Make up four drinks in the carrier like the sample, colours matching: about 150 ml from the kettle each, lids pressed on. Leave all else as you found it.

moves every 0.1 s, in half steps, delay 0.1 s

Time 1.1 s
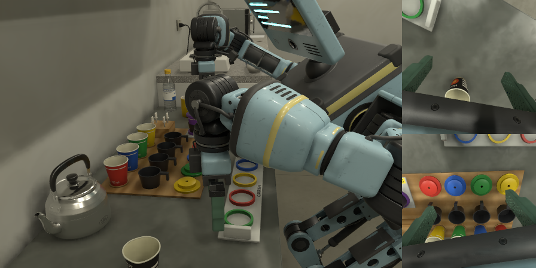C522 R502575502500600500504500400110e526539574 L506593384501600500504500400110e569558343

hold
R500494500e494508499 L500494500e496506499
R502482500e485518494 L500482500e492512500
R502466500e480518489 L502466500e487510501
R500454500500500502500e483508486 L502454500e485500504
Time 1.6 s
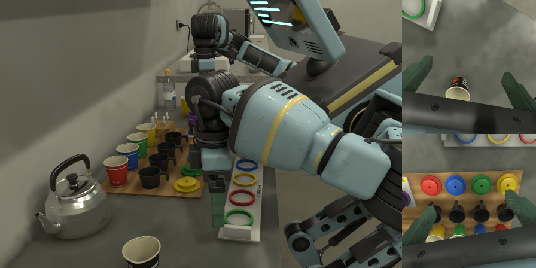C522 R503571502500600500505500400110e524542573 L506589384501600500504500400110e567559343

R500452500e489496487 L500452498e486494505
R500460500e493490488 L500460500e491488504
R498462500e495484488 L500462500e493484504
R498462500e496480491 L500460500e493480504
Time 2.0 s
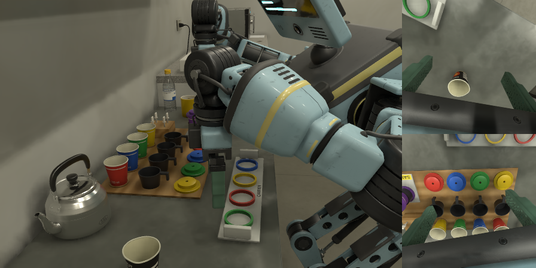C522 R503561502499600499505499400110e522540570 L506579384500600500504500400110e564557344

R500458502e498478491 L498458500e494478507
R500460500e500472492 L500460500e497470503
R500462500e503466495 L500462500e501464502
R500468500e503466497 L500468500e501466502
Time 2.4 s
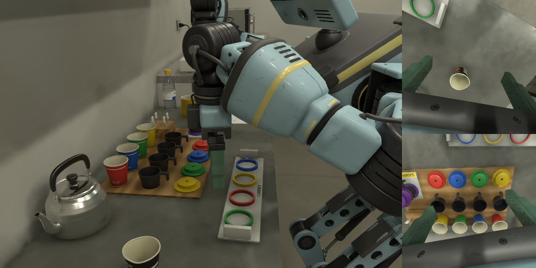C522 R503552502499600499505500400110e522534569 L506570384500600500504500400110e564550345

R498482500e502474500 L500482500e504470499
R498494500500500498500 L498496500
hold
hold
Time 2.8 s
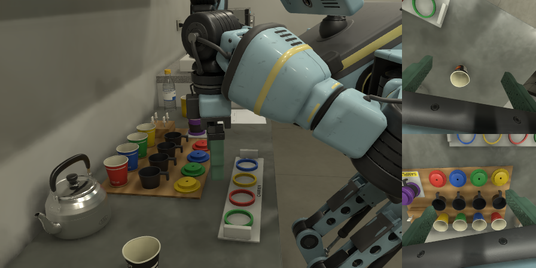C522 R502550502500600500505500400110e522530569 L506568384501600500504500400110e565546345

hold
hold
B500502498
B498507491
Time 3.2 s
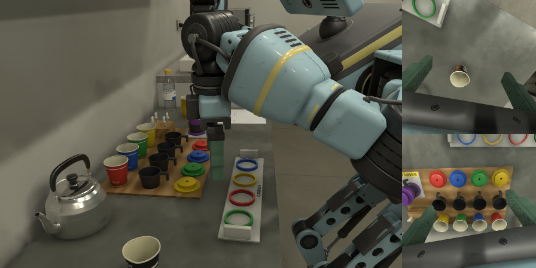C522 R502550502500600500505500400110e522530569 L506568384501600500504500400110e564546345

B497516481
B496524472
B495529467
B494530465
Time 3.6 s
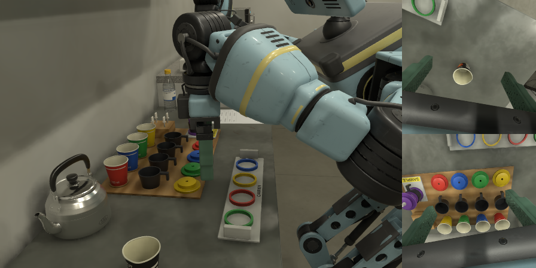C522 R506550502500600500497500400110e531530567 L501568384501600500496500400110e556546341

B495528467
R500500502 B496522473
B497514482
B499506492
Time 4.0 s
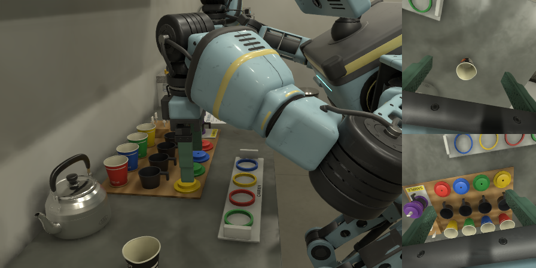C522 R510550501500600500489500401110e539530565 L496568383501600500489500401110e548546337

hold
hold
hold
hold
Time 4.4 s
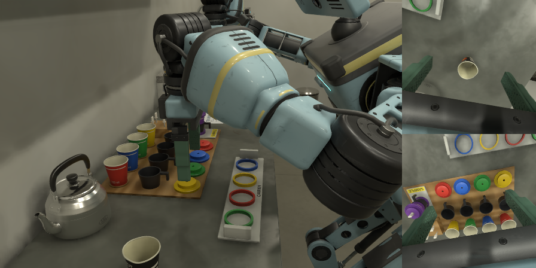C522 R510550501500600500489500401110e541530564 L495568384501600500488500401110e547546337

hold
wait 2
E499508
E495530
E490556
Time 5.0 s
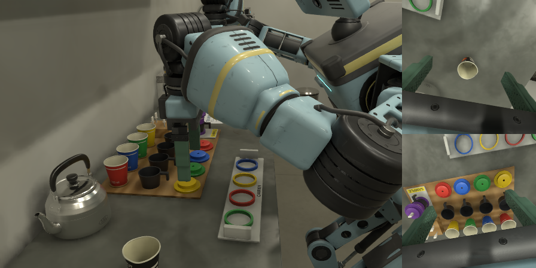C522 R510550501500600500489500401110e541530564 L495568384501600500488500401110e547546337

E487570
E489562
hold
hold
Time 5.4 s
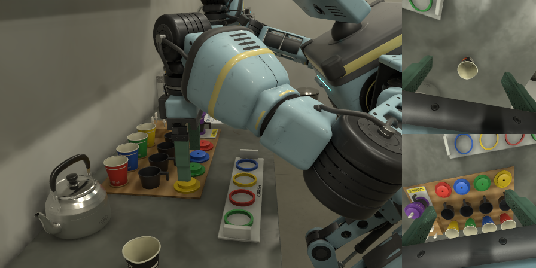C522 R510550501500600500489500401110e541530564 L495568384501600500488500401110e547546337

hold
hold
hold
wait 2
R494502502500508500473e506488504 L490506502496500506473
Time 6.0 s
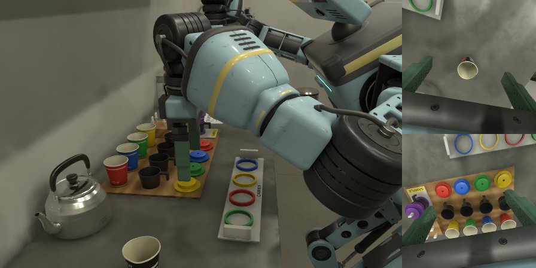C522 R510550501500600500489500401110e541530564 L495568384501600500488500401110e547546337

R486504506500520500500e512474508 L476514501492498514500e498494498
R474510511500540500500e518464510 L452522503485498528500e498492500
R462518517500558500500e522454508 L430526506483498542500e496498504
R452528521500572500500e522456506 L408522510481500556500
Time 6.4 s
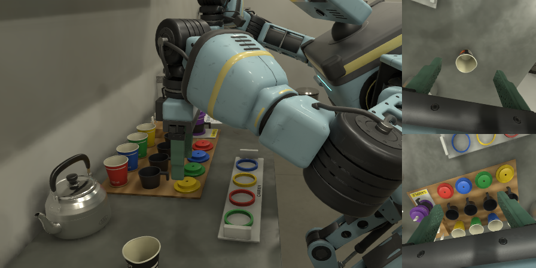C522 R506552503500600500468500405083e544523566 L488572385486599492490491401083e546546337

R447536525500582500500e510476500 L394508512481502568500
R445546525500586500500 L388490516484506574500
R445552523500586500500 L388470520486510576500
R445556523500586500500 L394448522486514578500
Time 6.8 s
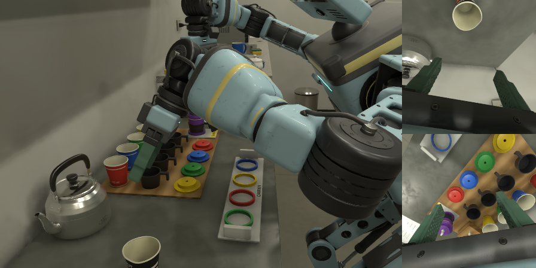C522 R495560508500600500419500441083e544522565 L465572388441579482496475403083e544549339

R447562523500588500500 L403432526482520578500
R450566521500586502500 L417420532478526576500
R452568521502586502500e486524490 L431412541474530573500
R452574521502586500500e486522486 L447408551468534571500
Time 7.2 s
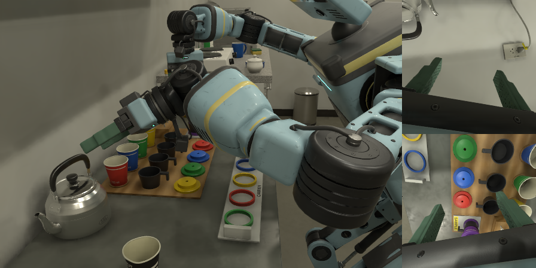C522 R483574513500600500400500502083e541528564 L446558394407534487498461408083e543553340

R454578519500586500500e484536488 L459412563463538567500
R456582519500586500500e482548488 L474426577457540561500
R458586519500588500500 L488444590451542557500
R460586517502586502500 L500464598445544551500
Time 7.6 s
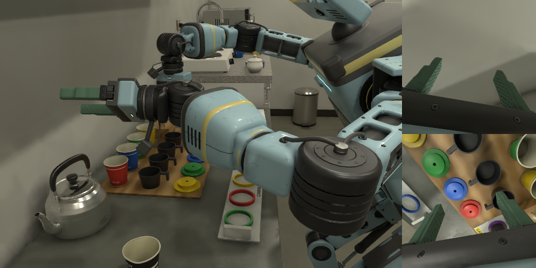C522 R473591517501600500421501562083e537537560 L438541409402487513499436423083e541557342

R464588515502584502500 L508490604441544545500e486522518
R470582513502576500500 L514516604441544537500e484522520
R476574511500566500500 L518538604441542531500e481532526
R486554508500548500500 L520556598441540525500
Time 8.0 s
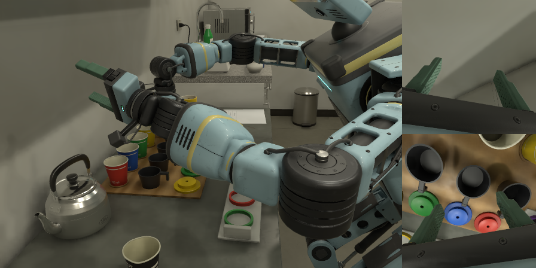C522 R466609520500600500470500595083e534546555 L440540431420472552503410457083e537562347

R492530504500530502500 L520568590444538519500
R498514500500514502500 L520582578446536513500
L519590568446534509500
R500500500 L521594560448532507500
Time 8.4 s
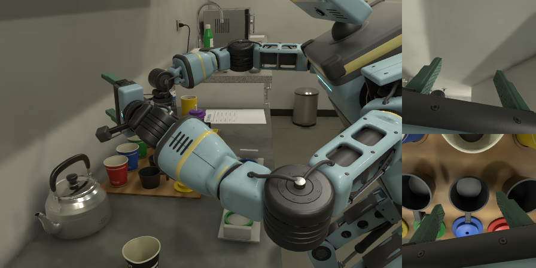C522 R464615521500600500489500599083e534548554 L444555449441491580509401495083e534576356

L523596555448532505500
L523602549446530501500
L521602542446530501500
L521606536442530499500
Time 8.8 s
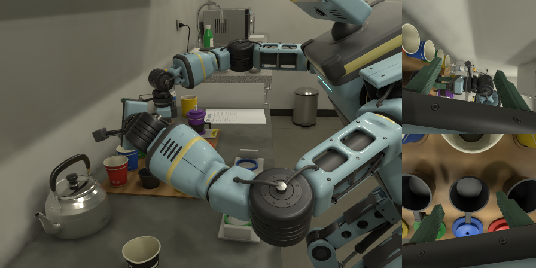C522 R464615521500600500489500599083e534548554 L449576460461523589515406531083e529575363

L521606530440528497500
L522602522438526497500
L520600518436524497500
L516588514434522497500
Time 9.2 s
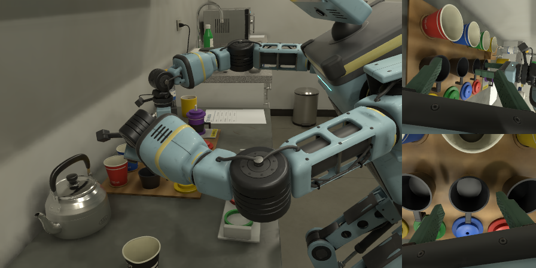C522 R464615521500600500489500599083e534548554 L454599466479561576524428565083e522569375

L514574512434520499500
L510554512434516503500
L506538514436512505500
L504520518442508509500
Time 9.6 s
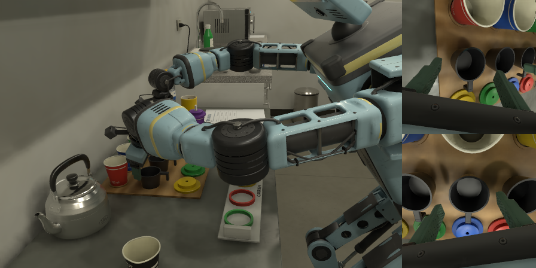C522 R464615521500600500489500599083e534548554 L456614469487590541535466587083e516560393

L502508520450506511500
L500498518466504511500
L500496512480502508500
L500498506
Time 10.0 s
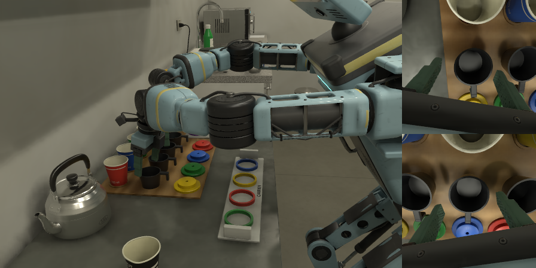C522 R464615521500600500489500599083e534548554 L456615472482597513540496592083e515556406

hold
hold
L502500502
R500502500
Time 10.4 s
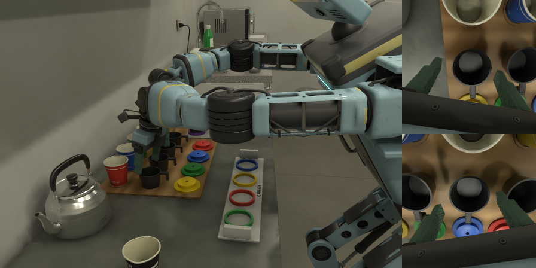C522 R464615521500600500489500599083e534548554 L456615473480598509540500592083e515555408

R498508500 L502508504
R496518500 L504520508
R496532500 L504534510
R498540502 L502542508
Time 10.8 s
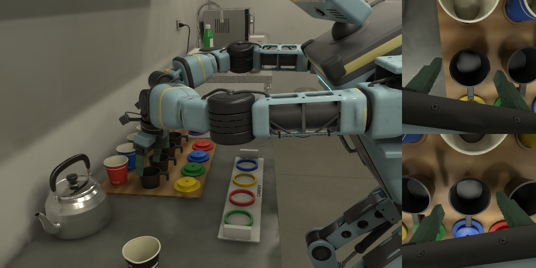C522 R464619521500600500489500599083e534551553 L457619475480598509540500592083e516557409

R500534500 L502538504
R500524500 L500526500
R500512500 L500514498
hold
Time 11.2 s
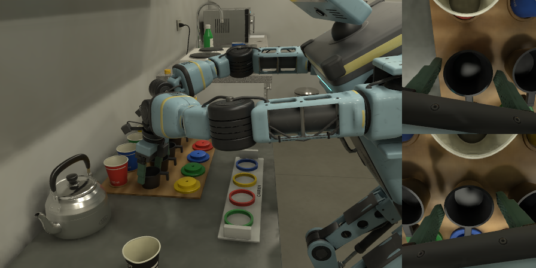C522 R464624521500600500489500599083e533554553 L457625475480598509540500592083e516560410

hold
R500500500500500500480 L500498500500500500480
hold
L500500500
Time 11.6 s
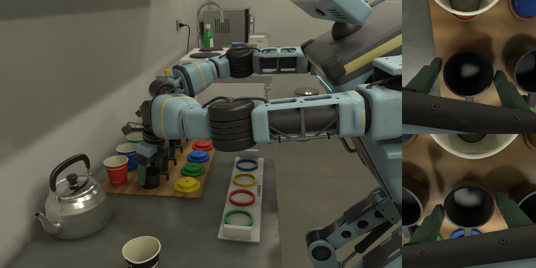C522 R464625521499600500489500599069e533554553 L457625475480598509540500592069e516560410

hold
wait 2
R500498498500500500495 L500498500500500500495
R502486498 L502486500
R506472494 L506472496
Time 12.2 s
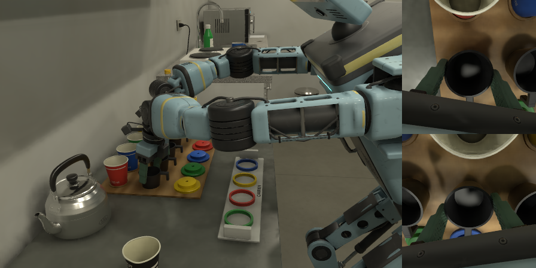C522 R464624521500600500489500599067e533553553 L457625475480598509540500592067e516560410

R528464479 L528464479
R555464459 L553466459500502500500
R573476448500502500500 L571478446
R583492440500502500500 L581492438
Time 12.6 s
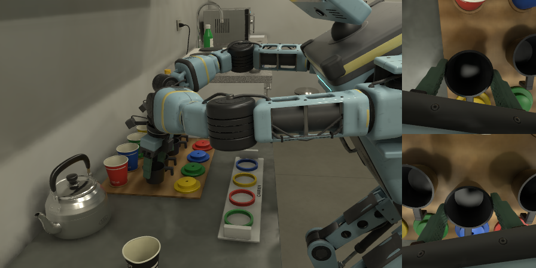C522 R472617515499600500489500599066e536547559 L465618469480597509541500591067e515555395

R587500438e510478518 L585500436
R587500436e504480506 L585500436500502498500
R587498436500502500500e502480500 L587500434
R587500438 L587500434
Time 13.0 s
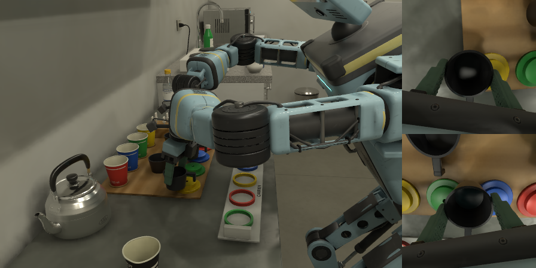C522 R491617502499600500490500599066e537543562 L483617455480598510542500591067e520554375

R587498436 L585500436
R587500436 L585502436498502500500
R587500436500502498500 L587502434e540494427
R585500438 L587502436e544496427
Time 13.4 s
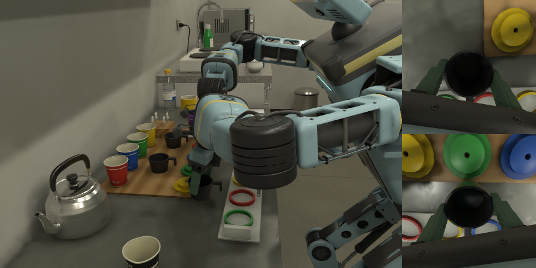C522 R510617488499600500491500600066e536540557 L502617441480597509543500590067e527553358

R581500440 L581502440e545500433
R573502446 L573504444500502498500e545498443
R553508461 L551508459
R533512477 L531512477
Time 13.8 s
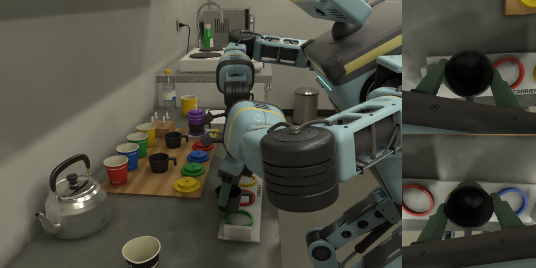C522 R527618476499600500491500600066e533540549 L518618429480598510543500590067e537553346

R514510490 L512510492
L504504498
hold
L500500500
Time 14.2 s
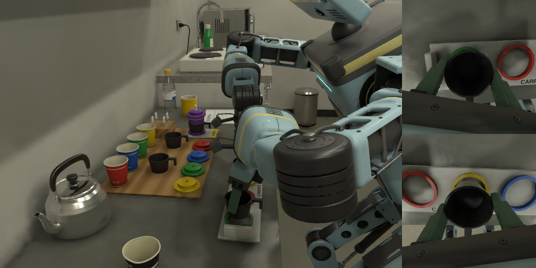C522 R529619474499600500492500600066e533541548 L521619427481598510544500590067e538554345

L500502500
R500512502 L502512500
R500524502500502500500 L504524498
R502528502e498510496 L502528498
R500524500500500500516 L500524500500500500517
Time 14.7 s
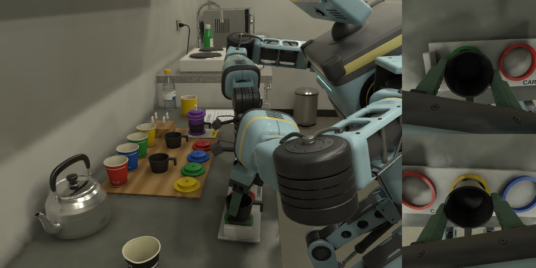C522 R529622474500600500492500600066e532542548 L521622427481598510544500590067e538556345

R500514500 L500514500
L500506500
hold
hold
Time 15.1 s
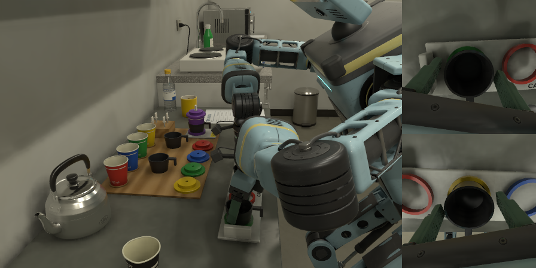C522 R529625474500600500492500600082e532543547 L521626426481598510544500590084e538557345

hold
R500498500 L500498500
R500486500 L500486500
R498472502 L498472502
R490454512500500502500 L490452512500502502500
R477444526 L479442528500504502500
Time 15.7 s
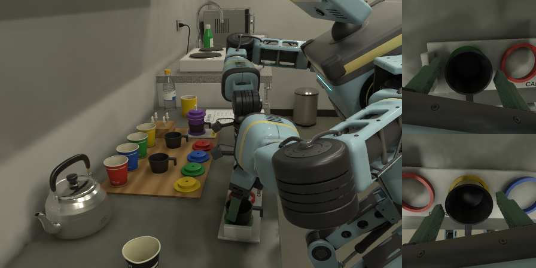C522 R529621475499600500492500600082e533540549 L521621427481598510544500590084e537555346

R457458549500500504500 L459458549502510502500e465474541
R440484569498500506500 L442484569502514502500
R432498577498498506500e527496565 L434498579502514502500
R430500576500498506500 L434500581504514502500
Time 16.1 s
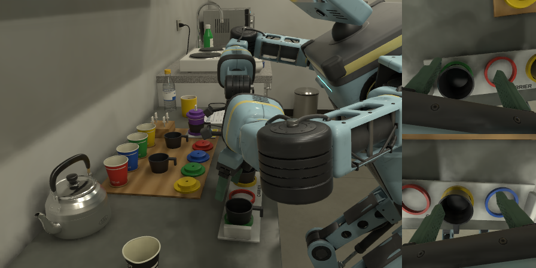C522 R519614486496600499492501600082e538537561 L511614438480597512551500586084e528552357

R432502577500500508500 L434500581504516504500
R434502579500500508500 L434502579502516504500
R432502579500498508500 L434502581502516504500
R430502576500498508500 L434502581504516504500e474502571
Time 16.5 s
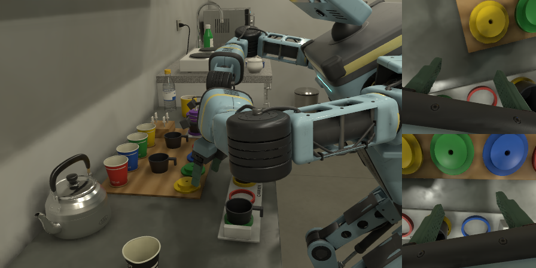C522 R506614501491600499491501600082e542538570 L499614454480597516559499581084e522553369

R430502578500500508500 L432502579504516504500
R432502577500500506500 L432500577504514504500
R434504579500500506500 L434502579504514504500
R432500577500500508500 L434502581504516504500
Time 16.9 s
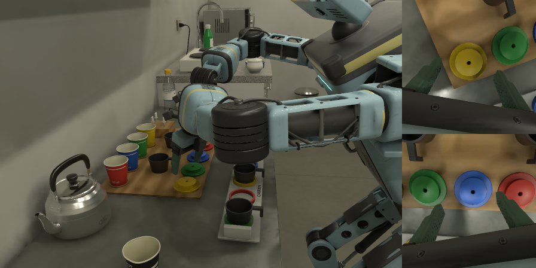C522 R489614519486599498490500599082e547541578 L483615473480596521569499572084e516554390

R432500577500500508500e510504512 L434502579502516504500
R432500575500498508500 L434500579502514504500
R436502573500498508500 L438500573504514504500
R445504565500500506500 L445502565504514504500
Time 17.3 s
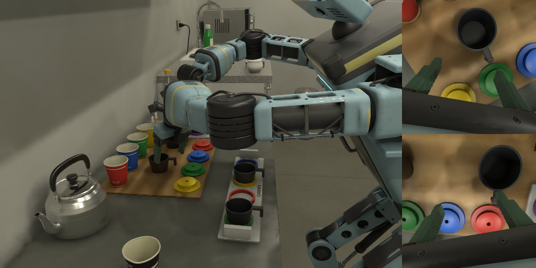C522 R475614536480598498489500599082e548543580 L469615490480595525577499564084e516557411

R459500549500500504500 L459502547502510504500
R473498529500500504500 L473502529
R488498512 L486500512502502502500
L496500504
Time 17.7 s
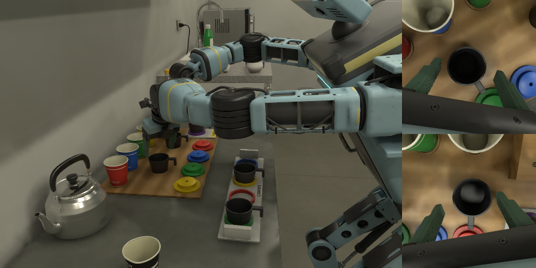C522 R467614545478597497489500599082e548545579 L461615500480594528581499559084e518558423

R500500500
hold
hold
hold
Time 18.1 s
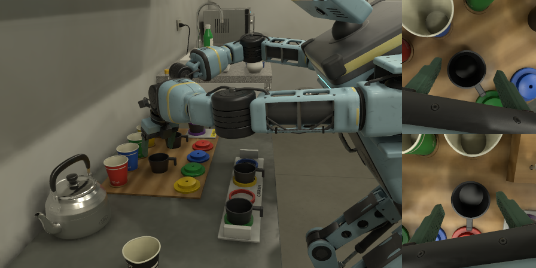C522 R467614545477597497489500599082e548545579 L461615500480594528581499559084e518558422

R500510500
R500520500
R500534500
R500542500
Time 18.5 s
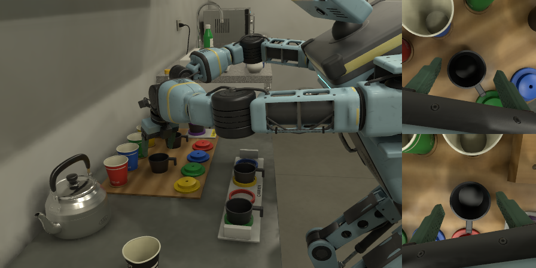C522 R467618545477597497489500599082e548547579 L461615500480594528581499559084e518558422

R500538500
R500526500
R500514500
hold
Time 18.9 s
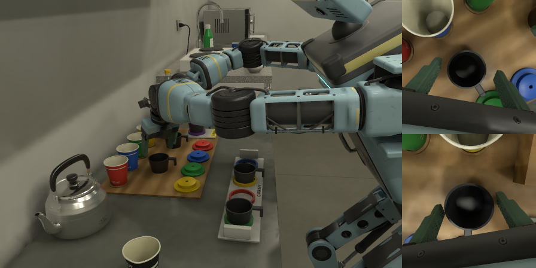C522 R467625546478597497489500599082e547550579 L461615500480594528581499559084e518558422

hold
R500500500500500500480
hold
hold
hold
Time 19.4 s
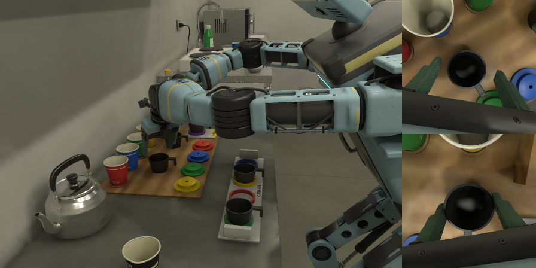C522 R466625546477597497489500599068e547550579 L461615500480594528581499559084e518558422

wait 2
R500496500500500500495
R502484498
R508470494
R530464479
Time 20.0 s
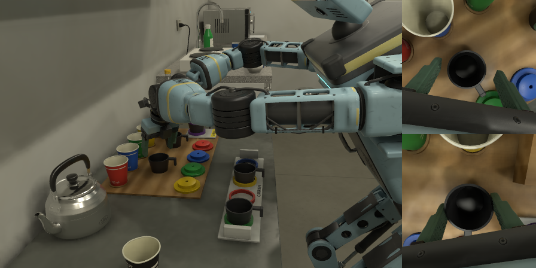C522 R467622545477597497489500599066e548549579 L461615500480594528581499559084e518558422

R555464461e518466520
R575474446
R585486438
R589494436500502498500
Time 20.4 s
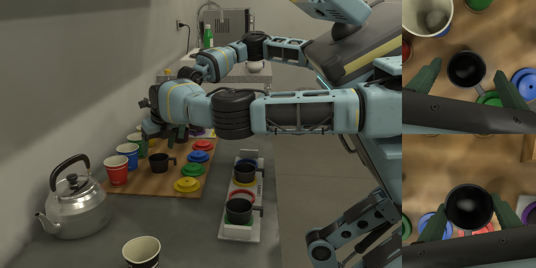C522 R480616536477597498489500599066e552543584 L461615500480594528581499559084e518558422

R589496438
R591496436e506486506
R589496436e500484496
R589496436500502500500e494486492
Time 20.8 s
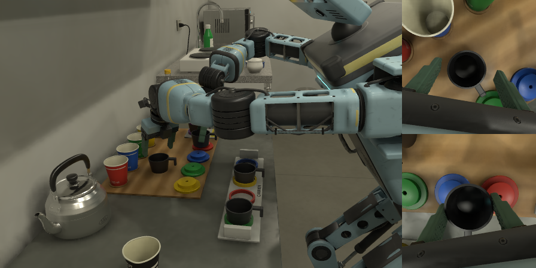C522 R499615522478597498490500600066e554540585 L461615500480594528581499559084e518558422

R589496438e488492486
R587496436e481490476
R589500436e475496471
R585508440e469500461
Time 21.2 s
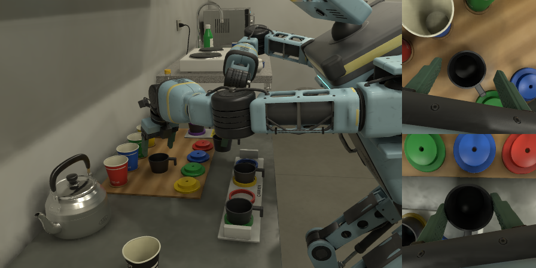C522 R519615509477597498491500600066e550538581 L461615500480594528581499559084e518559422

R573516448
R553524463500502498500
R528522479
R512514492
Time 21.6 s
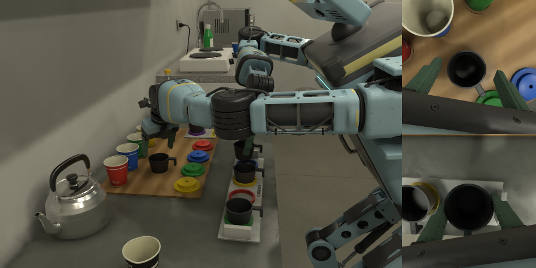C522 R532618499478598499492500600066e544541573 L461615500480594528581499559084e518558422

hold
R500500500
hold
R500502500
R500512502 L500510500
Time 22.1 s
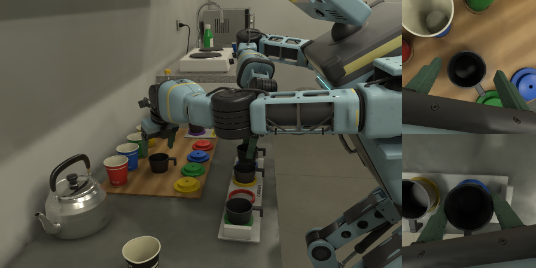C522 R533620499478598498492500600066e544541573 L461615500480594528581499559084e518558422

R500522502 L500520500
R500526502 L500534500
R500524500500500500517 L500542500
R500514500 L500538500
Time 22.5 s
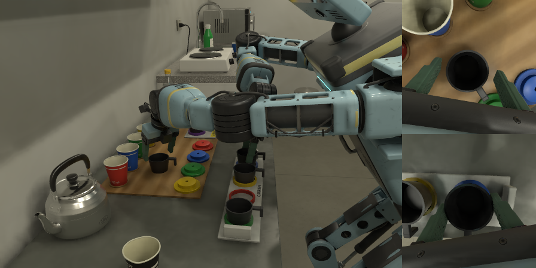C522 R533625499478598498492500600068e543545573 L461621500480594528581499559084e518562423

L500526500
L500512500
L500504500
hold
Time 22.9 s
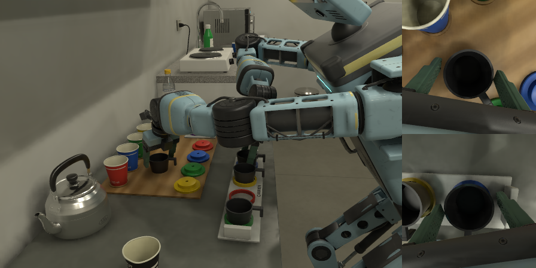C522 R533625499478598498492500600083e543545573 L461625500480594528581499559084e519564423

L500500500498500500479
hold
hold
hold
R500498500
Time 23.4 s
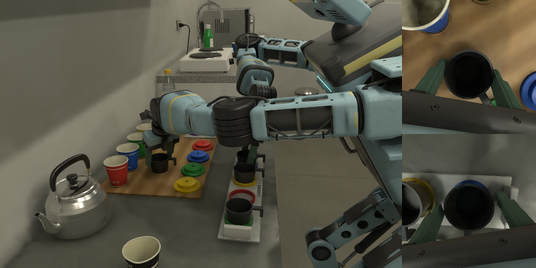C522 R533625499478598498492500600083e543545573 L461625500480594528581500559068e519564424

R500486500
R498472500e504474504 L500498500500500500495
R486452506500498502500e512462512 L502486500
R470442515500496504500 L508472494
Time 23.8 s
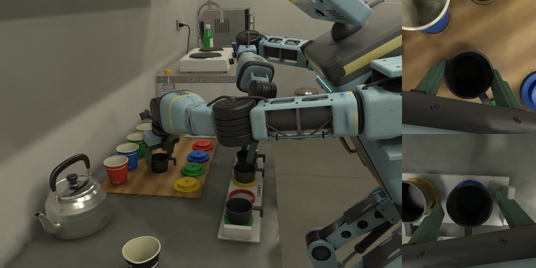C522 R533621499478598498492500600083e544543573 L461625500480594528581500559067e519564424

R445454529498494504500 L526464481
R425476540498492506500 L549468463
R413490546498490508500e531494535 L569480447500502500500
R409492548498488508505e527496529 L581492438e492484394
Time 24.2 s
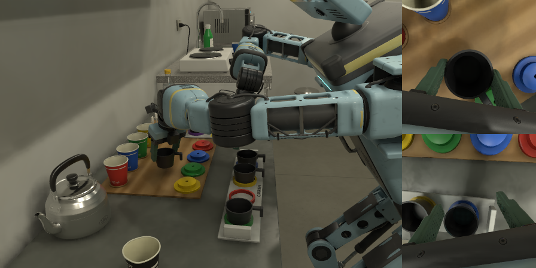C522 R520613506474597496487501599083e549538580 L468618494479594528581500559067e516559414

R409492550498490508500e523502525 L587500436500502498500e500486402
R409492550498490508500e518506518 L589498436e506486410
R409496550498488508500e512508512 L591504434e510494414
R409492548498488508500 L587502436500502498500e514494420
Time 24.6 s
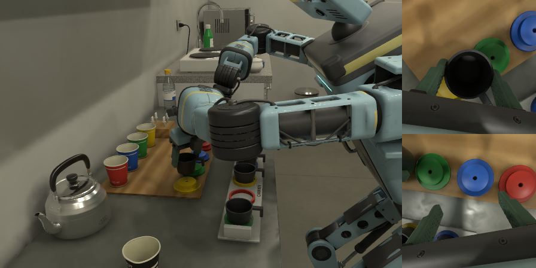C522 R497611518469595491477502597088e555538586 L489618479480594528582500558067e516556388

R409492548498490508500 L587502436
R411492548498490510500 L587500436
R411492550500490510500 L589502434
R409492548500490508500 L587502436e525500433
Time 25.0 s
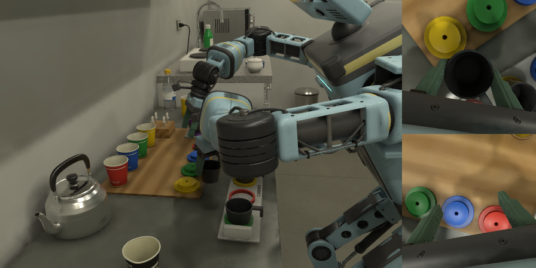C522 R478609529464592487470501595088e554541586 L508618464481594528582500557067e521556372

R409492546498488508500 L583502440500502500500e525496443
R409494548498488508500 L575504444
R411492550498490510500 L555510459
R409492550498490510500 L535512475
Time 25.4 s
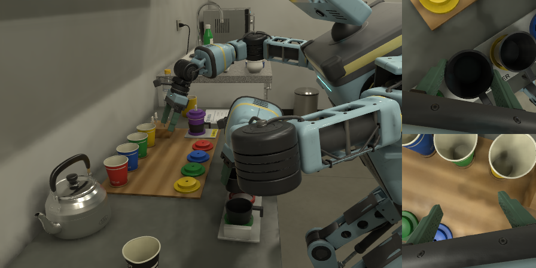C522 R458607539460590483462501592088e549545581 L524619453480594529582500557067e526556361

R415494546500490508500 L516510488
R423494540500490508500
R441494531
R462498521500496504500
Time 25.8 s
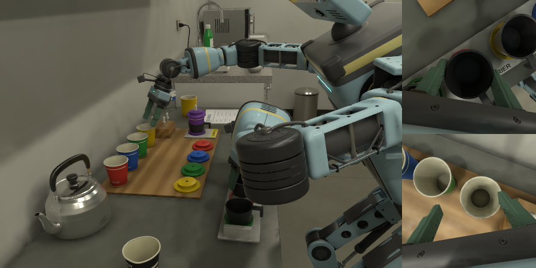C522 R442606547457588479456500590088e542551572 L526620451481594528582500557067e527557360

R482498510
R494500504
hold
hold
R500510500 L500512500
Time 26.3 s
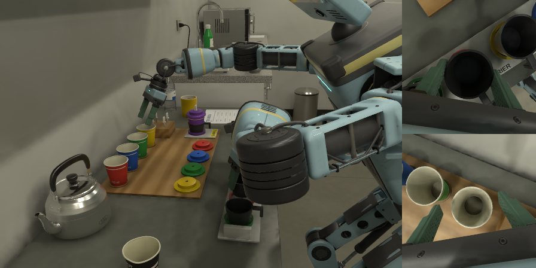C522 R440605549456587479455499589088e541552569 L526620451481594528582500557067e527557360

R500520500 L500524500
R500536498 L500526500
R500542498 L498522500500500500516
R500538500 L500514500
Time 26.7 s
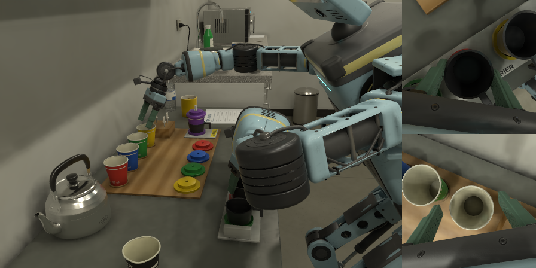C522 R440611548456587479455499589088e540555569 L526624451481594528582500557067e527561360

R500528502
hold
R500504500
hold
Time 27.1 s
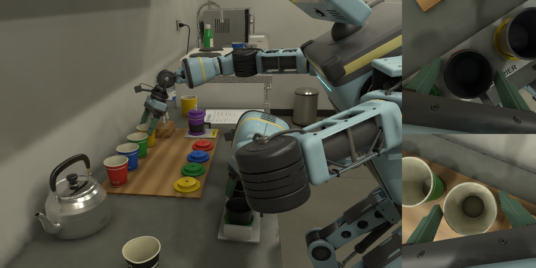C522 R440616548456587479455499589088e540557568 L526625451481594528582500557083e527561360

R500502500500500500471
hold
hold
hold
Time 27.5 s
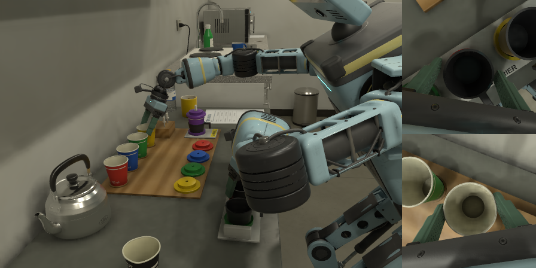C522 R439616548456587479455499589071e540557568 L526625451481594528582500557083e527561360

hold
hold
L500492500
L498480500
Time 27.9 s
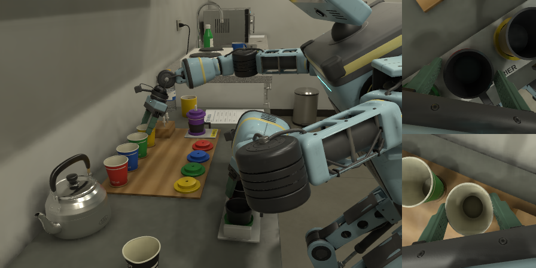C522 R439616548456587479455499589063e540557568 L526625451481594528582500557083e527561360

R502492500 L490460504e496468502
R504478498 L474442509502498502500e494454502
R516464486e512470522 L450444517504496504500e494464506
R539460467e525458541 L421466524506494504500e492484512
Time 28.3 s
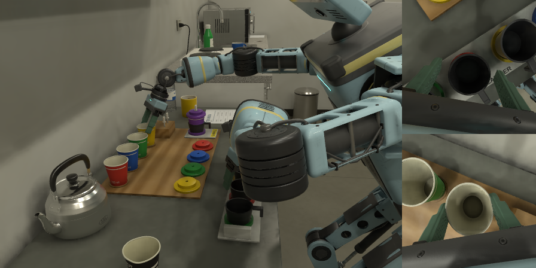C522 R440613548456587479455499589062e541554570 L522616453479593529582500557083e526554361

R559464447 L401482528508492506500e490494520
R573484438 L395490530508490508500
R580490432 L395490532508490508505
R582490428 L397492530508492508500
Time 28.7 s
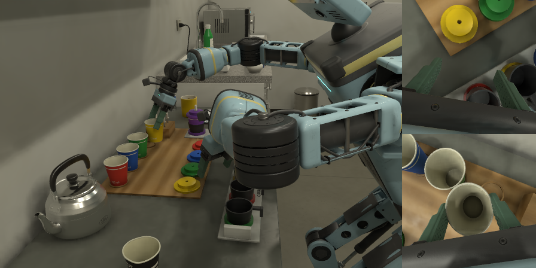C522 R454607537456587479455499589062e549546581 L501612459473591532578501562083e523554366

R584492426e522470520 L395492530508492508500e485502534
R584494428e516472512 L395492530508492508500e485500536
R582492428e510478508 L395492530508490508500e485504540
R582494428e506484502 L397494530510490508500e485508544
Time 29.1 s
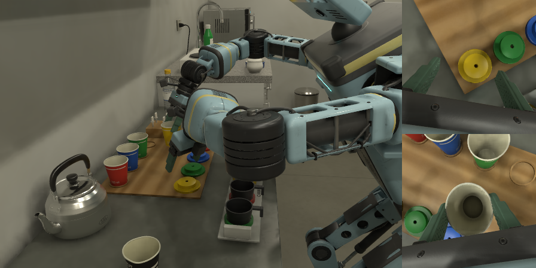C522 R471605521456587479455499589062e552541584 L479610466467587536574501567088e520554374

R582492428e500486498 L397492532510490508500
R582492430e494484490 L397492530508492508500
R582492428e490482486 L395492530508492510500
R582494430 L395494530508490510500
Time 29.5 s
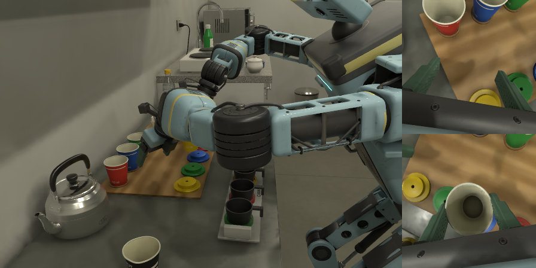C522 R489604506456587479455499589062e552537582 L456608473460583539570500572088e517556386

R582492430 L399492530508490508500
R582492430 L405492528508492508500
R582492428e469486455 L423496522506494506500
R582492428e465484445 L448498515504494506500
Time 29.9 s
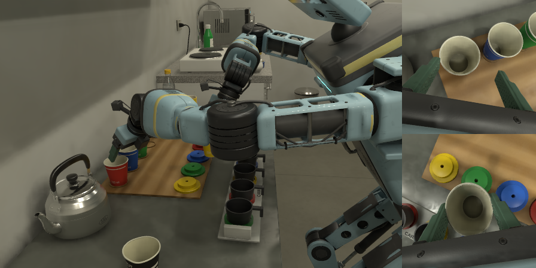C522 R507603491457587479455499589062e546535575 L435606479453578541565499576088e515559403

R578492432e465484441 L470498507
R573496436e465488435
R559500447
R541506465
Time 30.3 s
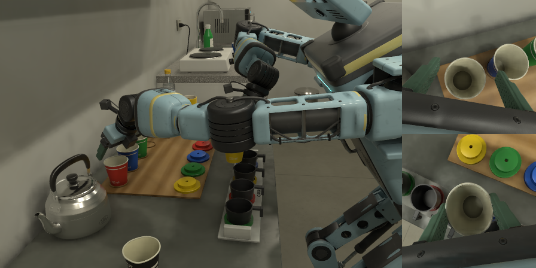C522 R524601476457588479455499589062e539533561 L430606481451577541564500577088e516559408

R522510482
hold
hold
hold
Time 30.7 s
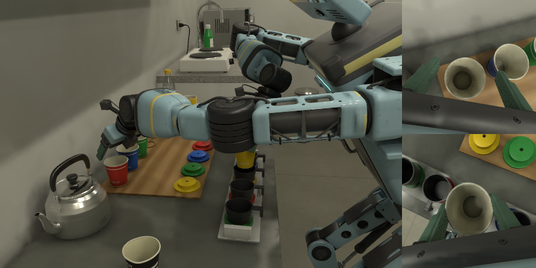C522 R528603473457588479455500589062e537533558 L430606481450577541564500577088e516559408

hold
R498514502 L500510502
R498530502 L500522502
R498546502 L500536500
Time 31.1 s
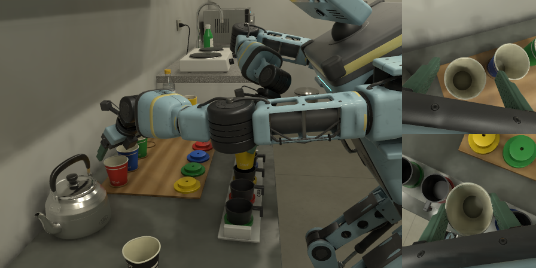C522 R528605473457588479455500589062e537534558 L430607481450577541564500577088e516559408

R500552500e492534494 L500542500e504512502
R502546500e494528494 L500538500e504520506
R502532498e494520498 L500526500
R500516498 L500514500
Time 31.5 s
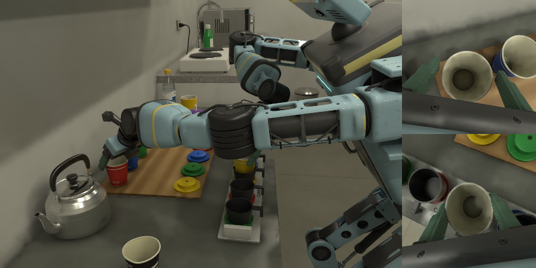C522 R528615473457588478455500589062e535542557 L430615481450577541564500577088e516564409

R500506500
hold
R500500500500500500525 L500500500500500500472
hold
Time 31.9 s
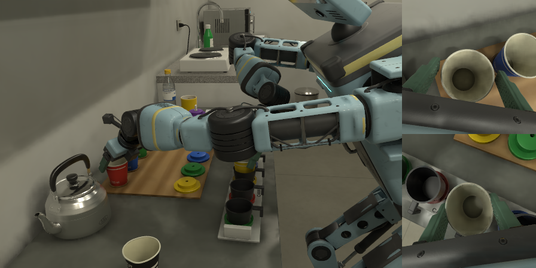C522 R528616473457588479455500589062e535543557 L430616481450576541564500577088e516565409

hold
hold
hold
hold
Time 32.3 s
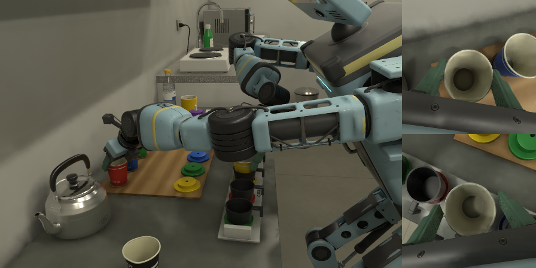C522 R528616473457588479455500589087e535543557 L430616481450576541564500577065e516565409

R500498500 L500498500
R500484500 L502488500
R496468502 L506474498500502500500
R482448512 L528462491500506500496
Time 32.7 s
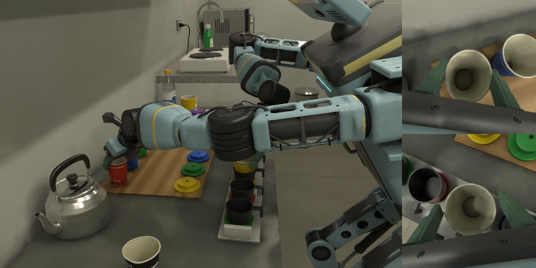C522 R527612473457588479455500589087e536541558 L430614481451577541564500577063e516563408

R461440523 L556458485502512500500
R433460537498500502500e531466551 L581470478500518500500
R413488548 L595484474500522498500
R403500554498500504500 L601492474500524498500
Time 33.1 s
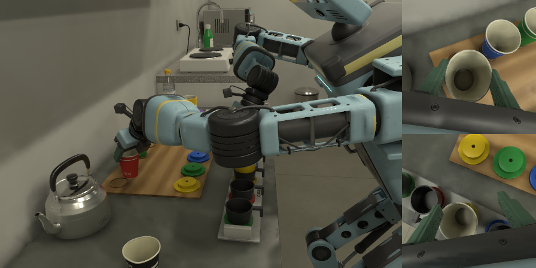C522 R514604481456587478455500589087e542535568 L446607476455576547572500569063e517559388

R403504554e523512543 L603494474500524498500
R403502554e519506532 L603492474500524498500
R403500554500500504500e516506522 L603492472500524498500e526490427
R403502554498500504500e510508518 L603494472500524500500e528490431
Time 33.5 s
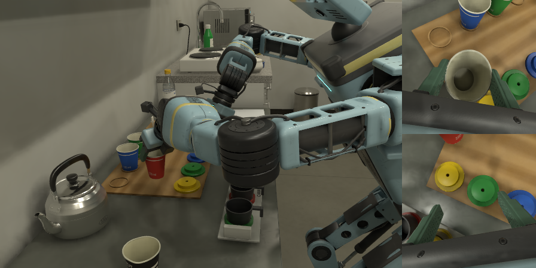C522 R493604492454586477455500589087e546537575 L468606470465577554583500556063e521558371

R403502556498500504500e506510510 L603490472500524500500e529492437
R403504556e500514504 L603494472500524498500e531496439
R403502554500500504500e494516496 L603492472500524498500e531492445
R405502552498500504500e490520492 L603492472500524498500
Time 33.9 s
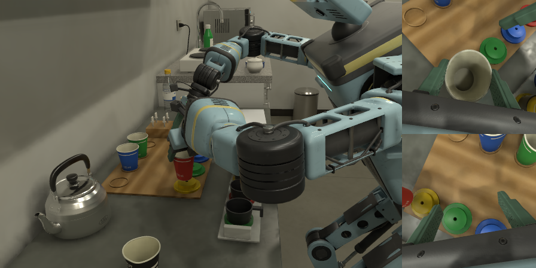C522 R474605503453585476455500589087e546539576 L487604465473576558590500543063e526557361

R403502554498500504500e486522486 L605492472500524500500
R403502554500500504500e482522478 L605492472500524500500
R403500554500500504500 L603492472500524498500
R407502552498500504500 L597494474500522498500
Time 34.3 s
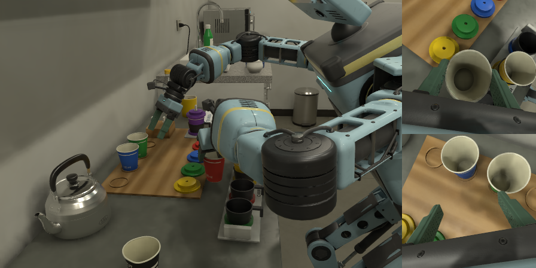C522 R453605514451583475455500589087e543543573 L509602458483576562596500527063e534556350

R415506548 L587498476500520500500
R435502537 L562502483500516500500
R460500521 L536508489
R480500510 L516508496500504498500
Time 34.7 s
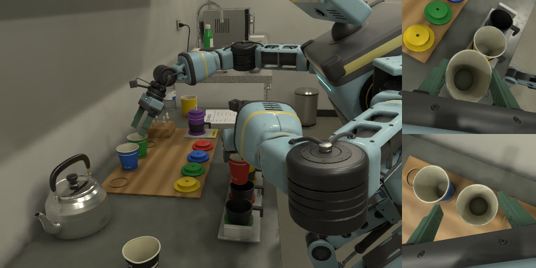C522 R437605523450583474455500589087e537551563 L526602453491576564599500514063e541557342

R494502504500500502500
hold
L500500500
L500502500
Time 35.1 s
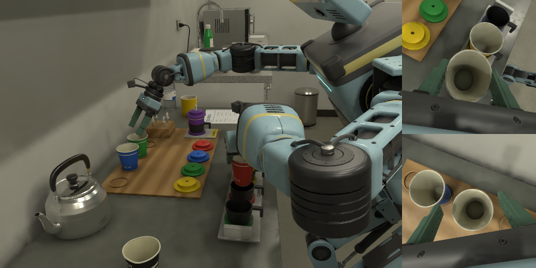C522 R436605524449582474454500589087e537552562 L526602454492576564599499513063e541557342

R500498500 L498514500
L498530500
L500546500e500516502
L500554500
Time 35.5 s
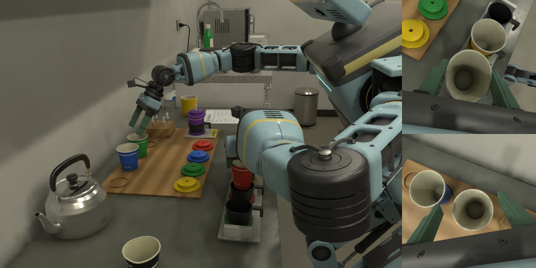C522 R436605524449582474455500589087e537551563 L526608453492576564599499513063e541559342

L500546500
L500532498500500500525
L500516498
hold
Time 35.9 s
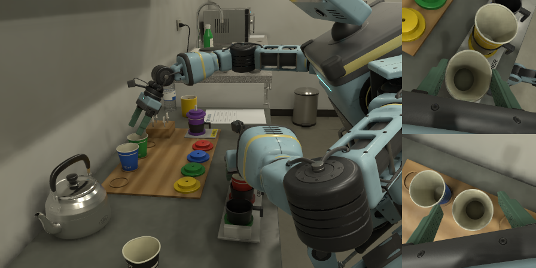C522 R436605524449582474455500589087e537551563 L526615453492576564599499513072e541563342

hold
R500502500
R500510500
R500522500 L500498500
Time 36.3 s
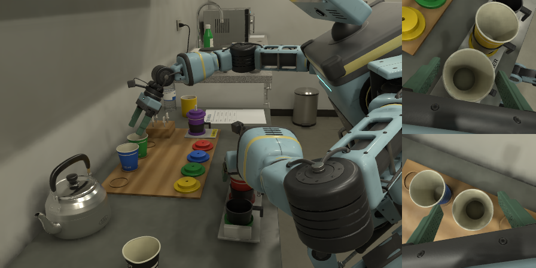C522 R436605524449582474455500589087e537551563 L526616453492576564599499513088e542563342

R500534500 L500486502
R500542500502502502500 L498468500
R500538500 L488446498502496498500
R500528500500500500472 L476434495508490494500
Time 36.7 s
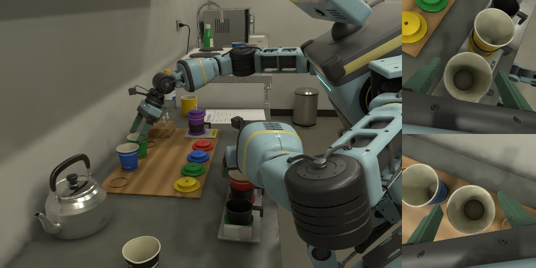C522 R436614524448582475455499589087e537556562 L525609453492576565599498514088e542560342

L460450493514482488500e512478488
R500506500 L446474491518478484500
L440488489520476482500
R500498500 L438490487520474482460
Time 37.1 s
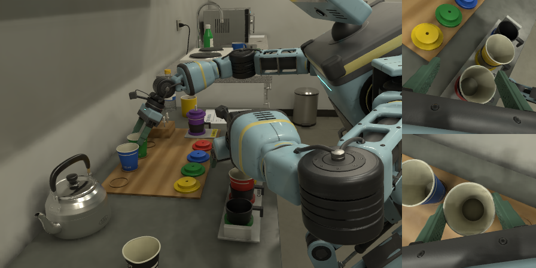C522 R436616524449582475455499589067e537557561 L516602452490570571596488526088e544557339

R500486500 L438488489520474482460
R504472496 L438488489520476482460
R516454480 L438488489520476482466
R531444465500498500500 L440490487520474482500
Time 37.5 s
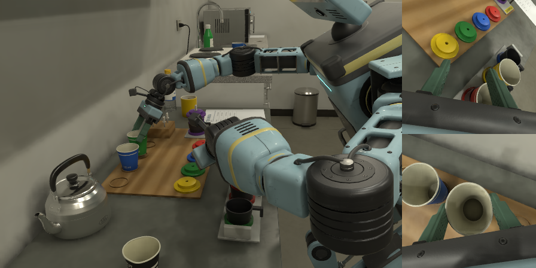C522 R436612523449582475455499589063e537555562 L503599449485560578586470540051e546560338

R545448443 L440490487520474482500
R558466429500496500500 L438490487520474482500e498504502
R564482421e508460508 L436488487520476482500
R564490419500496498500e504466500 L436488487518476482500
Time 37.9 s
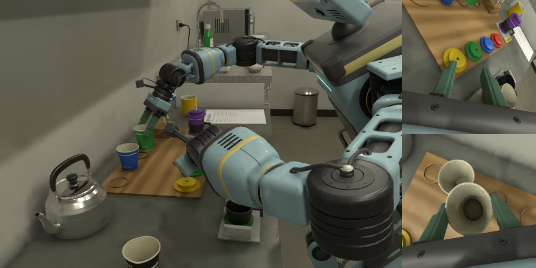C522 R449602508449582474453499588062e540544567 L488597446476550583570450550038e546562338

R564494417e500472492 L438490487518474482500
R566500419500496498500e496478486 L438490487520474482500
R566494419 L436486487520474484500
R568502419500496500500 L438492485520474482500
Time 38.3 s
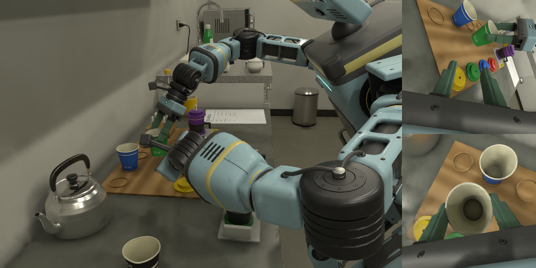C522 R463601491450582473451499587062e539539564 L474594444466541584553434554038e544564340

R566498417500496500500 L436488485520474482500
R566498419498496500500 L436490485520474482500
R564498419498496500500e487486462 L438490485520476482500
R566498419500496500500 L438490485520476482500
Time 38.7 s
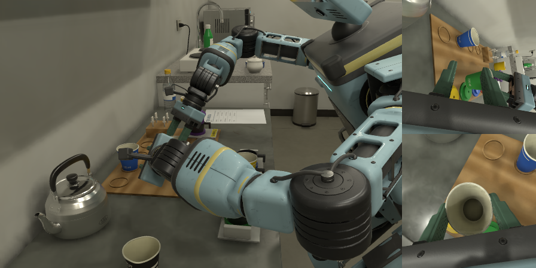C522 R477601474451582470448500586062e537536558 L461592441456534583533420550038e542566343

R566498419500496498500 L436490483518474482500
R566498419500496498500 L436490483518474482500
R566500419500496500500 L436490485520474482500
R564500419500496500500e487490436 L438492485520474482500
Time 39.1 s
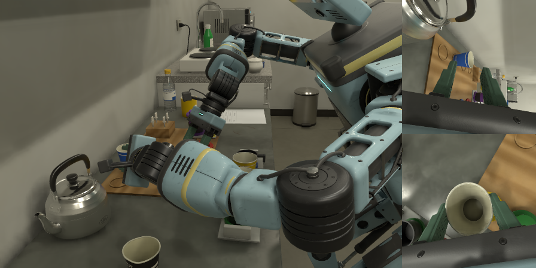C522 R492601456452582469446500584062e533535546 L447590437445529578512410542038e538566347

R566498419500496500500 L438492483518474482500
R566498419500496500500 L438490483518474482500
R566500419 L440492483518476484500
R564498421500496500500 L446494485516478486500
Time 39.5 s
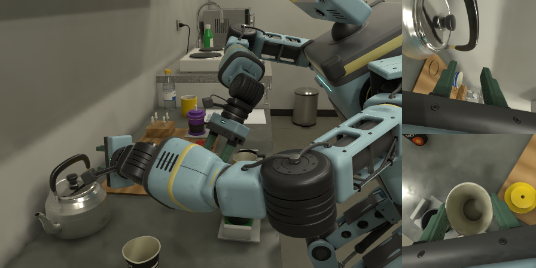C522 R506601439453582468444500583062e531534531 L434588434434526571493405529038e533563352

R560500425e502496426 L460496487512484488500
R555502433500496500500e506496426 L474496491508490492500
R539506451 L488498496504494496500
R523510470
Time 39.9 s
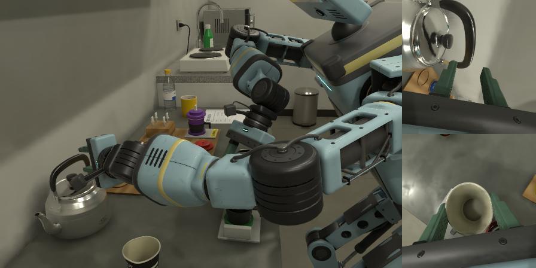C522 R518601425453582468442499581062e532534516 L427587432430526567485404522038e531561355

R508510488
R504504498
hold
hold
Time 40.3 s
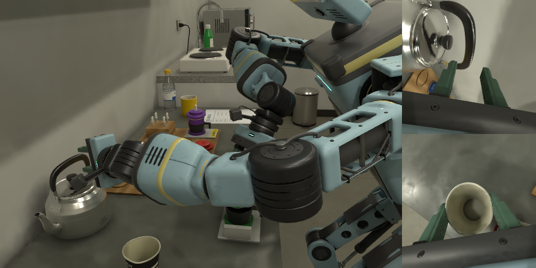C522 R519603423454582467442499581062e532535515 L427587432430526566485404522038e531561355

R498514502
R498530502
R500546502
R500552502
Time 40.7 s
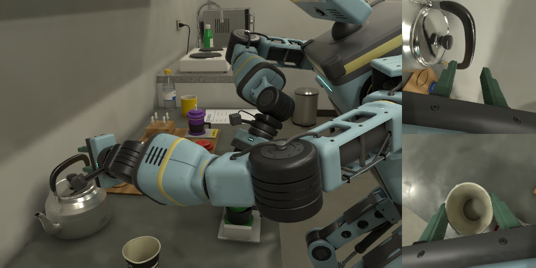C522 R519608424454582467442499581062e531538514 L427587432430526566485404522038e531561355

R500546500
R500532500500500500525e498516496
R500516500e500506496
Re500502500
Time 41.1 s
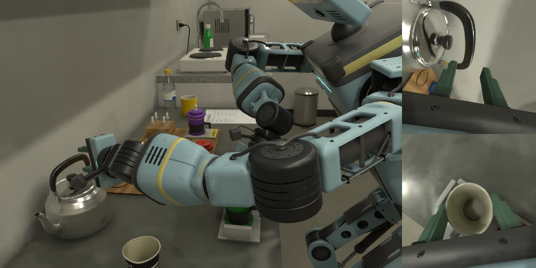C522 R519616424454582467442499581079e531543513 L428588432430526566485404522038e531561354

hold
hold
hold
R500498500
R500484500
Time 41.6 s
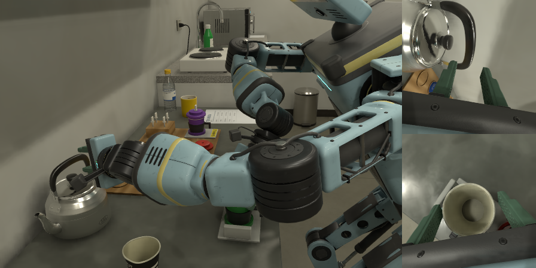C522 R519616424454582467442499581087e531543513 L427587432430526566485404522038e531561355

R498468502
R486448514e500466520
R469440527500502500500e501460538
R445460549500504500500e499474558
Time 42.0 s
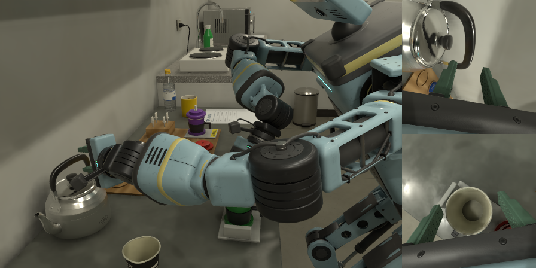C522 R517609425454582467442499581087e531539516 L427587432430526566485404522038e531561355

R427488564500504500500e499488566
R418500572500504500500
R416500574500504500500
R416502574500504500500
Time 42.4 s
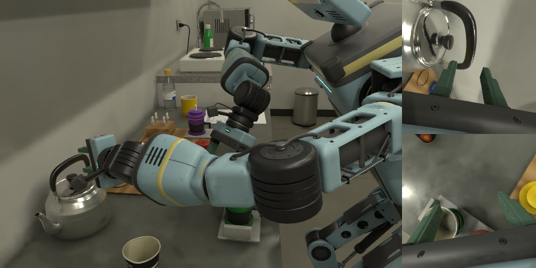C522 R501604439453582469444500583087e531536533 L427587432430526566485404522038e531561354

R416504574500504500500e505506558
R418504574500504500500e507502550
R416502574500504500500e507508546
R418504574500504500500e507512542
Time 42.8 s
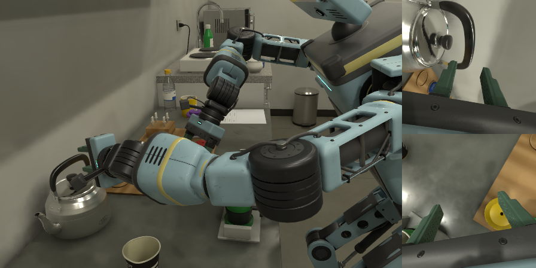C522 R483604455452582470447500585087e532537544 L427587432430526566485404522038e531561355

R416500572500504502500e505512532
R416502572500506500500e503514524
R418504572e504520522
R418502574500504500500e502520516
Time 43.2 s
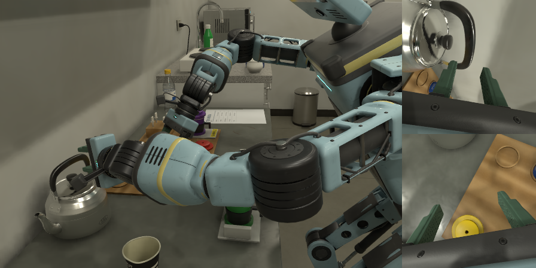C522 R465605471451582472450500586087e533541550 L427587432430526566485404522038e531561354

R418500574500504502500
R418502572500504502500
R418502572500504500500
R420502570500504500500
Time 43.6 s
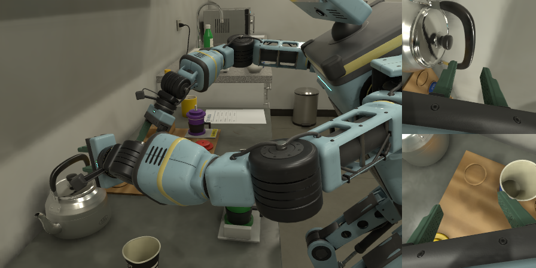C522 R447605487450582473452500588087e533546551 L427587432430526566485404522038e531561354

R429502562500504502500
R449502545
R465500531502502500500
R484500514
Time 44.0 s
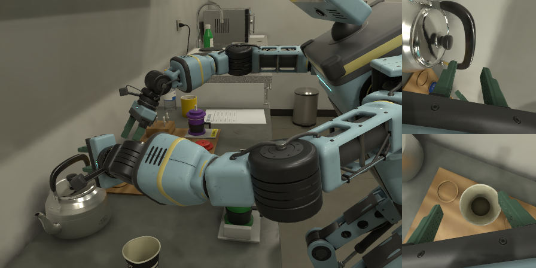C522 R434605499449582474454500589087e531552545 L427587432430526566485404522038e531561355

hold
R500500500
hold
R500502500
R500510500
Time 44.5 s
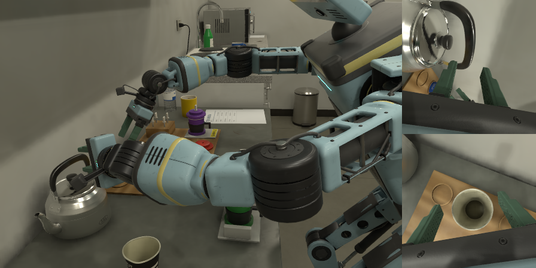C522 R432605500449582475455499589087e531552545 L427587432430526566485404522038e531561355

R500520500
R498534500
R498544498500500502500
R500540498
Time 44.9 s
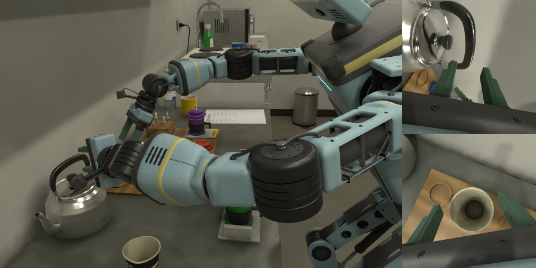C522 R432611500449582475454499589087e531556543 L427587432430526566485404522038e531561354

R500528502
R500512502
hold
hold
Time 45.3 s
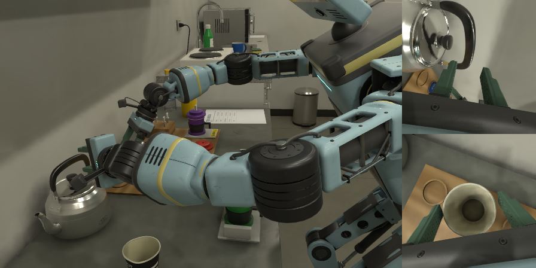C522 R432615500448582475455499589087e531558543 L427587432430526566485404522038e531561354

R500500500500500500472
hold
hold
hold
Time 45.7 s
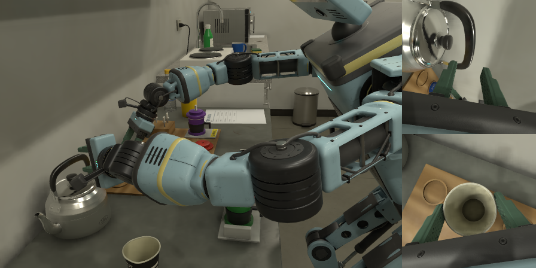C522 R432615500448582475455499589070e531558543 L427587432430526566485404522038e531561354

hold
hold
R500498500
R502488500
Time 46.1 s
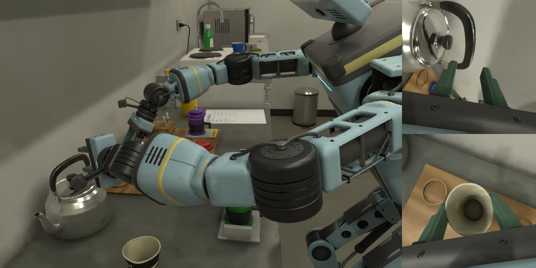C522 R432615500448582475455499589063e531558543 L427587432430526566485404522038e531561354

R508474500
R532462499500494500500
R558460497500486500500
R584470498500482500500
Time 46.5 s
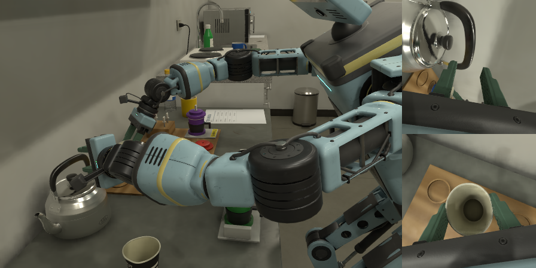C522 R437610499449582473452499588062e533552553 L427587432430526566485404522038e531561354

R600484496500478498500e536464587
R608490494500476498500e538472581
R608490494498476500500e540474573
R608492494498476500500e543480567
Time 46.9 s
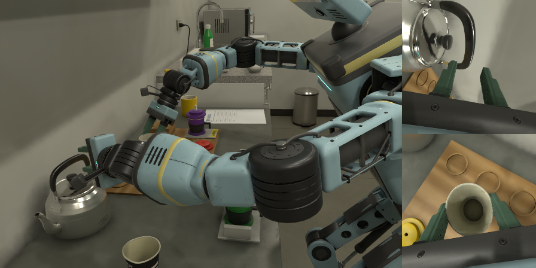C522 R458606499454582466439499579062e541545570 L427588432430526566485404522038e531561354

R608490494500476498500
R610496494500476498500
R608492494500476498500
R608490494500476500500
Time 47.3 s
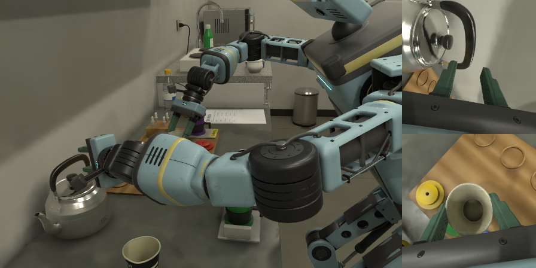C522 R478605498460582459428499569062e548543579 L427587432430526566485404522038e531561355

R608490494500476500500e541490543
R608492494500476498500e541490539
R606492496500476498500e543492535
R606492496500476500500
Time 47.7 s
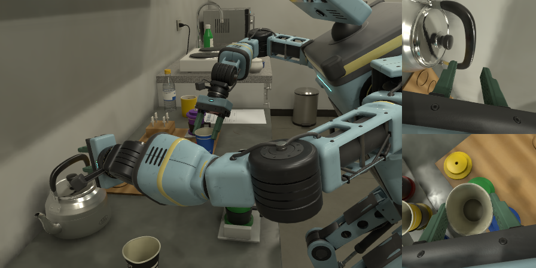C522 R504603497468582453416499554062e559541591 L427587432430526566485404522038e531561354

R606494496500478500500
R602494496500478498500
R590496496500480498500e530500519
R564504497500486498500e520498512
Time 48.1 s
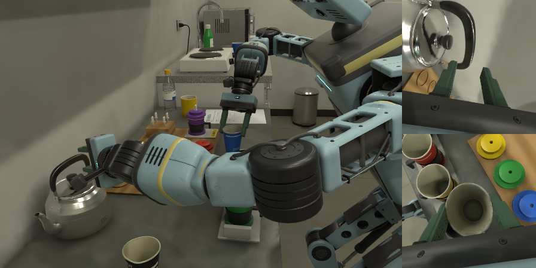C522 R526601497477582448408499540062e567542597 L427587432430526566485404522038e531561354

R538510499500492500500
R516508498500496500500
hold
hold
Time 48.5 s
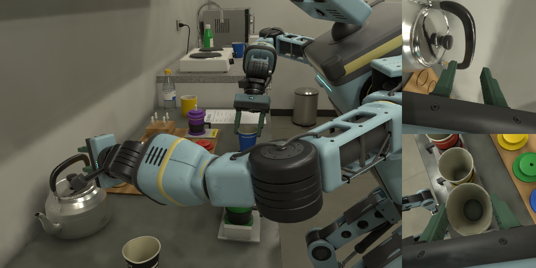C522 R533603496479582447406499535062e569542598 L427587432430526566485404522038e531561354

hold
R500514502 L494502506
R498530504 L484506514500502502500
R498546504500500498500 L473510525
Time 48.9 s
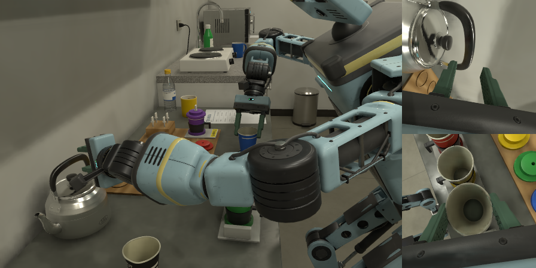C522 R533606497480582447406499535062e569544598 L426587433430526567486404522038e530562356

R498552500 L465514533
R498546500 L463514535
R500532500500500502526 L465514533
R502516500 L471510525
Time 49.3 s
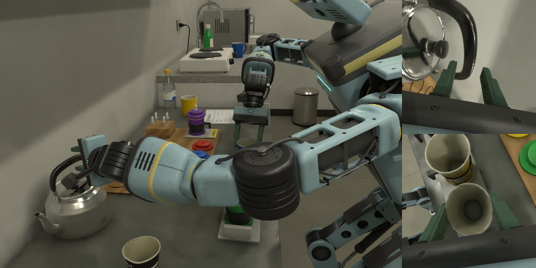C522 R533615497480582447406499535072e567550597 L418590440430526567486404522038e525568367

R502504500500500500500 L480506518500500500500
R500500500
L498500502
L500500500
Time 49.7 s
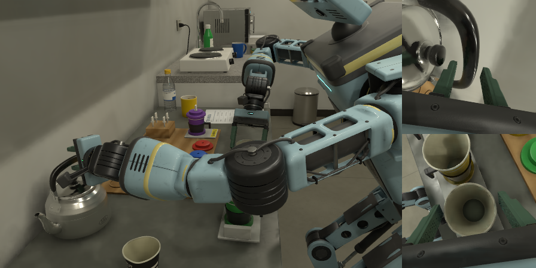C522 R533616497480582447406499535088e567550597 L416591443430526567486403522038e523569372

L500500500500500500462
hold
L500500500
hold
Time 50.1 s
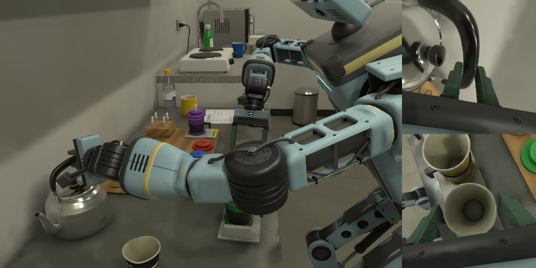C522 R533616497480582447406499535088e567550597 L416592443431526567486404522018e523569372

hold
hold
R500498500e498492498
R500486500e500484500
R498470502
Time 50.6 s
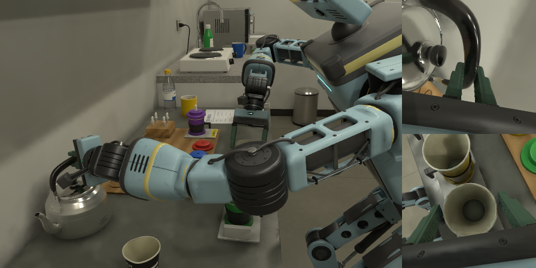C522 R533616497480582447406499535088e567549597 L416592443431526567486403522017e523569372

R492452506502506496500
R482442510504512494500 L500496500
R470464513508522490500 L500488500
R460492519512528486500 L502478500
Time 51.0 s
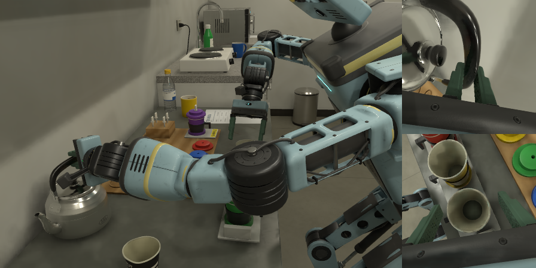C522 R530605498479584450409501541088e567543597 L416592443431526567485403522017e523569371

R455508523512530484500e474482479 L510458498500504502500
R455510523512532486484e474480477 L524442497500508502500
R457512523512532486500 L550440491498516502500
R458512521512532484500 L576454488498524502500
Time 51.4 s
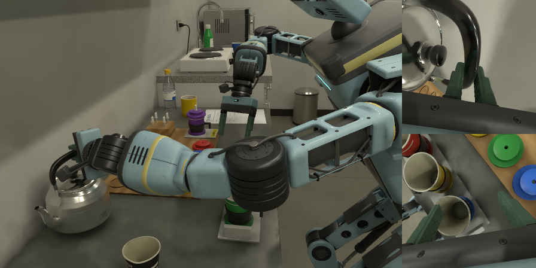C522 R521606502479590461419506558082e563540593 L418585442433526569485404522017e524565368

R458514521512532486500 L590464482500528502500
R458516521514530486500 L596470484500530504500
R459522523514530486500 L600470484498532504500
R459524523512532486500 L600470484498532504500
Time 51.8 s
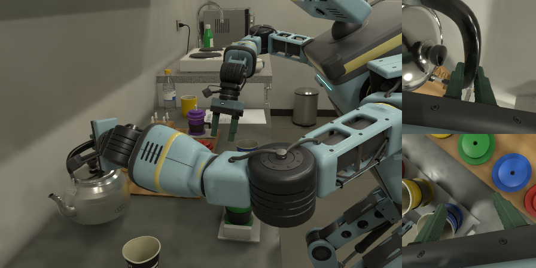C522 R512609507482595475436508576072e557539588 L436579439447526581490404524017e531564355

R459526523512532486500 L600470482500532504500
R459526523512532484500e469496463 L600472482500532502500
R460526521512530486500e469498463 L598472482500532502500
R460524521512530486500 L600472482500532504500
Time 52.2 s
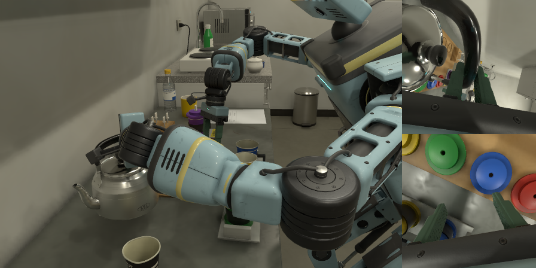C522 R502616512489599489459506591072e549539579 L460573435470527592496404527017e542564342

R462524521512530486500 L600470482500532504500
R466524519510526488500 L600474480500532502500e539488467
R476516513508520492500 L600472478500532504500e539486469
R486510510506512494500 L600474478500532504500e539488471
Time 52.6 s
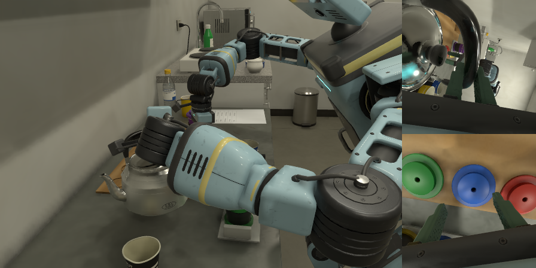C522 R494620516496600497477502597072e544541574 L478569432489526596502404527017e549563336

R492504504502506498500 L602476480502532502500e539488473
L602480480502532502500
L602484478500534504500
R502498500500500500500 L603488476500534504500
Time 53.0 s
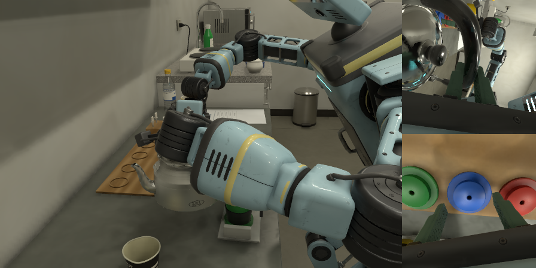C522 R492622517499600500483500599072e543542571 L502565426514526596509404525017e559560329

L603492476502534502500
L603494476502532502500
L603494476500532502500
L603496474500534502500
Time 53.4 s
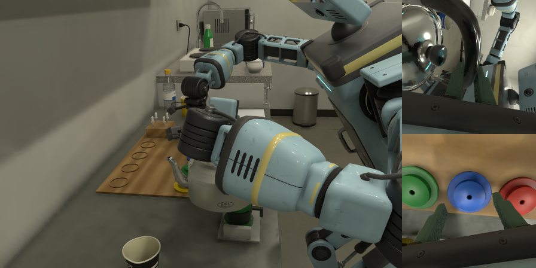C522 R492622517499600500483500599072e543542571 L524564421536526590515404522017e567558325

L601496474502534502500
L601496474502532502500
L599496474502532502500
L595496474502532500500
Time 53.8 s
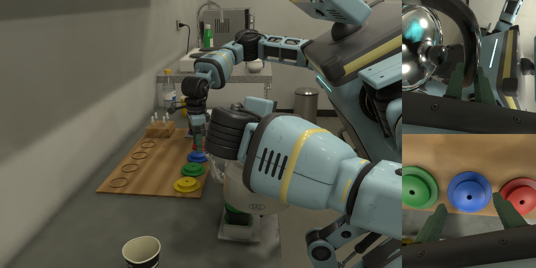C522 R492622517499600500483500599072e543542571 L545564416556526579520404518017e574555322

L581498478502526500500
L564496483502520502500
L544496487502516502500
L528496491500510502500
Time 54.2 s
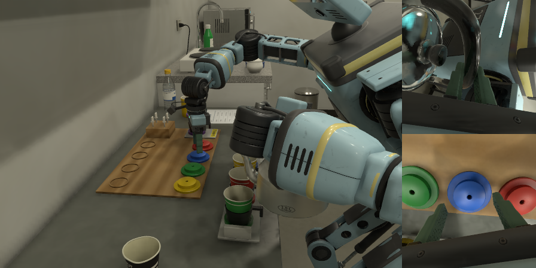C522 R492621517499600500483500599072e543542571 L561564412569526568523404514017e579552321

L514496496
L504496498502502500500
L500496500504502500500
hold
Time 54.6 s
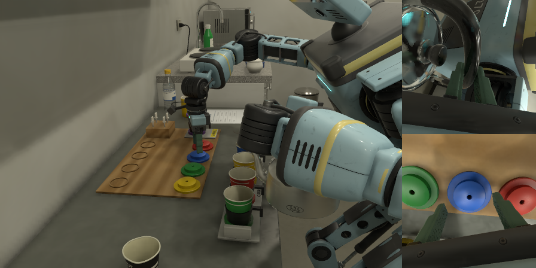C522 R492621517499600500483500599072e543542571 L564564411571526565523404513017e580552321

L500496500502500502500
L500496500
L498498502500500500500
L494500504498500496500
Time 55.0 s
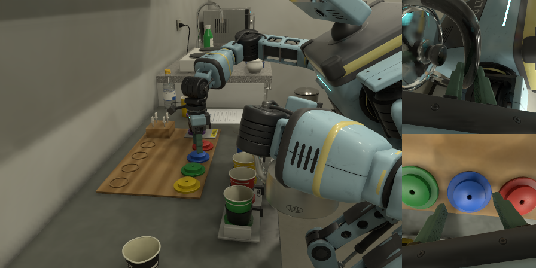C522 R492621517499600500483500599072e543542571 L564564411571526565523404513017e580552321

L488502506496500490500
L484504506494500486500
L482506508494500484500
L482508510492500482500
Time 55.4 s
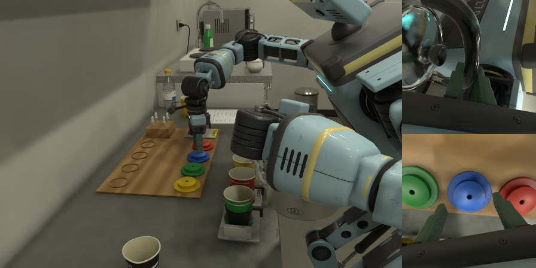C522 R492621517499600500483500599072e543542571 L562565412573523564516403517017e576555322

L480508510492498480500e474514509
L482508510492498480500e476510509
L482506510492500482500e476514509
L484506508492500482500e476514511
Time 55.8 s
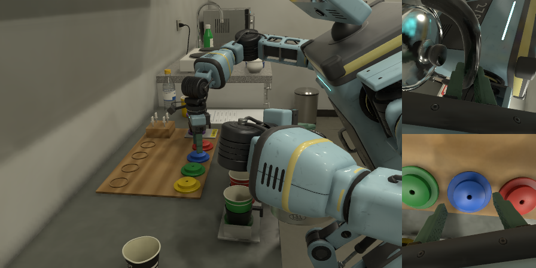C522 R492621517499600500483500599072e543542571 L557568414576516563500403524017e569559324

L488504506494500486500e484508508
L492500506496500488500
L488502508494500486500
L480504510490500478500
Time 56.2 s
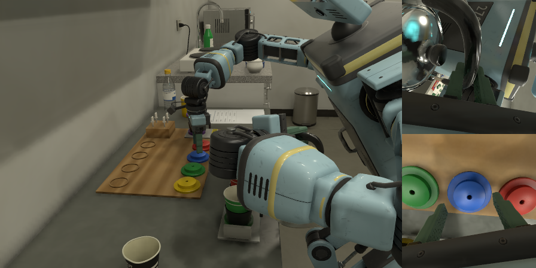C522 R492621517499600500483500599072e543542571 L554569415578511562491405528017e565561326

L478502510489500476500
L480498512489500474500
L478492512489500474500
L478490512491500476500
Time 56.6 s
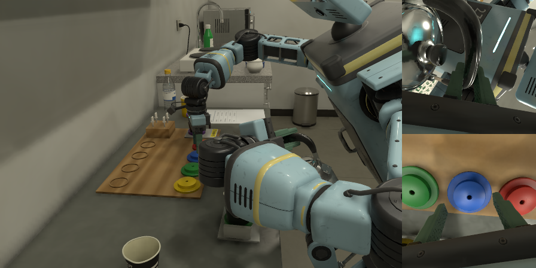C522 R492622517499600500483500599072e543542571 L550570417579503561475410536017e560565329

L484490510494498484500
hold
L500494500498500496500
hold
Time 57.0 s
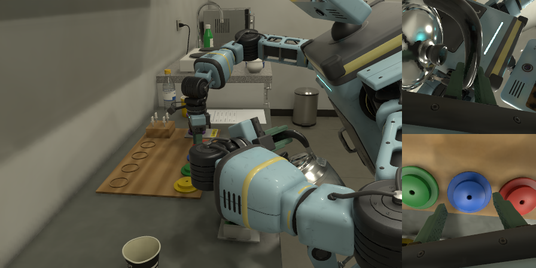C522 R492622517499600500483500599072e543542571 L547569419579499562468414539017e558565330

L500496502498500494500
L500496502
hold
L500494500498500496500
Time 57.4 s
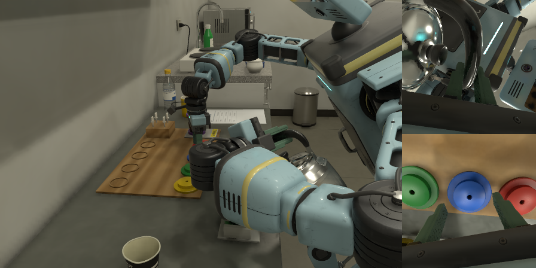C522 R492621517499600500483500599072e543542571 L547569419579498562467415540017e558566330

hold
hold
L500496502
hold
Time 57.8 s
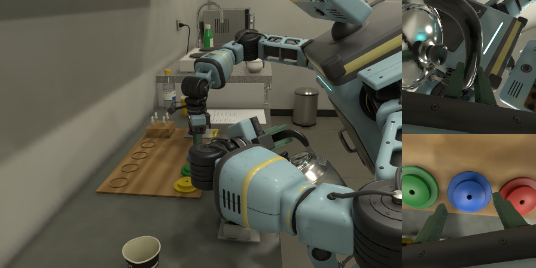C522 R492621517499600500483500599072e543542571 L547569419579498562467415540017e558566331

hold
L500496500498500494500
hold
L500496500
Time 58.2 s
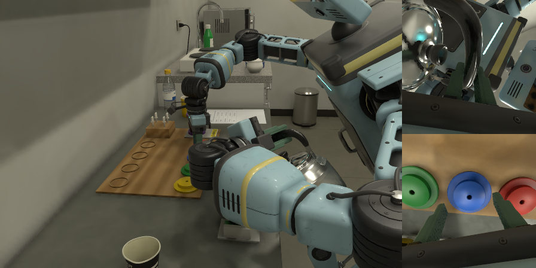C522 R492621517499600500483500599072e543542571 L546569419579498562466415541017e558566331

hold
L498494502
hold
hold
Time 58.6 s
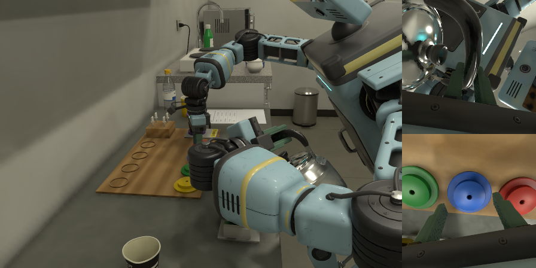C522 R492621517499600500483500599072e543542571 L546569419579498562466415541017e558566331

L502496500498500494500
hold
L500496502
hold
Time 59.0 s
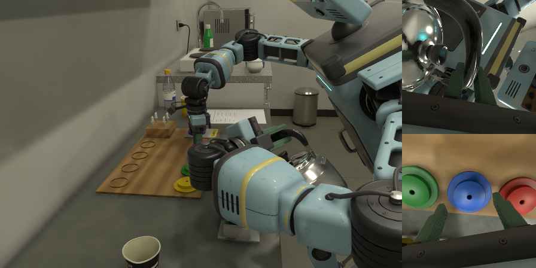C522 R492621517499600500483500599072e543542571 L546569419579497561465416541017e558566331

hold
L500496500
hold
hold
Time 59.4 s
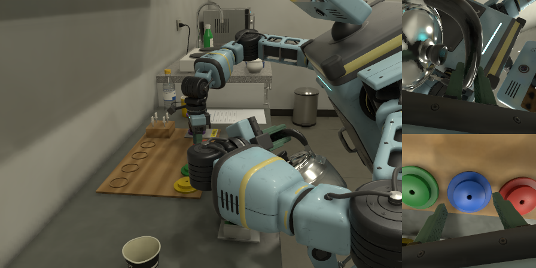C522 R492621517499600500483500599072e543542571 L546569419579497562465416541017e557566331

L500496502
L498494502498500494500
hold
hold
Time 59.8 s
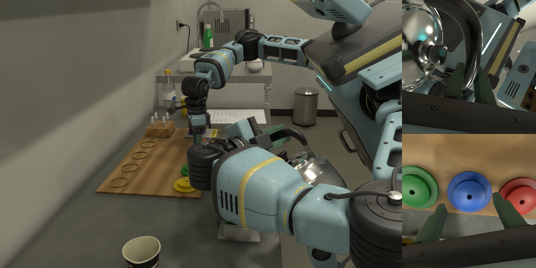C522 R492621517499600500483500599072e543542571 L545569419579497562464416542017e557566331

hold
hold
hold
hold
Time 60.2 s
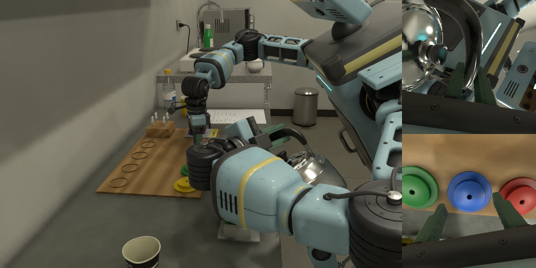C522 R492621517499600500483500599072e543542571 L545569419579497562464416542017e557566331

L500496502
L498496502498500496500
hold
L502496500
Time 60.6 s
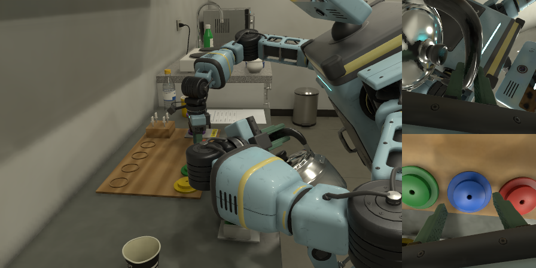C522 R492621517499600500483500599072e543542571 L545569419579497562464417542017e557566331

L512500494504500504500
L522504488508500514500
L526502489510500518500
L524496491510502520500
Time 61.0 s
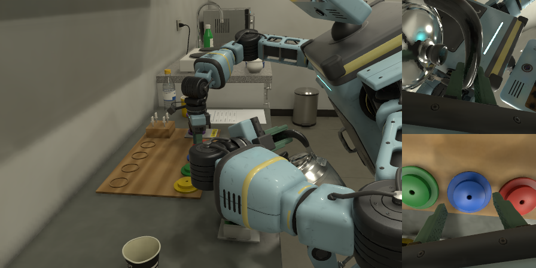C522 R492621517499600500483500599072e543542571 L548570418579501562471412538017e560565329

L522492490510502520500
L522490488510500518500
L514492492506500510500
hold
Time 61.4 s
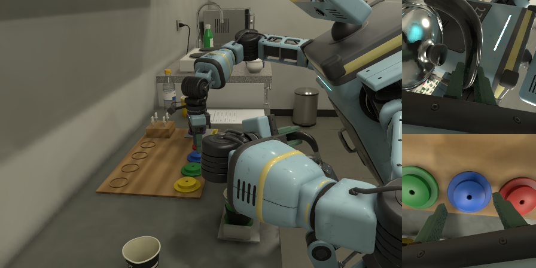C522 R492621517499600500483500599072e543542571 L553569416578508562485406531017e565562327

hold
L500496500
hold
L502496500500500500500
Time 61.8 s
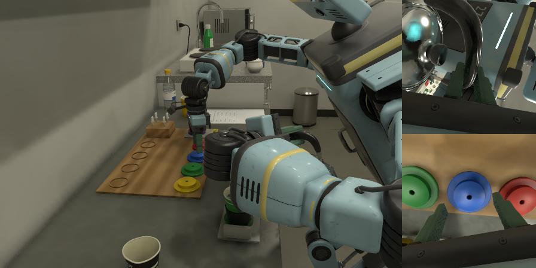C522 R492622517499600500483500599072e543542571 L553569416578509561486406531017e564562327

hold
hold
hold
hold
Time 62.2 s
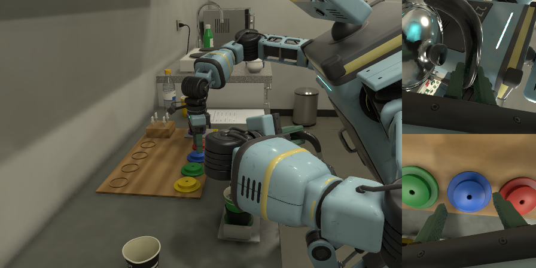C522 R492621517499600500483500599072e543542571 L553569416578509561487406531017e564562327

hold
hold
hold
hold
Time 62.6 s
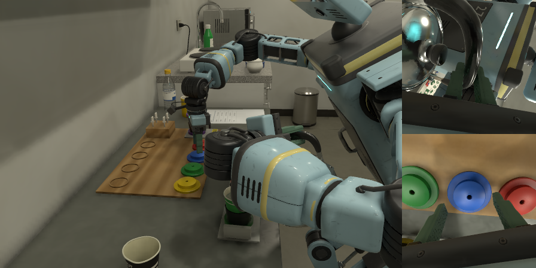C522 R492621517499600500483500599072e543542571 L553569416578509561487406531017e564562327

hold
hold
hold
hold
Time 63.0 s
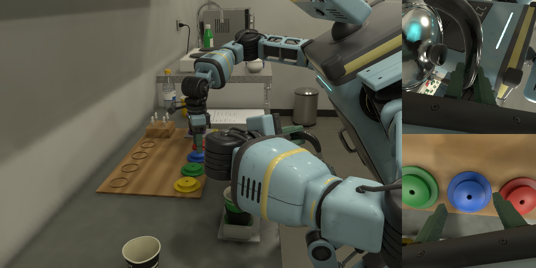C522 R492621517499600500483500599072e543542571 L553569416578509561487406531017e564562327

hold
hold
hold
hold
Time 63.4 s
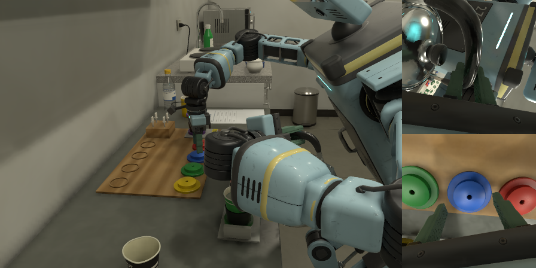C522 R492621517499600500483500599072e543542571 L553569416578509561487406531017e564562327

hold
hold
hold
L502496510502498500500
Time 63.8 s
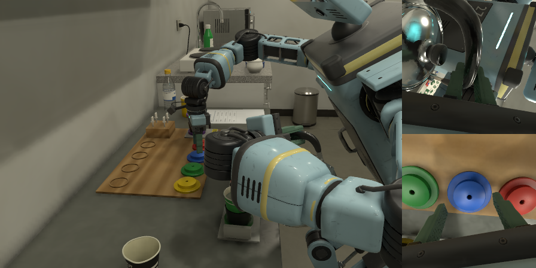C522 R492621517499600500483500599072e543542571 L553569416578509561487406531017e564562327

L506496522
L509496538
L511498552
L513498562e461512523
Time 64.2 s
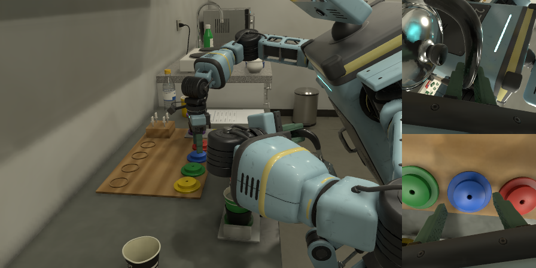C522 R492621517499600500483500599072e543542571 L555569422578509562487406530017e561564329

L513496564
L513496562
L513498556
L509498542500500500500
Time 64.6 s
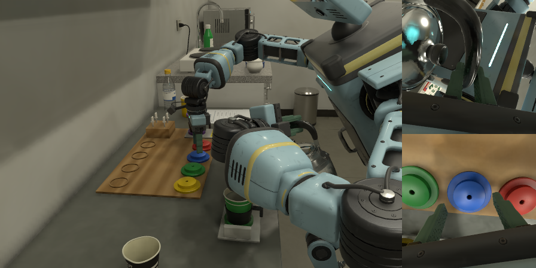C522 R492621517499600500483500599072e543542571 L557569435578509562487406530017e552568335

L505496530500500498500
L492500520494500490500
L480504514490500480500
L476502511489500476500
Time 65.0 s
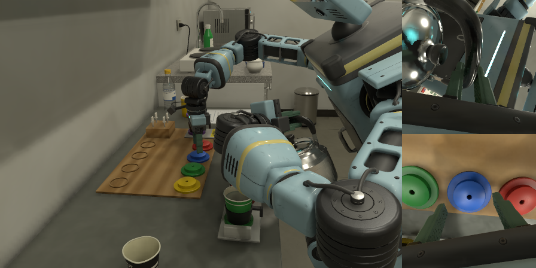C522 R492621517499600500483500599072e543542571 L557569441578508562483407533017e548570339

L480498510489500476500
L478492512491500476500
L476490511491498476500
L484490508494498484500
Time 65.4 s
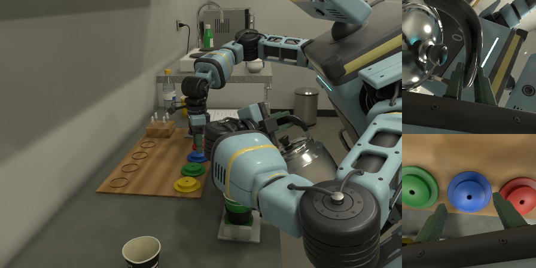C522 R492621517499600500483500599072e543542571 L553570443579500561470413539017e545572341

L494494504498500492500
L500496502498500496500
hold
L500496500498500494500
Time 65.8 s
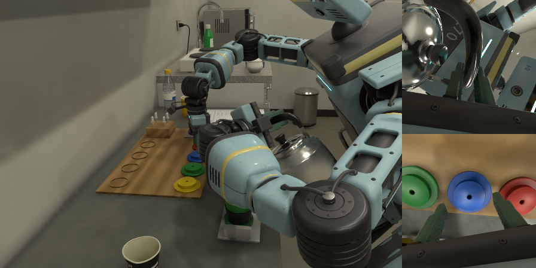C522 R492621517499600500483500599072e543542571 L550569444579497562464416542017e544572342

hold
hold
hold
L500496500
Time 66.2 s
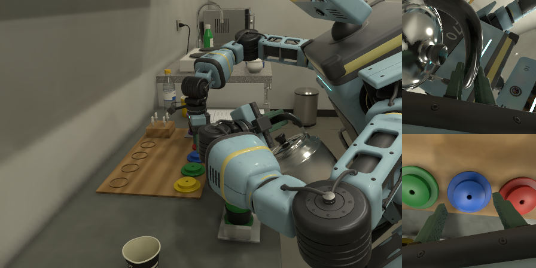C522 R492621517499600500483500599072e543542571 L550569444579496561463417542017e544572343

L500496502498500496500
hold
L498496500
L498496500
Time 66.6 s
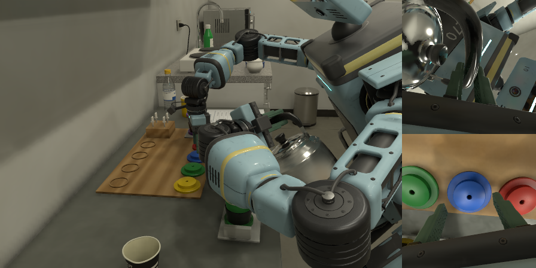C522 R492621517499600500483500599072e543542571 L550569445579496561463417542017e544572343

hold
L500496502498500494500
hold
L500496500
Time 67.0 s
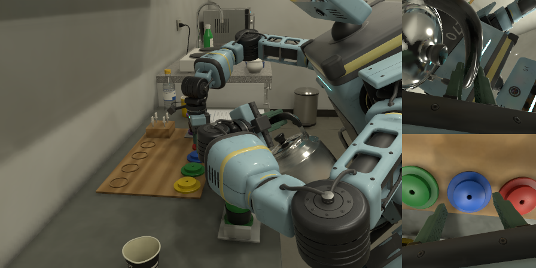C522 R492621517499600500483500599072e543542571 L550569445579496561462418543017e544573343

L500496500
hold
hold
L500496502
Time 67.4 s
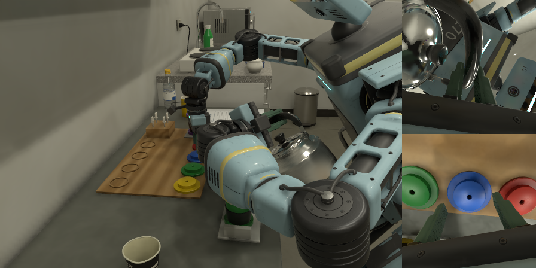C522 R492621517499600500483500599072e543542571 L550569445579496562462418543017e544573343

Le496494500
L498496500498500494500
hold
L500496500
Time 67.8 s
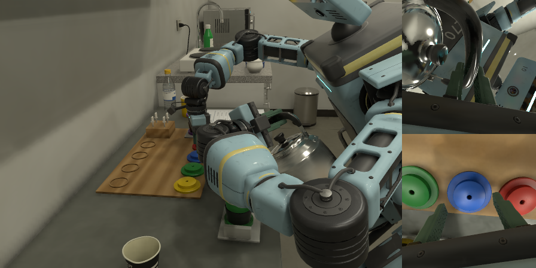C522 R492622517499600500483500599072e543542572 L549568445579495562461419543017e543572343

L500496502
hold
hold
L500496500
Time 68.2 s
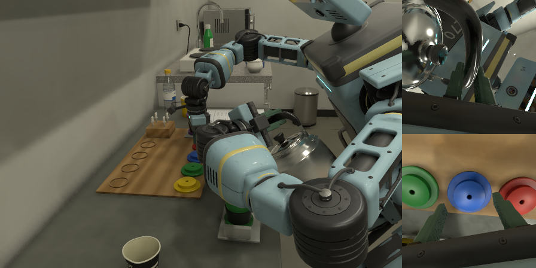C522 R492621517499600500483500599072e543542572 L549568445579495562461419543017e543572343

hold
L500496500498500496500
hold
L500496502
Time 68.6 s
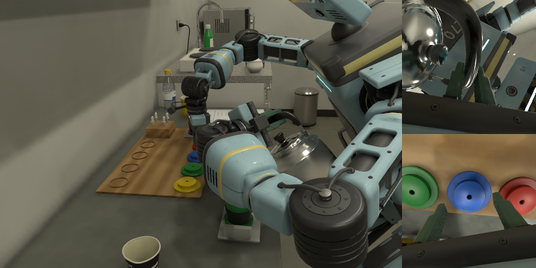C522 R492621517499600500483500599072e543542572 L549568445579495562461419543017e543572343

L498496502500500496500
hold
L500496500498500494500
hold
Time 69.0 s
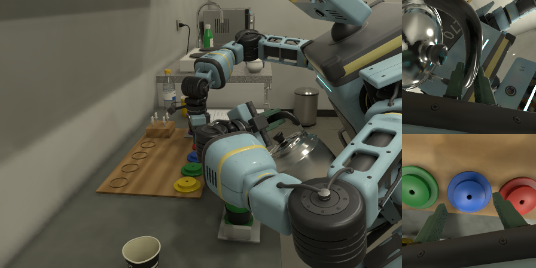C522 R492621517499600500483500599072e543542571 L549568445579495562461419543017e543572343

hold
hold
L500498500500500498500
L510500496504500506500
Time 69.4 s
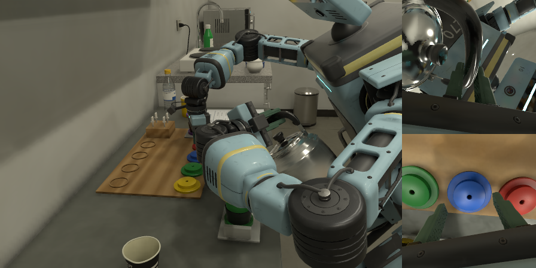C522 R492621517499600500483500599072e543542571 L549568445579494562460419544017e543572343

L522504490508500514500
L526502487510500518500
L524498487510500520500
L524494489510502520500
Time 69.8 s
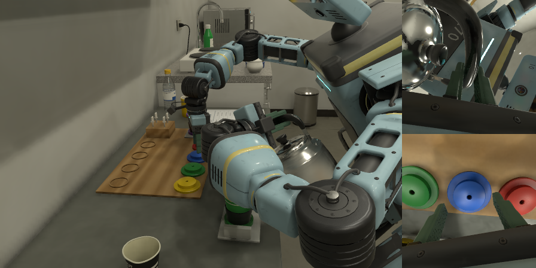C522 R492621517499600500483500599072e543542571 L552569443579499562469413539017e545571341

L524492491510502518500
L516492494506500512500
hold
hold
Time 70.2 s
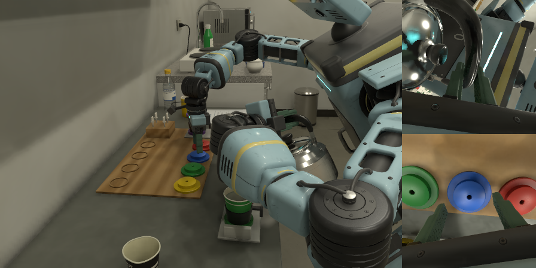C522 R492621517499600500483500599072e543542572 L557568441579507561482407533017e548570338

hold
hold
hold
hold
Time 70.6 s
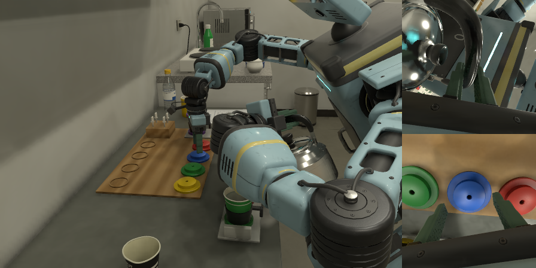C522 R492621517499600500483500599072e543542572 L557568441579507562482407533017e548569338

L500496500502500500500
hold
hold
hold
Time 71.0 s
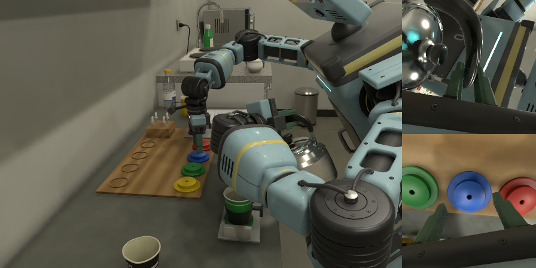C522 R492621517499600500483500599072e543542571 L557568441578507562483407532017e548570338

hold
hold
hold
hold
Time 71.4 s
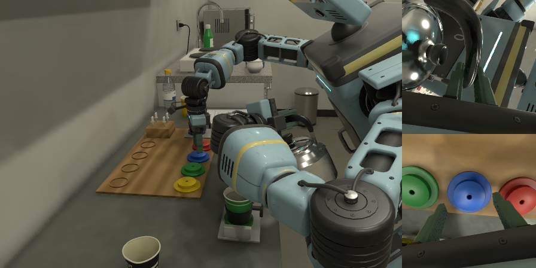C522 R492621517499600500483500599072e543542571 L557568441578507562483407533017e548570338

hold
hold
hold
hold
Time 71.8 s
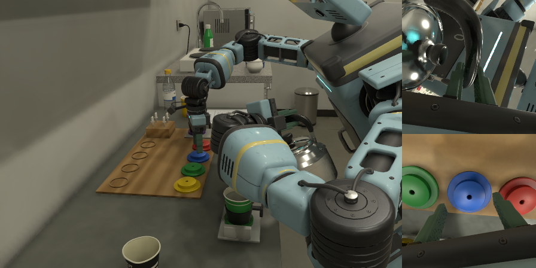C522 R492621517499600500483500599072e543542571 L557568441578507562483407533017e548570338

hold
hold
hold
hold
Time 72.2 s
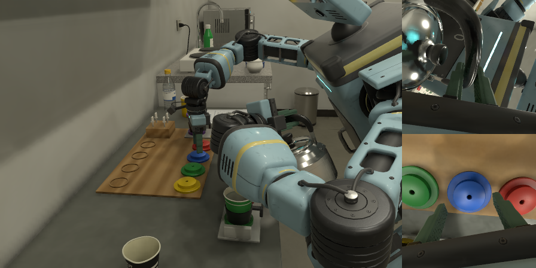C522 R492621517499600500483500599072e543542571 L557568441578507562483407533017e548570338

hold
hold
hold
hold
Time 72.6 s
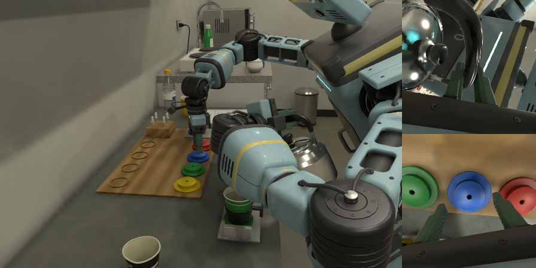C522 R492621517499600500483500599072e543542571 L557568441578507562483407533017e548570338

hold
hold
hold
hold
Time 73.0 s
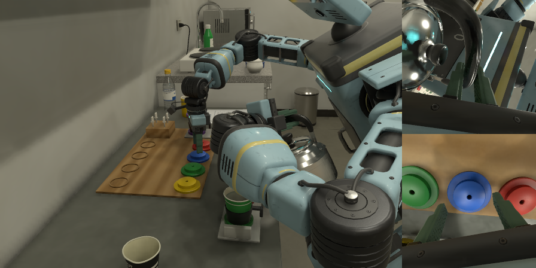C522 R492621517499600500483500599072e543542571 L557568441578507562483407533017e548570338

hold
hold
L502498508
L504498518500502498500
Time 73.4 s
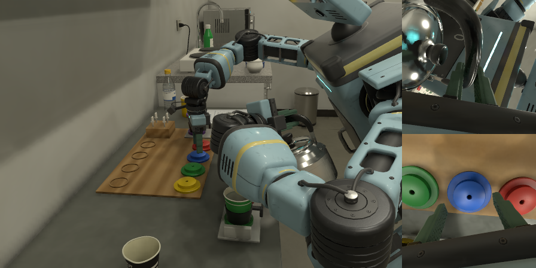C522 R492621517499600500483500599072e543542571 L557568441578507562483407533017e548570338

L505496532500506498500
L507496544500506498500
L509498552500506498500
L509498556500508500500e455506551
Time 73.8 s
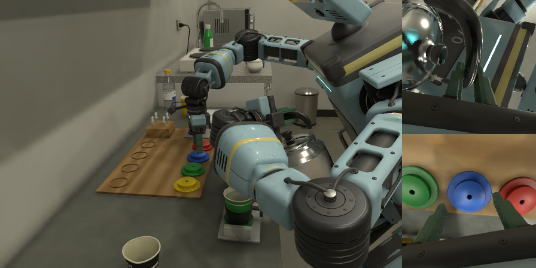C522 R492621517499600500483500599072e543542571 L558568449581507559484407533017e540573346

L509498554498508500500
L507496548498506498500
L507496536500504498500
R500500500 L501498524500502498500
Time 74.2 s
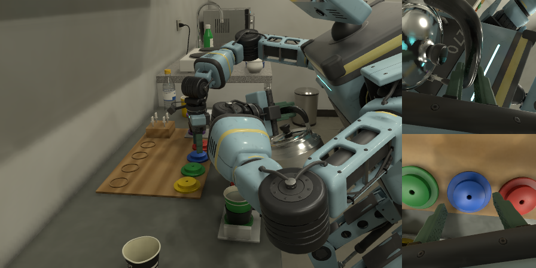C522 R492622517499600500483500599072e543542571 L560568460584507554486407534017e532574356

L492502518494502490500
L482502516488502480500
L478500514487500476500
L478496512486498478500
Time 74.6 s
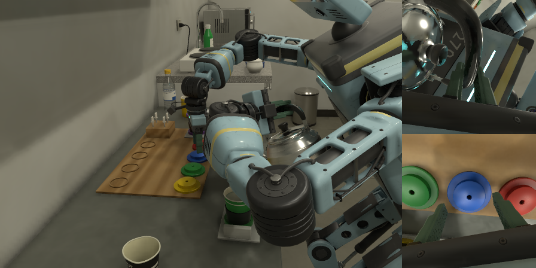C522 R492622517499600500483500599072e543542571 L557569464585502552478411540017e530576361

L478494514486500478500
L476490515486500478500
L484492512492500484500
L494494504496498492500
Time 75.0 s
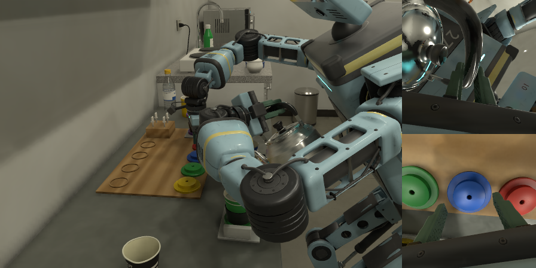C522 R492622517499600500483500599072e543542571 L553568466585496552467418547017e529576364

hold
L500496500498500496500
hold
L500496502498500496500
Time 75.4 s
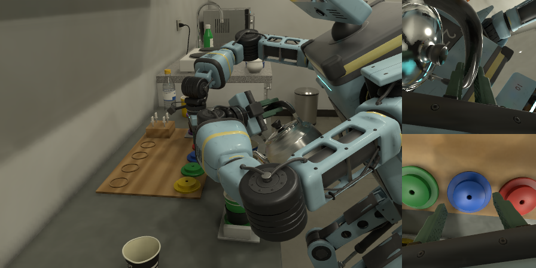C522 R492622517499600500483500599072e543542571 L552568467585494553464420548017e529576364

L500496502498500496500
hold
L498496500498500496500
hold
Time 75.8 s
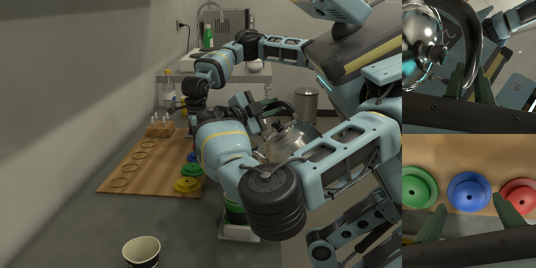C522 R492622517499600500483500599072e543542571 L552568467585494553464420548017e529576364

L500496500498500496500
L500498502
hold
L500496502498500496500
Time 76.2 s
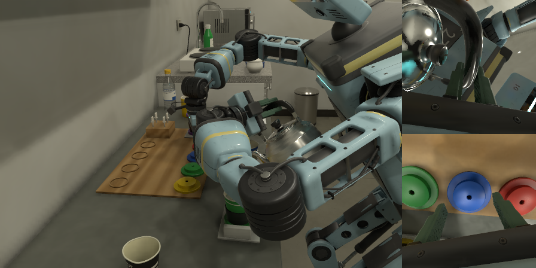C522 R492622517499600500483500599072e543542571 L552568467585494553463421549017e528576364

L500496500
L498496500
L498498500498500496500
hold
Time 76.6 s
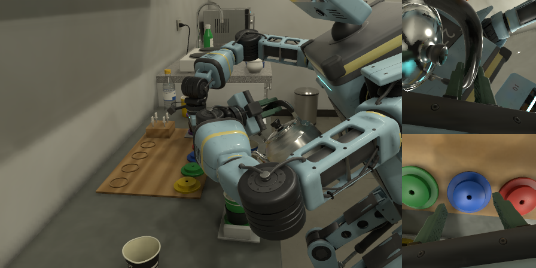C522 R492622517499600500483500599072e543542571 L551568468584494553463421549017e528576365

L500496502
hold
L498496502498500496500
hold
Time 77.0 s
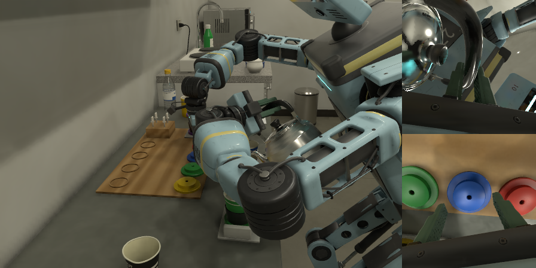C522 R492622517499600500483500599072e543542571 L551568468585493553463422550017e528576365

hold
L500496500498500496500
hold
hold
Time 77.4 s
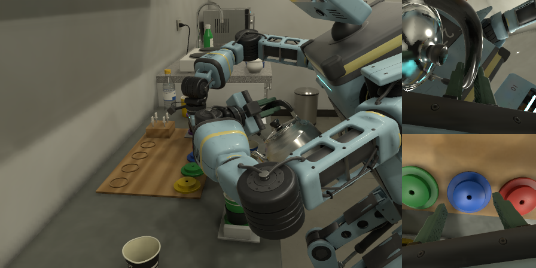C522 R492622517499600500483500599072e543542571 L551568468584493553462422550017e528576365

hold
L498498502498500496500
hold
hold
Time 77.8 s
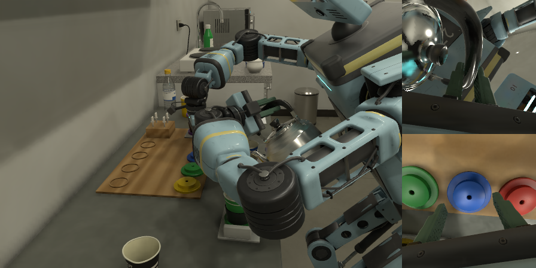C522 R492622517499600500483500599072e543542571 L550568468584493553462423550017e528576365

L500496500498500496500
hold
hold
L500496500498500496500
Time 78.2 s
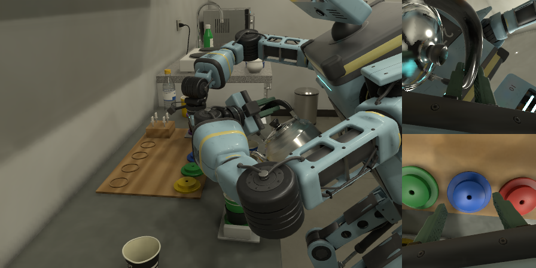C522 R492622517499600500483500599072e543542571 L550568468584492553461423551017e528576365

L498496502
hold
L500498502500500496500
L500498500
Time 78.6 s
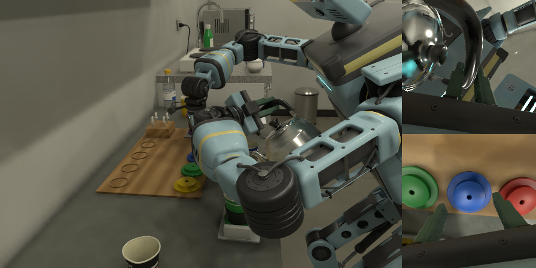C522 R492622517499600500483500599072e543542571 L550568468584492553461423551017e528576366

L500496500498500496500
L500496500
L512500494504500506500
L522504486510500514500
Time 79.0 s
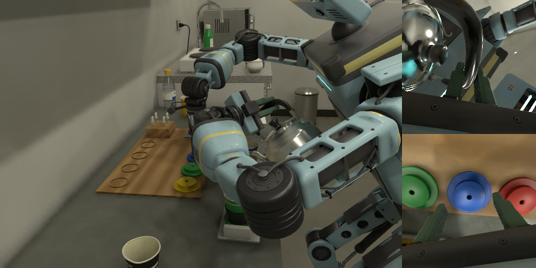C522 R492622517499600500483500599072e543542571 L550568468584492553461423551017e528577365

L526502483512500518500
L524498485512500518500
L524496487512500520500
L522492486512502518500
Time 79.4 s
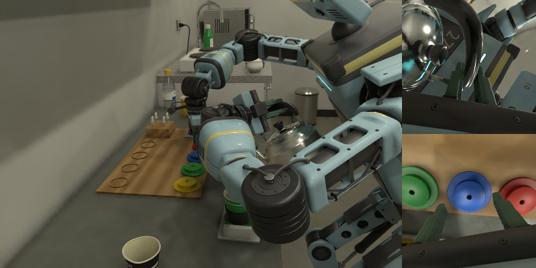C522 R492622517499600500483500599072e543542571 L555568465585500553473414543017e530576361

L514492490508502510500
L506496496
hold
hold
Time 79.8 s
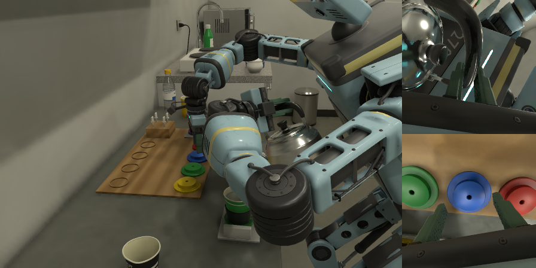C522 R492622517499600500483500599072e543542571 L558568463585504552480410538017e531575360

L500498500500500500500
hold
hold
hold
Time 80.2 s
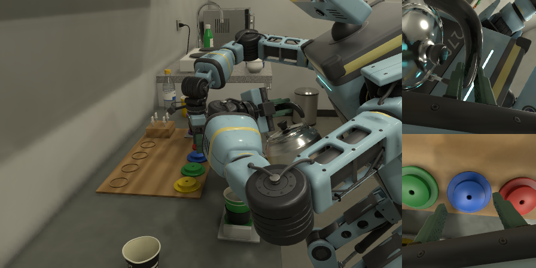C522 R492622517499600500483500599072e543542571 L558568463585504552481410538017e531575360

hold
hold
hold
hold
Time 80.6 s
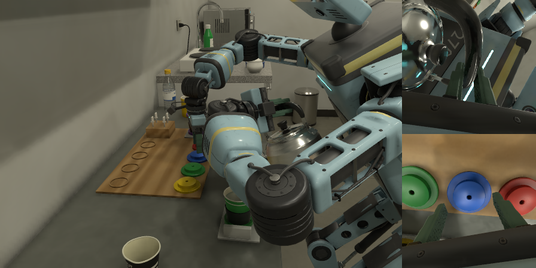C522 R492622517499600500483500599072e543542571 L558568463585504552481410538017e531575360

hold
hold
hold
hold
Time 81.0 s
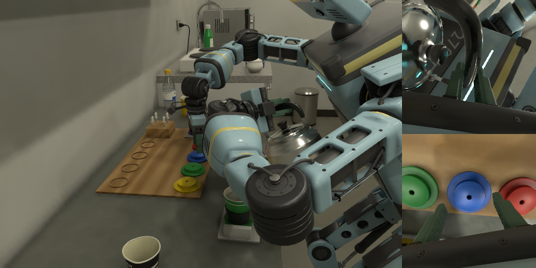C522 R492622517499600500483500599072e543542571 L558568463585504552481410538017e531575360

hold
hold
hold
hold
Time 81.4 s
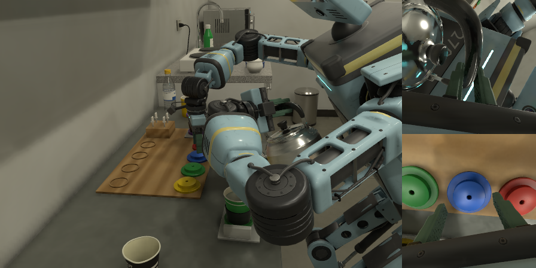C522 R492622517499600500483500599072e543542571 L558568463585504552481410538017e531575360

hold
hold
hold
hold
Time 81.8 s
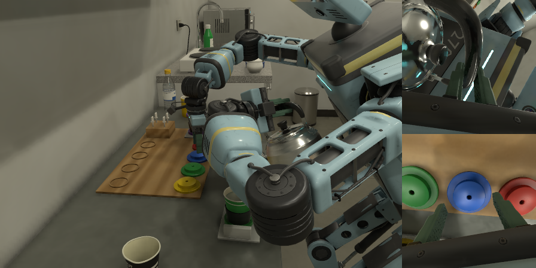C522 R492622517499600500483500599072e543542571 L558568463585504552481410538017e531575360

hold
hold
hold
hold
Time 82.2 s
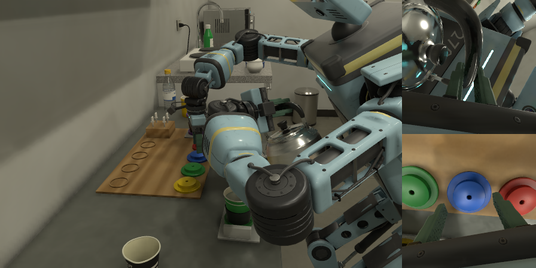C522 R492622517499600500483500599072e543542571 L558568463585504552481410538017e531575360

hold
hold
hold
hold
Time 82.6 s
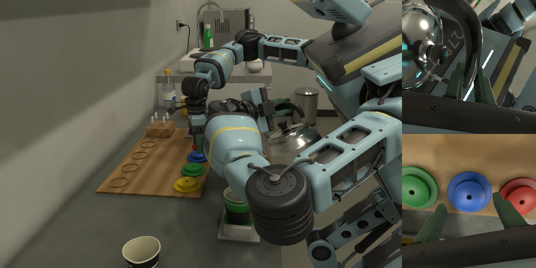C522 R492622517499600500483500599072e543542571 L558568463585504552481410538017e531575360

hold
hold
hold
hold
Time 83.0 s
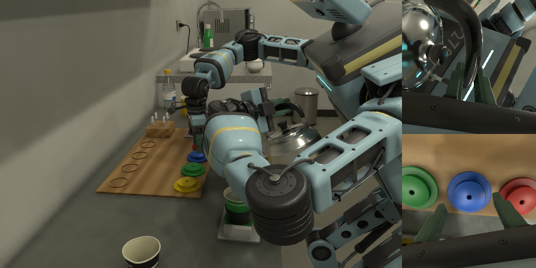C522 R492622517499600500483500599072e543542571 L558568463585504552481410538017e531575360

hold
hold
hold
L502496508
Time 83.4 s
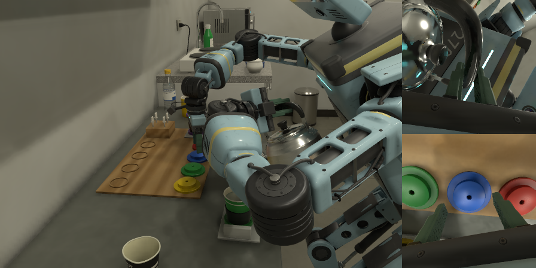C522 R492622517499600500483500599072e543542571 L558568463585504552481410538017e531575360

L504496518500502498500
L505498534500504498500e479498536
L507498546500506498500
L507498556500508500500
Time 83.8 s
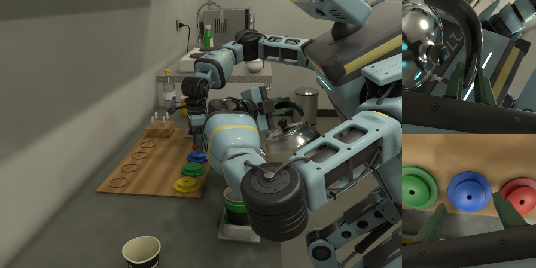C522 R492622517499600500483500599072e543542571 L559568467586504551481410539017e528575364

L509498558500508500500
L509496556500506498500
L507496550498506498500
L505498538
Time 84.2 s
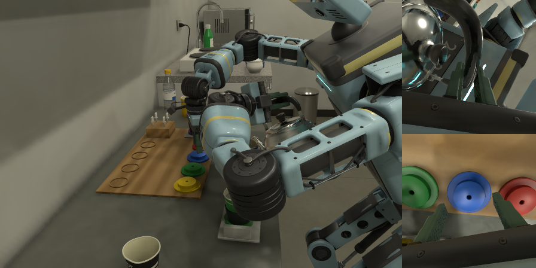C522 R492622517499600500483500599072e543542571 L561568481589504546484409539017e522576381

L503498526498502498500
L492500518494502490500
L482502518488502482500
L478502518484500478500
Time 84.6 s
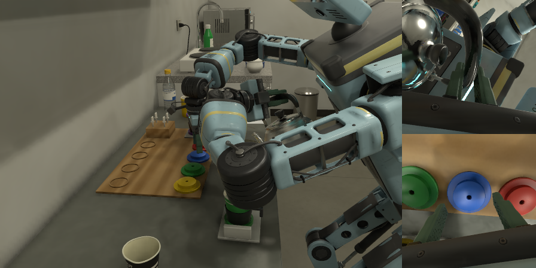C522 R492622517499600500483500599072e543542571 L560568486590502543482412543017e521577387

L480498516484498478500
L478494516484498480500
L478492518484500480500
L484492514490500486500
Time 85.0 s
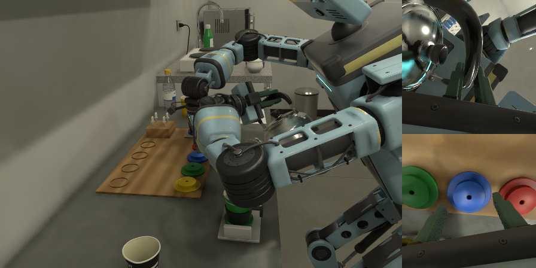C522 R492622517499600500483500599072e543542571 L555568490590494544469421552017e520578391

L494496506496500492500
L498496502498500496500
L500496500496500496500
hold
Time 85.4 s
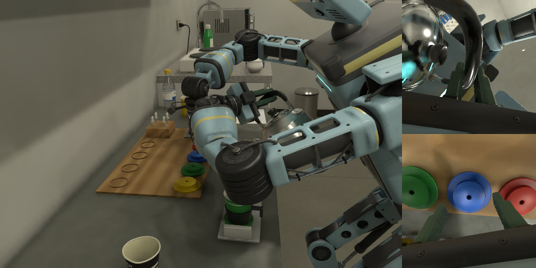C522 R492622517499600500483500599072e543542571 L553567491589491544466424555017e520578392

L500498502498500496500
L498498502498500496500
hold
L500496500498500496500
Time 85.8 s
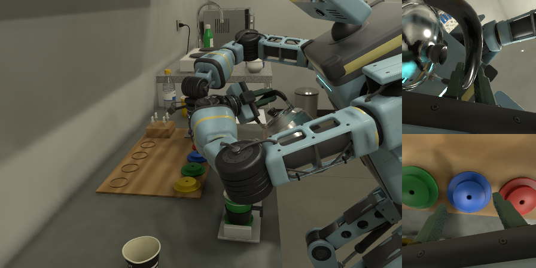C522 R492622517499600500483500599072e543542571 L553568492589491544465425556017e520578392

L500496502
L498498502498500496500
hold
L498498500496500496500
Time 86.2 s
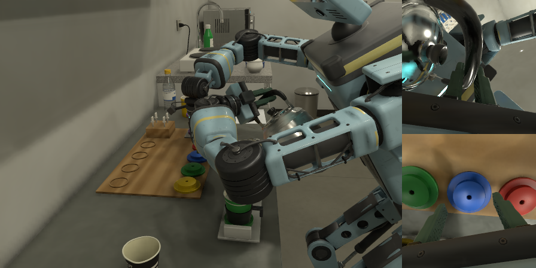C522 R492622517499600500483500599072e543542571 L553567492589490544464425556017e520578392

L500496502
L500496502
L500496502498500496500
hold
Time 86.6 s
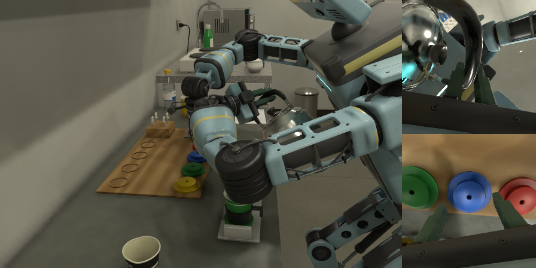C522 R492622517499600500483500599072e543542571 L552567492589490544464426557017e520578392

L498498500
L498498502498500496500
hold
L500496502498500496500
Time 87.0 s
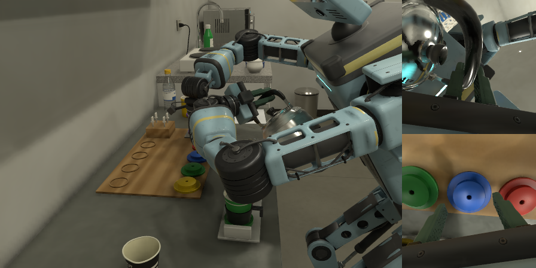C522 R492622517499600500483500599072e543542571 L552567492589489544463427557017e520578393

hold
L498498500498500496500
L498498500
hold
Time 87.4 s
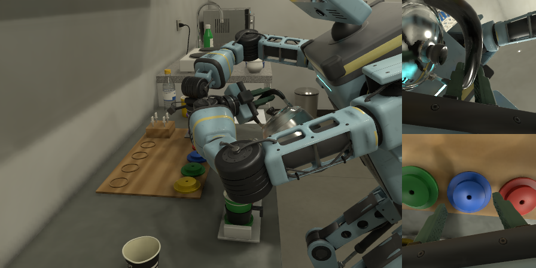C522 R492622517499600500483500599072e543542571 L552567492589489544462427557017e520578393

L500496502496500496500
L498496502
hold
L498498502
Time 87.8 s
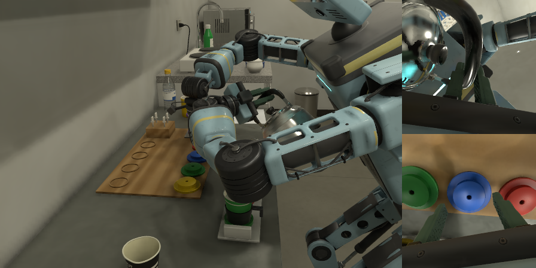C522 R492622517499600500483500599072e543542571 L551567493589489544462428558017e520578393

L498498502498500496500
hold
hold
L500496502498500496500
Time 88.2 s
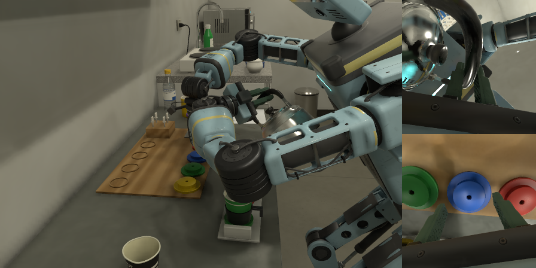C522 R492622517499600500483500599072e543542571 L551567493589488544461429559017e520578393

hold
L498498502
L498498500498500496500
hold
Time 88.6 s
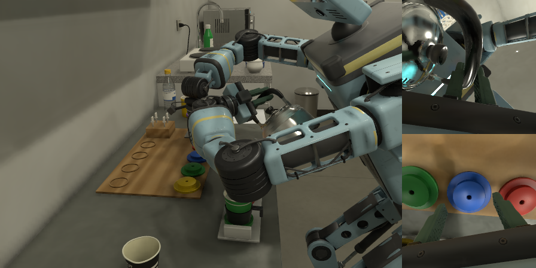C522 R492622517499600500483500599072e543542571 L551567493589488544461429559017e520578394

L500498502
hold
L500498500498500498500
L510498492504500506500
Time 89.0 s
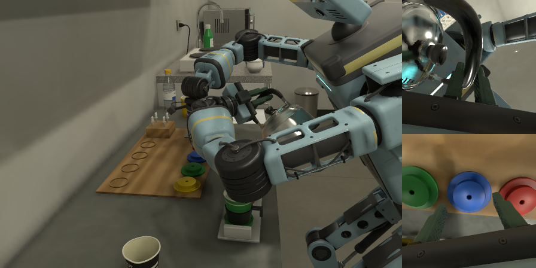C522 R492622517499600500483500599072e543542571 L551567494589487544460430559017e520578394

L522500482510500514500
L524500481514500516500
L522500482514500516500
L522496482514500518500e498486480
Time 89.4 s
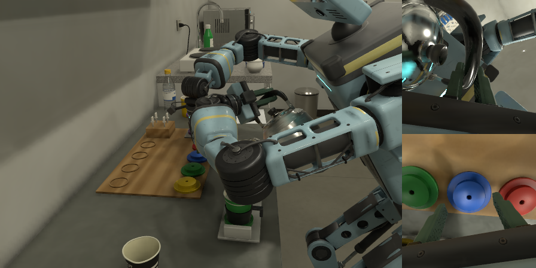C522 R492622517499600500483500599072e543542571 L555567490590494544469421552017e520578390

L524492481514500518500
L520496484510502512500
L514502488508502508500
L516506486510500510500
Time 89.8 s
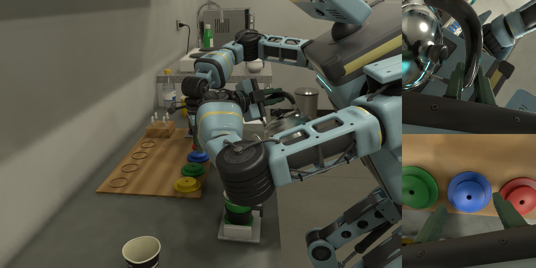C522 R492622517499600500483500599072e543542571 L559567487590501543479413545017e520576387

L522510482512500516500
L527510477514500518500
L527508473516500520500
L523500470516500520500
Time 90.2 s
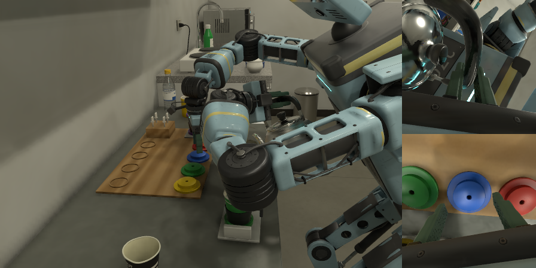C522 R492622517499600500483500599072e543542571 L564570483589508544491407535017e522576381

L517494470514502518500
L511490476512502514500
L506492486508500508500
L504494494
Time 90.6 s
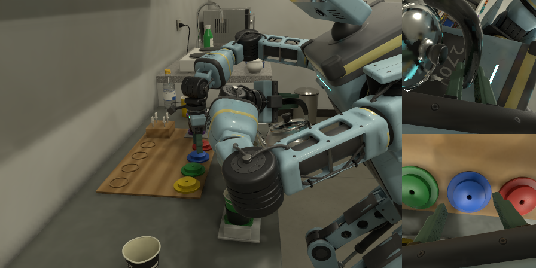C522 R492622517499600500483500599072e543542571 L567569477588515545503404526017e523574376

L502498498502500500500
hold
hold
hold
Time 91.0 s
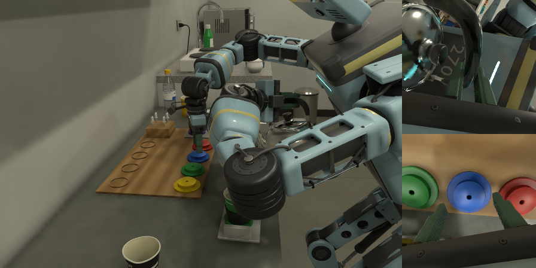C522 R492622517499600500483500599072e543542571 L568569477588515545503403525017e523575376

hold
hold
L500498500500500502500
hold
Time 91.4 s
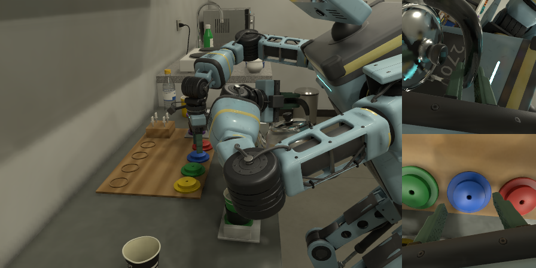C522 R492622517499600500483500599072e543542571 L568569477588515545504403525017e523574376

hold
hold
hold
hold
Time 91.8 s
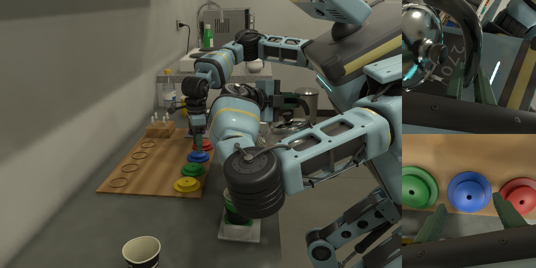C522 R492622517499600500483500599072e543542571 L568569477588516545504403525017e523574376

hold
hold
hold
hold
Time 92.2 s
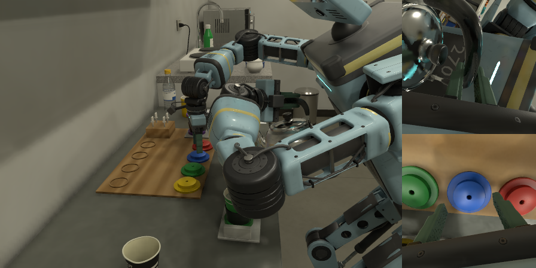C522 R492622517499600500483500599072e543542571 L568569477588516545504403525017e523574376

hold
hold
hold
hold
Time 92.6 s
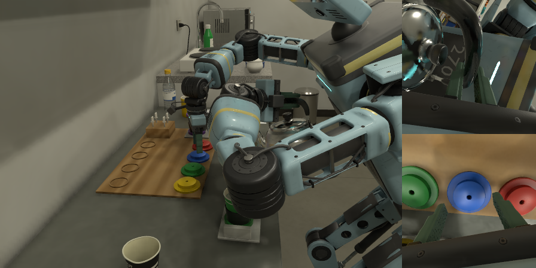C522 R492622517499600500483500599072e543542571 L568569477588516545504403525017e523574376

hold
hold
hold
hold
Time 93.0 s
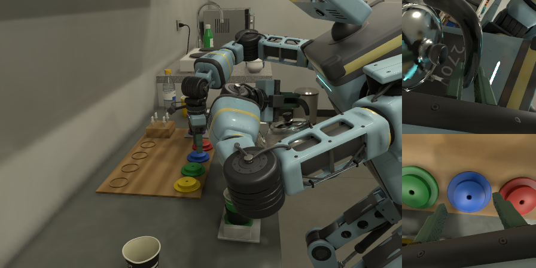C522 R492622517499600500483500599072e543542571 L568569477588516545504403525017e523574376

hold
hold
hold
hold
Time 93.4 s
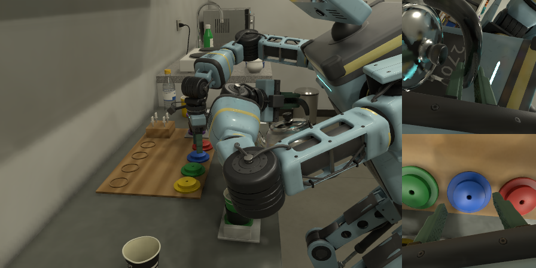C522 R492622517499600500483500599072e543542571 L568569477588516545504403525017e523574376

hold
hold
hold
hold
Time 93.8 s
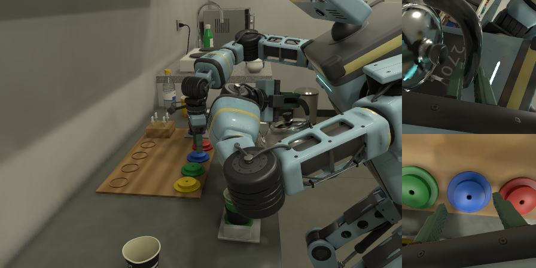C522 R492622517499600500483500599072e543542571 L568569477588516545504403525017e523574376

hold
hold
hold
hold
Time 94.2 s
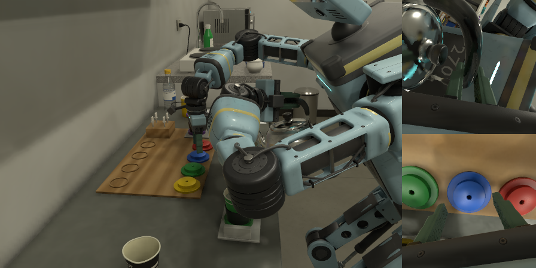C522 R492622517499600500483500599072e543542571 L568569477588516545504403525017e523574376

hold
hold
hold
hold
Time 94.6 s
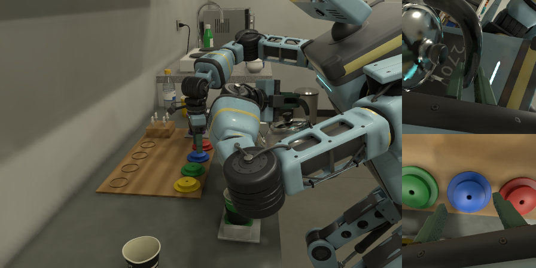C522 R492622517499600500483500599072e543542571 L568569477588516545504403525017e523574376

hold
hold
hold
hold
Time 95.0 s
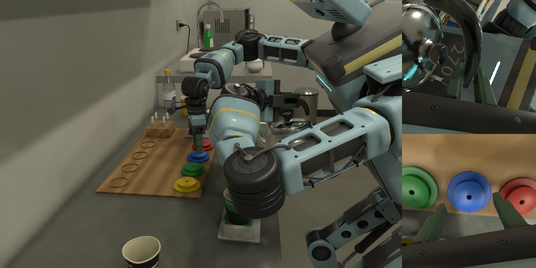C522 R492622517499600500483500599072e543542571 L568569477588516545504403525017e523574376

hold
hold
hold
hold
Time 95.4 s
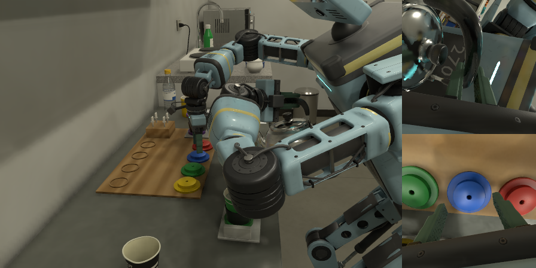C522 R492622517499600500483500599072e543542571 L568569477588516545504403525017e523574376

hold
hold
hold
hold
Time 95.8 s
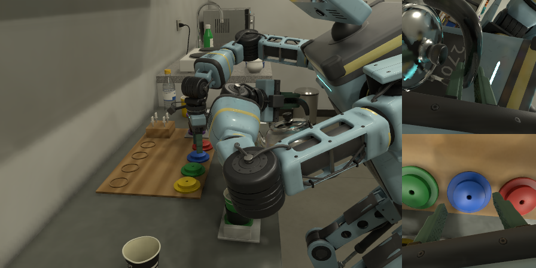C522 R492622517499600500483500599072e543542571 L568569477588516545504403525017e523574376

hold
hold
hold
hold
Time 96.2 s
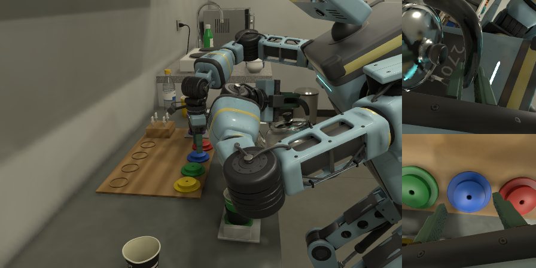C522 R492622517499600500483500599072e543542571 L568569477588516545504403525017e523574376

hold
hold
hold
hold
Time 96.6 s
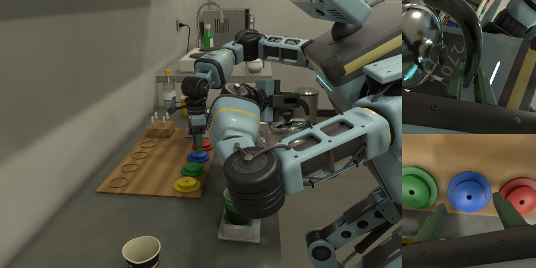C522 R492622517499600500483500599072e543542571 L568569477588516545504403525017e523574376

hold
hold
hold
hold
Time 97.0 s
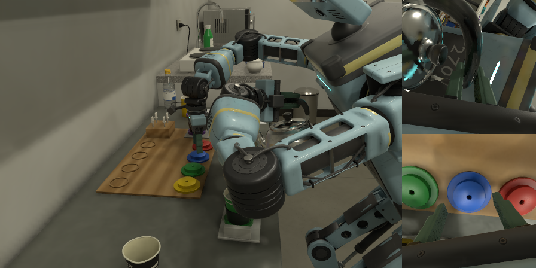C522 R492622517499600500483500599072e543542571 L568569477588516545504403525017e523574376

hold
hold
hold
hold
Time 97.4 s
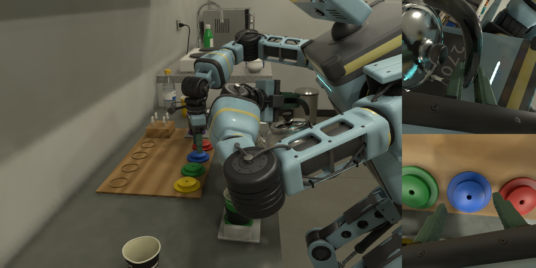C522 R492622517499600500483500599072e543542571 L568569477588516545504403525017e523574376

hold
hold
hold
hold
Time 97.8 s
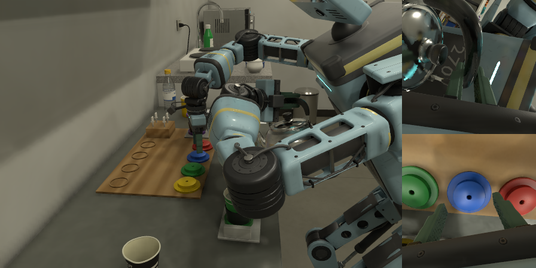C522 R492622517499600500483500599072e543542571 L568569477588516545504403525017e523574376

hold
hold
hold
hold
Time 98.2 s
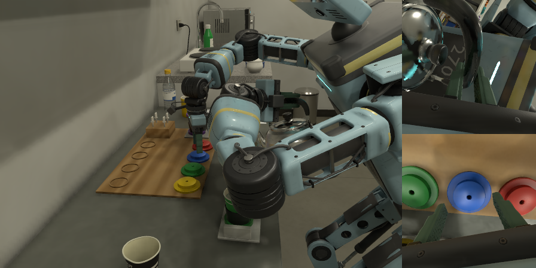C522 R492622517499600500483500599072e543542571 L568569477588516545504403525017e523574376

hold
hold
hold
hold
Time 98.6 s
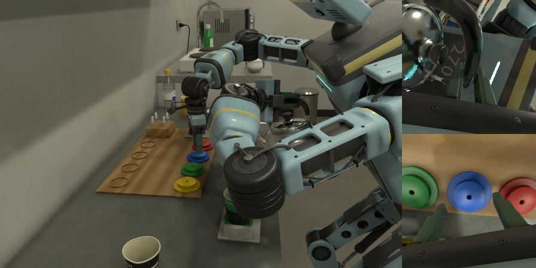C522 R492622517499600500483500599072e543542571 L568569477588516545504403525017e523574376

hold
hold
hold
hold
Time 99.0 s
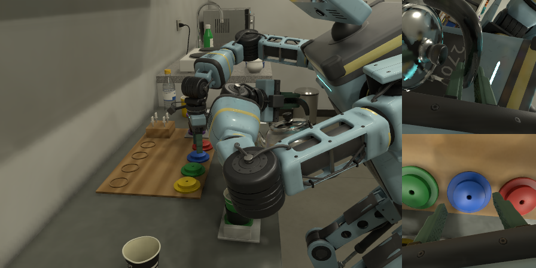C522 R492622517499600500483500599072e543542571 L568569477588516545504403525017e523574376

hold
hold
hold
hold
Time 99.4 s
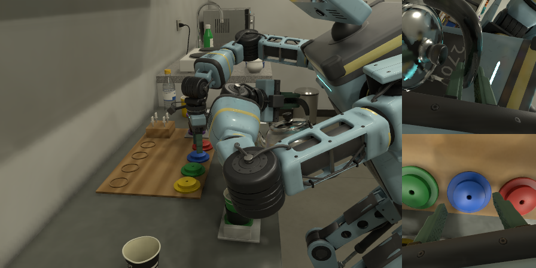C522 R492622517499600500483500599072e543542571 L568569477588516545504403525017e523574376

hold
hold
hold
hold
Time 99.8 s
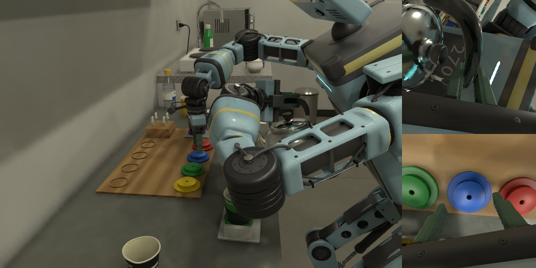C522 R492622517499600500483500599072e543542571 L568569477588516545504403525017e523574376

hold
hold
hold
R500514500 L500496494502500502500
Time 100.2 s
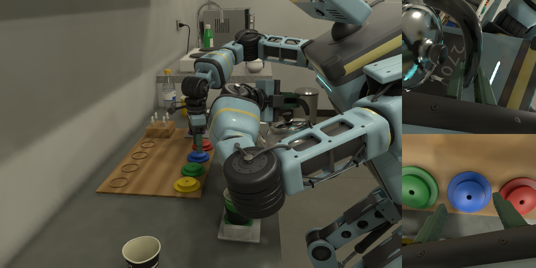C522 R492622517499600500483500599072e543542571 L568569477588516545504403525017e523574376

R500528500 L504494490506500504500
R500536498 L506490482510500510500
R500532498500500500478 L509486474512500514500
R500520500 L507482466514498520500
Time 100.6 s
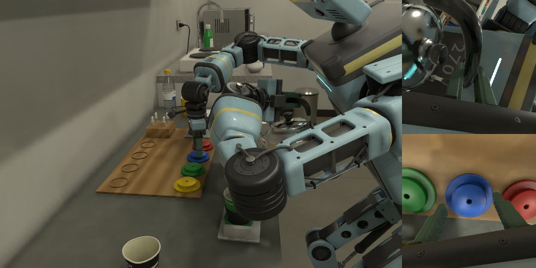C522 R492626517499600500483500599072e542544571 L568568475587517546508403522017e523574374

L501482462518494522500
L473484463516486520500
R500498500 L443488469510478514500
R500488500 L418492478506472508500
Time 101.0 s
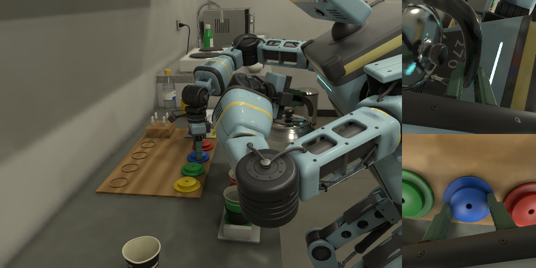C522 R492629517499600500483500599055e542546570 L565564466580526555523403512017e529569360

R504472498 L406496486504468502500e529488453
R516452494 L404498490502466500500e525488461
R532438487 L404498490500466500500e521488468
R553436477 L404496488500468500500
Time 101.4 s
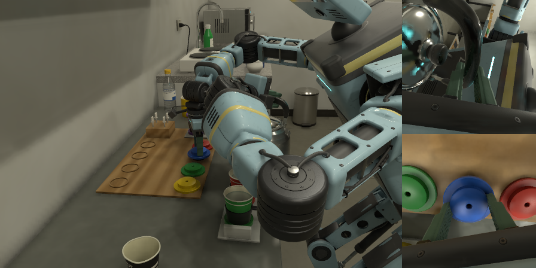C522 R494622516499600500483500599055e543541573 L546564463564526572522404516017e534567351

R571440468 L402496488502466500500
R581450466e516462510 L402498488502466500500
R583454464e514458504 L402498488500466500500
R585462462 L402498488500466500500
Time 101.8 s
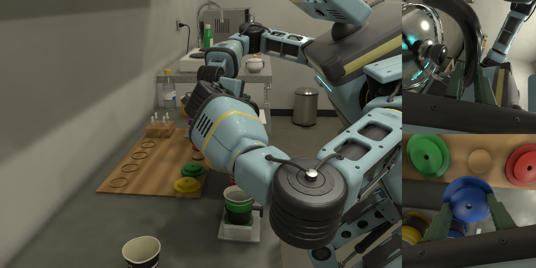C522 R509609509499600500483500599055e547532575 L524564461544526586517404520017e537566347

R587470462 L402502488500466502500
R583480464 L402506488502468502500
R577488468 L400508486502466500500
R555500477 L400512486500466500500
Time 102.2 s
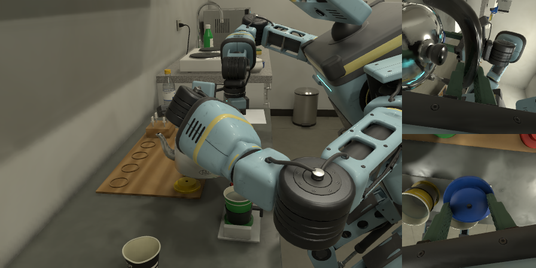C522 R528604502499600500484500599055e548527574 L503565458521526594512404524017e538566347

R532506485 L400516484500466500500
R514508492 L400518484500466500500e494496506
L402520484500466500500e492494508
R502500502 L402518484500466502500
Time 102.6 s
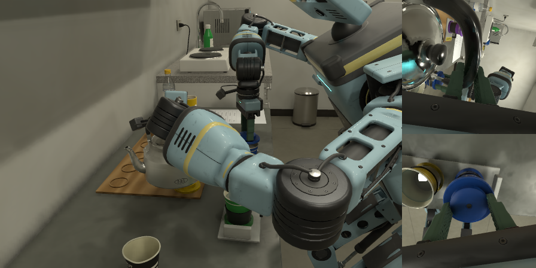C522 R534605499499600500483500599055e547528572 L481569455497526597505404526017e537566348

L402518484500466500500
L402516484500466500500
L402516482500466500500
L402518480500466502500
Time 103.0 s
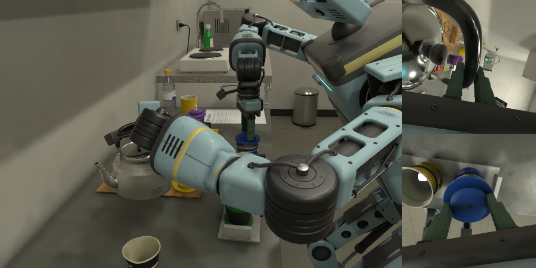C522 R534605499499600500483500599055e547527573 L462573452476526594499404526017e534566351

L402518482500466502500
R500500500 L402518482500466500500
L402516480500466500500
L402518480500466500500
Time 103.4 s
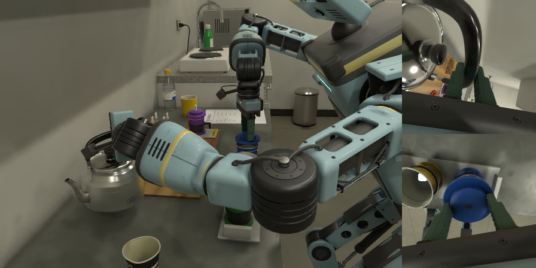C522 R534605499499600500483500599055e547527573 L441578448454525585493403525017e530566357

L406518480500468500500
L416524482498470500500
L432528487498476500500
L462534493500486502500
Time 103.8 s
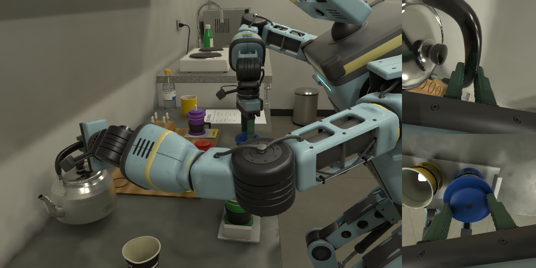C522 R534605499499600500483500599055e547527573 L421583443435526572487404523017e524565367

L488536498
L500528500
L502516500498500500500
hold
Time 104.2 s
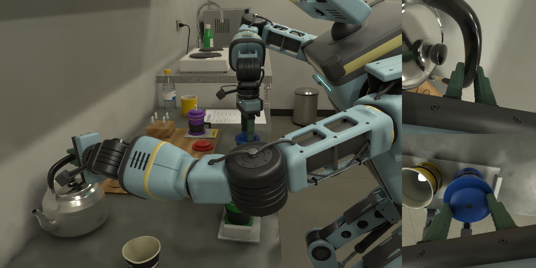C522 R534605499499600500483500599055e547528573 L415590442430525567486403521017e523570372

L502500502
L502498502
hold
R500502500
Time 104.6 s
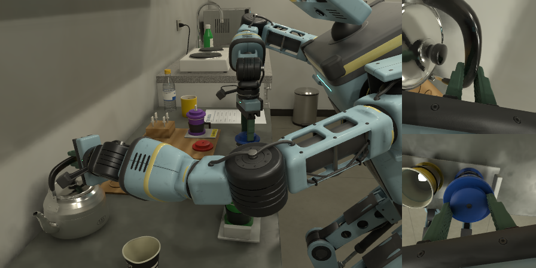C522 R534605499499600500483500599055e547528573 L416591443431526567485404522017e523570372

R500510500
R500518500
R500522500e494506492
R500522500
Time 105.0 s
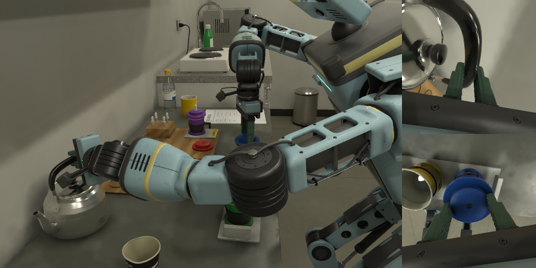C522 R534607499500600500484500599055e546529572 L416591443431526567485404522017e523570372

R500520500
R500520500
R502524500
R502524500500498500506
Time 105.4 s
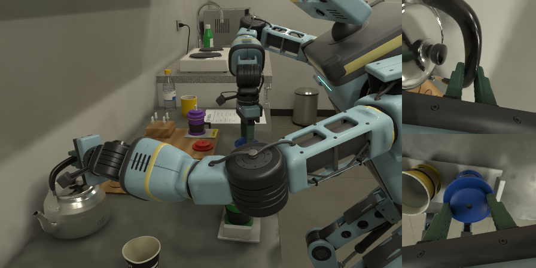C522 R533610499499600500484500599055e545530571 L416591443431526567485404522017e523570372

R502524500500498500505
hold
hold
hold
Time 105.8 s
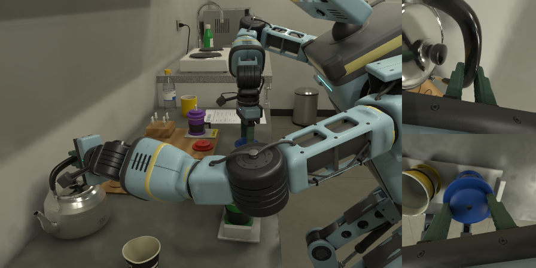C522 R533610499499600500483499599055e545530571 L416591443431526567485404522017e523570372

hold
hold
hold
hold
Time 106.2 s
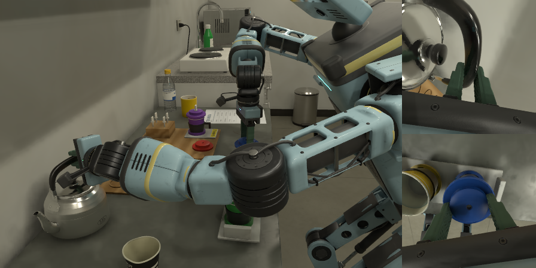C522 R533610499499600500483499599055e545530571 L416591443431526567485404522017e523570372

R502516502
R502510502
R502502502
R502496502500500498517
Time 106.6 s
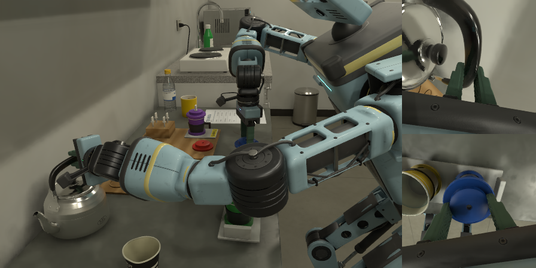C522 R533610499499600500483500599055e545530572 L416591443431526567485404522017e523570372

hold
R500496500
hold
hold
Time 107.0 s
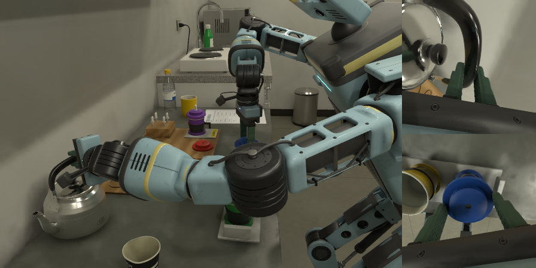C522 R533610499500600500483500599072e545530572 L416591443431526567485404522017e523570372

hold
R500498500
R500484500
R496470504
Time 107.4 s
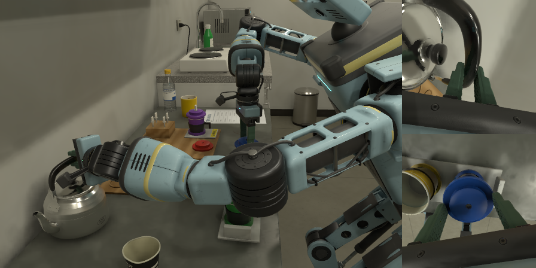C522 R533609499500600500483500599072e546529572 L416591443431526567485404522017e523570372

R477468526
R457474551e531492539
R440496569e531506543
R432520575e523522537
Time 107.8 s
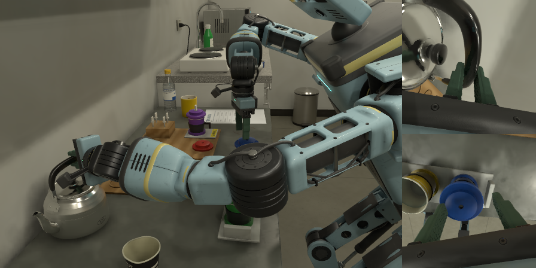C522 R527603506500600500483500599072e551528579 L416591443431526567485404522017e523570372

R430538579e519532534
R430542576e515532528
R432544577e510534520
R432544575e506530514
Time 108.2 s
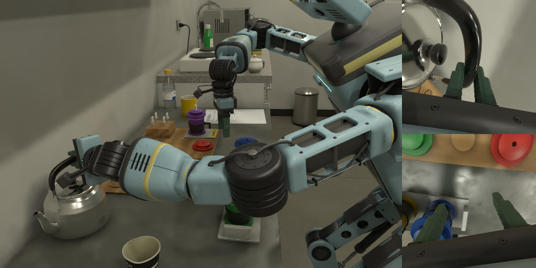C522 R511611523500600500483500599072e554535585 L416591443431526567485404522017e523570372

R436544571
R443540565
R457530549
R471518531
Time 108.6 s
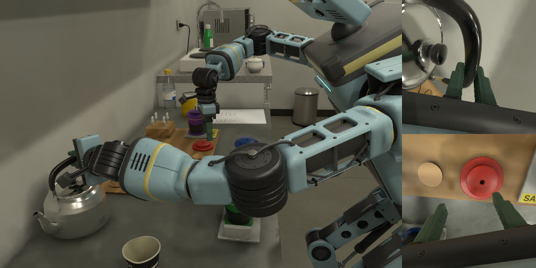C522 R498620538500600500483500599072e554541586 L416591443431526567485404522017e523570372

R486508514
hold
hold
L500498500498500502500
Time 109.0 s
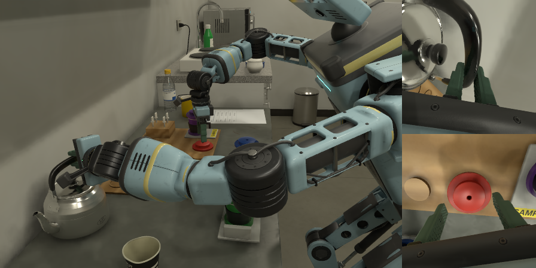C522 R495621540500600500483500599072e554542586 L416591443431526567485404522017e523570372

hold
hold
R500514500
R502528500
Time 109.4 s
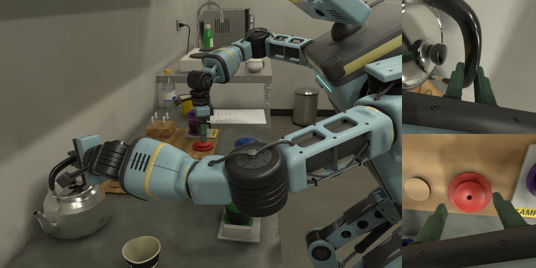C522 R495622540499600500483500599072e554542586 L416591443431526567486404522017e523570372

R502536500
R500532500
R500520500
hold
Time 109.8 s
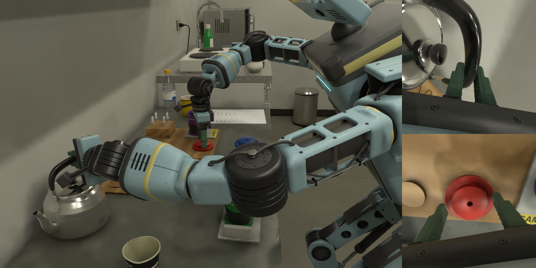C522 R495629540500600500483500599072e553546585 L416591443431526567486404522017e523570372

hold
R502498500500500502479
hold
R500500500
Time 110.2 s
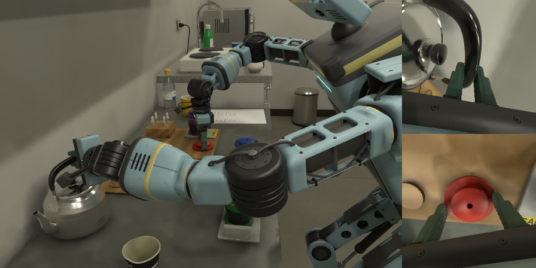C522 R496629540499600500483500599063e553546586 L416591443431526567486404522017e523570372

hold
hold
hold
R500498498500500500496
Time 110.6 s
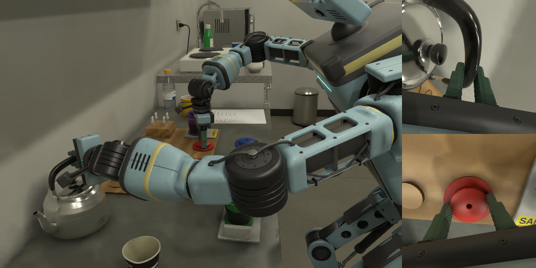C522 R496629540499600500483500599055e553546585 L416591443431526567486404522017e523570372

R500486498
R502472494
R509454476e498468496
R515444456e494464488
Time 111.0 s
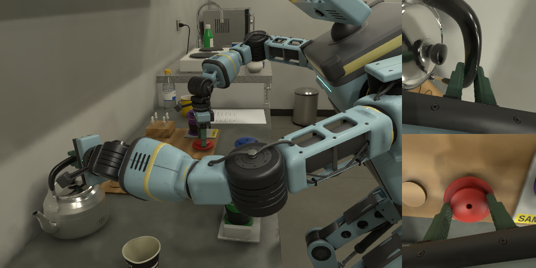C522 R496625539499600500483500599055e553542585 L416591443431526567486404522017e523570372

R522450430
R528468413
R530474405
R532474405
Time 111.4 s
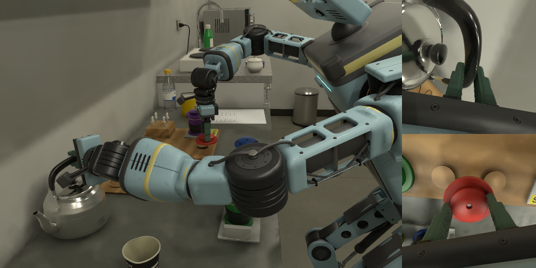C522 R501616523498600500483499599055e549537579 L416591443430526567486404522017e523570372

R532474407e469478451
R532474405e467472441
R532474403e467478437
R532474403e469482435
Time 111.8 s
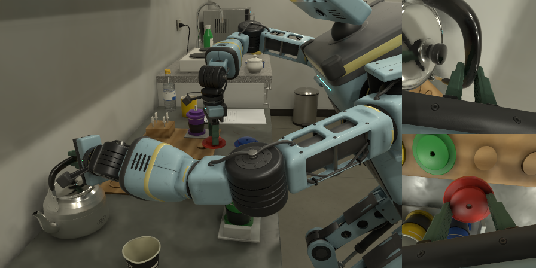C522 R508610503499600500483499599055e542532567 L416591443431526567486404522017e523570372

R532476403
R530480403
R530486403
R532488403
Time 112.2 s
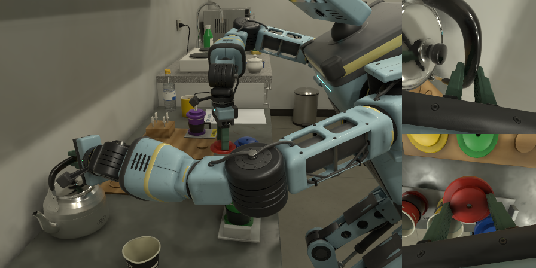C522 R515605482499600500483499599055e536529551 L416591443430526567486404522017e523570372

R532490403
R532490403e486494414
R530494409e492492416
R526496417
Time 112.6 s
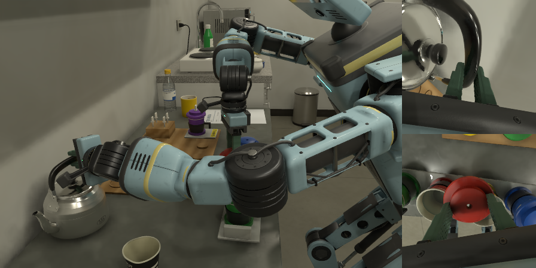C522 R522604461499600500483499599055e533528533 L416591443431526567486404522017e523570372

R519504442
R511510466
R504508486
hold
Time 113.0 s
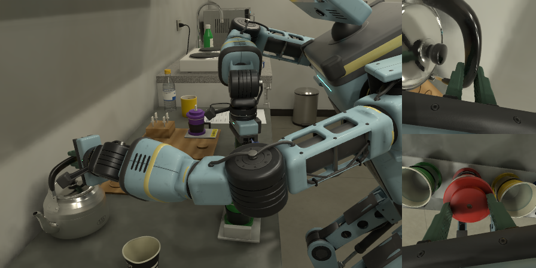C522 R525604450499600500483500599055e532529525 L416591443430526567486404522017e523570372

hold
R500508502
R498518502
R498524500
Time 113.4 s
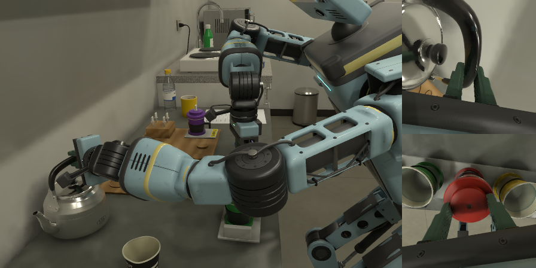C522 R525606450499600500483500599055e532530524 L416591443430526567486404522017e523570372

R500524500
R500522500
R500518500
R500524502
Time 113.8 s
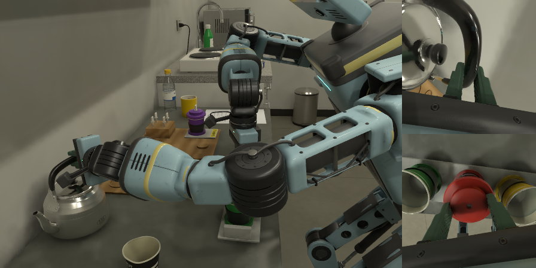C522 R525610450499600500483500599055e532532524 L416591443431526567486404522017e523570372

R500524502
R502524502
hold
hold
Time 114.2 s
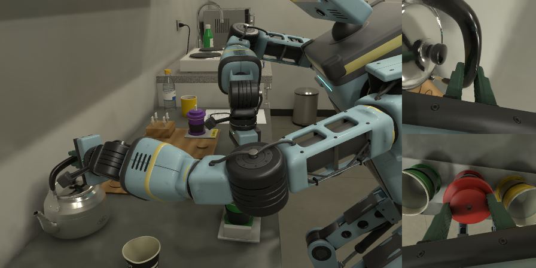C522 R525610449499600500483500599055e532533524 L416591443431526567486404523017e523570372

hold
hold
hold
hold
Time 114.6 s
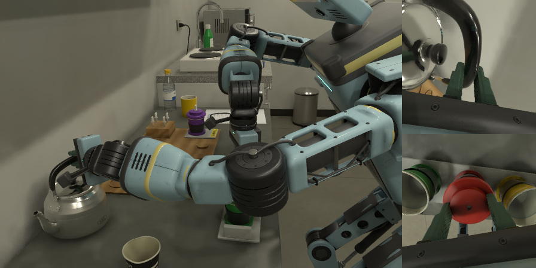C522 R525610449499600500483500599055e531533524 L416591443431526567486404523017e523570372

hold
hold
hold
hold
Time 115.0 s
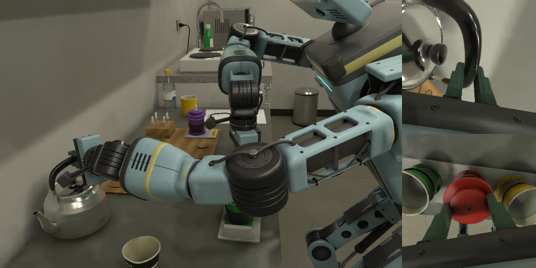C522 R525610449499600500483500599055e531533524 L416591443431526567486404522017e523570372

R500522502
R500516502
R502510502
R502502502
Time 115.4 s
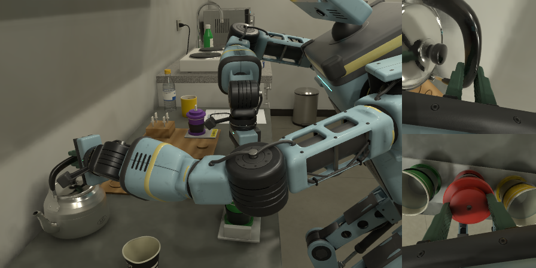C522 R525610449499600500483500599055e531533524 L416591443431526567486404522017e523570372

R502496502500500498517
R500494502
R500496500500500500500
hold
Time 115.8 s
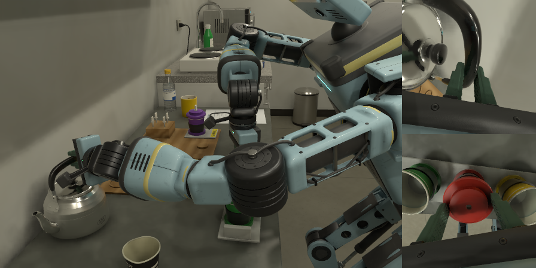C522 R525610450500600500483500599072e532532524 L416591443431526567486404522017e523570372

hold
hold
R500496500
R500484502
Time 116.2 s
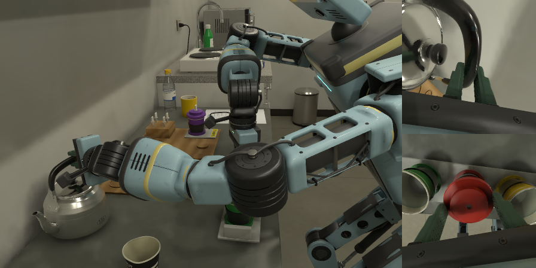C522 R525610450499600500483500599072e532532524 L416591443431526567486404522017e523570372

R498472506
R487462528500502502500
R475460553500504502500
R462474577500506504500
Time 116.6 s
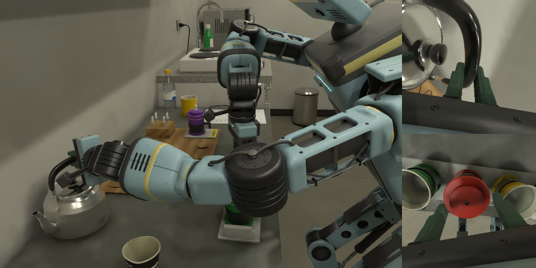C522 R523603454498600500484500599072e533528531 L416591443431526567486404522017e523570372

R456492589500506504500
R454504595500506504500e514494578
R452506597500506504460
R454504597500506504500
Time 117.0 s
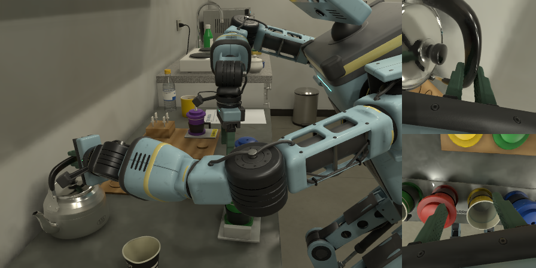C522 R513602473495600500488500599072e536527548 L416591443431526567486404522017e523570372

R452502597502508504500
R452502597502508506500
R452504597500506506500
R454504597500506504500
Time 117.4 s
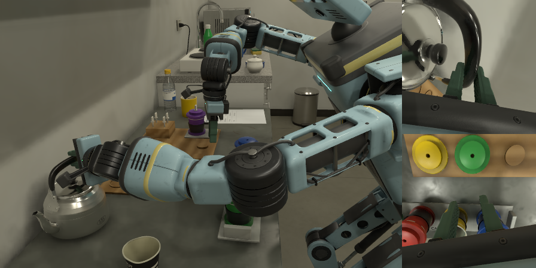C522 R504602491492600500493499600032e539528560 L416591443431526567486404522017e523570372

R452504597500506504500e529504553
R452504595502506504500e527506547
R452502595502508506500e525510543
R454504597500508506500e525512541
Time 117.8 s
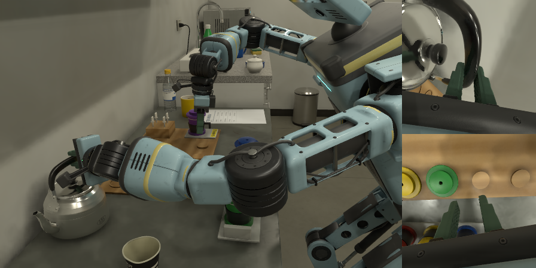C522 R492603515489599501498499600032e547531574 L416591443431526567486404522017e523570372

R454504597500506506500
R452502595500506504500
R452502595500506504500
R452504597502508506500
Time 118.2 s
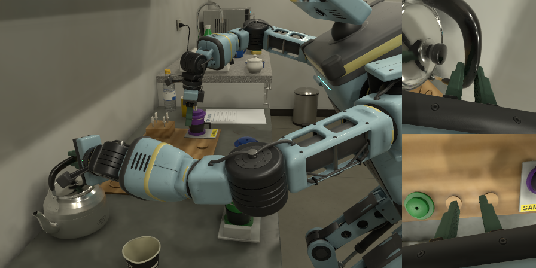C522 R481603536486599501504500600032e551535581 L416591443431526567486404522017e523570372

R454504597502508506500
R454504595500506506500
R452502595500506506500
R452502597500506504500
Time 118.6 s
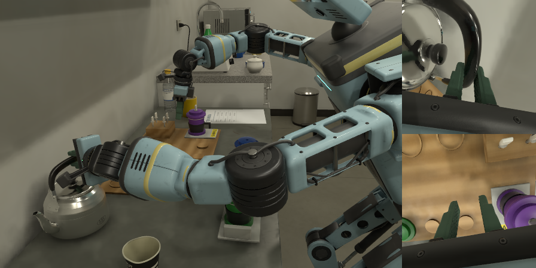C522 R471604557482598502509500600032e553539584 L416591443431526567486404522017e523570372

R454502595500506504500
R456504591502506506500
R460502581502506506500
R469502559
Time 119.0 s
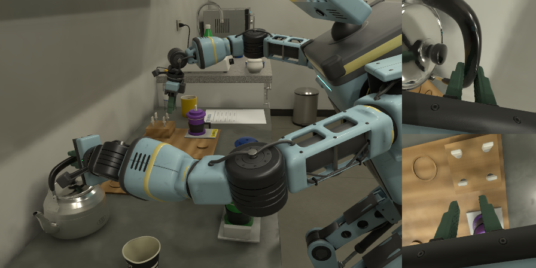C522 R461605577479598503513500599032e549543581 L416591443431526567486404522017e523570372

R479502538500504502500
R490500518
hold
hold
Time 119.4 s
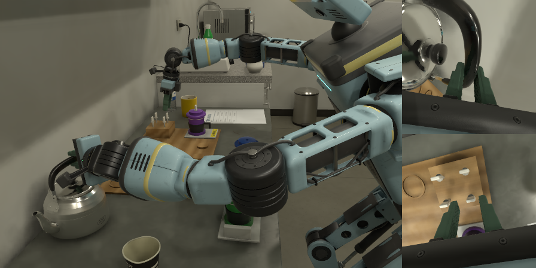C522 R457605584478597503515500599032e547545578 L416591443431526567486404522017e523570372

hold
hold
hold
hold
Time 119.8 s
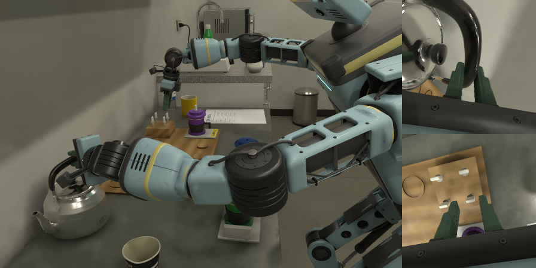C522 R457605584478597503515500599032e547545578 L416591443431526567486404522017e523570372

hold
hold
hold
hold
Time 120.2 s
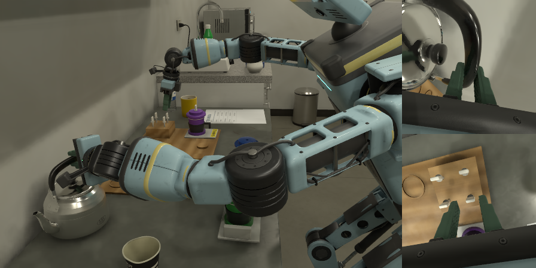C522 R457605584478597503515500599032e547545578 L416591443431526567486404522017e523570372

hold
hold
hold
hold
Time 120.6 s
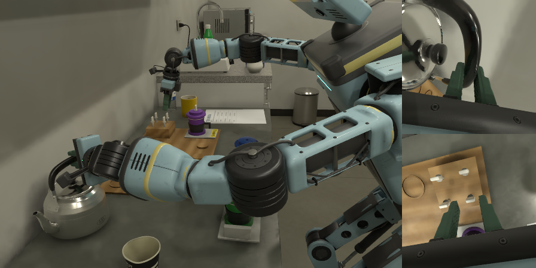C522 R457605584478597503515500599032e547545578 L416591443431526567486404522017e523570372

hold
hold
hold
hold
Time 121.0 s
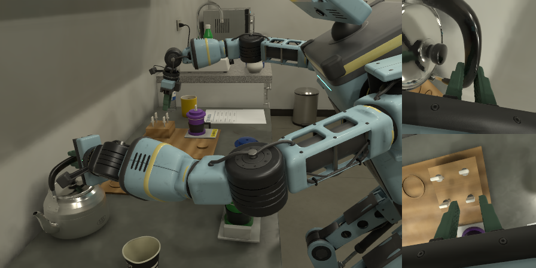C522 R457605584478597503515500599032e547545578 L416591443431526567486404522017e523570372

hold
hold
hold
hold
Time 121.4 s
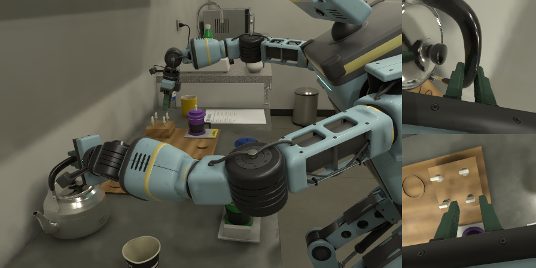C522 R457605584478597503515500599032e547545578 L416591443431526567486404522017e523570372

hold
hold
hold
R500506500 L500500500500500500521
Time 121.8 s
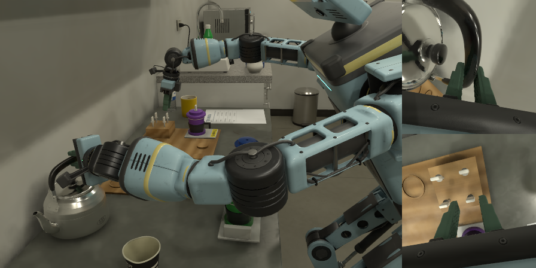C522 R457605584478597503515500599032e547545578 L416591443431526567486404522017e523570372

R500516500
R500530500
R500536500
R500532500 L500502500
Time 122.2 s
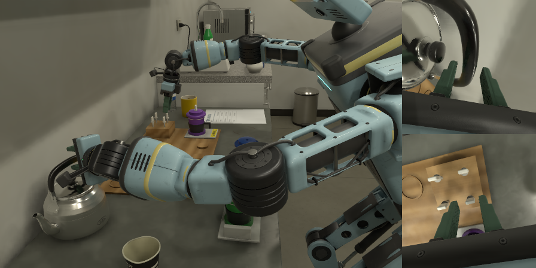C522 R457609584478597503515500599032e547548578 L416591443431526567486404522038e523570372

R500522500500500502479 L502500498
R500512500 L512496490
L524492479
L545486459
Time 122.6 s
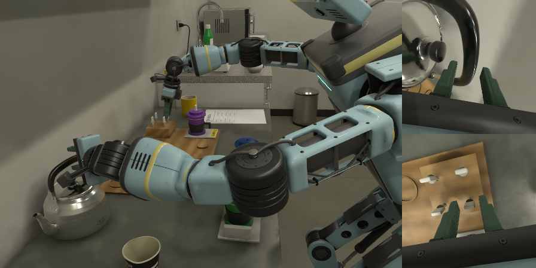C522 R457614584477597503515500599032e547549579 L417591441431526567486404522038e525569368

R500496500 L561482451496504500500
R500484500 L567492473486512498500
R500468500e500478500 L562508507476520495500
R500442500 L553518529470524495500
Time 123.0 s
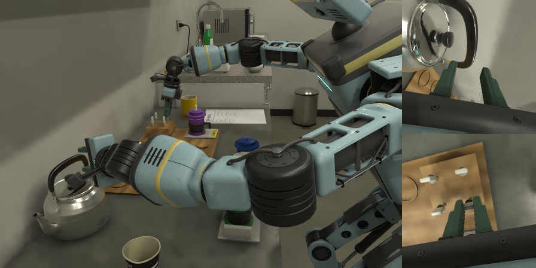C522 R457611584477597503515500599015e547547579 L430589435434531569486406530038e530561355

R504420494500498498495 L547522533470524493500e496462502
R523422474 L545524533470524493500e488464512
R543438453500500500500 L545524531470524495534
R559462435500502500500 L545526533470524495500
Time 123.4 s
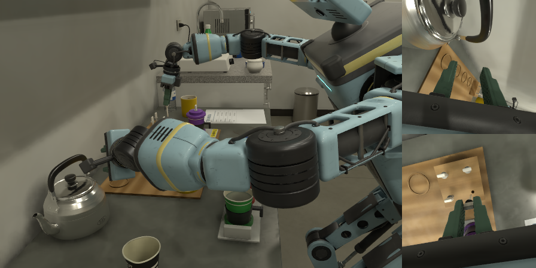C522 R461596580477597503515500599015e552538583 L440594441448549570490415552039e529553356

R568478425 L545526533470524495500
R570490422e539472529 L545530531470522493500
R570492420 L545530531470522493500
R572494420 L543528529470524495500
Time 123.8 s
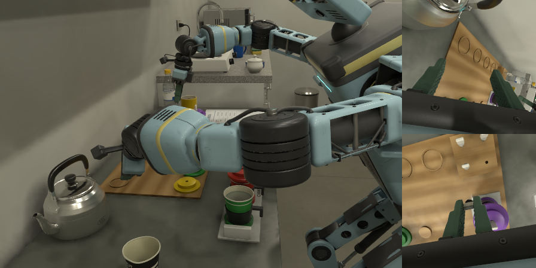C522 R473592566477597504515500599015e559533589 L449599447461564566497427569072e527550359

R572494418500502500500 L545530529470524495500
R572492420 L545528529470524493500
R570492420 L545530529470524493500
R570492420e504480496 L543528529470524495500
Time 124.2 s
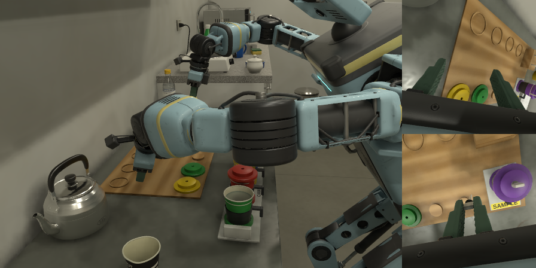C522 R489590549477597504516500599015e565530592 L459606453474579556508444583072e523546366

R570492420e498476490 L543528527470522495500
R572492420498502498500e494474486 L543526527470522495500
R572492420 L543526527470524493500
R572492420 L543526527470524493500
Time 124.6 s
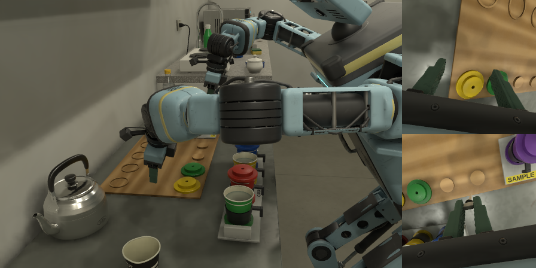C522 R504589532477597504517500599015e565525590 L468611459486590540521463591072e520542376

R572492420 L543528525470522495500
R570492420 L543526525470522495500
R570490420e471466451 L543524527470524495500
R566492425e469470447 L539524525472522495500
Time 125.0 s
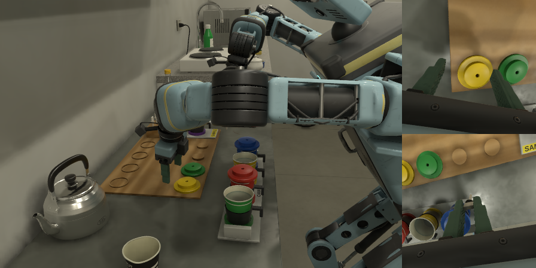C522 R522587512477597504517500598015e558518581 L479618465496598518538485591072e516540393

R559496433500502500500e463492453 L536520521474520495500
R543504451e467506465 L528514517480514496500
R525510471 L518510510488510498500
R510508488 L508506504
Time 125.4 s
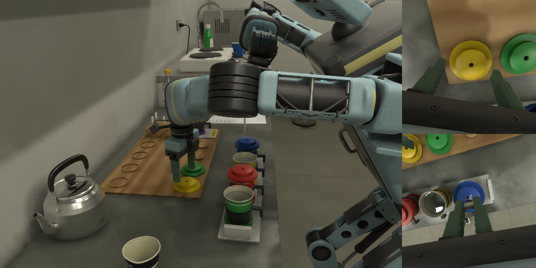C522 R533587500477597504518500598015e552517573 L486622469500600501550499587072e516540403

R504504496 L504502502498502500500
hold
hold
R498510500
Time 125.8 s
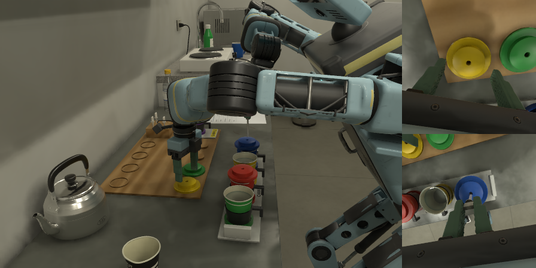C522 R534588499478597504518500598015e551517572 L487622470500600499551501586072e516540403

R498522500
R498534500
R500542502 L498502500
R500554502 L498514500
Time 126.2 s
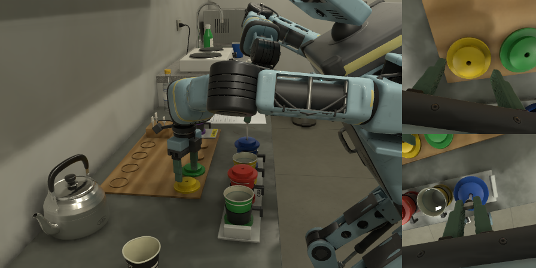C522 R533593499478597504518500598015e549521572 L486622469500600500551500586072e516540403

R500560500e480532492 L498528500
R500550500e484526492 L500534500500500498500
R500534500e490516496 L500532500
R500516500 L500520500
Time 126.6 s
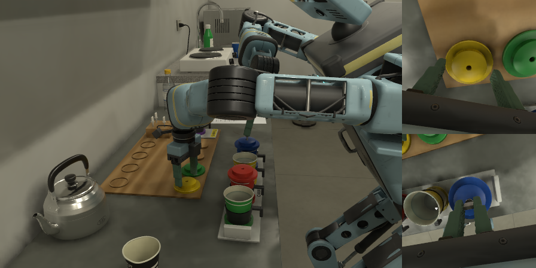C522 R533604499478597504518500598015e546526570 L486628469501600500551500586072e515544405

hold
hold
R500500500500500498517 L500500500500500500479
hold
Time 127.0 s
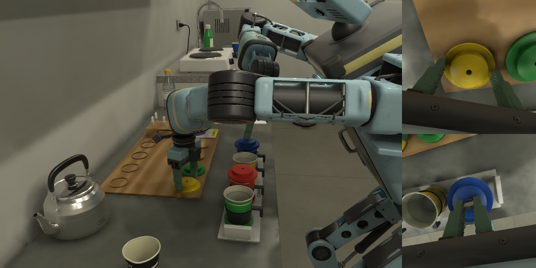C522 R533605499478597504518500598015e546527570 L486630469501600500551500586072e515545405

hold
hold
hold
L500500500500500500495
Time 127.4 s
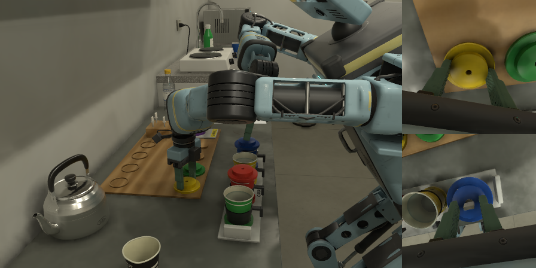C522 R533606499478598504518500598032e546527570 L486630469501600500551500586056e515545405

R500498500 L500498500
R500486500 L502486500
R498472502 L504472500
R486458514 L516452502
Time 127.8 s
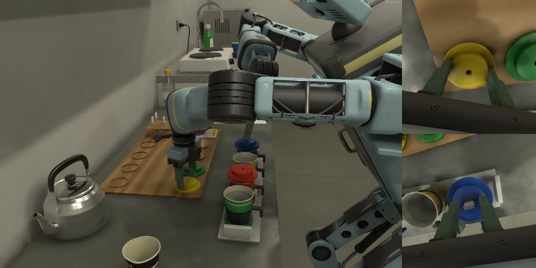C522 R533604499478598504518500598032e546526571 L486628469501600500551500586056e515544405

R467454531 L532438505
R447472551e537496547 L556436507
R435496563500498500500e535512547 L576444510e510444486
R426508568e531518545 L586450512
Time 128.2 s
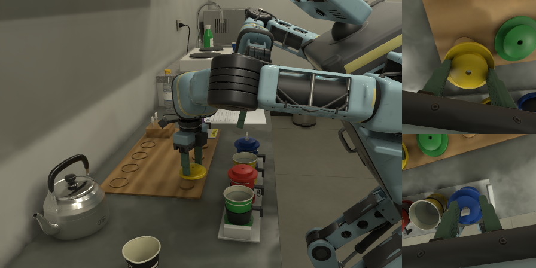C522 R525596507478598504518500598032e554524580 L496615470500600500551500586056e517533401

R426510570 L588454510
R424510570 L592462510
R424510568 L594470512
R426510568 L590480512500500500500
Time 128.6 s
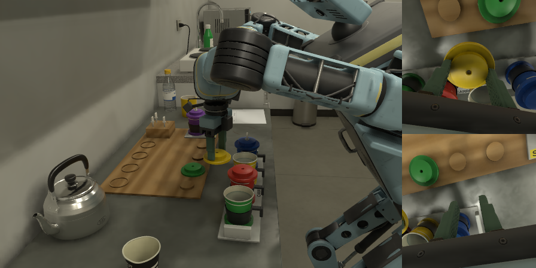C522 R508598522478598504517500599032e558530587 L515606472500600499551500586056e520524401

R426510570500498502500 L580488510
R426510570e506510508 L558500507
R424510570 L534508505
R424508568 L514508502
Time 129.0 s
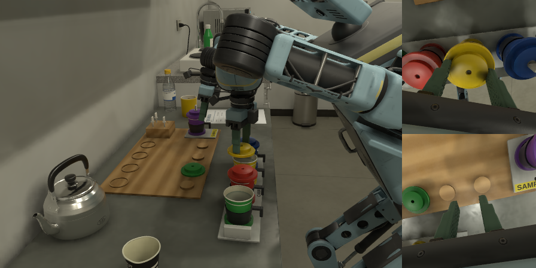C522 R492600537478597503516500599032e559533589 L530605474500600499551501586056e521521404

R426510568
R426510568
R426510568 L500500500
R424510568500498500500
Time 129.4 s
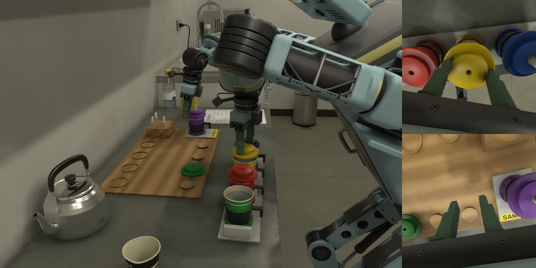C522 R476602552478597503516500599032e555537586 L531605474500600499551501586056e521521404

R426510568
R431510565
R437508557502500502500
R453506541
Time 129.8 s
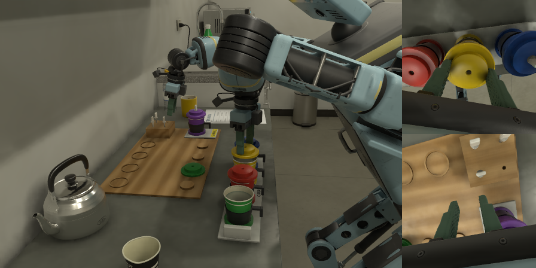C522 R461604567478598503515501599032e548543579 L531605474500600499551501586056e521521404

R469502525
R486502512
hold
hold
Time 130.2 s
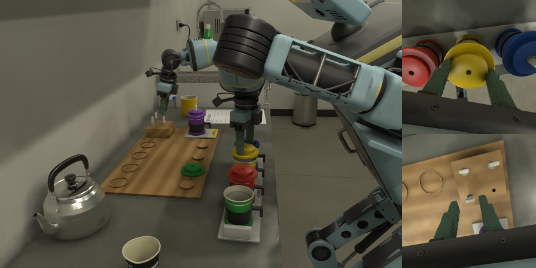C522 R456605571478597503515500599032e545545576 L531605474500600499551501586056e521521404

L500510500e500498504
L500518500
L500522500
L500524500
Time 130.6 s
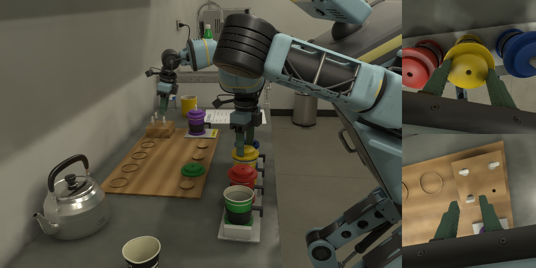C522 R455605571477597504515500599032e545544576 L531607474500600499551501586056e521521405

L498520500500498500500
L500518500
L500522500
L500528500
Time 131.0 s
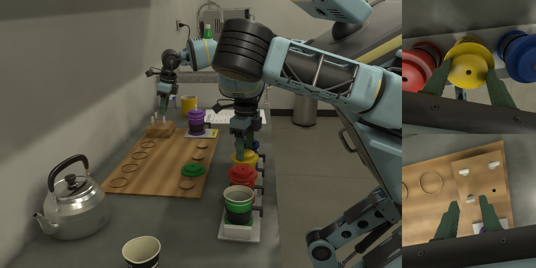C522 R456605571477597504515500599032e545544576 L531611474500600499550501587056e520523406

hold
hold
hold
L500516498
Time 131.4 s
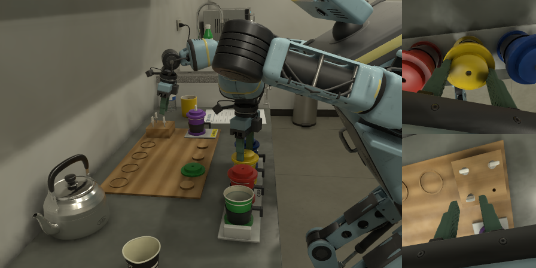C522 R456605571477597504515500599032e545544576 L531611475500600499550501587056e520524406

L500508498
L500502498
L500496498500500498516
L500494498
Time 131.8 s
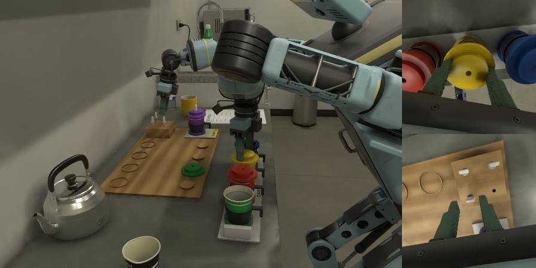C522 R456605571477597504515500599032e545544576 L530611474500600499550500587056e520524405

hold
hold
hold
hold
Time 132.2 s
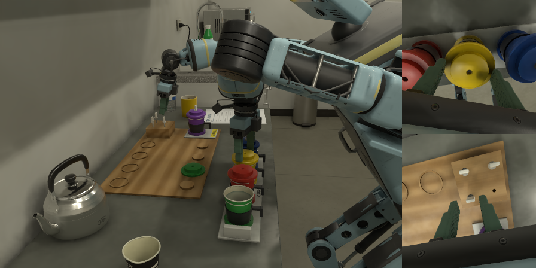C522 R456605571477597504515500599032e545544576 L530610474501600499550500587072e520523405

L500498502
R500500500 L500488502
L496476502
L478472510
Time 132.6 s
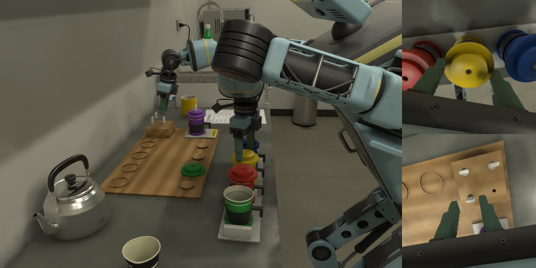C522 R455605571477597504515500599032e545544576 L530608475501600499550500587072e520522404

L458478519
L437502529
L427528534
L421540536e491540542
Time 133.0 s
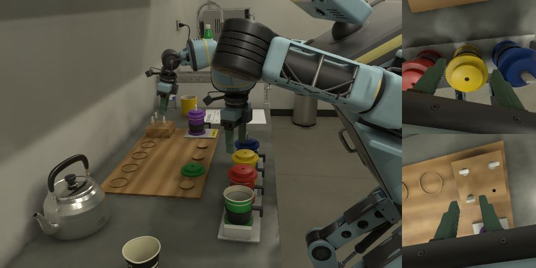C522 R456605571477597504515500599032e545544576 L522605478501600500550500587072e520524406

L421542536
L419542536
L419542536
L427538532
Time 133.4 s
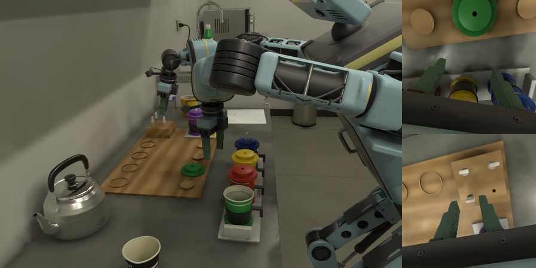C522 R456605571477597504515500599032e545544576 L503615487501600499550500587072e518537418

L435534529
L452524521
L470516513
L486508506
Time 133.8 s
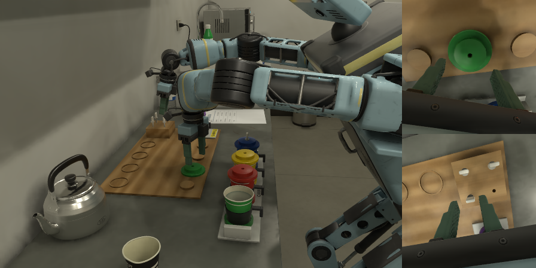C522 R455605571477597504515500599032e545544576 L491621493501600500550500586072e519544425

hold
hold
hold
R500508500 L500514502
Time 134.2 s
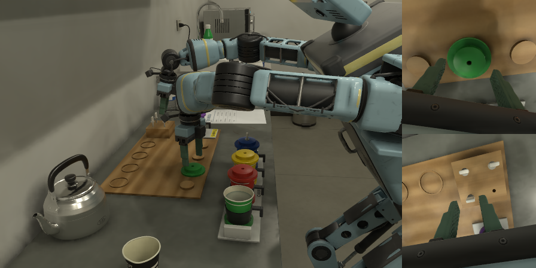C522 R456605571477597504515500599032e545544576 L490622493501600500550500586072e519545426

R500518500 L500528502500502502500
R500532500 L500536502
R500538500 L500532502500500500479
R500532500 L500520500
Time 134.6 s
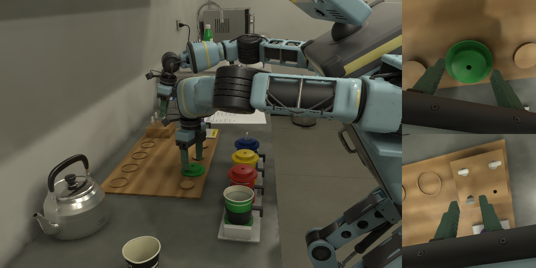C522 R456610571478597504515500599032e545547575 L490628494500600500551500586070e519549427

R500522500
R500512500
R500504500500498500500
L500502500500500500495
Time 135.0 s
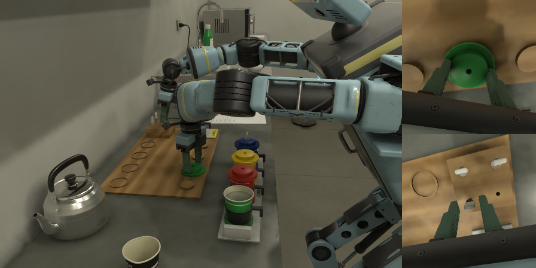C522 R455614571477597504515500599032e544549575 L490629494500600500551500586056e519549427

R500500500500500500478
hold
hold
hold
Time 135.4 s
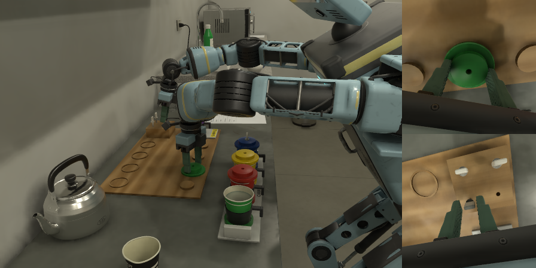C522 R455614571477597504515500599017e544549575 L490629494500600500551500586056e519549427

L500500500
L500488498
R500498500 L502470494
R500486500 L510448478
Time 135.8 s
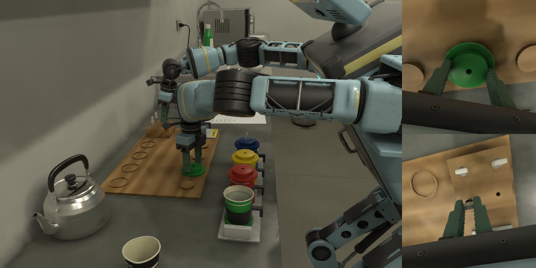C522 R455614571477597504515500599015e545549575 L490628494500600500551500586056e519549427

R500468500 L521438458
R500442500e502488504 L529440433e492436422
R502424494e506456502 L538452417e496440410
R519424476 L542458409e502448404
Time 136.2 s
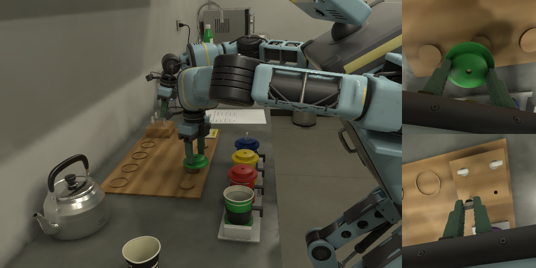C522 R455605571477597503515500599015e545544576 L495615483500600500551500586056e517534410

R535432453 L544460407e508456402
R551460435 L544460409e516456406
R560480423 L544464407
R564494417 L544472405
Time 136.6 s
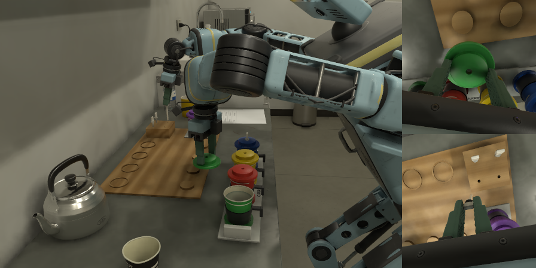C522 R464593560477597504515500599015e552535582 L504607463500600500551500586056e520525389

R562492415 L544478401
R562492415498502500500 L544490401
R562492415 L544498403e542492405
R562492415 L542500407
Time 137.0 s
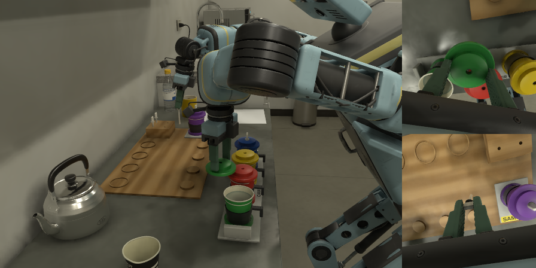C522 R478592542477597503516500599015e555531584 L514603442500600500551500586056e528522368

R562492415500500498500e496474486 L540504417e542520415
R562492415 L527510439e529534435
R564494415 L517514464e517526460
R564494417 L506510486
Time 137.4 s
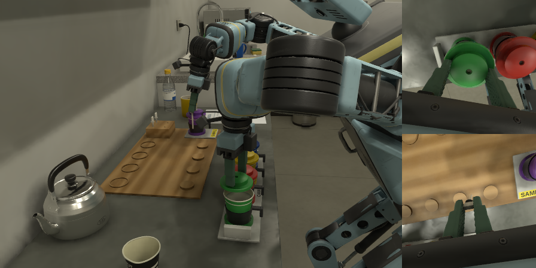C522 R489590526477597504516500599015e554527581 L521604427500600500551500586056e534526355

R562492419500502500500
R562492417 L500500500
R562492415
R562492415e477472447
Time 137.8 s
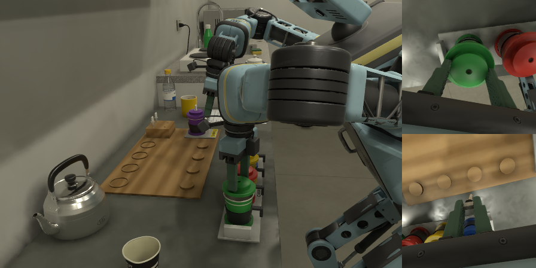C522 R505588506477597504517500599015e549521572 L522605426501600500551500586056e535527353

R564492415e477470441
R564492415e477474437
R562492417498502498500e479474434
R558492421e481478432
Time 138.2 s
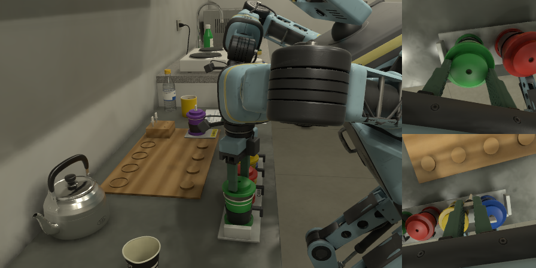C522 R517587490477597504517500599015e545516562 L522605426501600500551500586056e535527353

R552496431
R537504451
R523510470500500500500
R510508486
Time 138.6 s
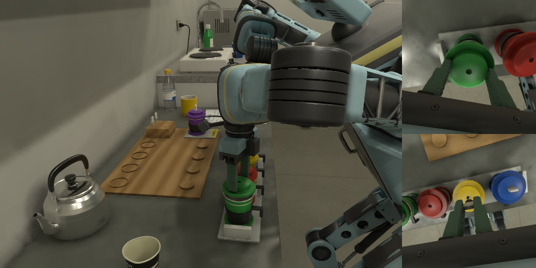C522 R529587475478597504518500598015e542513547 L522605425501600500551500586056e535527353

hold
hold
hold
R498510500 L500510498
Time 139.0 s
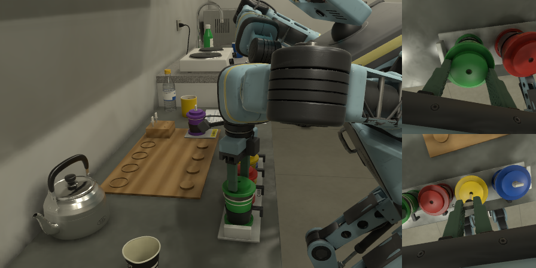C522 R529588474478597504518500598015e541513547 L522605426501600500551500586056e535527353

R498522500 L500520498502500500500
R500534500 L500526500
R500544502 L500526500
R500556502 L500522500
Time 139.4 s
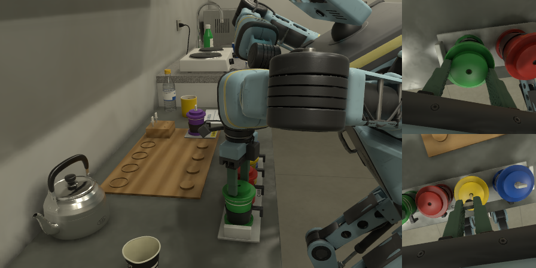C522 R529592474478597504518500598015e540515546 L522608425501600501551499586056e535530353

R500560500 L500522500
R498550500e488520488 L500528500
R498534500500500500517 L500528500
R500516500
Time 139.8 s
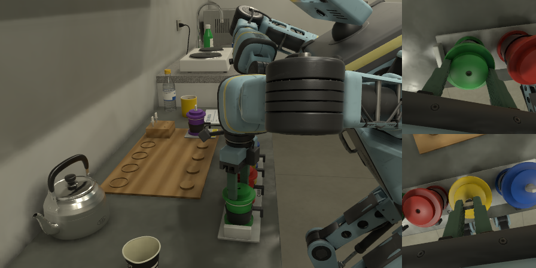C522 R529603474478597504518500598015e537521544 L521611425500600500550500586056e534531353

R498506500 L500526498
R496500500
hold
hold
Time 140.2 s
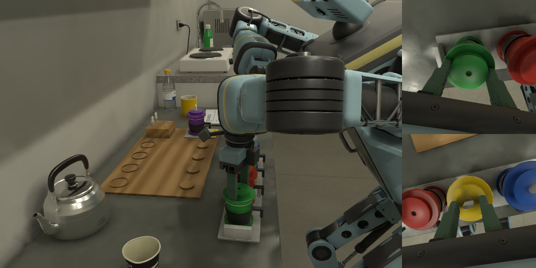C522 R530605474478597504518500598032e536522543 L521611426500600500551500586056e534531353

R498498500
R496486500
R494470502
R482456520500500502500
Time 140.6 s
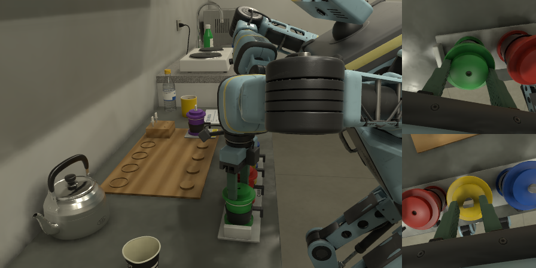C522 R529604474478597504518500598032e537521544 L521611426500600500551500586056e534531353

R465454543
R447474567502500504500
R436498581502498506500
R432508587502498506500e528512575
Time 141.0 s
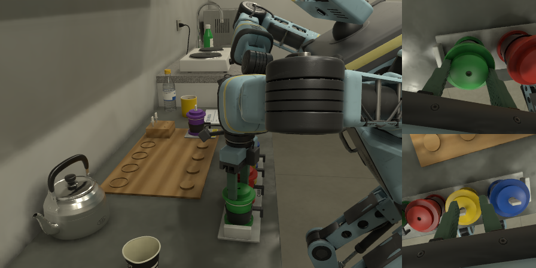C522 R521596485475597504518500598032e542519558 L521611426500600500551500586056e534531353

R430510589502500506500e530512571
R430508586502500508500e531516565 L502526498
R430508586502500508500e529518557
R432510587502500506500e529520555
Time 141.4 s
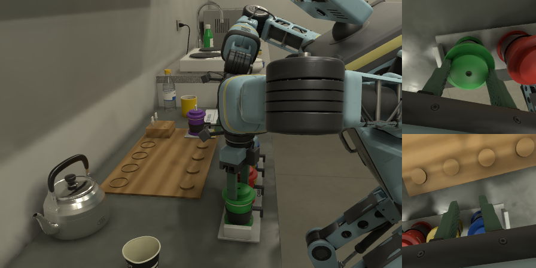C522 R507598504470595505517500599032e549522572 L521611426500600500551500586056e534531353

R432510587502500506500e529520551
R432510587502500508500e527520543
R430508586502500508500e525522539
R430508586502500506500e521520532
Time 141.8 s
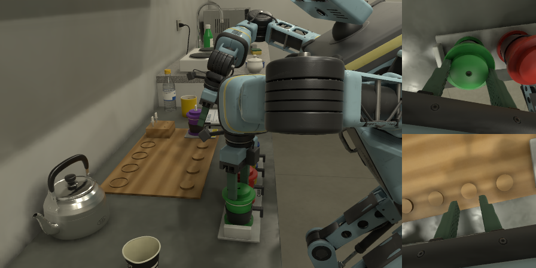C522 R494599521466594506517500599032e553526580 L521611426500600500551500586056e534531353

R432508589502498506500e517520526
R432510587502498508500e514518520
R432510587502500508500
R430508586502500508500
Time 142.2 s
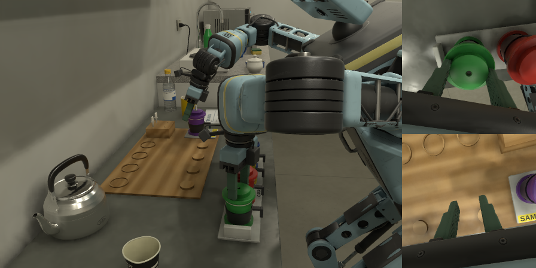C522 R480601540461592506516500599032e557530586 L521611426500600500551500586056e534531353

R432508585500500506500
R432510587500500506500
R432510587502500508500
R432510587502500508500
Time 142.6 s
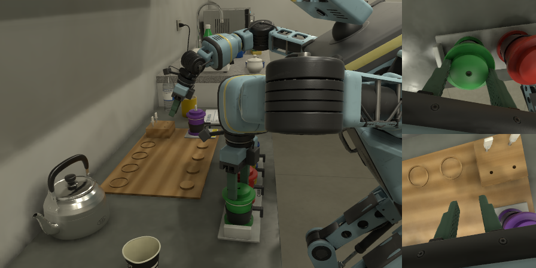C522 R463602561456590507516500599032e556537587 L521611426500600500551500586056e534531353

R432508585502500508500
R434508581502498506500
R440508573502498506500
R455506555
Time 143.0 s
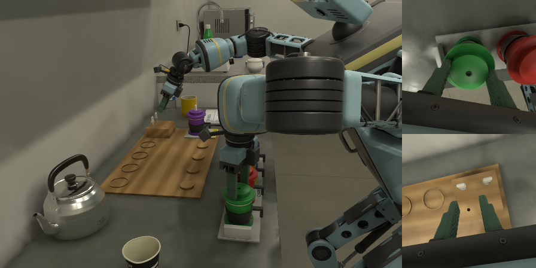C522 R451604577452588507515500599032e553542585 L521611426500600500551500586056e534531353

R469504533500500504500
R482502514
hold
hold
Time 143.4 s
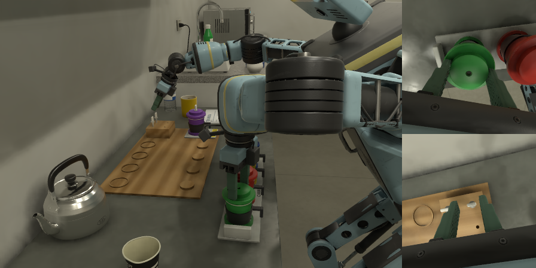C522 R445604586450586507515500599032e549547581 L521611426500600500551500586056e534531353

hold
hold
hold
R496502498
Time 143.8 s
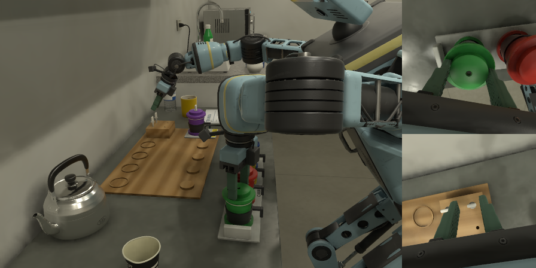C522 R444604586450586507515500599032e549547581 L521611426500600500551500586056e534531353

R494502498
hold
hold
hold
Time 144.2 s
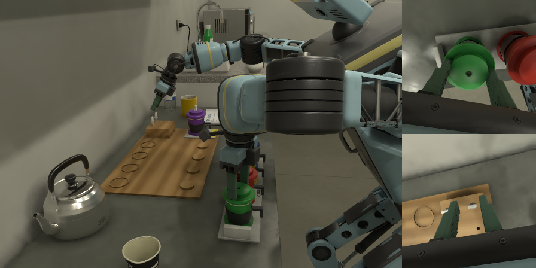C522 R444604585450586507515500599032e548547580 L521611426500600500551500586056e534531353

R498506500500496500500 L502518498
R498512500500494500500 L502510498
R500528500500490500500 L502504498
R500540500500490500500 L502498498500500500516
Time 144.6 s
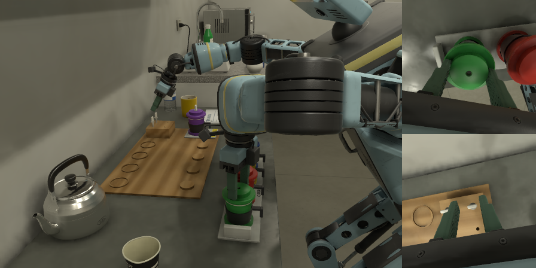C522 R444606586449586506512500599032e548549580 L521611426500600500551500586056e534531353

R500538502500494500500 L502496498
R500528500
R500514500
hold
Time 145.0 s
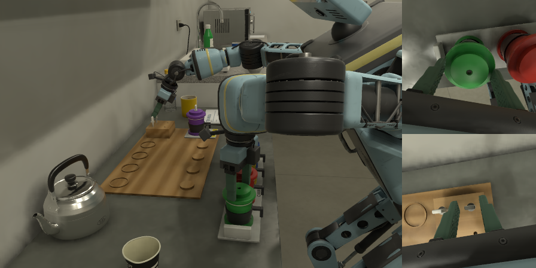C522 R444613586449586504507500600032e548552580 L522610425500600500551500586072e534531353

hold
R500500498500500500478
hold
hold
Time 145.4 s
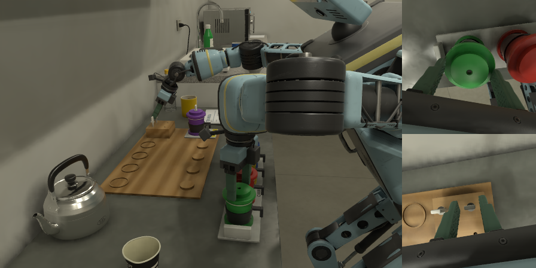C522 R444613585449586504507500600017e548552580 L522610425500600500551500586072e534531353

R500502498
L500500500
L500488500
R500500500 L498476496
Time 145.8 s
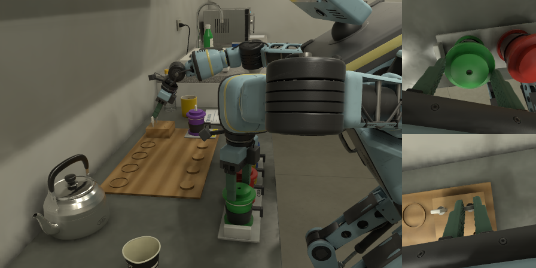C522 R444613586449586504508500600015e548552580 L522610425500600500551500586072e534531353

R500488500 L490462480e522482480
R500470498 L483456460
R500440498e504466504 L473470435
R504422494e508450506 L468490419
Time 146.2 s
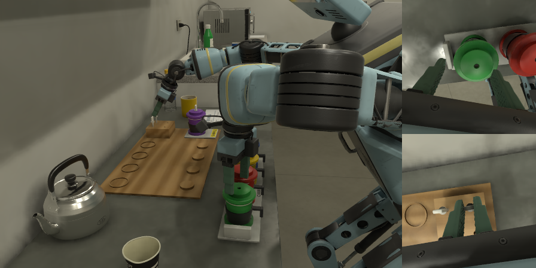C522 R444610586449586504508500600015e548551580 L520603421500600500551500586072e539528349

R517422472e520448516 L464500411e551544439
R529436449 L464502409500500498538e549548447
R544464427500502498500 L464504409e547530459
R550482415 L464502411
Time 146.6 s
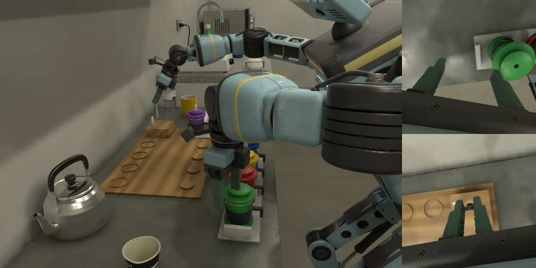C522 R447595580449586504508500600015e552540584 L512601403501600501551498586074e550535336

R554494409500502500500 L466502417498500502500
R554496409500502500500 L470502427
R552496409 L479500448
R552494409500502498500e500474492 L487500468
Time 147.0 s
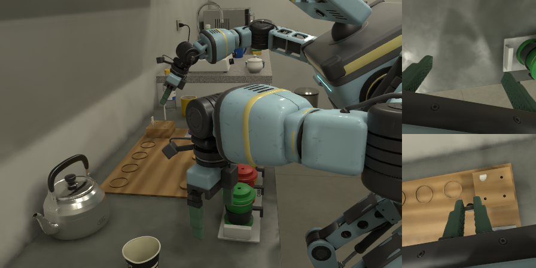C522 R460592559449586505509499600015e558532587 L504602384500600501551499586110e559540329

R552494409e498470488 L492500484
R552494409498502500500
R552496409498502500500
R552496409
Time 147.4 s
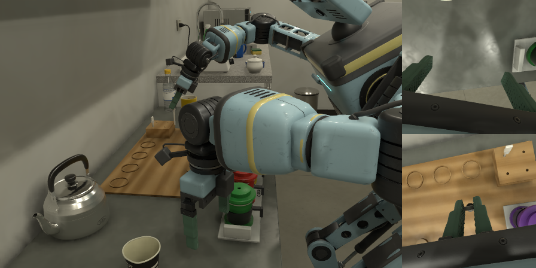C522 R471591539449586506511500599015e557527585 L503602381500600501551499586110e560540329

R552494407500502498500
R552494409e477474461
R552494407500502500500e475470455
R554494409500502500500
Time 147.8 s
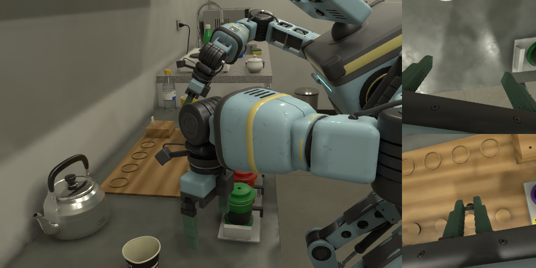C522 R483590519450586506512500599015e552522577 L503602381500600501551499586110e560540329

R554494409500502500500
R552496409500502498500
R552494407e469478431
R552494409500502500500e474476427
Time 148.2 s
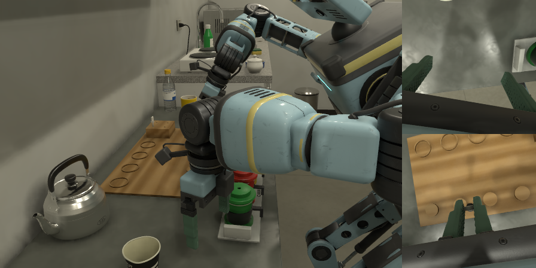C522 R493589502450586507514500599015e547519568 L503602381500600501551499586110e560540329

R552494411500502500500e476480423
R554494409e478482419
R554492407500502500500e480484414
R552494409e484488410
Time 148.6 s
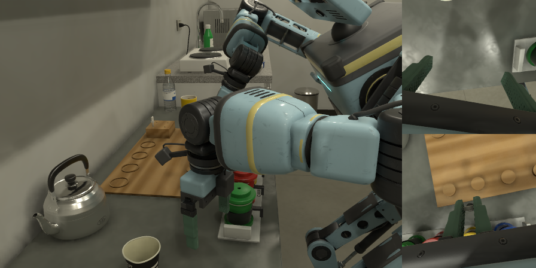C522 R506587480450586508515500599015e541514546 L503602381500600501551499586110e560540329

R552496409498502500500e490490408
R552494409498502500500
R550494413500502500500
R544498423500502500500
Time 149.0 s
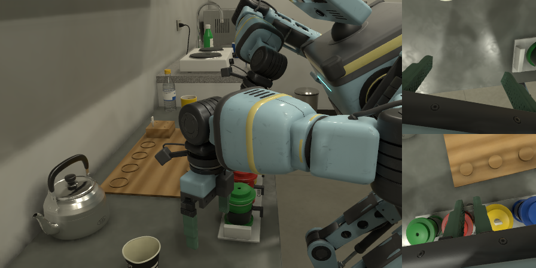C522 R518586460450586509517500599015e539512526 L503602381500600501551499586110e560540329

R531504445
R519510468
R508508488
R502504496
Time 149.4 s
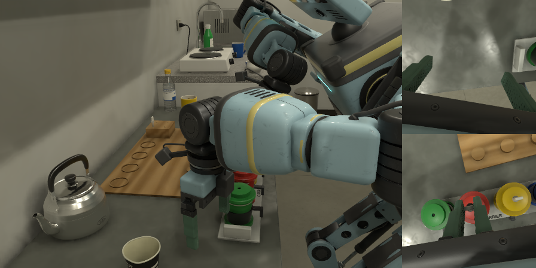C522 R524587450450586509518500598015e539513517 L503602381500600501551499586110e560540329

hold
hold
hold
hold
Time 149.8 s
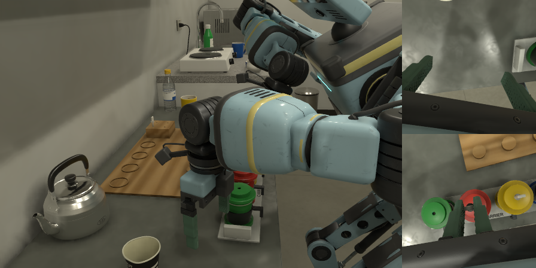C522 R524588449450586509518500598015e539513517 L503602381500600501551499586110e560540329

R500498502
R502498502
hold
hold
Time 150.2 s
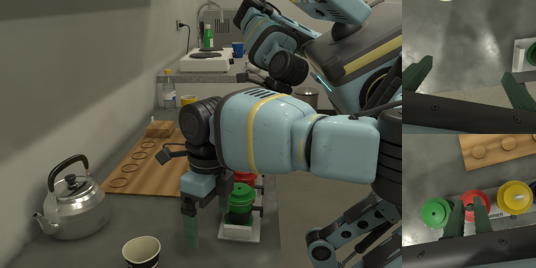C522 R524587450450586509518500598015e539513517 L503602381500600501551499586110e560540329

hold
R498510500
R496522502
R498534502
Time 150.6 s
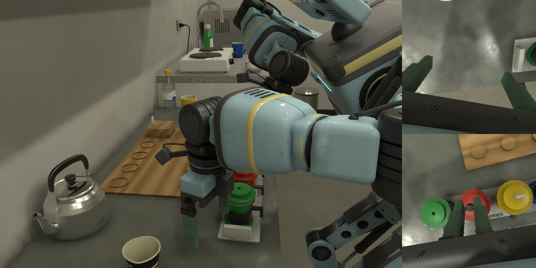C522 R524589450450586509518500598015e539514517 L503602381500600501551499586110e560540329

R500544500
R500556500e480548492
R500562500e472572497
R500552500e478564498
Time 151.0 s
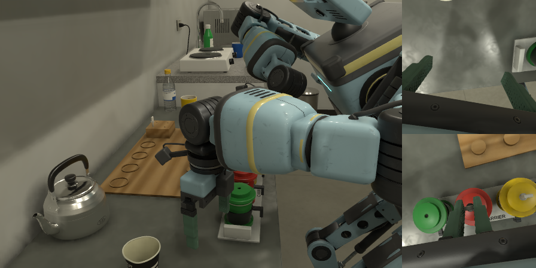C522 R524599450450586509518500598015e535524515 L503602381500600501551499586110e560540329

R500534500500500500517e486544502
R500516500
hold
hold
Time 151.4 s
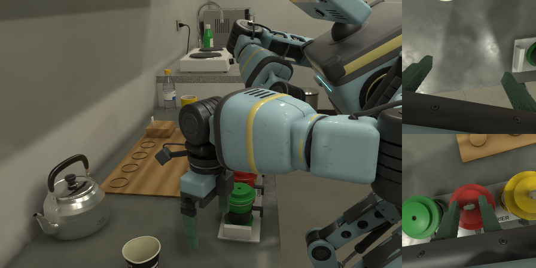C522 R524605450450586509518500598032e533530515 L503602381500600501551499586110e560540329

R500500500
hold
R500498500
R500486500
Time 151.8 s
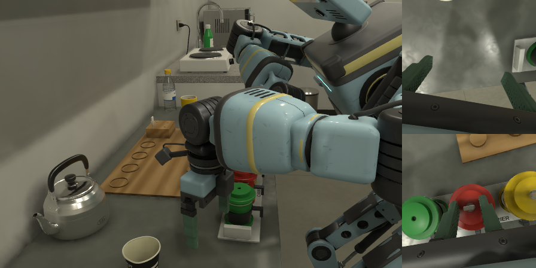C522 R524606450450586509518500598032e533530515 L503602381500600501551499586110e560540329

R498470504
R486456522
R473452543500500498500
R457472567
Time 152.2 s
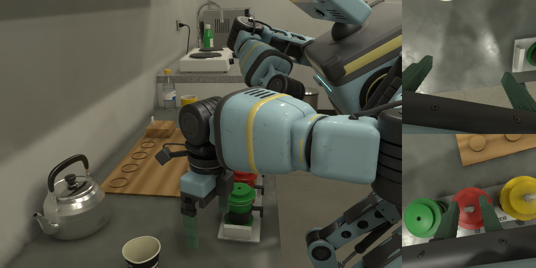C522 R522598453451586509518500598032e534525522 L503602381500600501551499586110e560540329

R446496583500500498500
R442508589e506500598
R442508591500500498500e512502592
R442506589500498498500e516508592
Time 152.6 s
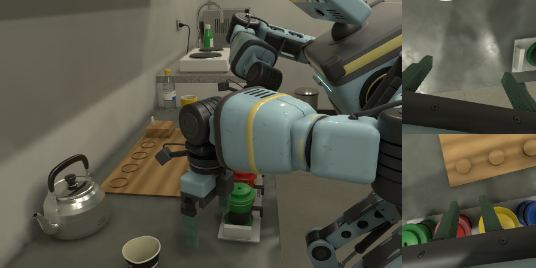C522 R510597470452587509517500598032e535525542 L503602381500600501551499586110e560540329

R442508591500498498500e520510588
R440508591500500498500e524508583
R440508589500500498500
R442508591500500498500
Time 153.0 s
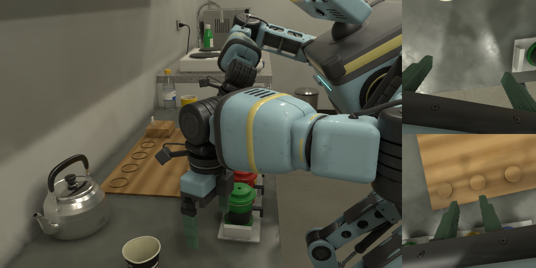C522 R497598490453588508517500599032e540528560 L503602381500600501551499586110e560540329

R442506591500500498500
R444506589
R442508589500500498500e527512549
R442508589e525508541
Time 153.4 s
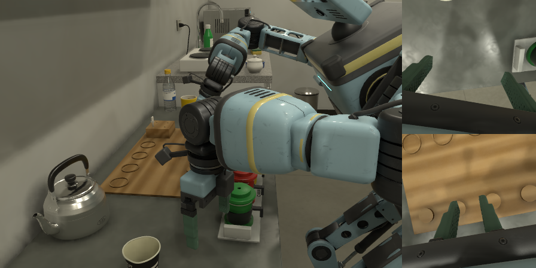C522 R485600509455589508516500599032e546532573 L503602381500600501551499586110e560540329

R442506589500500498500
R442506589
R442508591
R442508589500498500500
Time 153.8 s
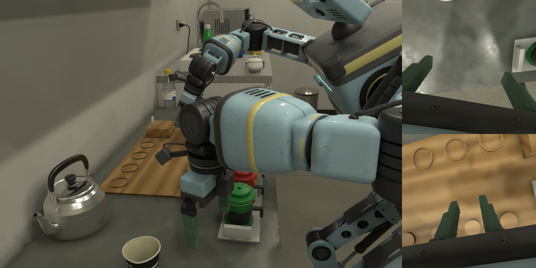C522 R472601529456589508516500599032e550535579 L503602381500600501551499586110e560540329

R442508589500498498500
R442506589
R444508587500500498500e494514496
R442508589
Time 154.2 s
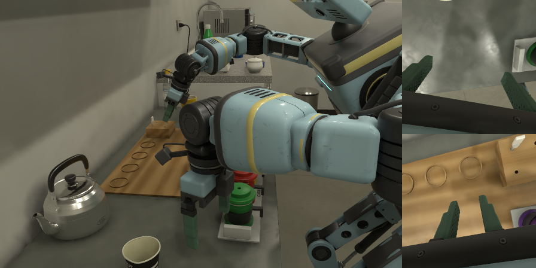C522 R459603548457590507515500599032e550539581 L503602381500600501551499586110e560540329

R442506589500500498500
R446506585
R450506575
R463506555500498500500
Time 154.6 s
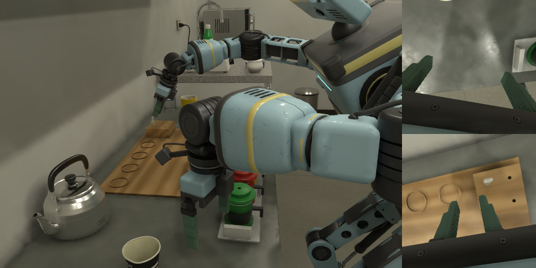C522 R447604567459591507515500599032e545545576 L503602381500600501551499586110e560540329

R477504536
R490500518
hold
hold
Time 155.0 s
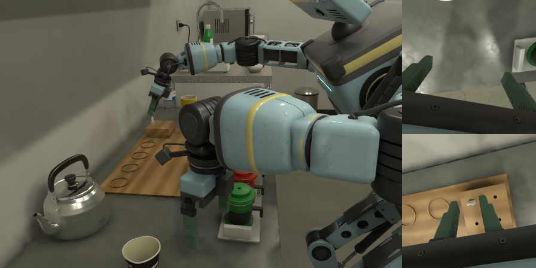C522 R443605573459591506514500599032e543547573 L503602381500600501551499586110e560540329

hold
R498508500
R498518500
R500530500
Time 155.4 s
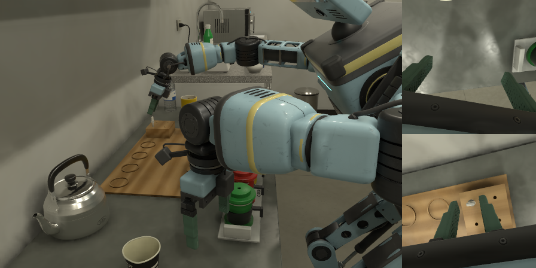C522 R443605573458591506515500599032e543548573 L503602381500600501551499586110e560540329

R500536500
R500534500
R500524500
R500512500
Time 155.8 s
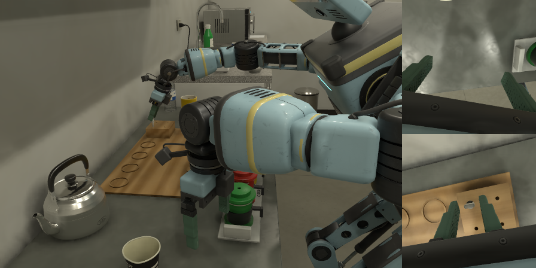C522 R443613573459591506515500599032e542552572 L503602381500600501551499586110e560540329

hold
hold
R500500500500500500478
hold
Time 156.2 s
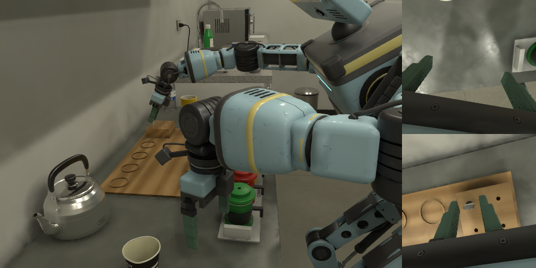C522 R443614573458591506515500599032e542552572 L503602381500600501551499586110e560540329

hold
hold
hold
hold
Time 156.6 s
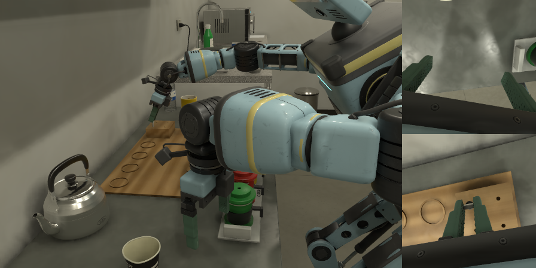C522 R443614573458591506515500599015e542552572 L503602381500600501551499586110e560540329

R500496500
R500484500
R500466500
R500440498
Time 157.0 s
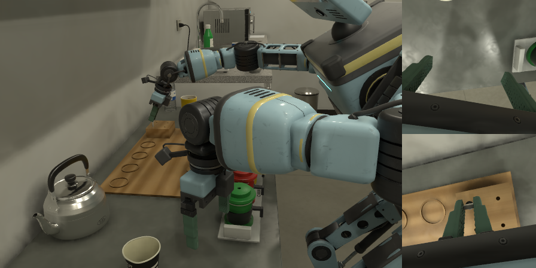C522 R443612573458591507515500599015e542551572 L503602381500600501551499586110e560540329

R504420492500498500500
R517420466500494500500
R531440437500488498500
R542466415500484498500e525462527 Le500502500
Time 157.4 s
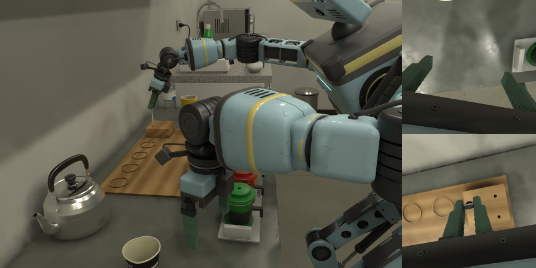C522 R444597570458591506513499599015e544543575 L503602381500600501551499586110e560540329

R548484405498482500500e522468522
R550494401498482500500
R552496399500480498500
R550494401500480498500
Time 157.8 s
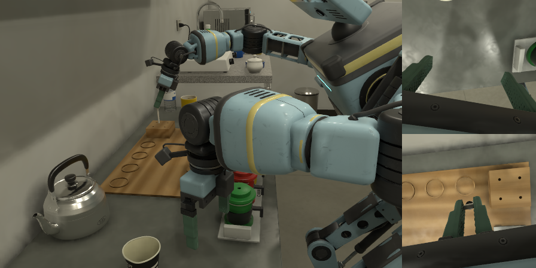C522 R455592548458591500498499600015e550536580 L503602381500600501551499586110e560541329

R550494399498482500500
R550494399498482500500
R550494401500482500500
R550494401500482498500e488480478
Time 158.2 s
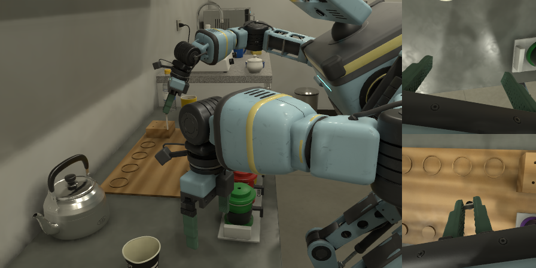C522 R467591527459591494485500599015e549533578 L503602381500600501551499586110e560541329

R548494401500480498500e487478474
R550494399500480500500
R550494401500482500500
R550494401500482500500
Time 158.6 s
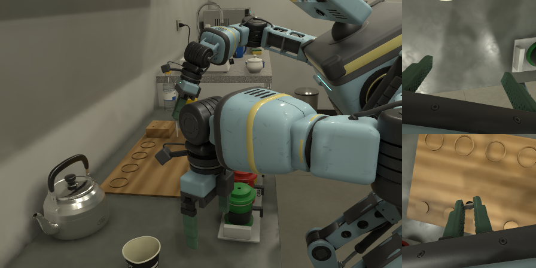C522 R478590505460591489471499596015e546529572 L503602381500600501551499586110e560540329

R550494401498482500500
R550494401498482500500e479482452
R550494399500480498500
R552494399500480498500
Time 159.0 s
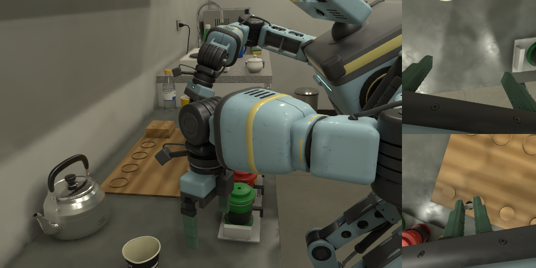C522 R488589484462591483458499591015e541526561 L503602381500600501551499586110e560541329

R550494401500482500500
R550494401500482500500
R550494401500482500500
R550494401498482500500e486490426
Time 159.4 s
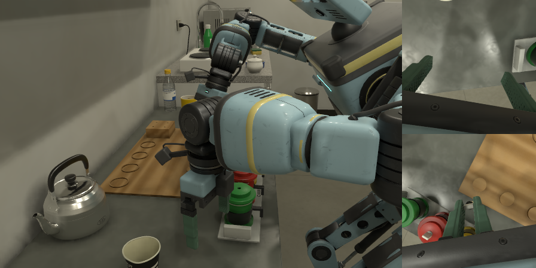C522 R500588462465591479446499584015e536525547 L503602381500600501551499586110e560541329

R550494401498482500500e490488424
R550492401500480500500
R552492401500480500500
R548496407500482500500
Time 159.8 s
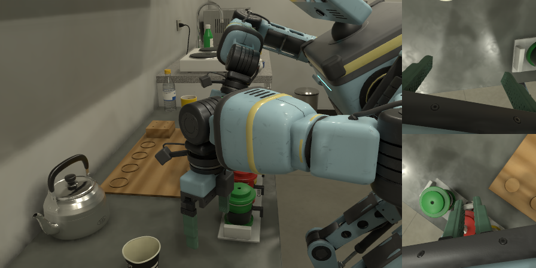C522 R510587443468591474436499577015e534523534 L503602381500600501551499586110e560540329

R544498417500484500500
R531504439500490500500
R519508462498494500500
R508508484
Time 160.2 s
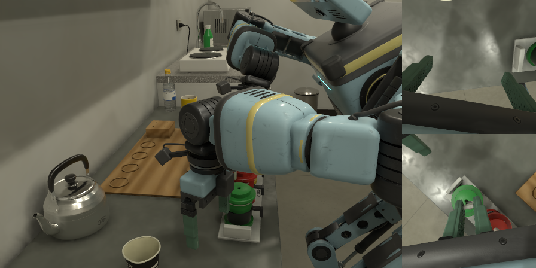C522 R519587425471591471428499569015e534524517 L503602381500600501551499586110e560540329

hold
hold
hold
R500510500
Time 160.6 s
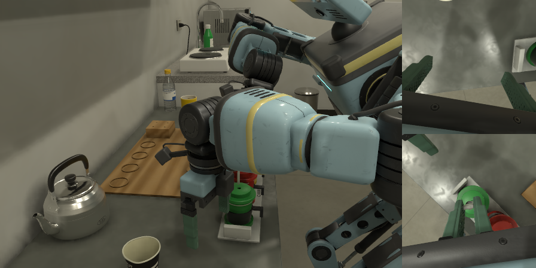C522 R520587424472591470427500568015e534525517 L503602381500600501551499586110e560540329

R502522502
R502534502
R500542500e496516492
R500554500e496518490
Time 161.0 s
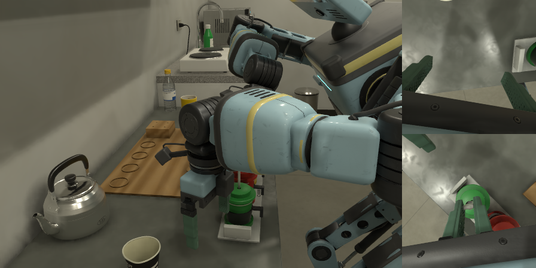C522 R520593424472591470427500568015e534527516 L503602381500600501551499586110e560541329

R500562500
R500552500
R500532500500500500517
R500516500
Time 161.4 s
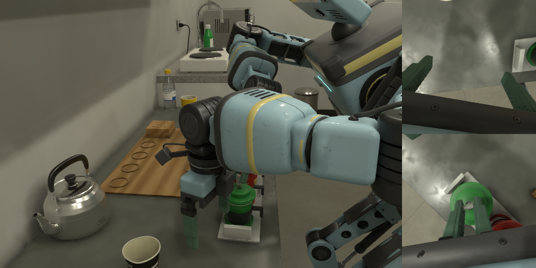C522 R520604424472591470427500568015e532532515 L503602381500600501551499586110e560541329

R500504500
hold
hold
hold
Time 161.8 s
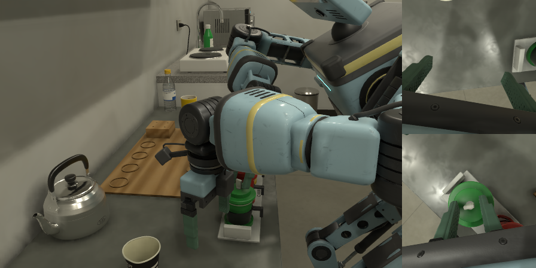C522 R520605424472591470427500568032e532533515 L503602381500600501551499586110e560541329

R500498500
R500486500
R500470504
R500448520
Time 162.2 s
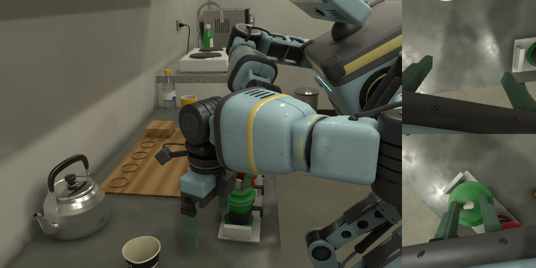C522 R520604424472591470427500568032e533532515 L503602381500600501551499586110e560541329

R499436542
R500444570
R500460592e508472594
R500468602e514476602
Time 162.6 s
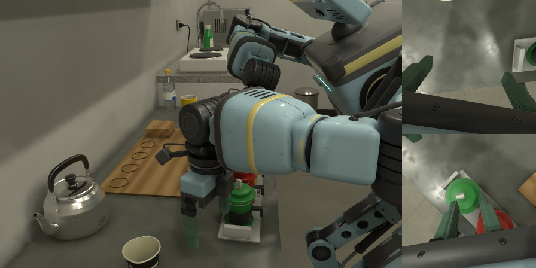C522 R520592435472591470427500568032e534524531 L503602381500600501551499586110e560541329

R500470604500500500540e522478604
R500472598500500500540e526484601
R500476588502500500540e528488589
R499480566502500500540
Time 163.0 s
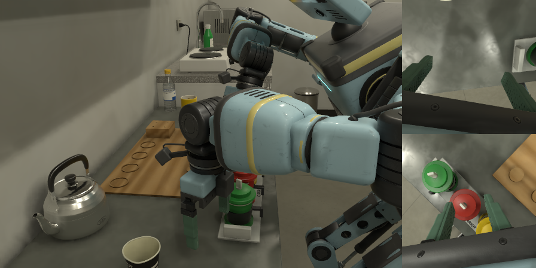C522 R520586454471591470427500568055e538521547 L503602381500600501551499586110e560541329

R499488542500500498540
R500494518500500498527
R500500506
hold
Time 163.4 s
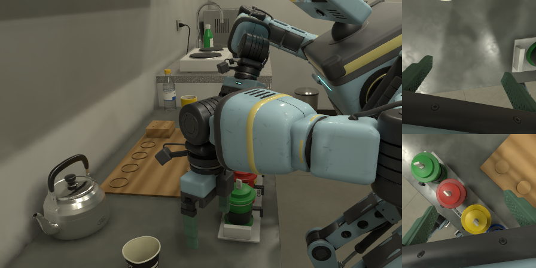C522 R520583465472591470427500568110e541520558 L503602381500600501551499586110e560541329

hold
hold
hold
hold
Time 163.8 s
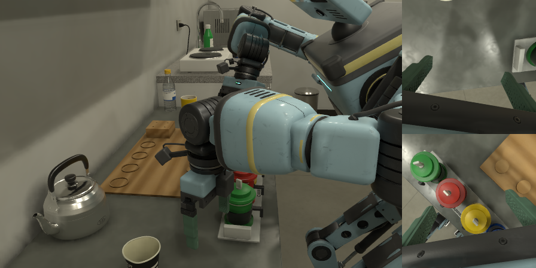C522 R520583465472591470427500568110e541520558 L503602381500600501551499586110e560540329

hold
hold
hold
hold
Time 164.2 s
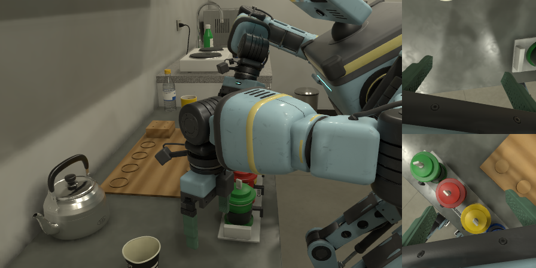C522 R520583465472591470427500568110e541520558 L503602381500600501551499586110e560540329

hold
hold
hold
hold
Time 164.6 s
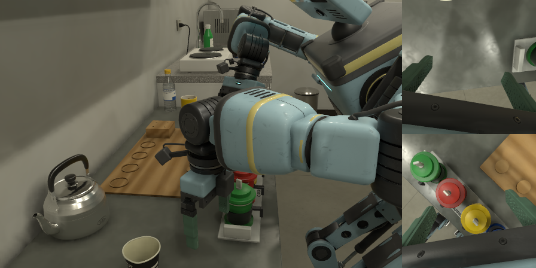C522 R520583465472591470427500568110e541520558 L503602381500600501551499586110e560540329

hold
hold
hold
hold
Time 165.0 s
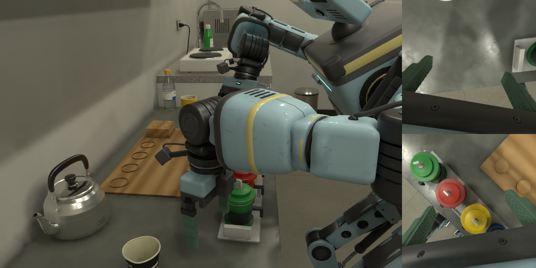C522 R520583465472591470427500568110e541520558 L503602381500600501551499586110e560540329

done
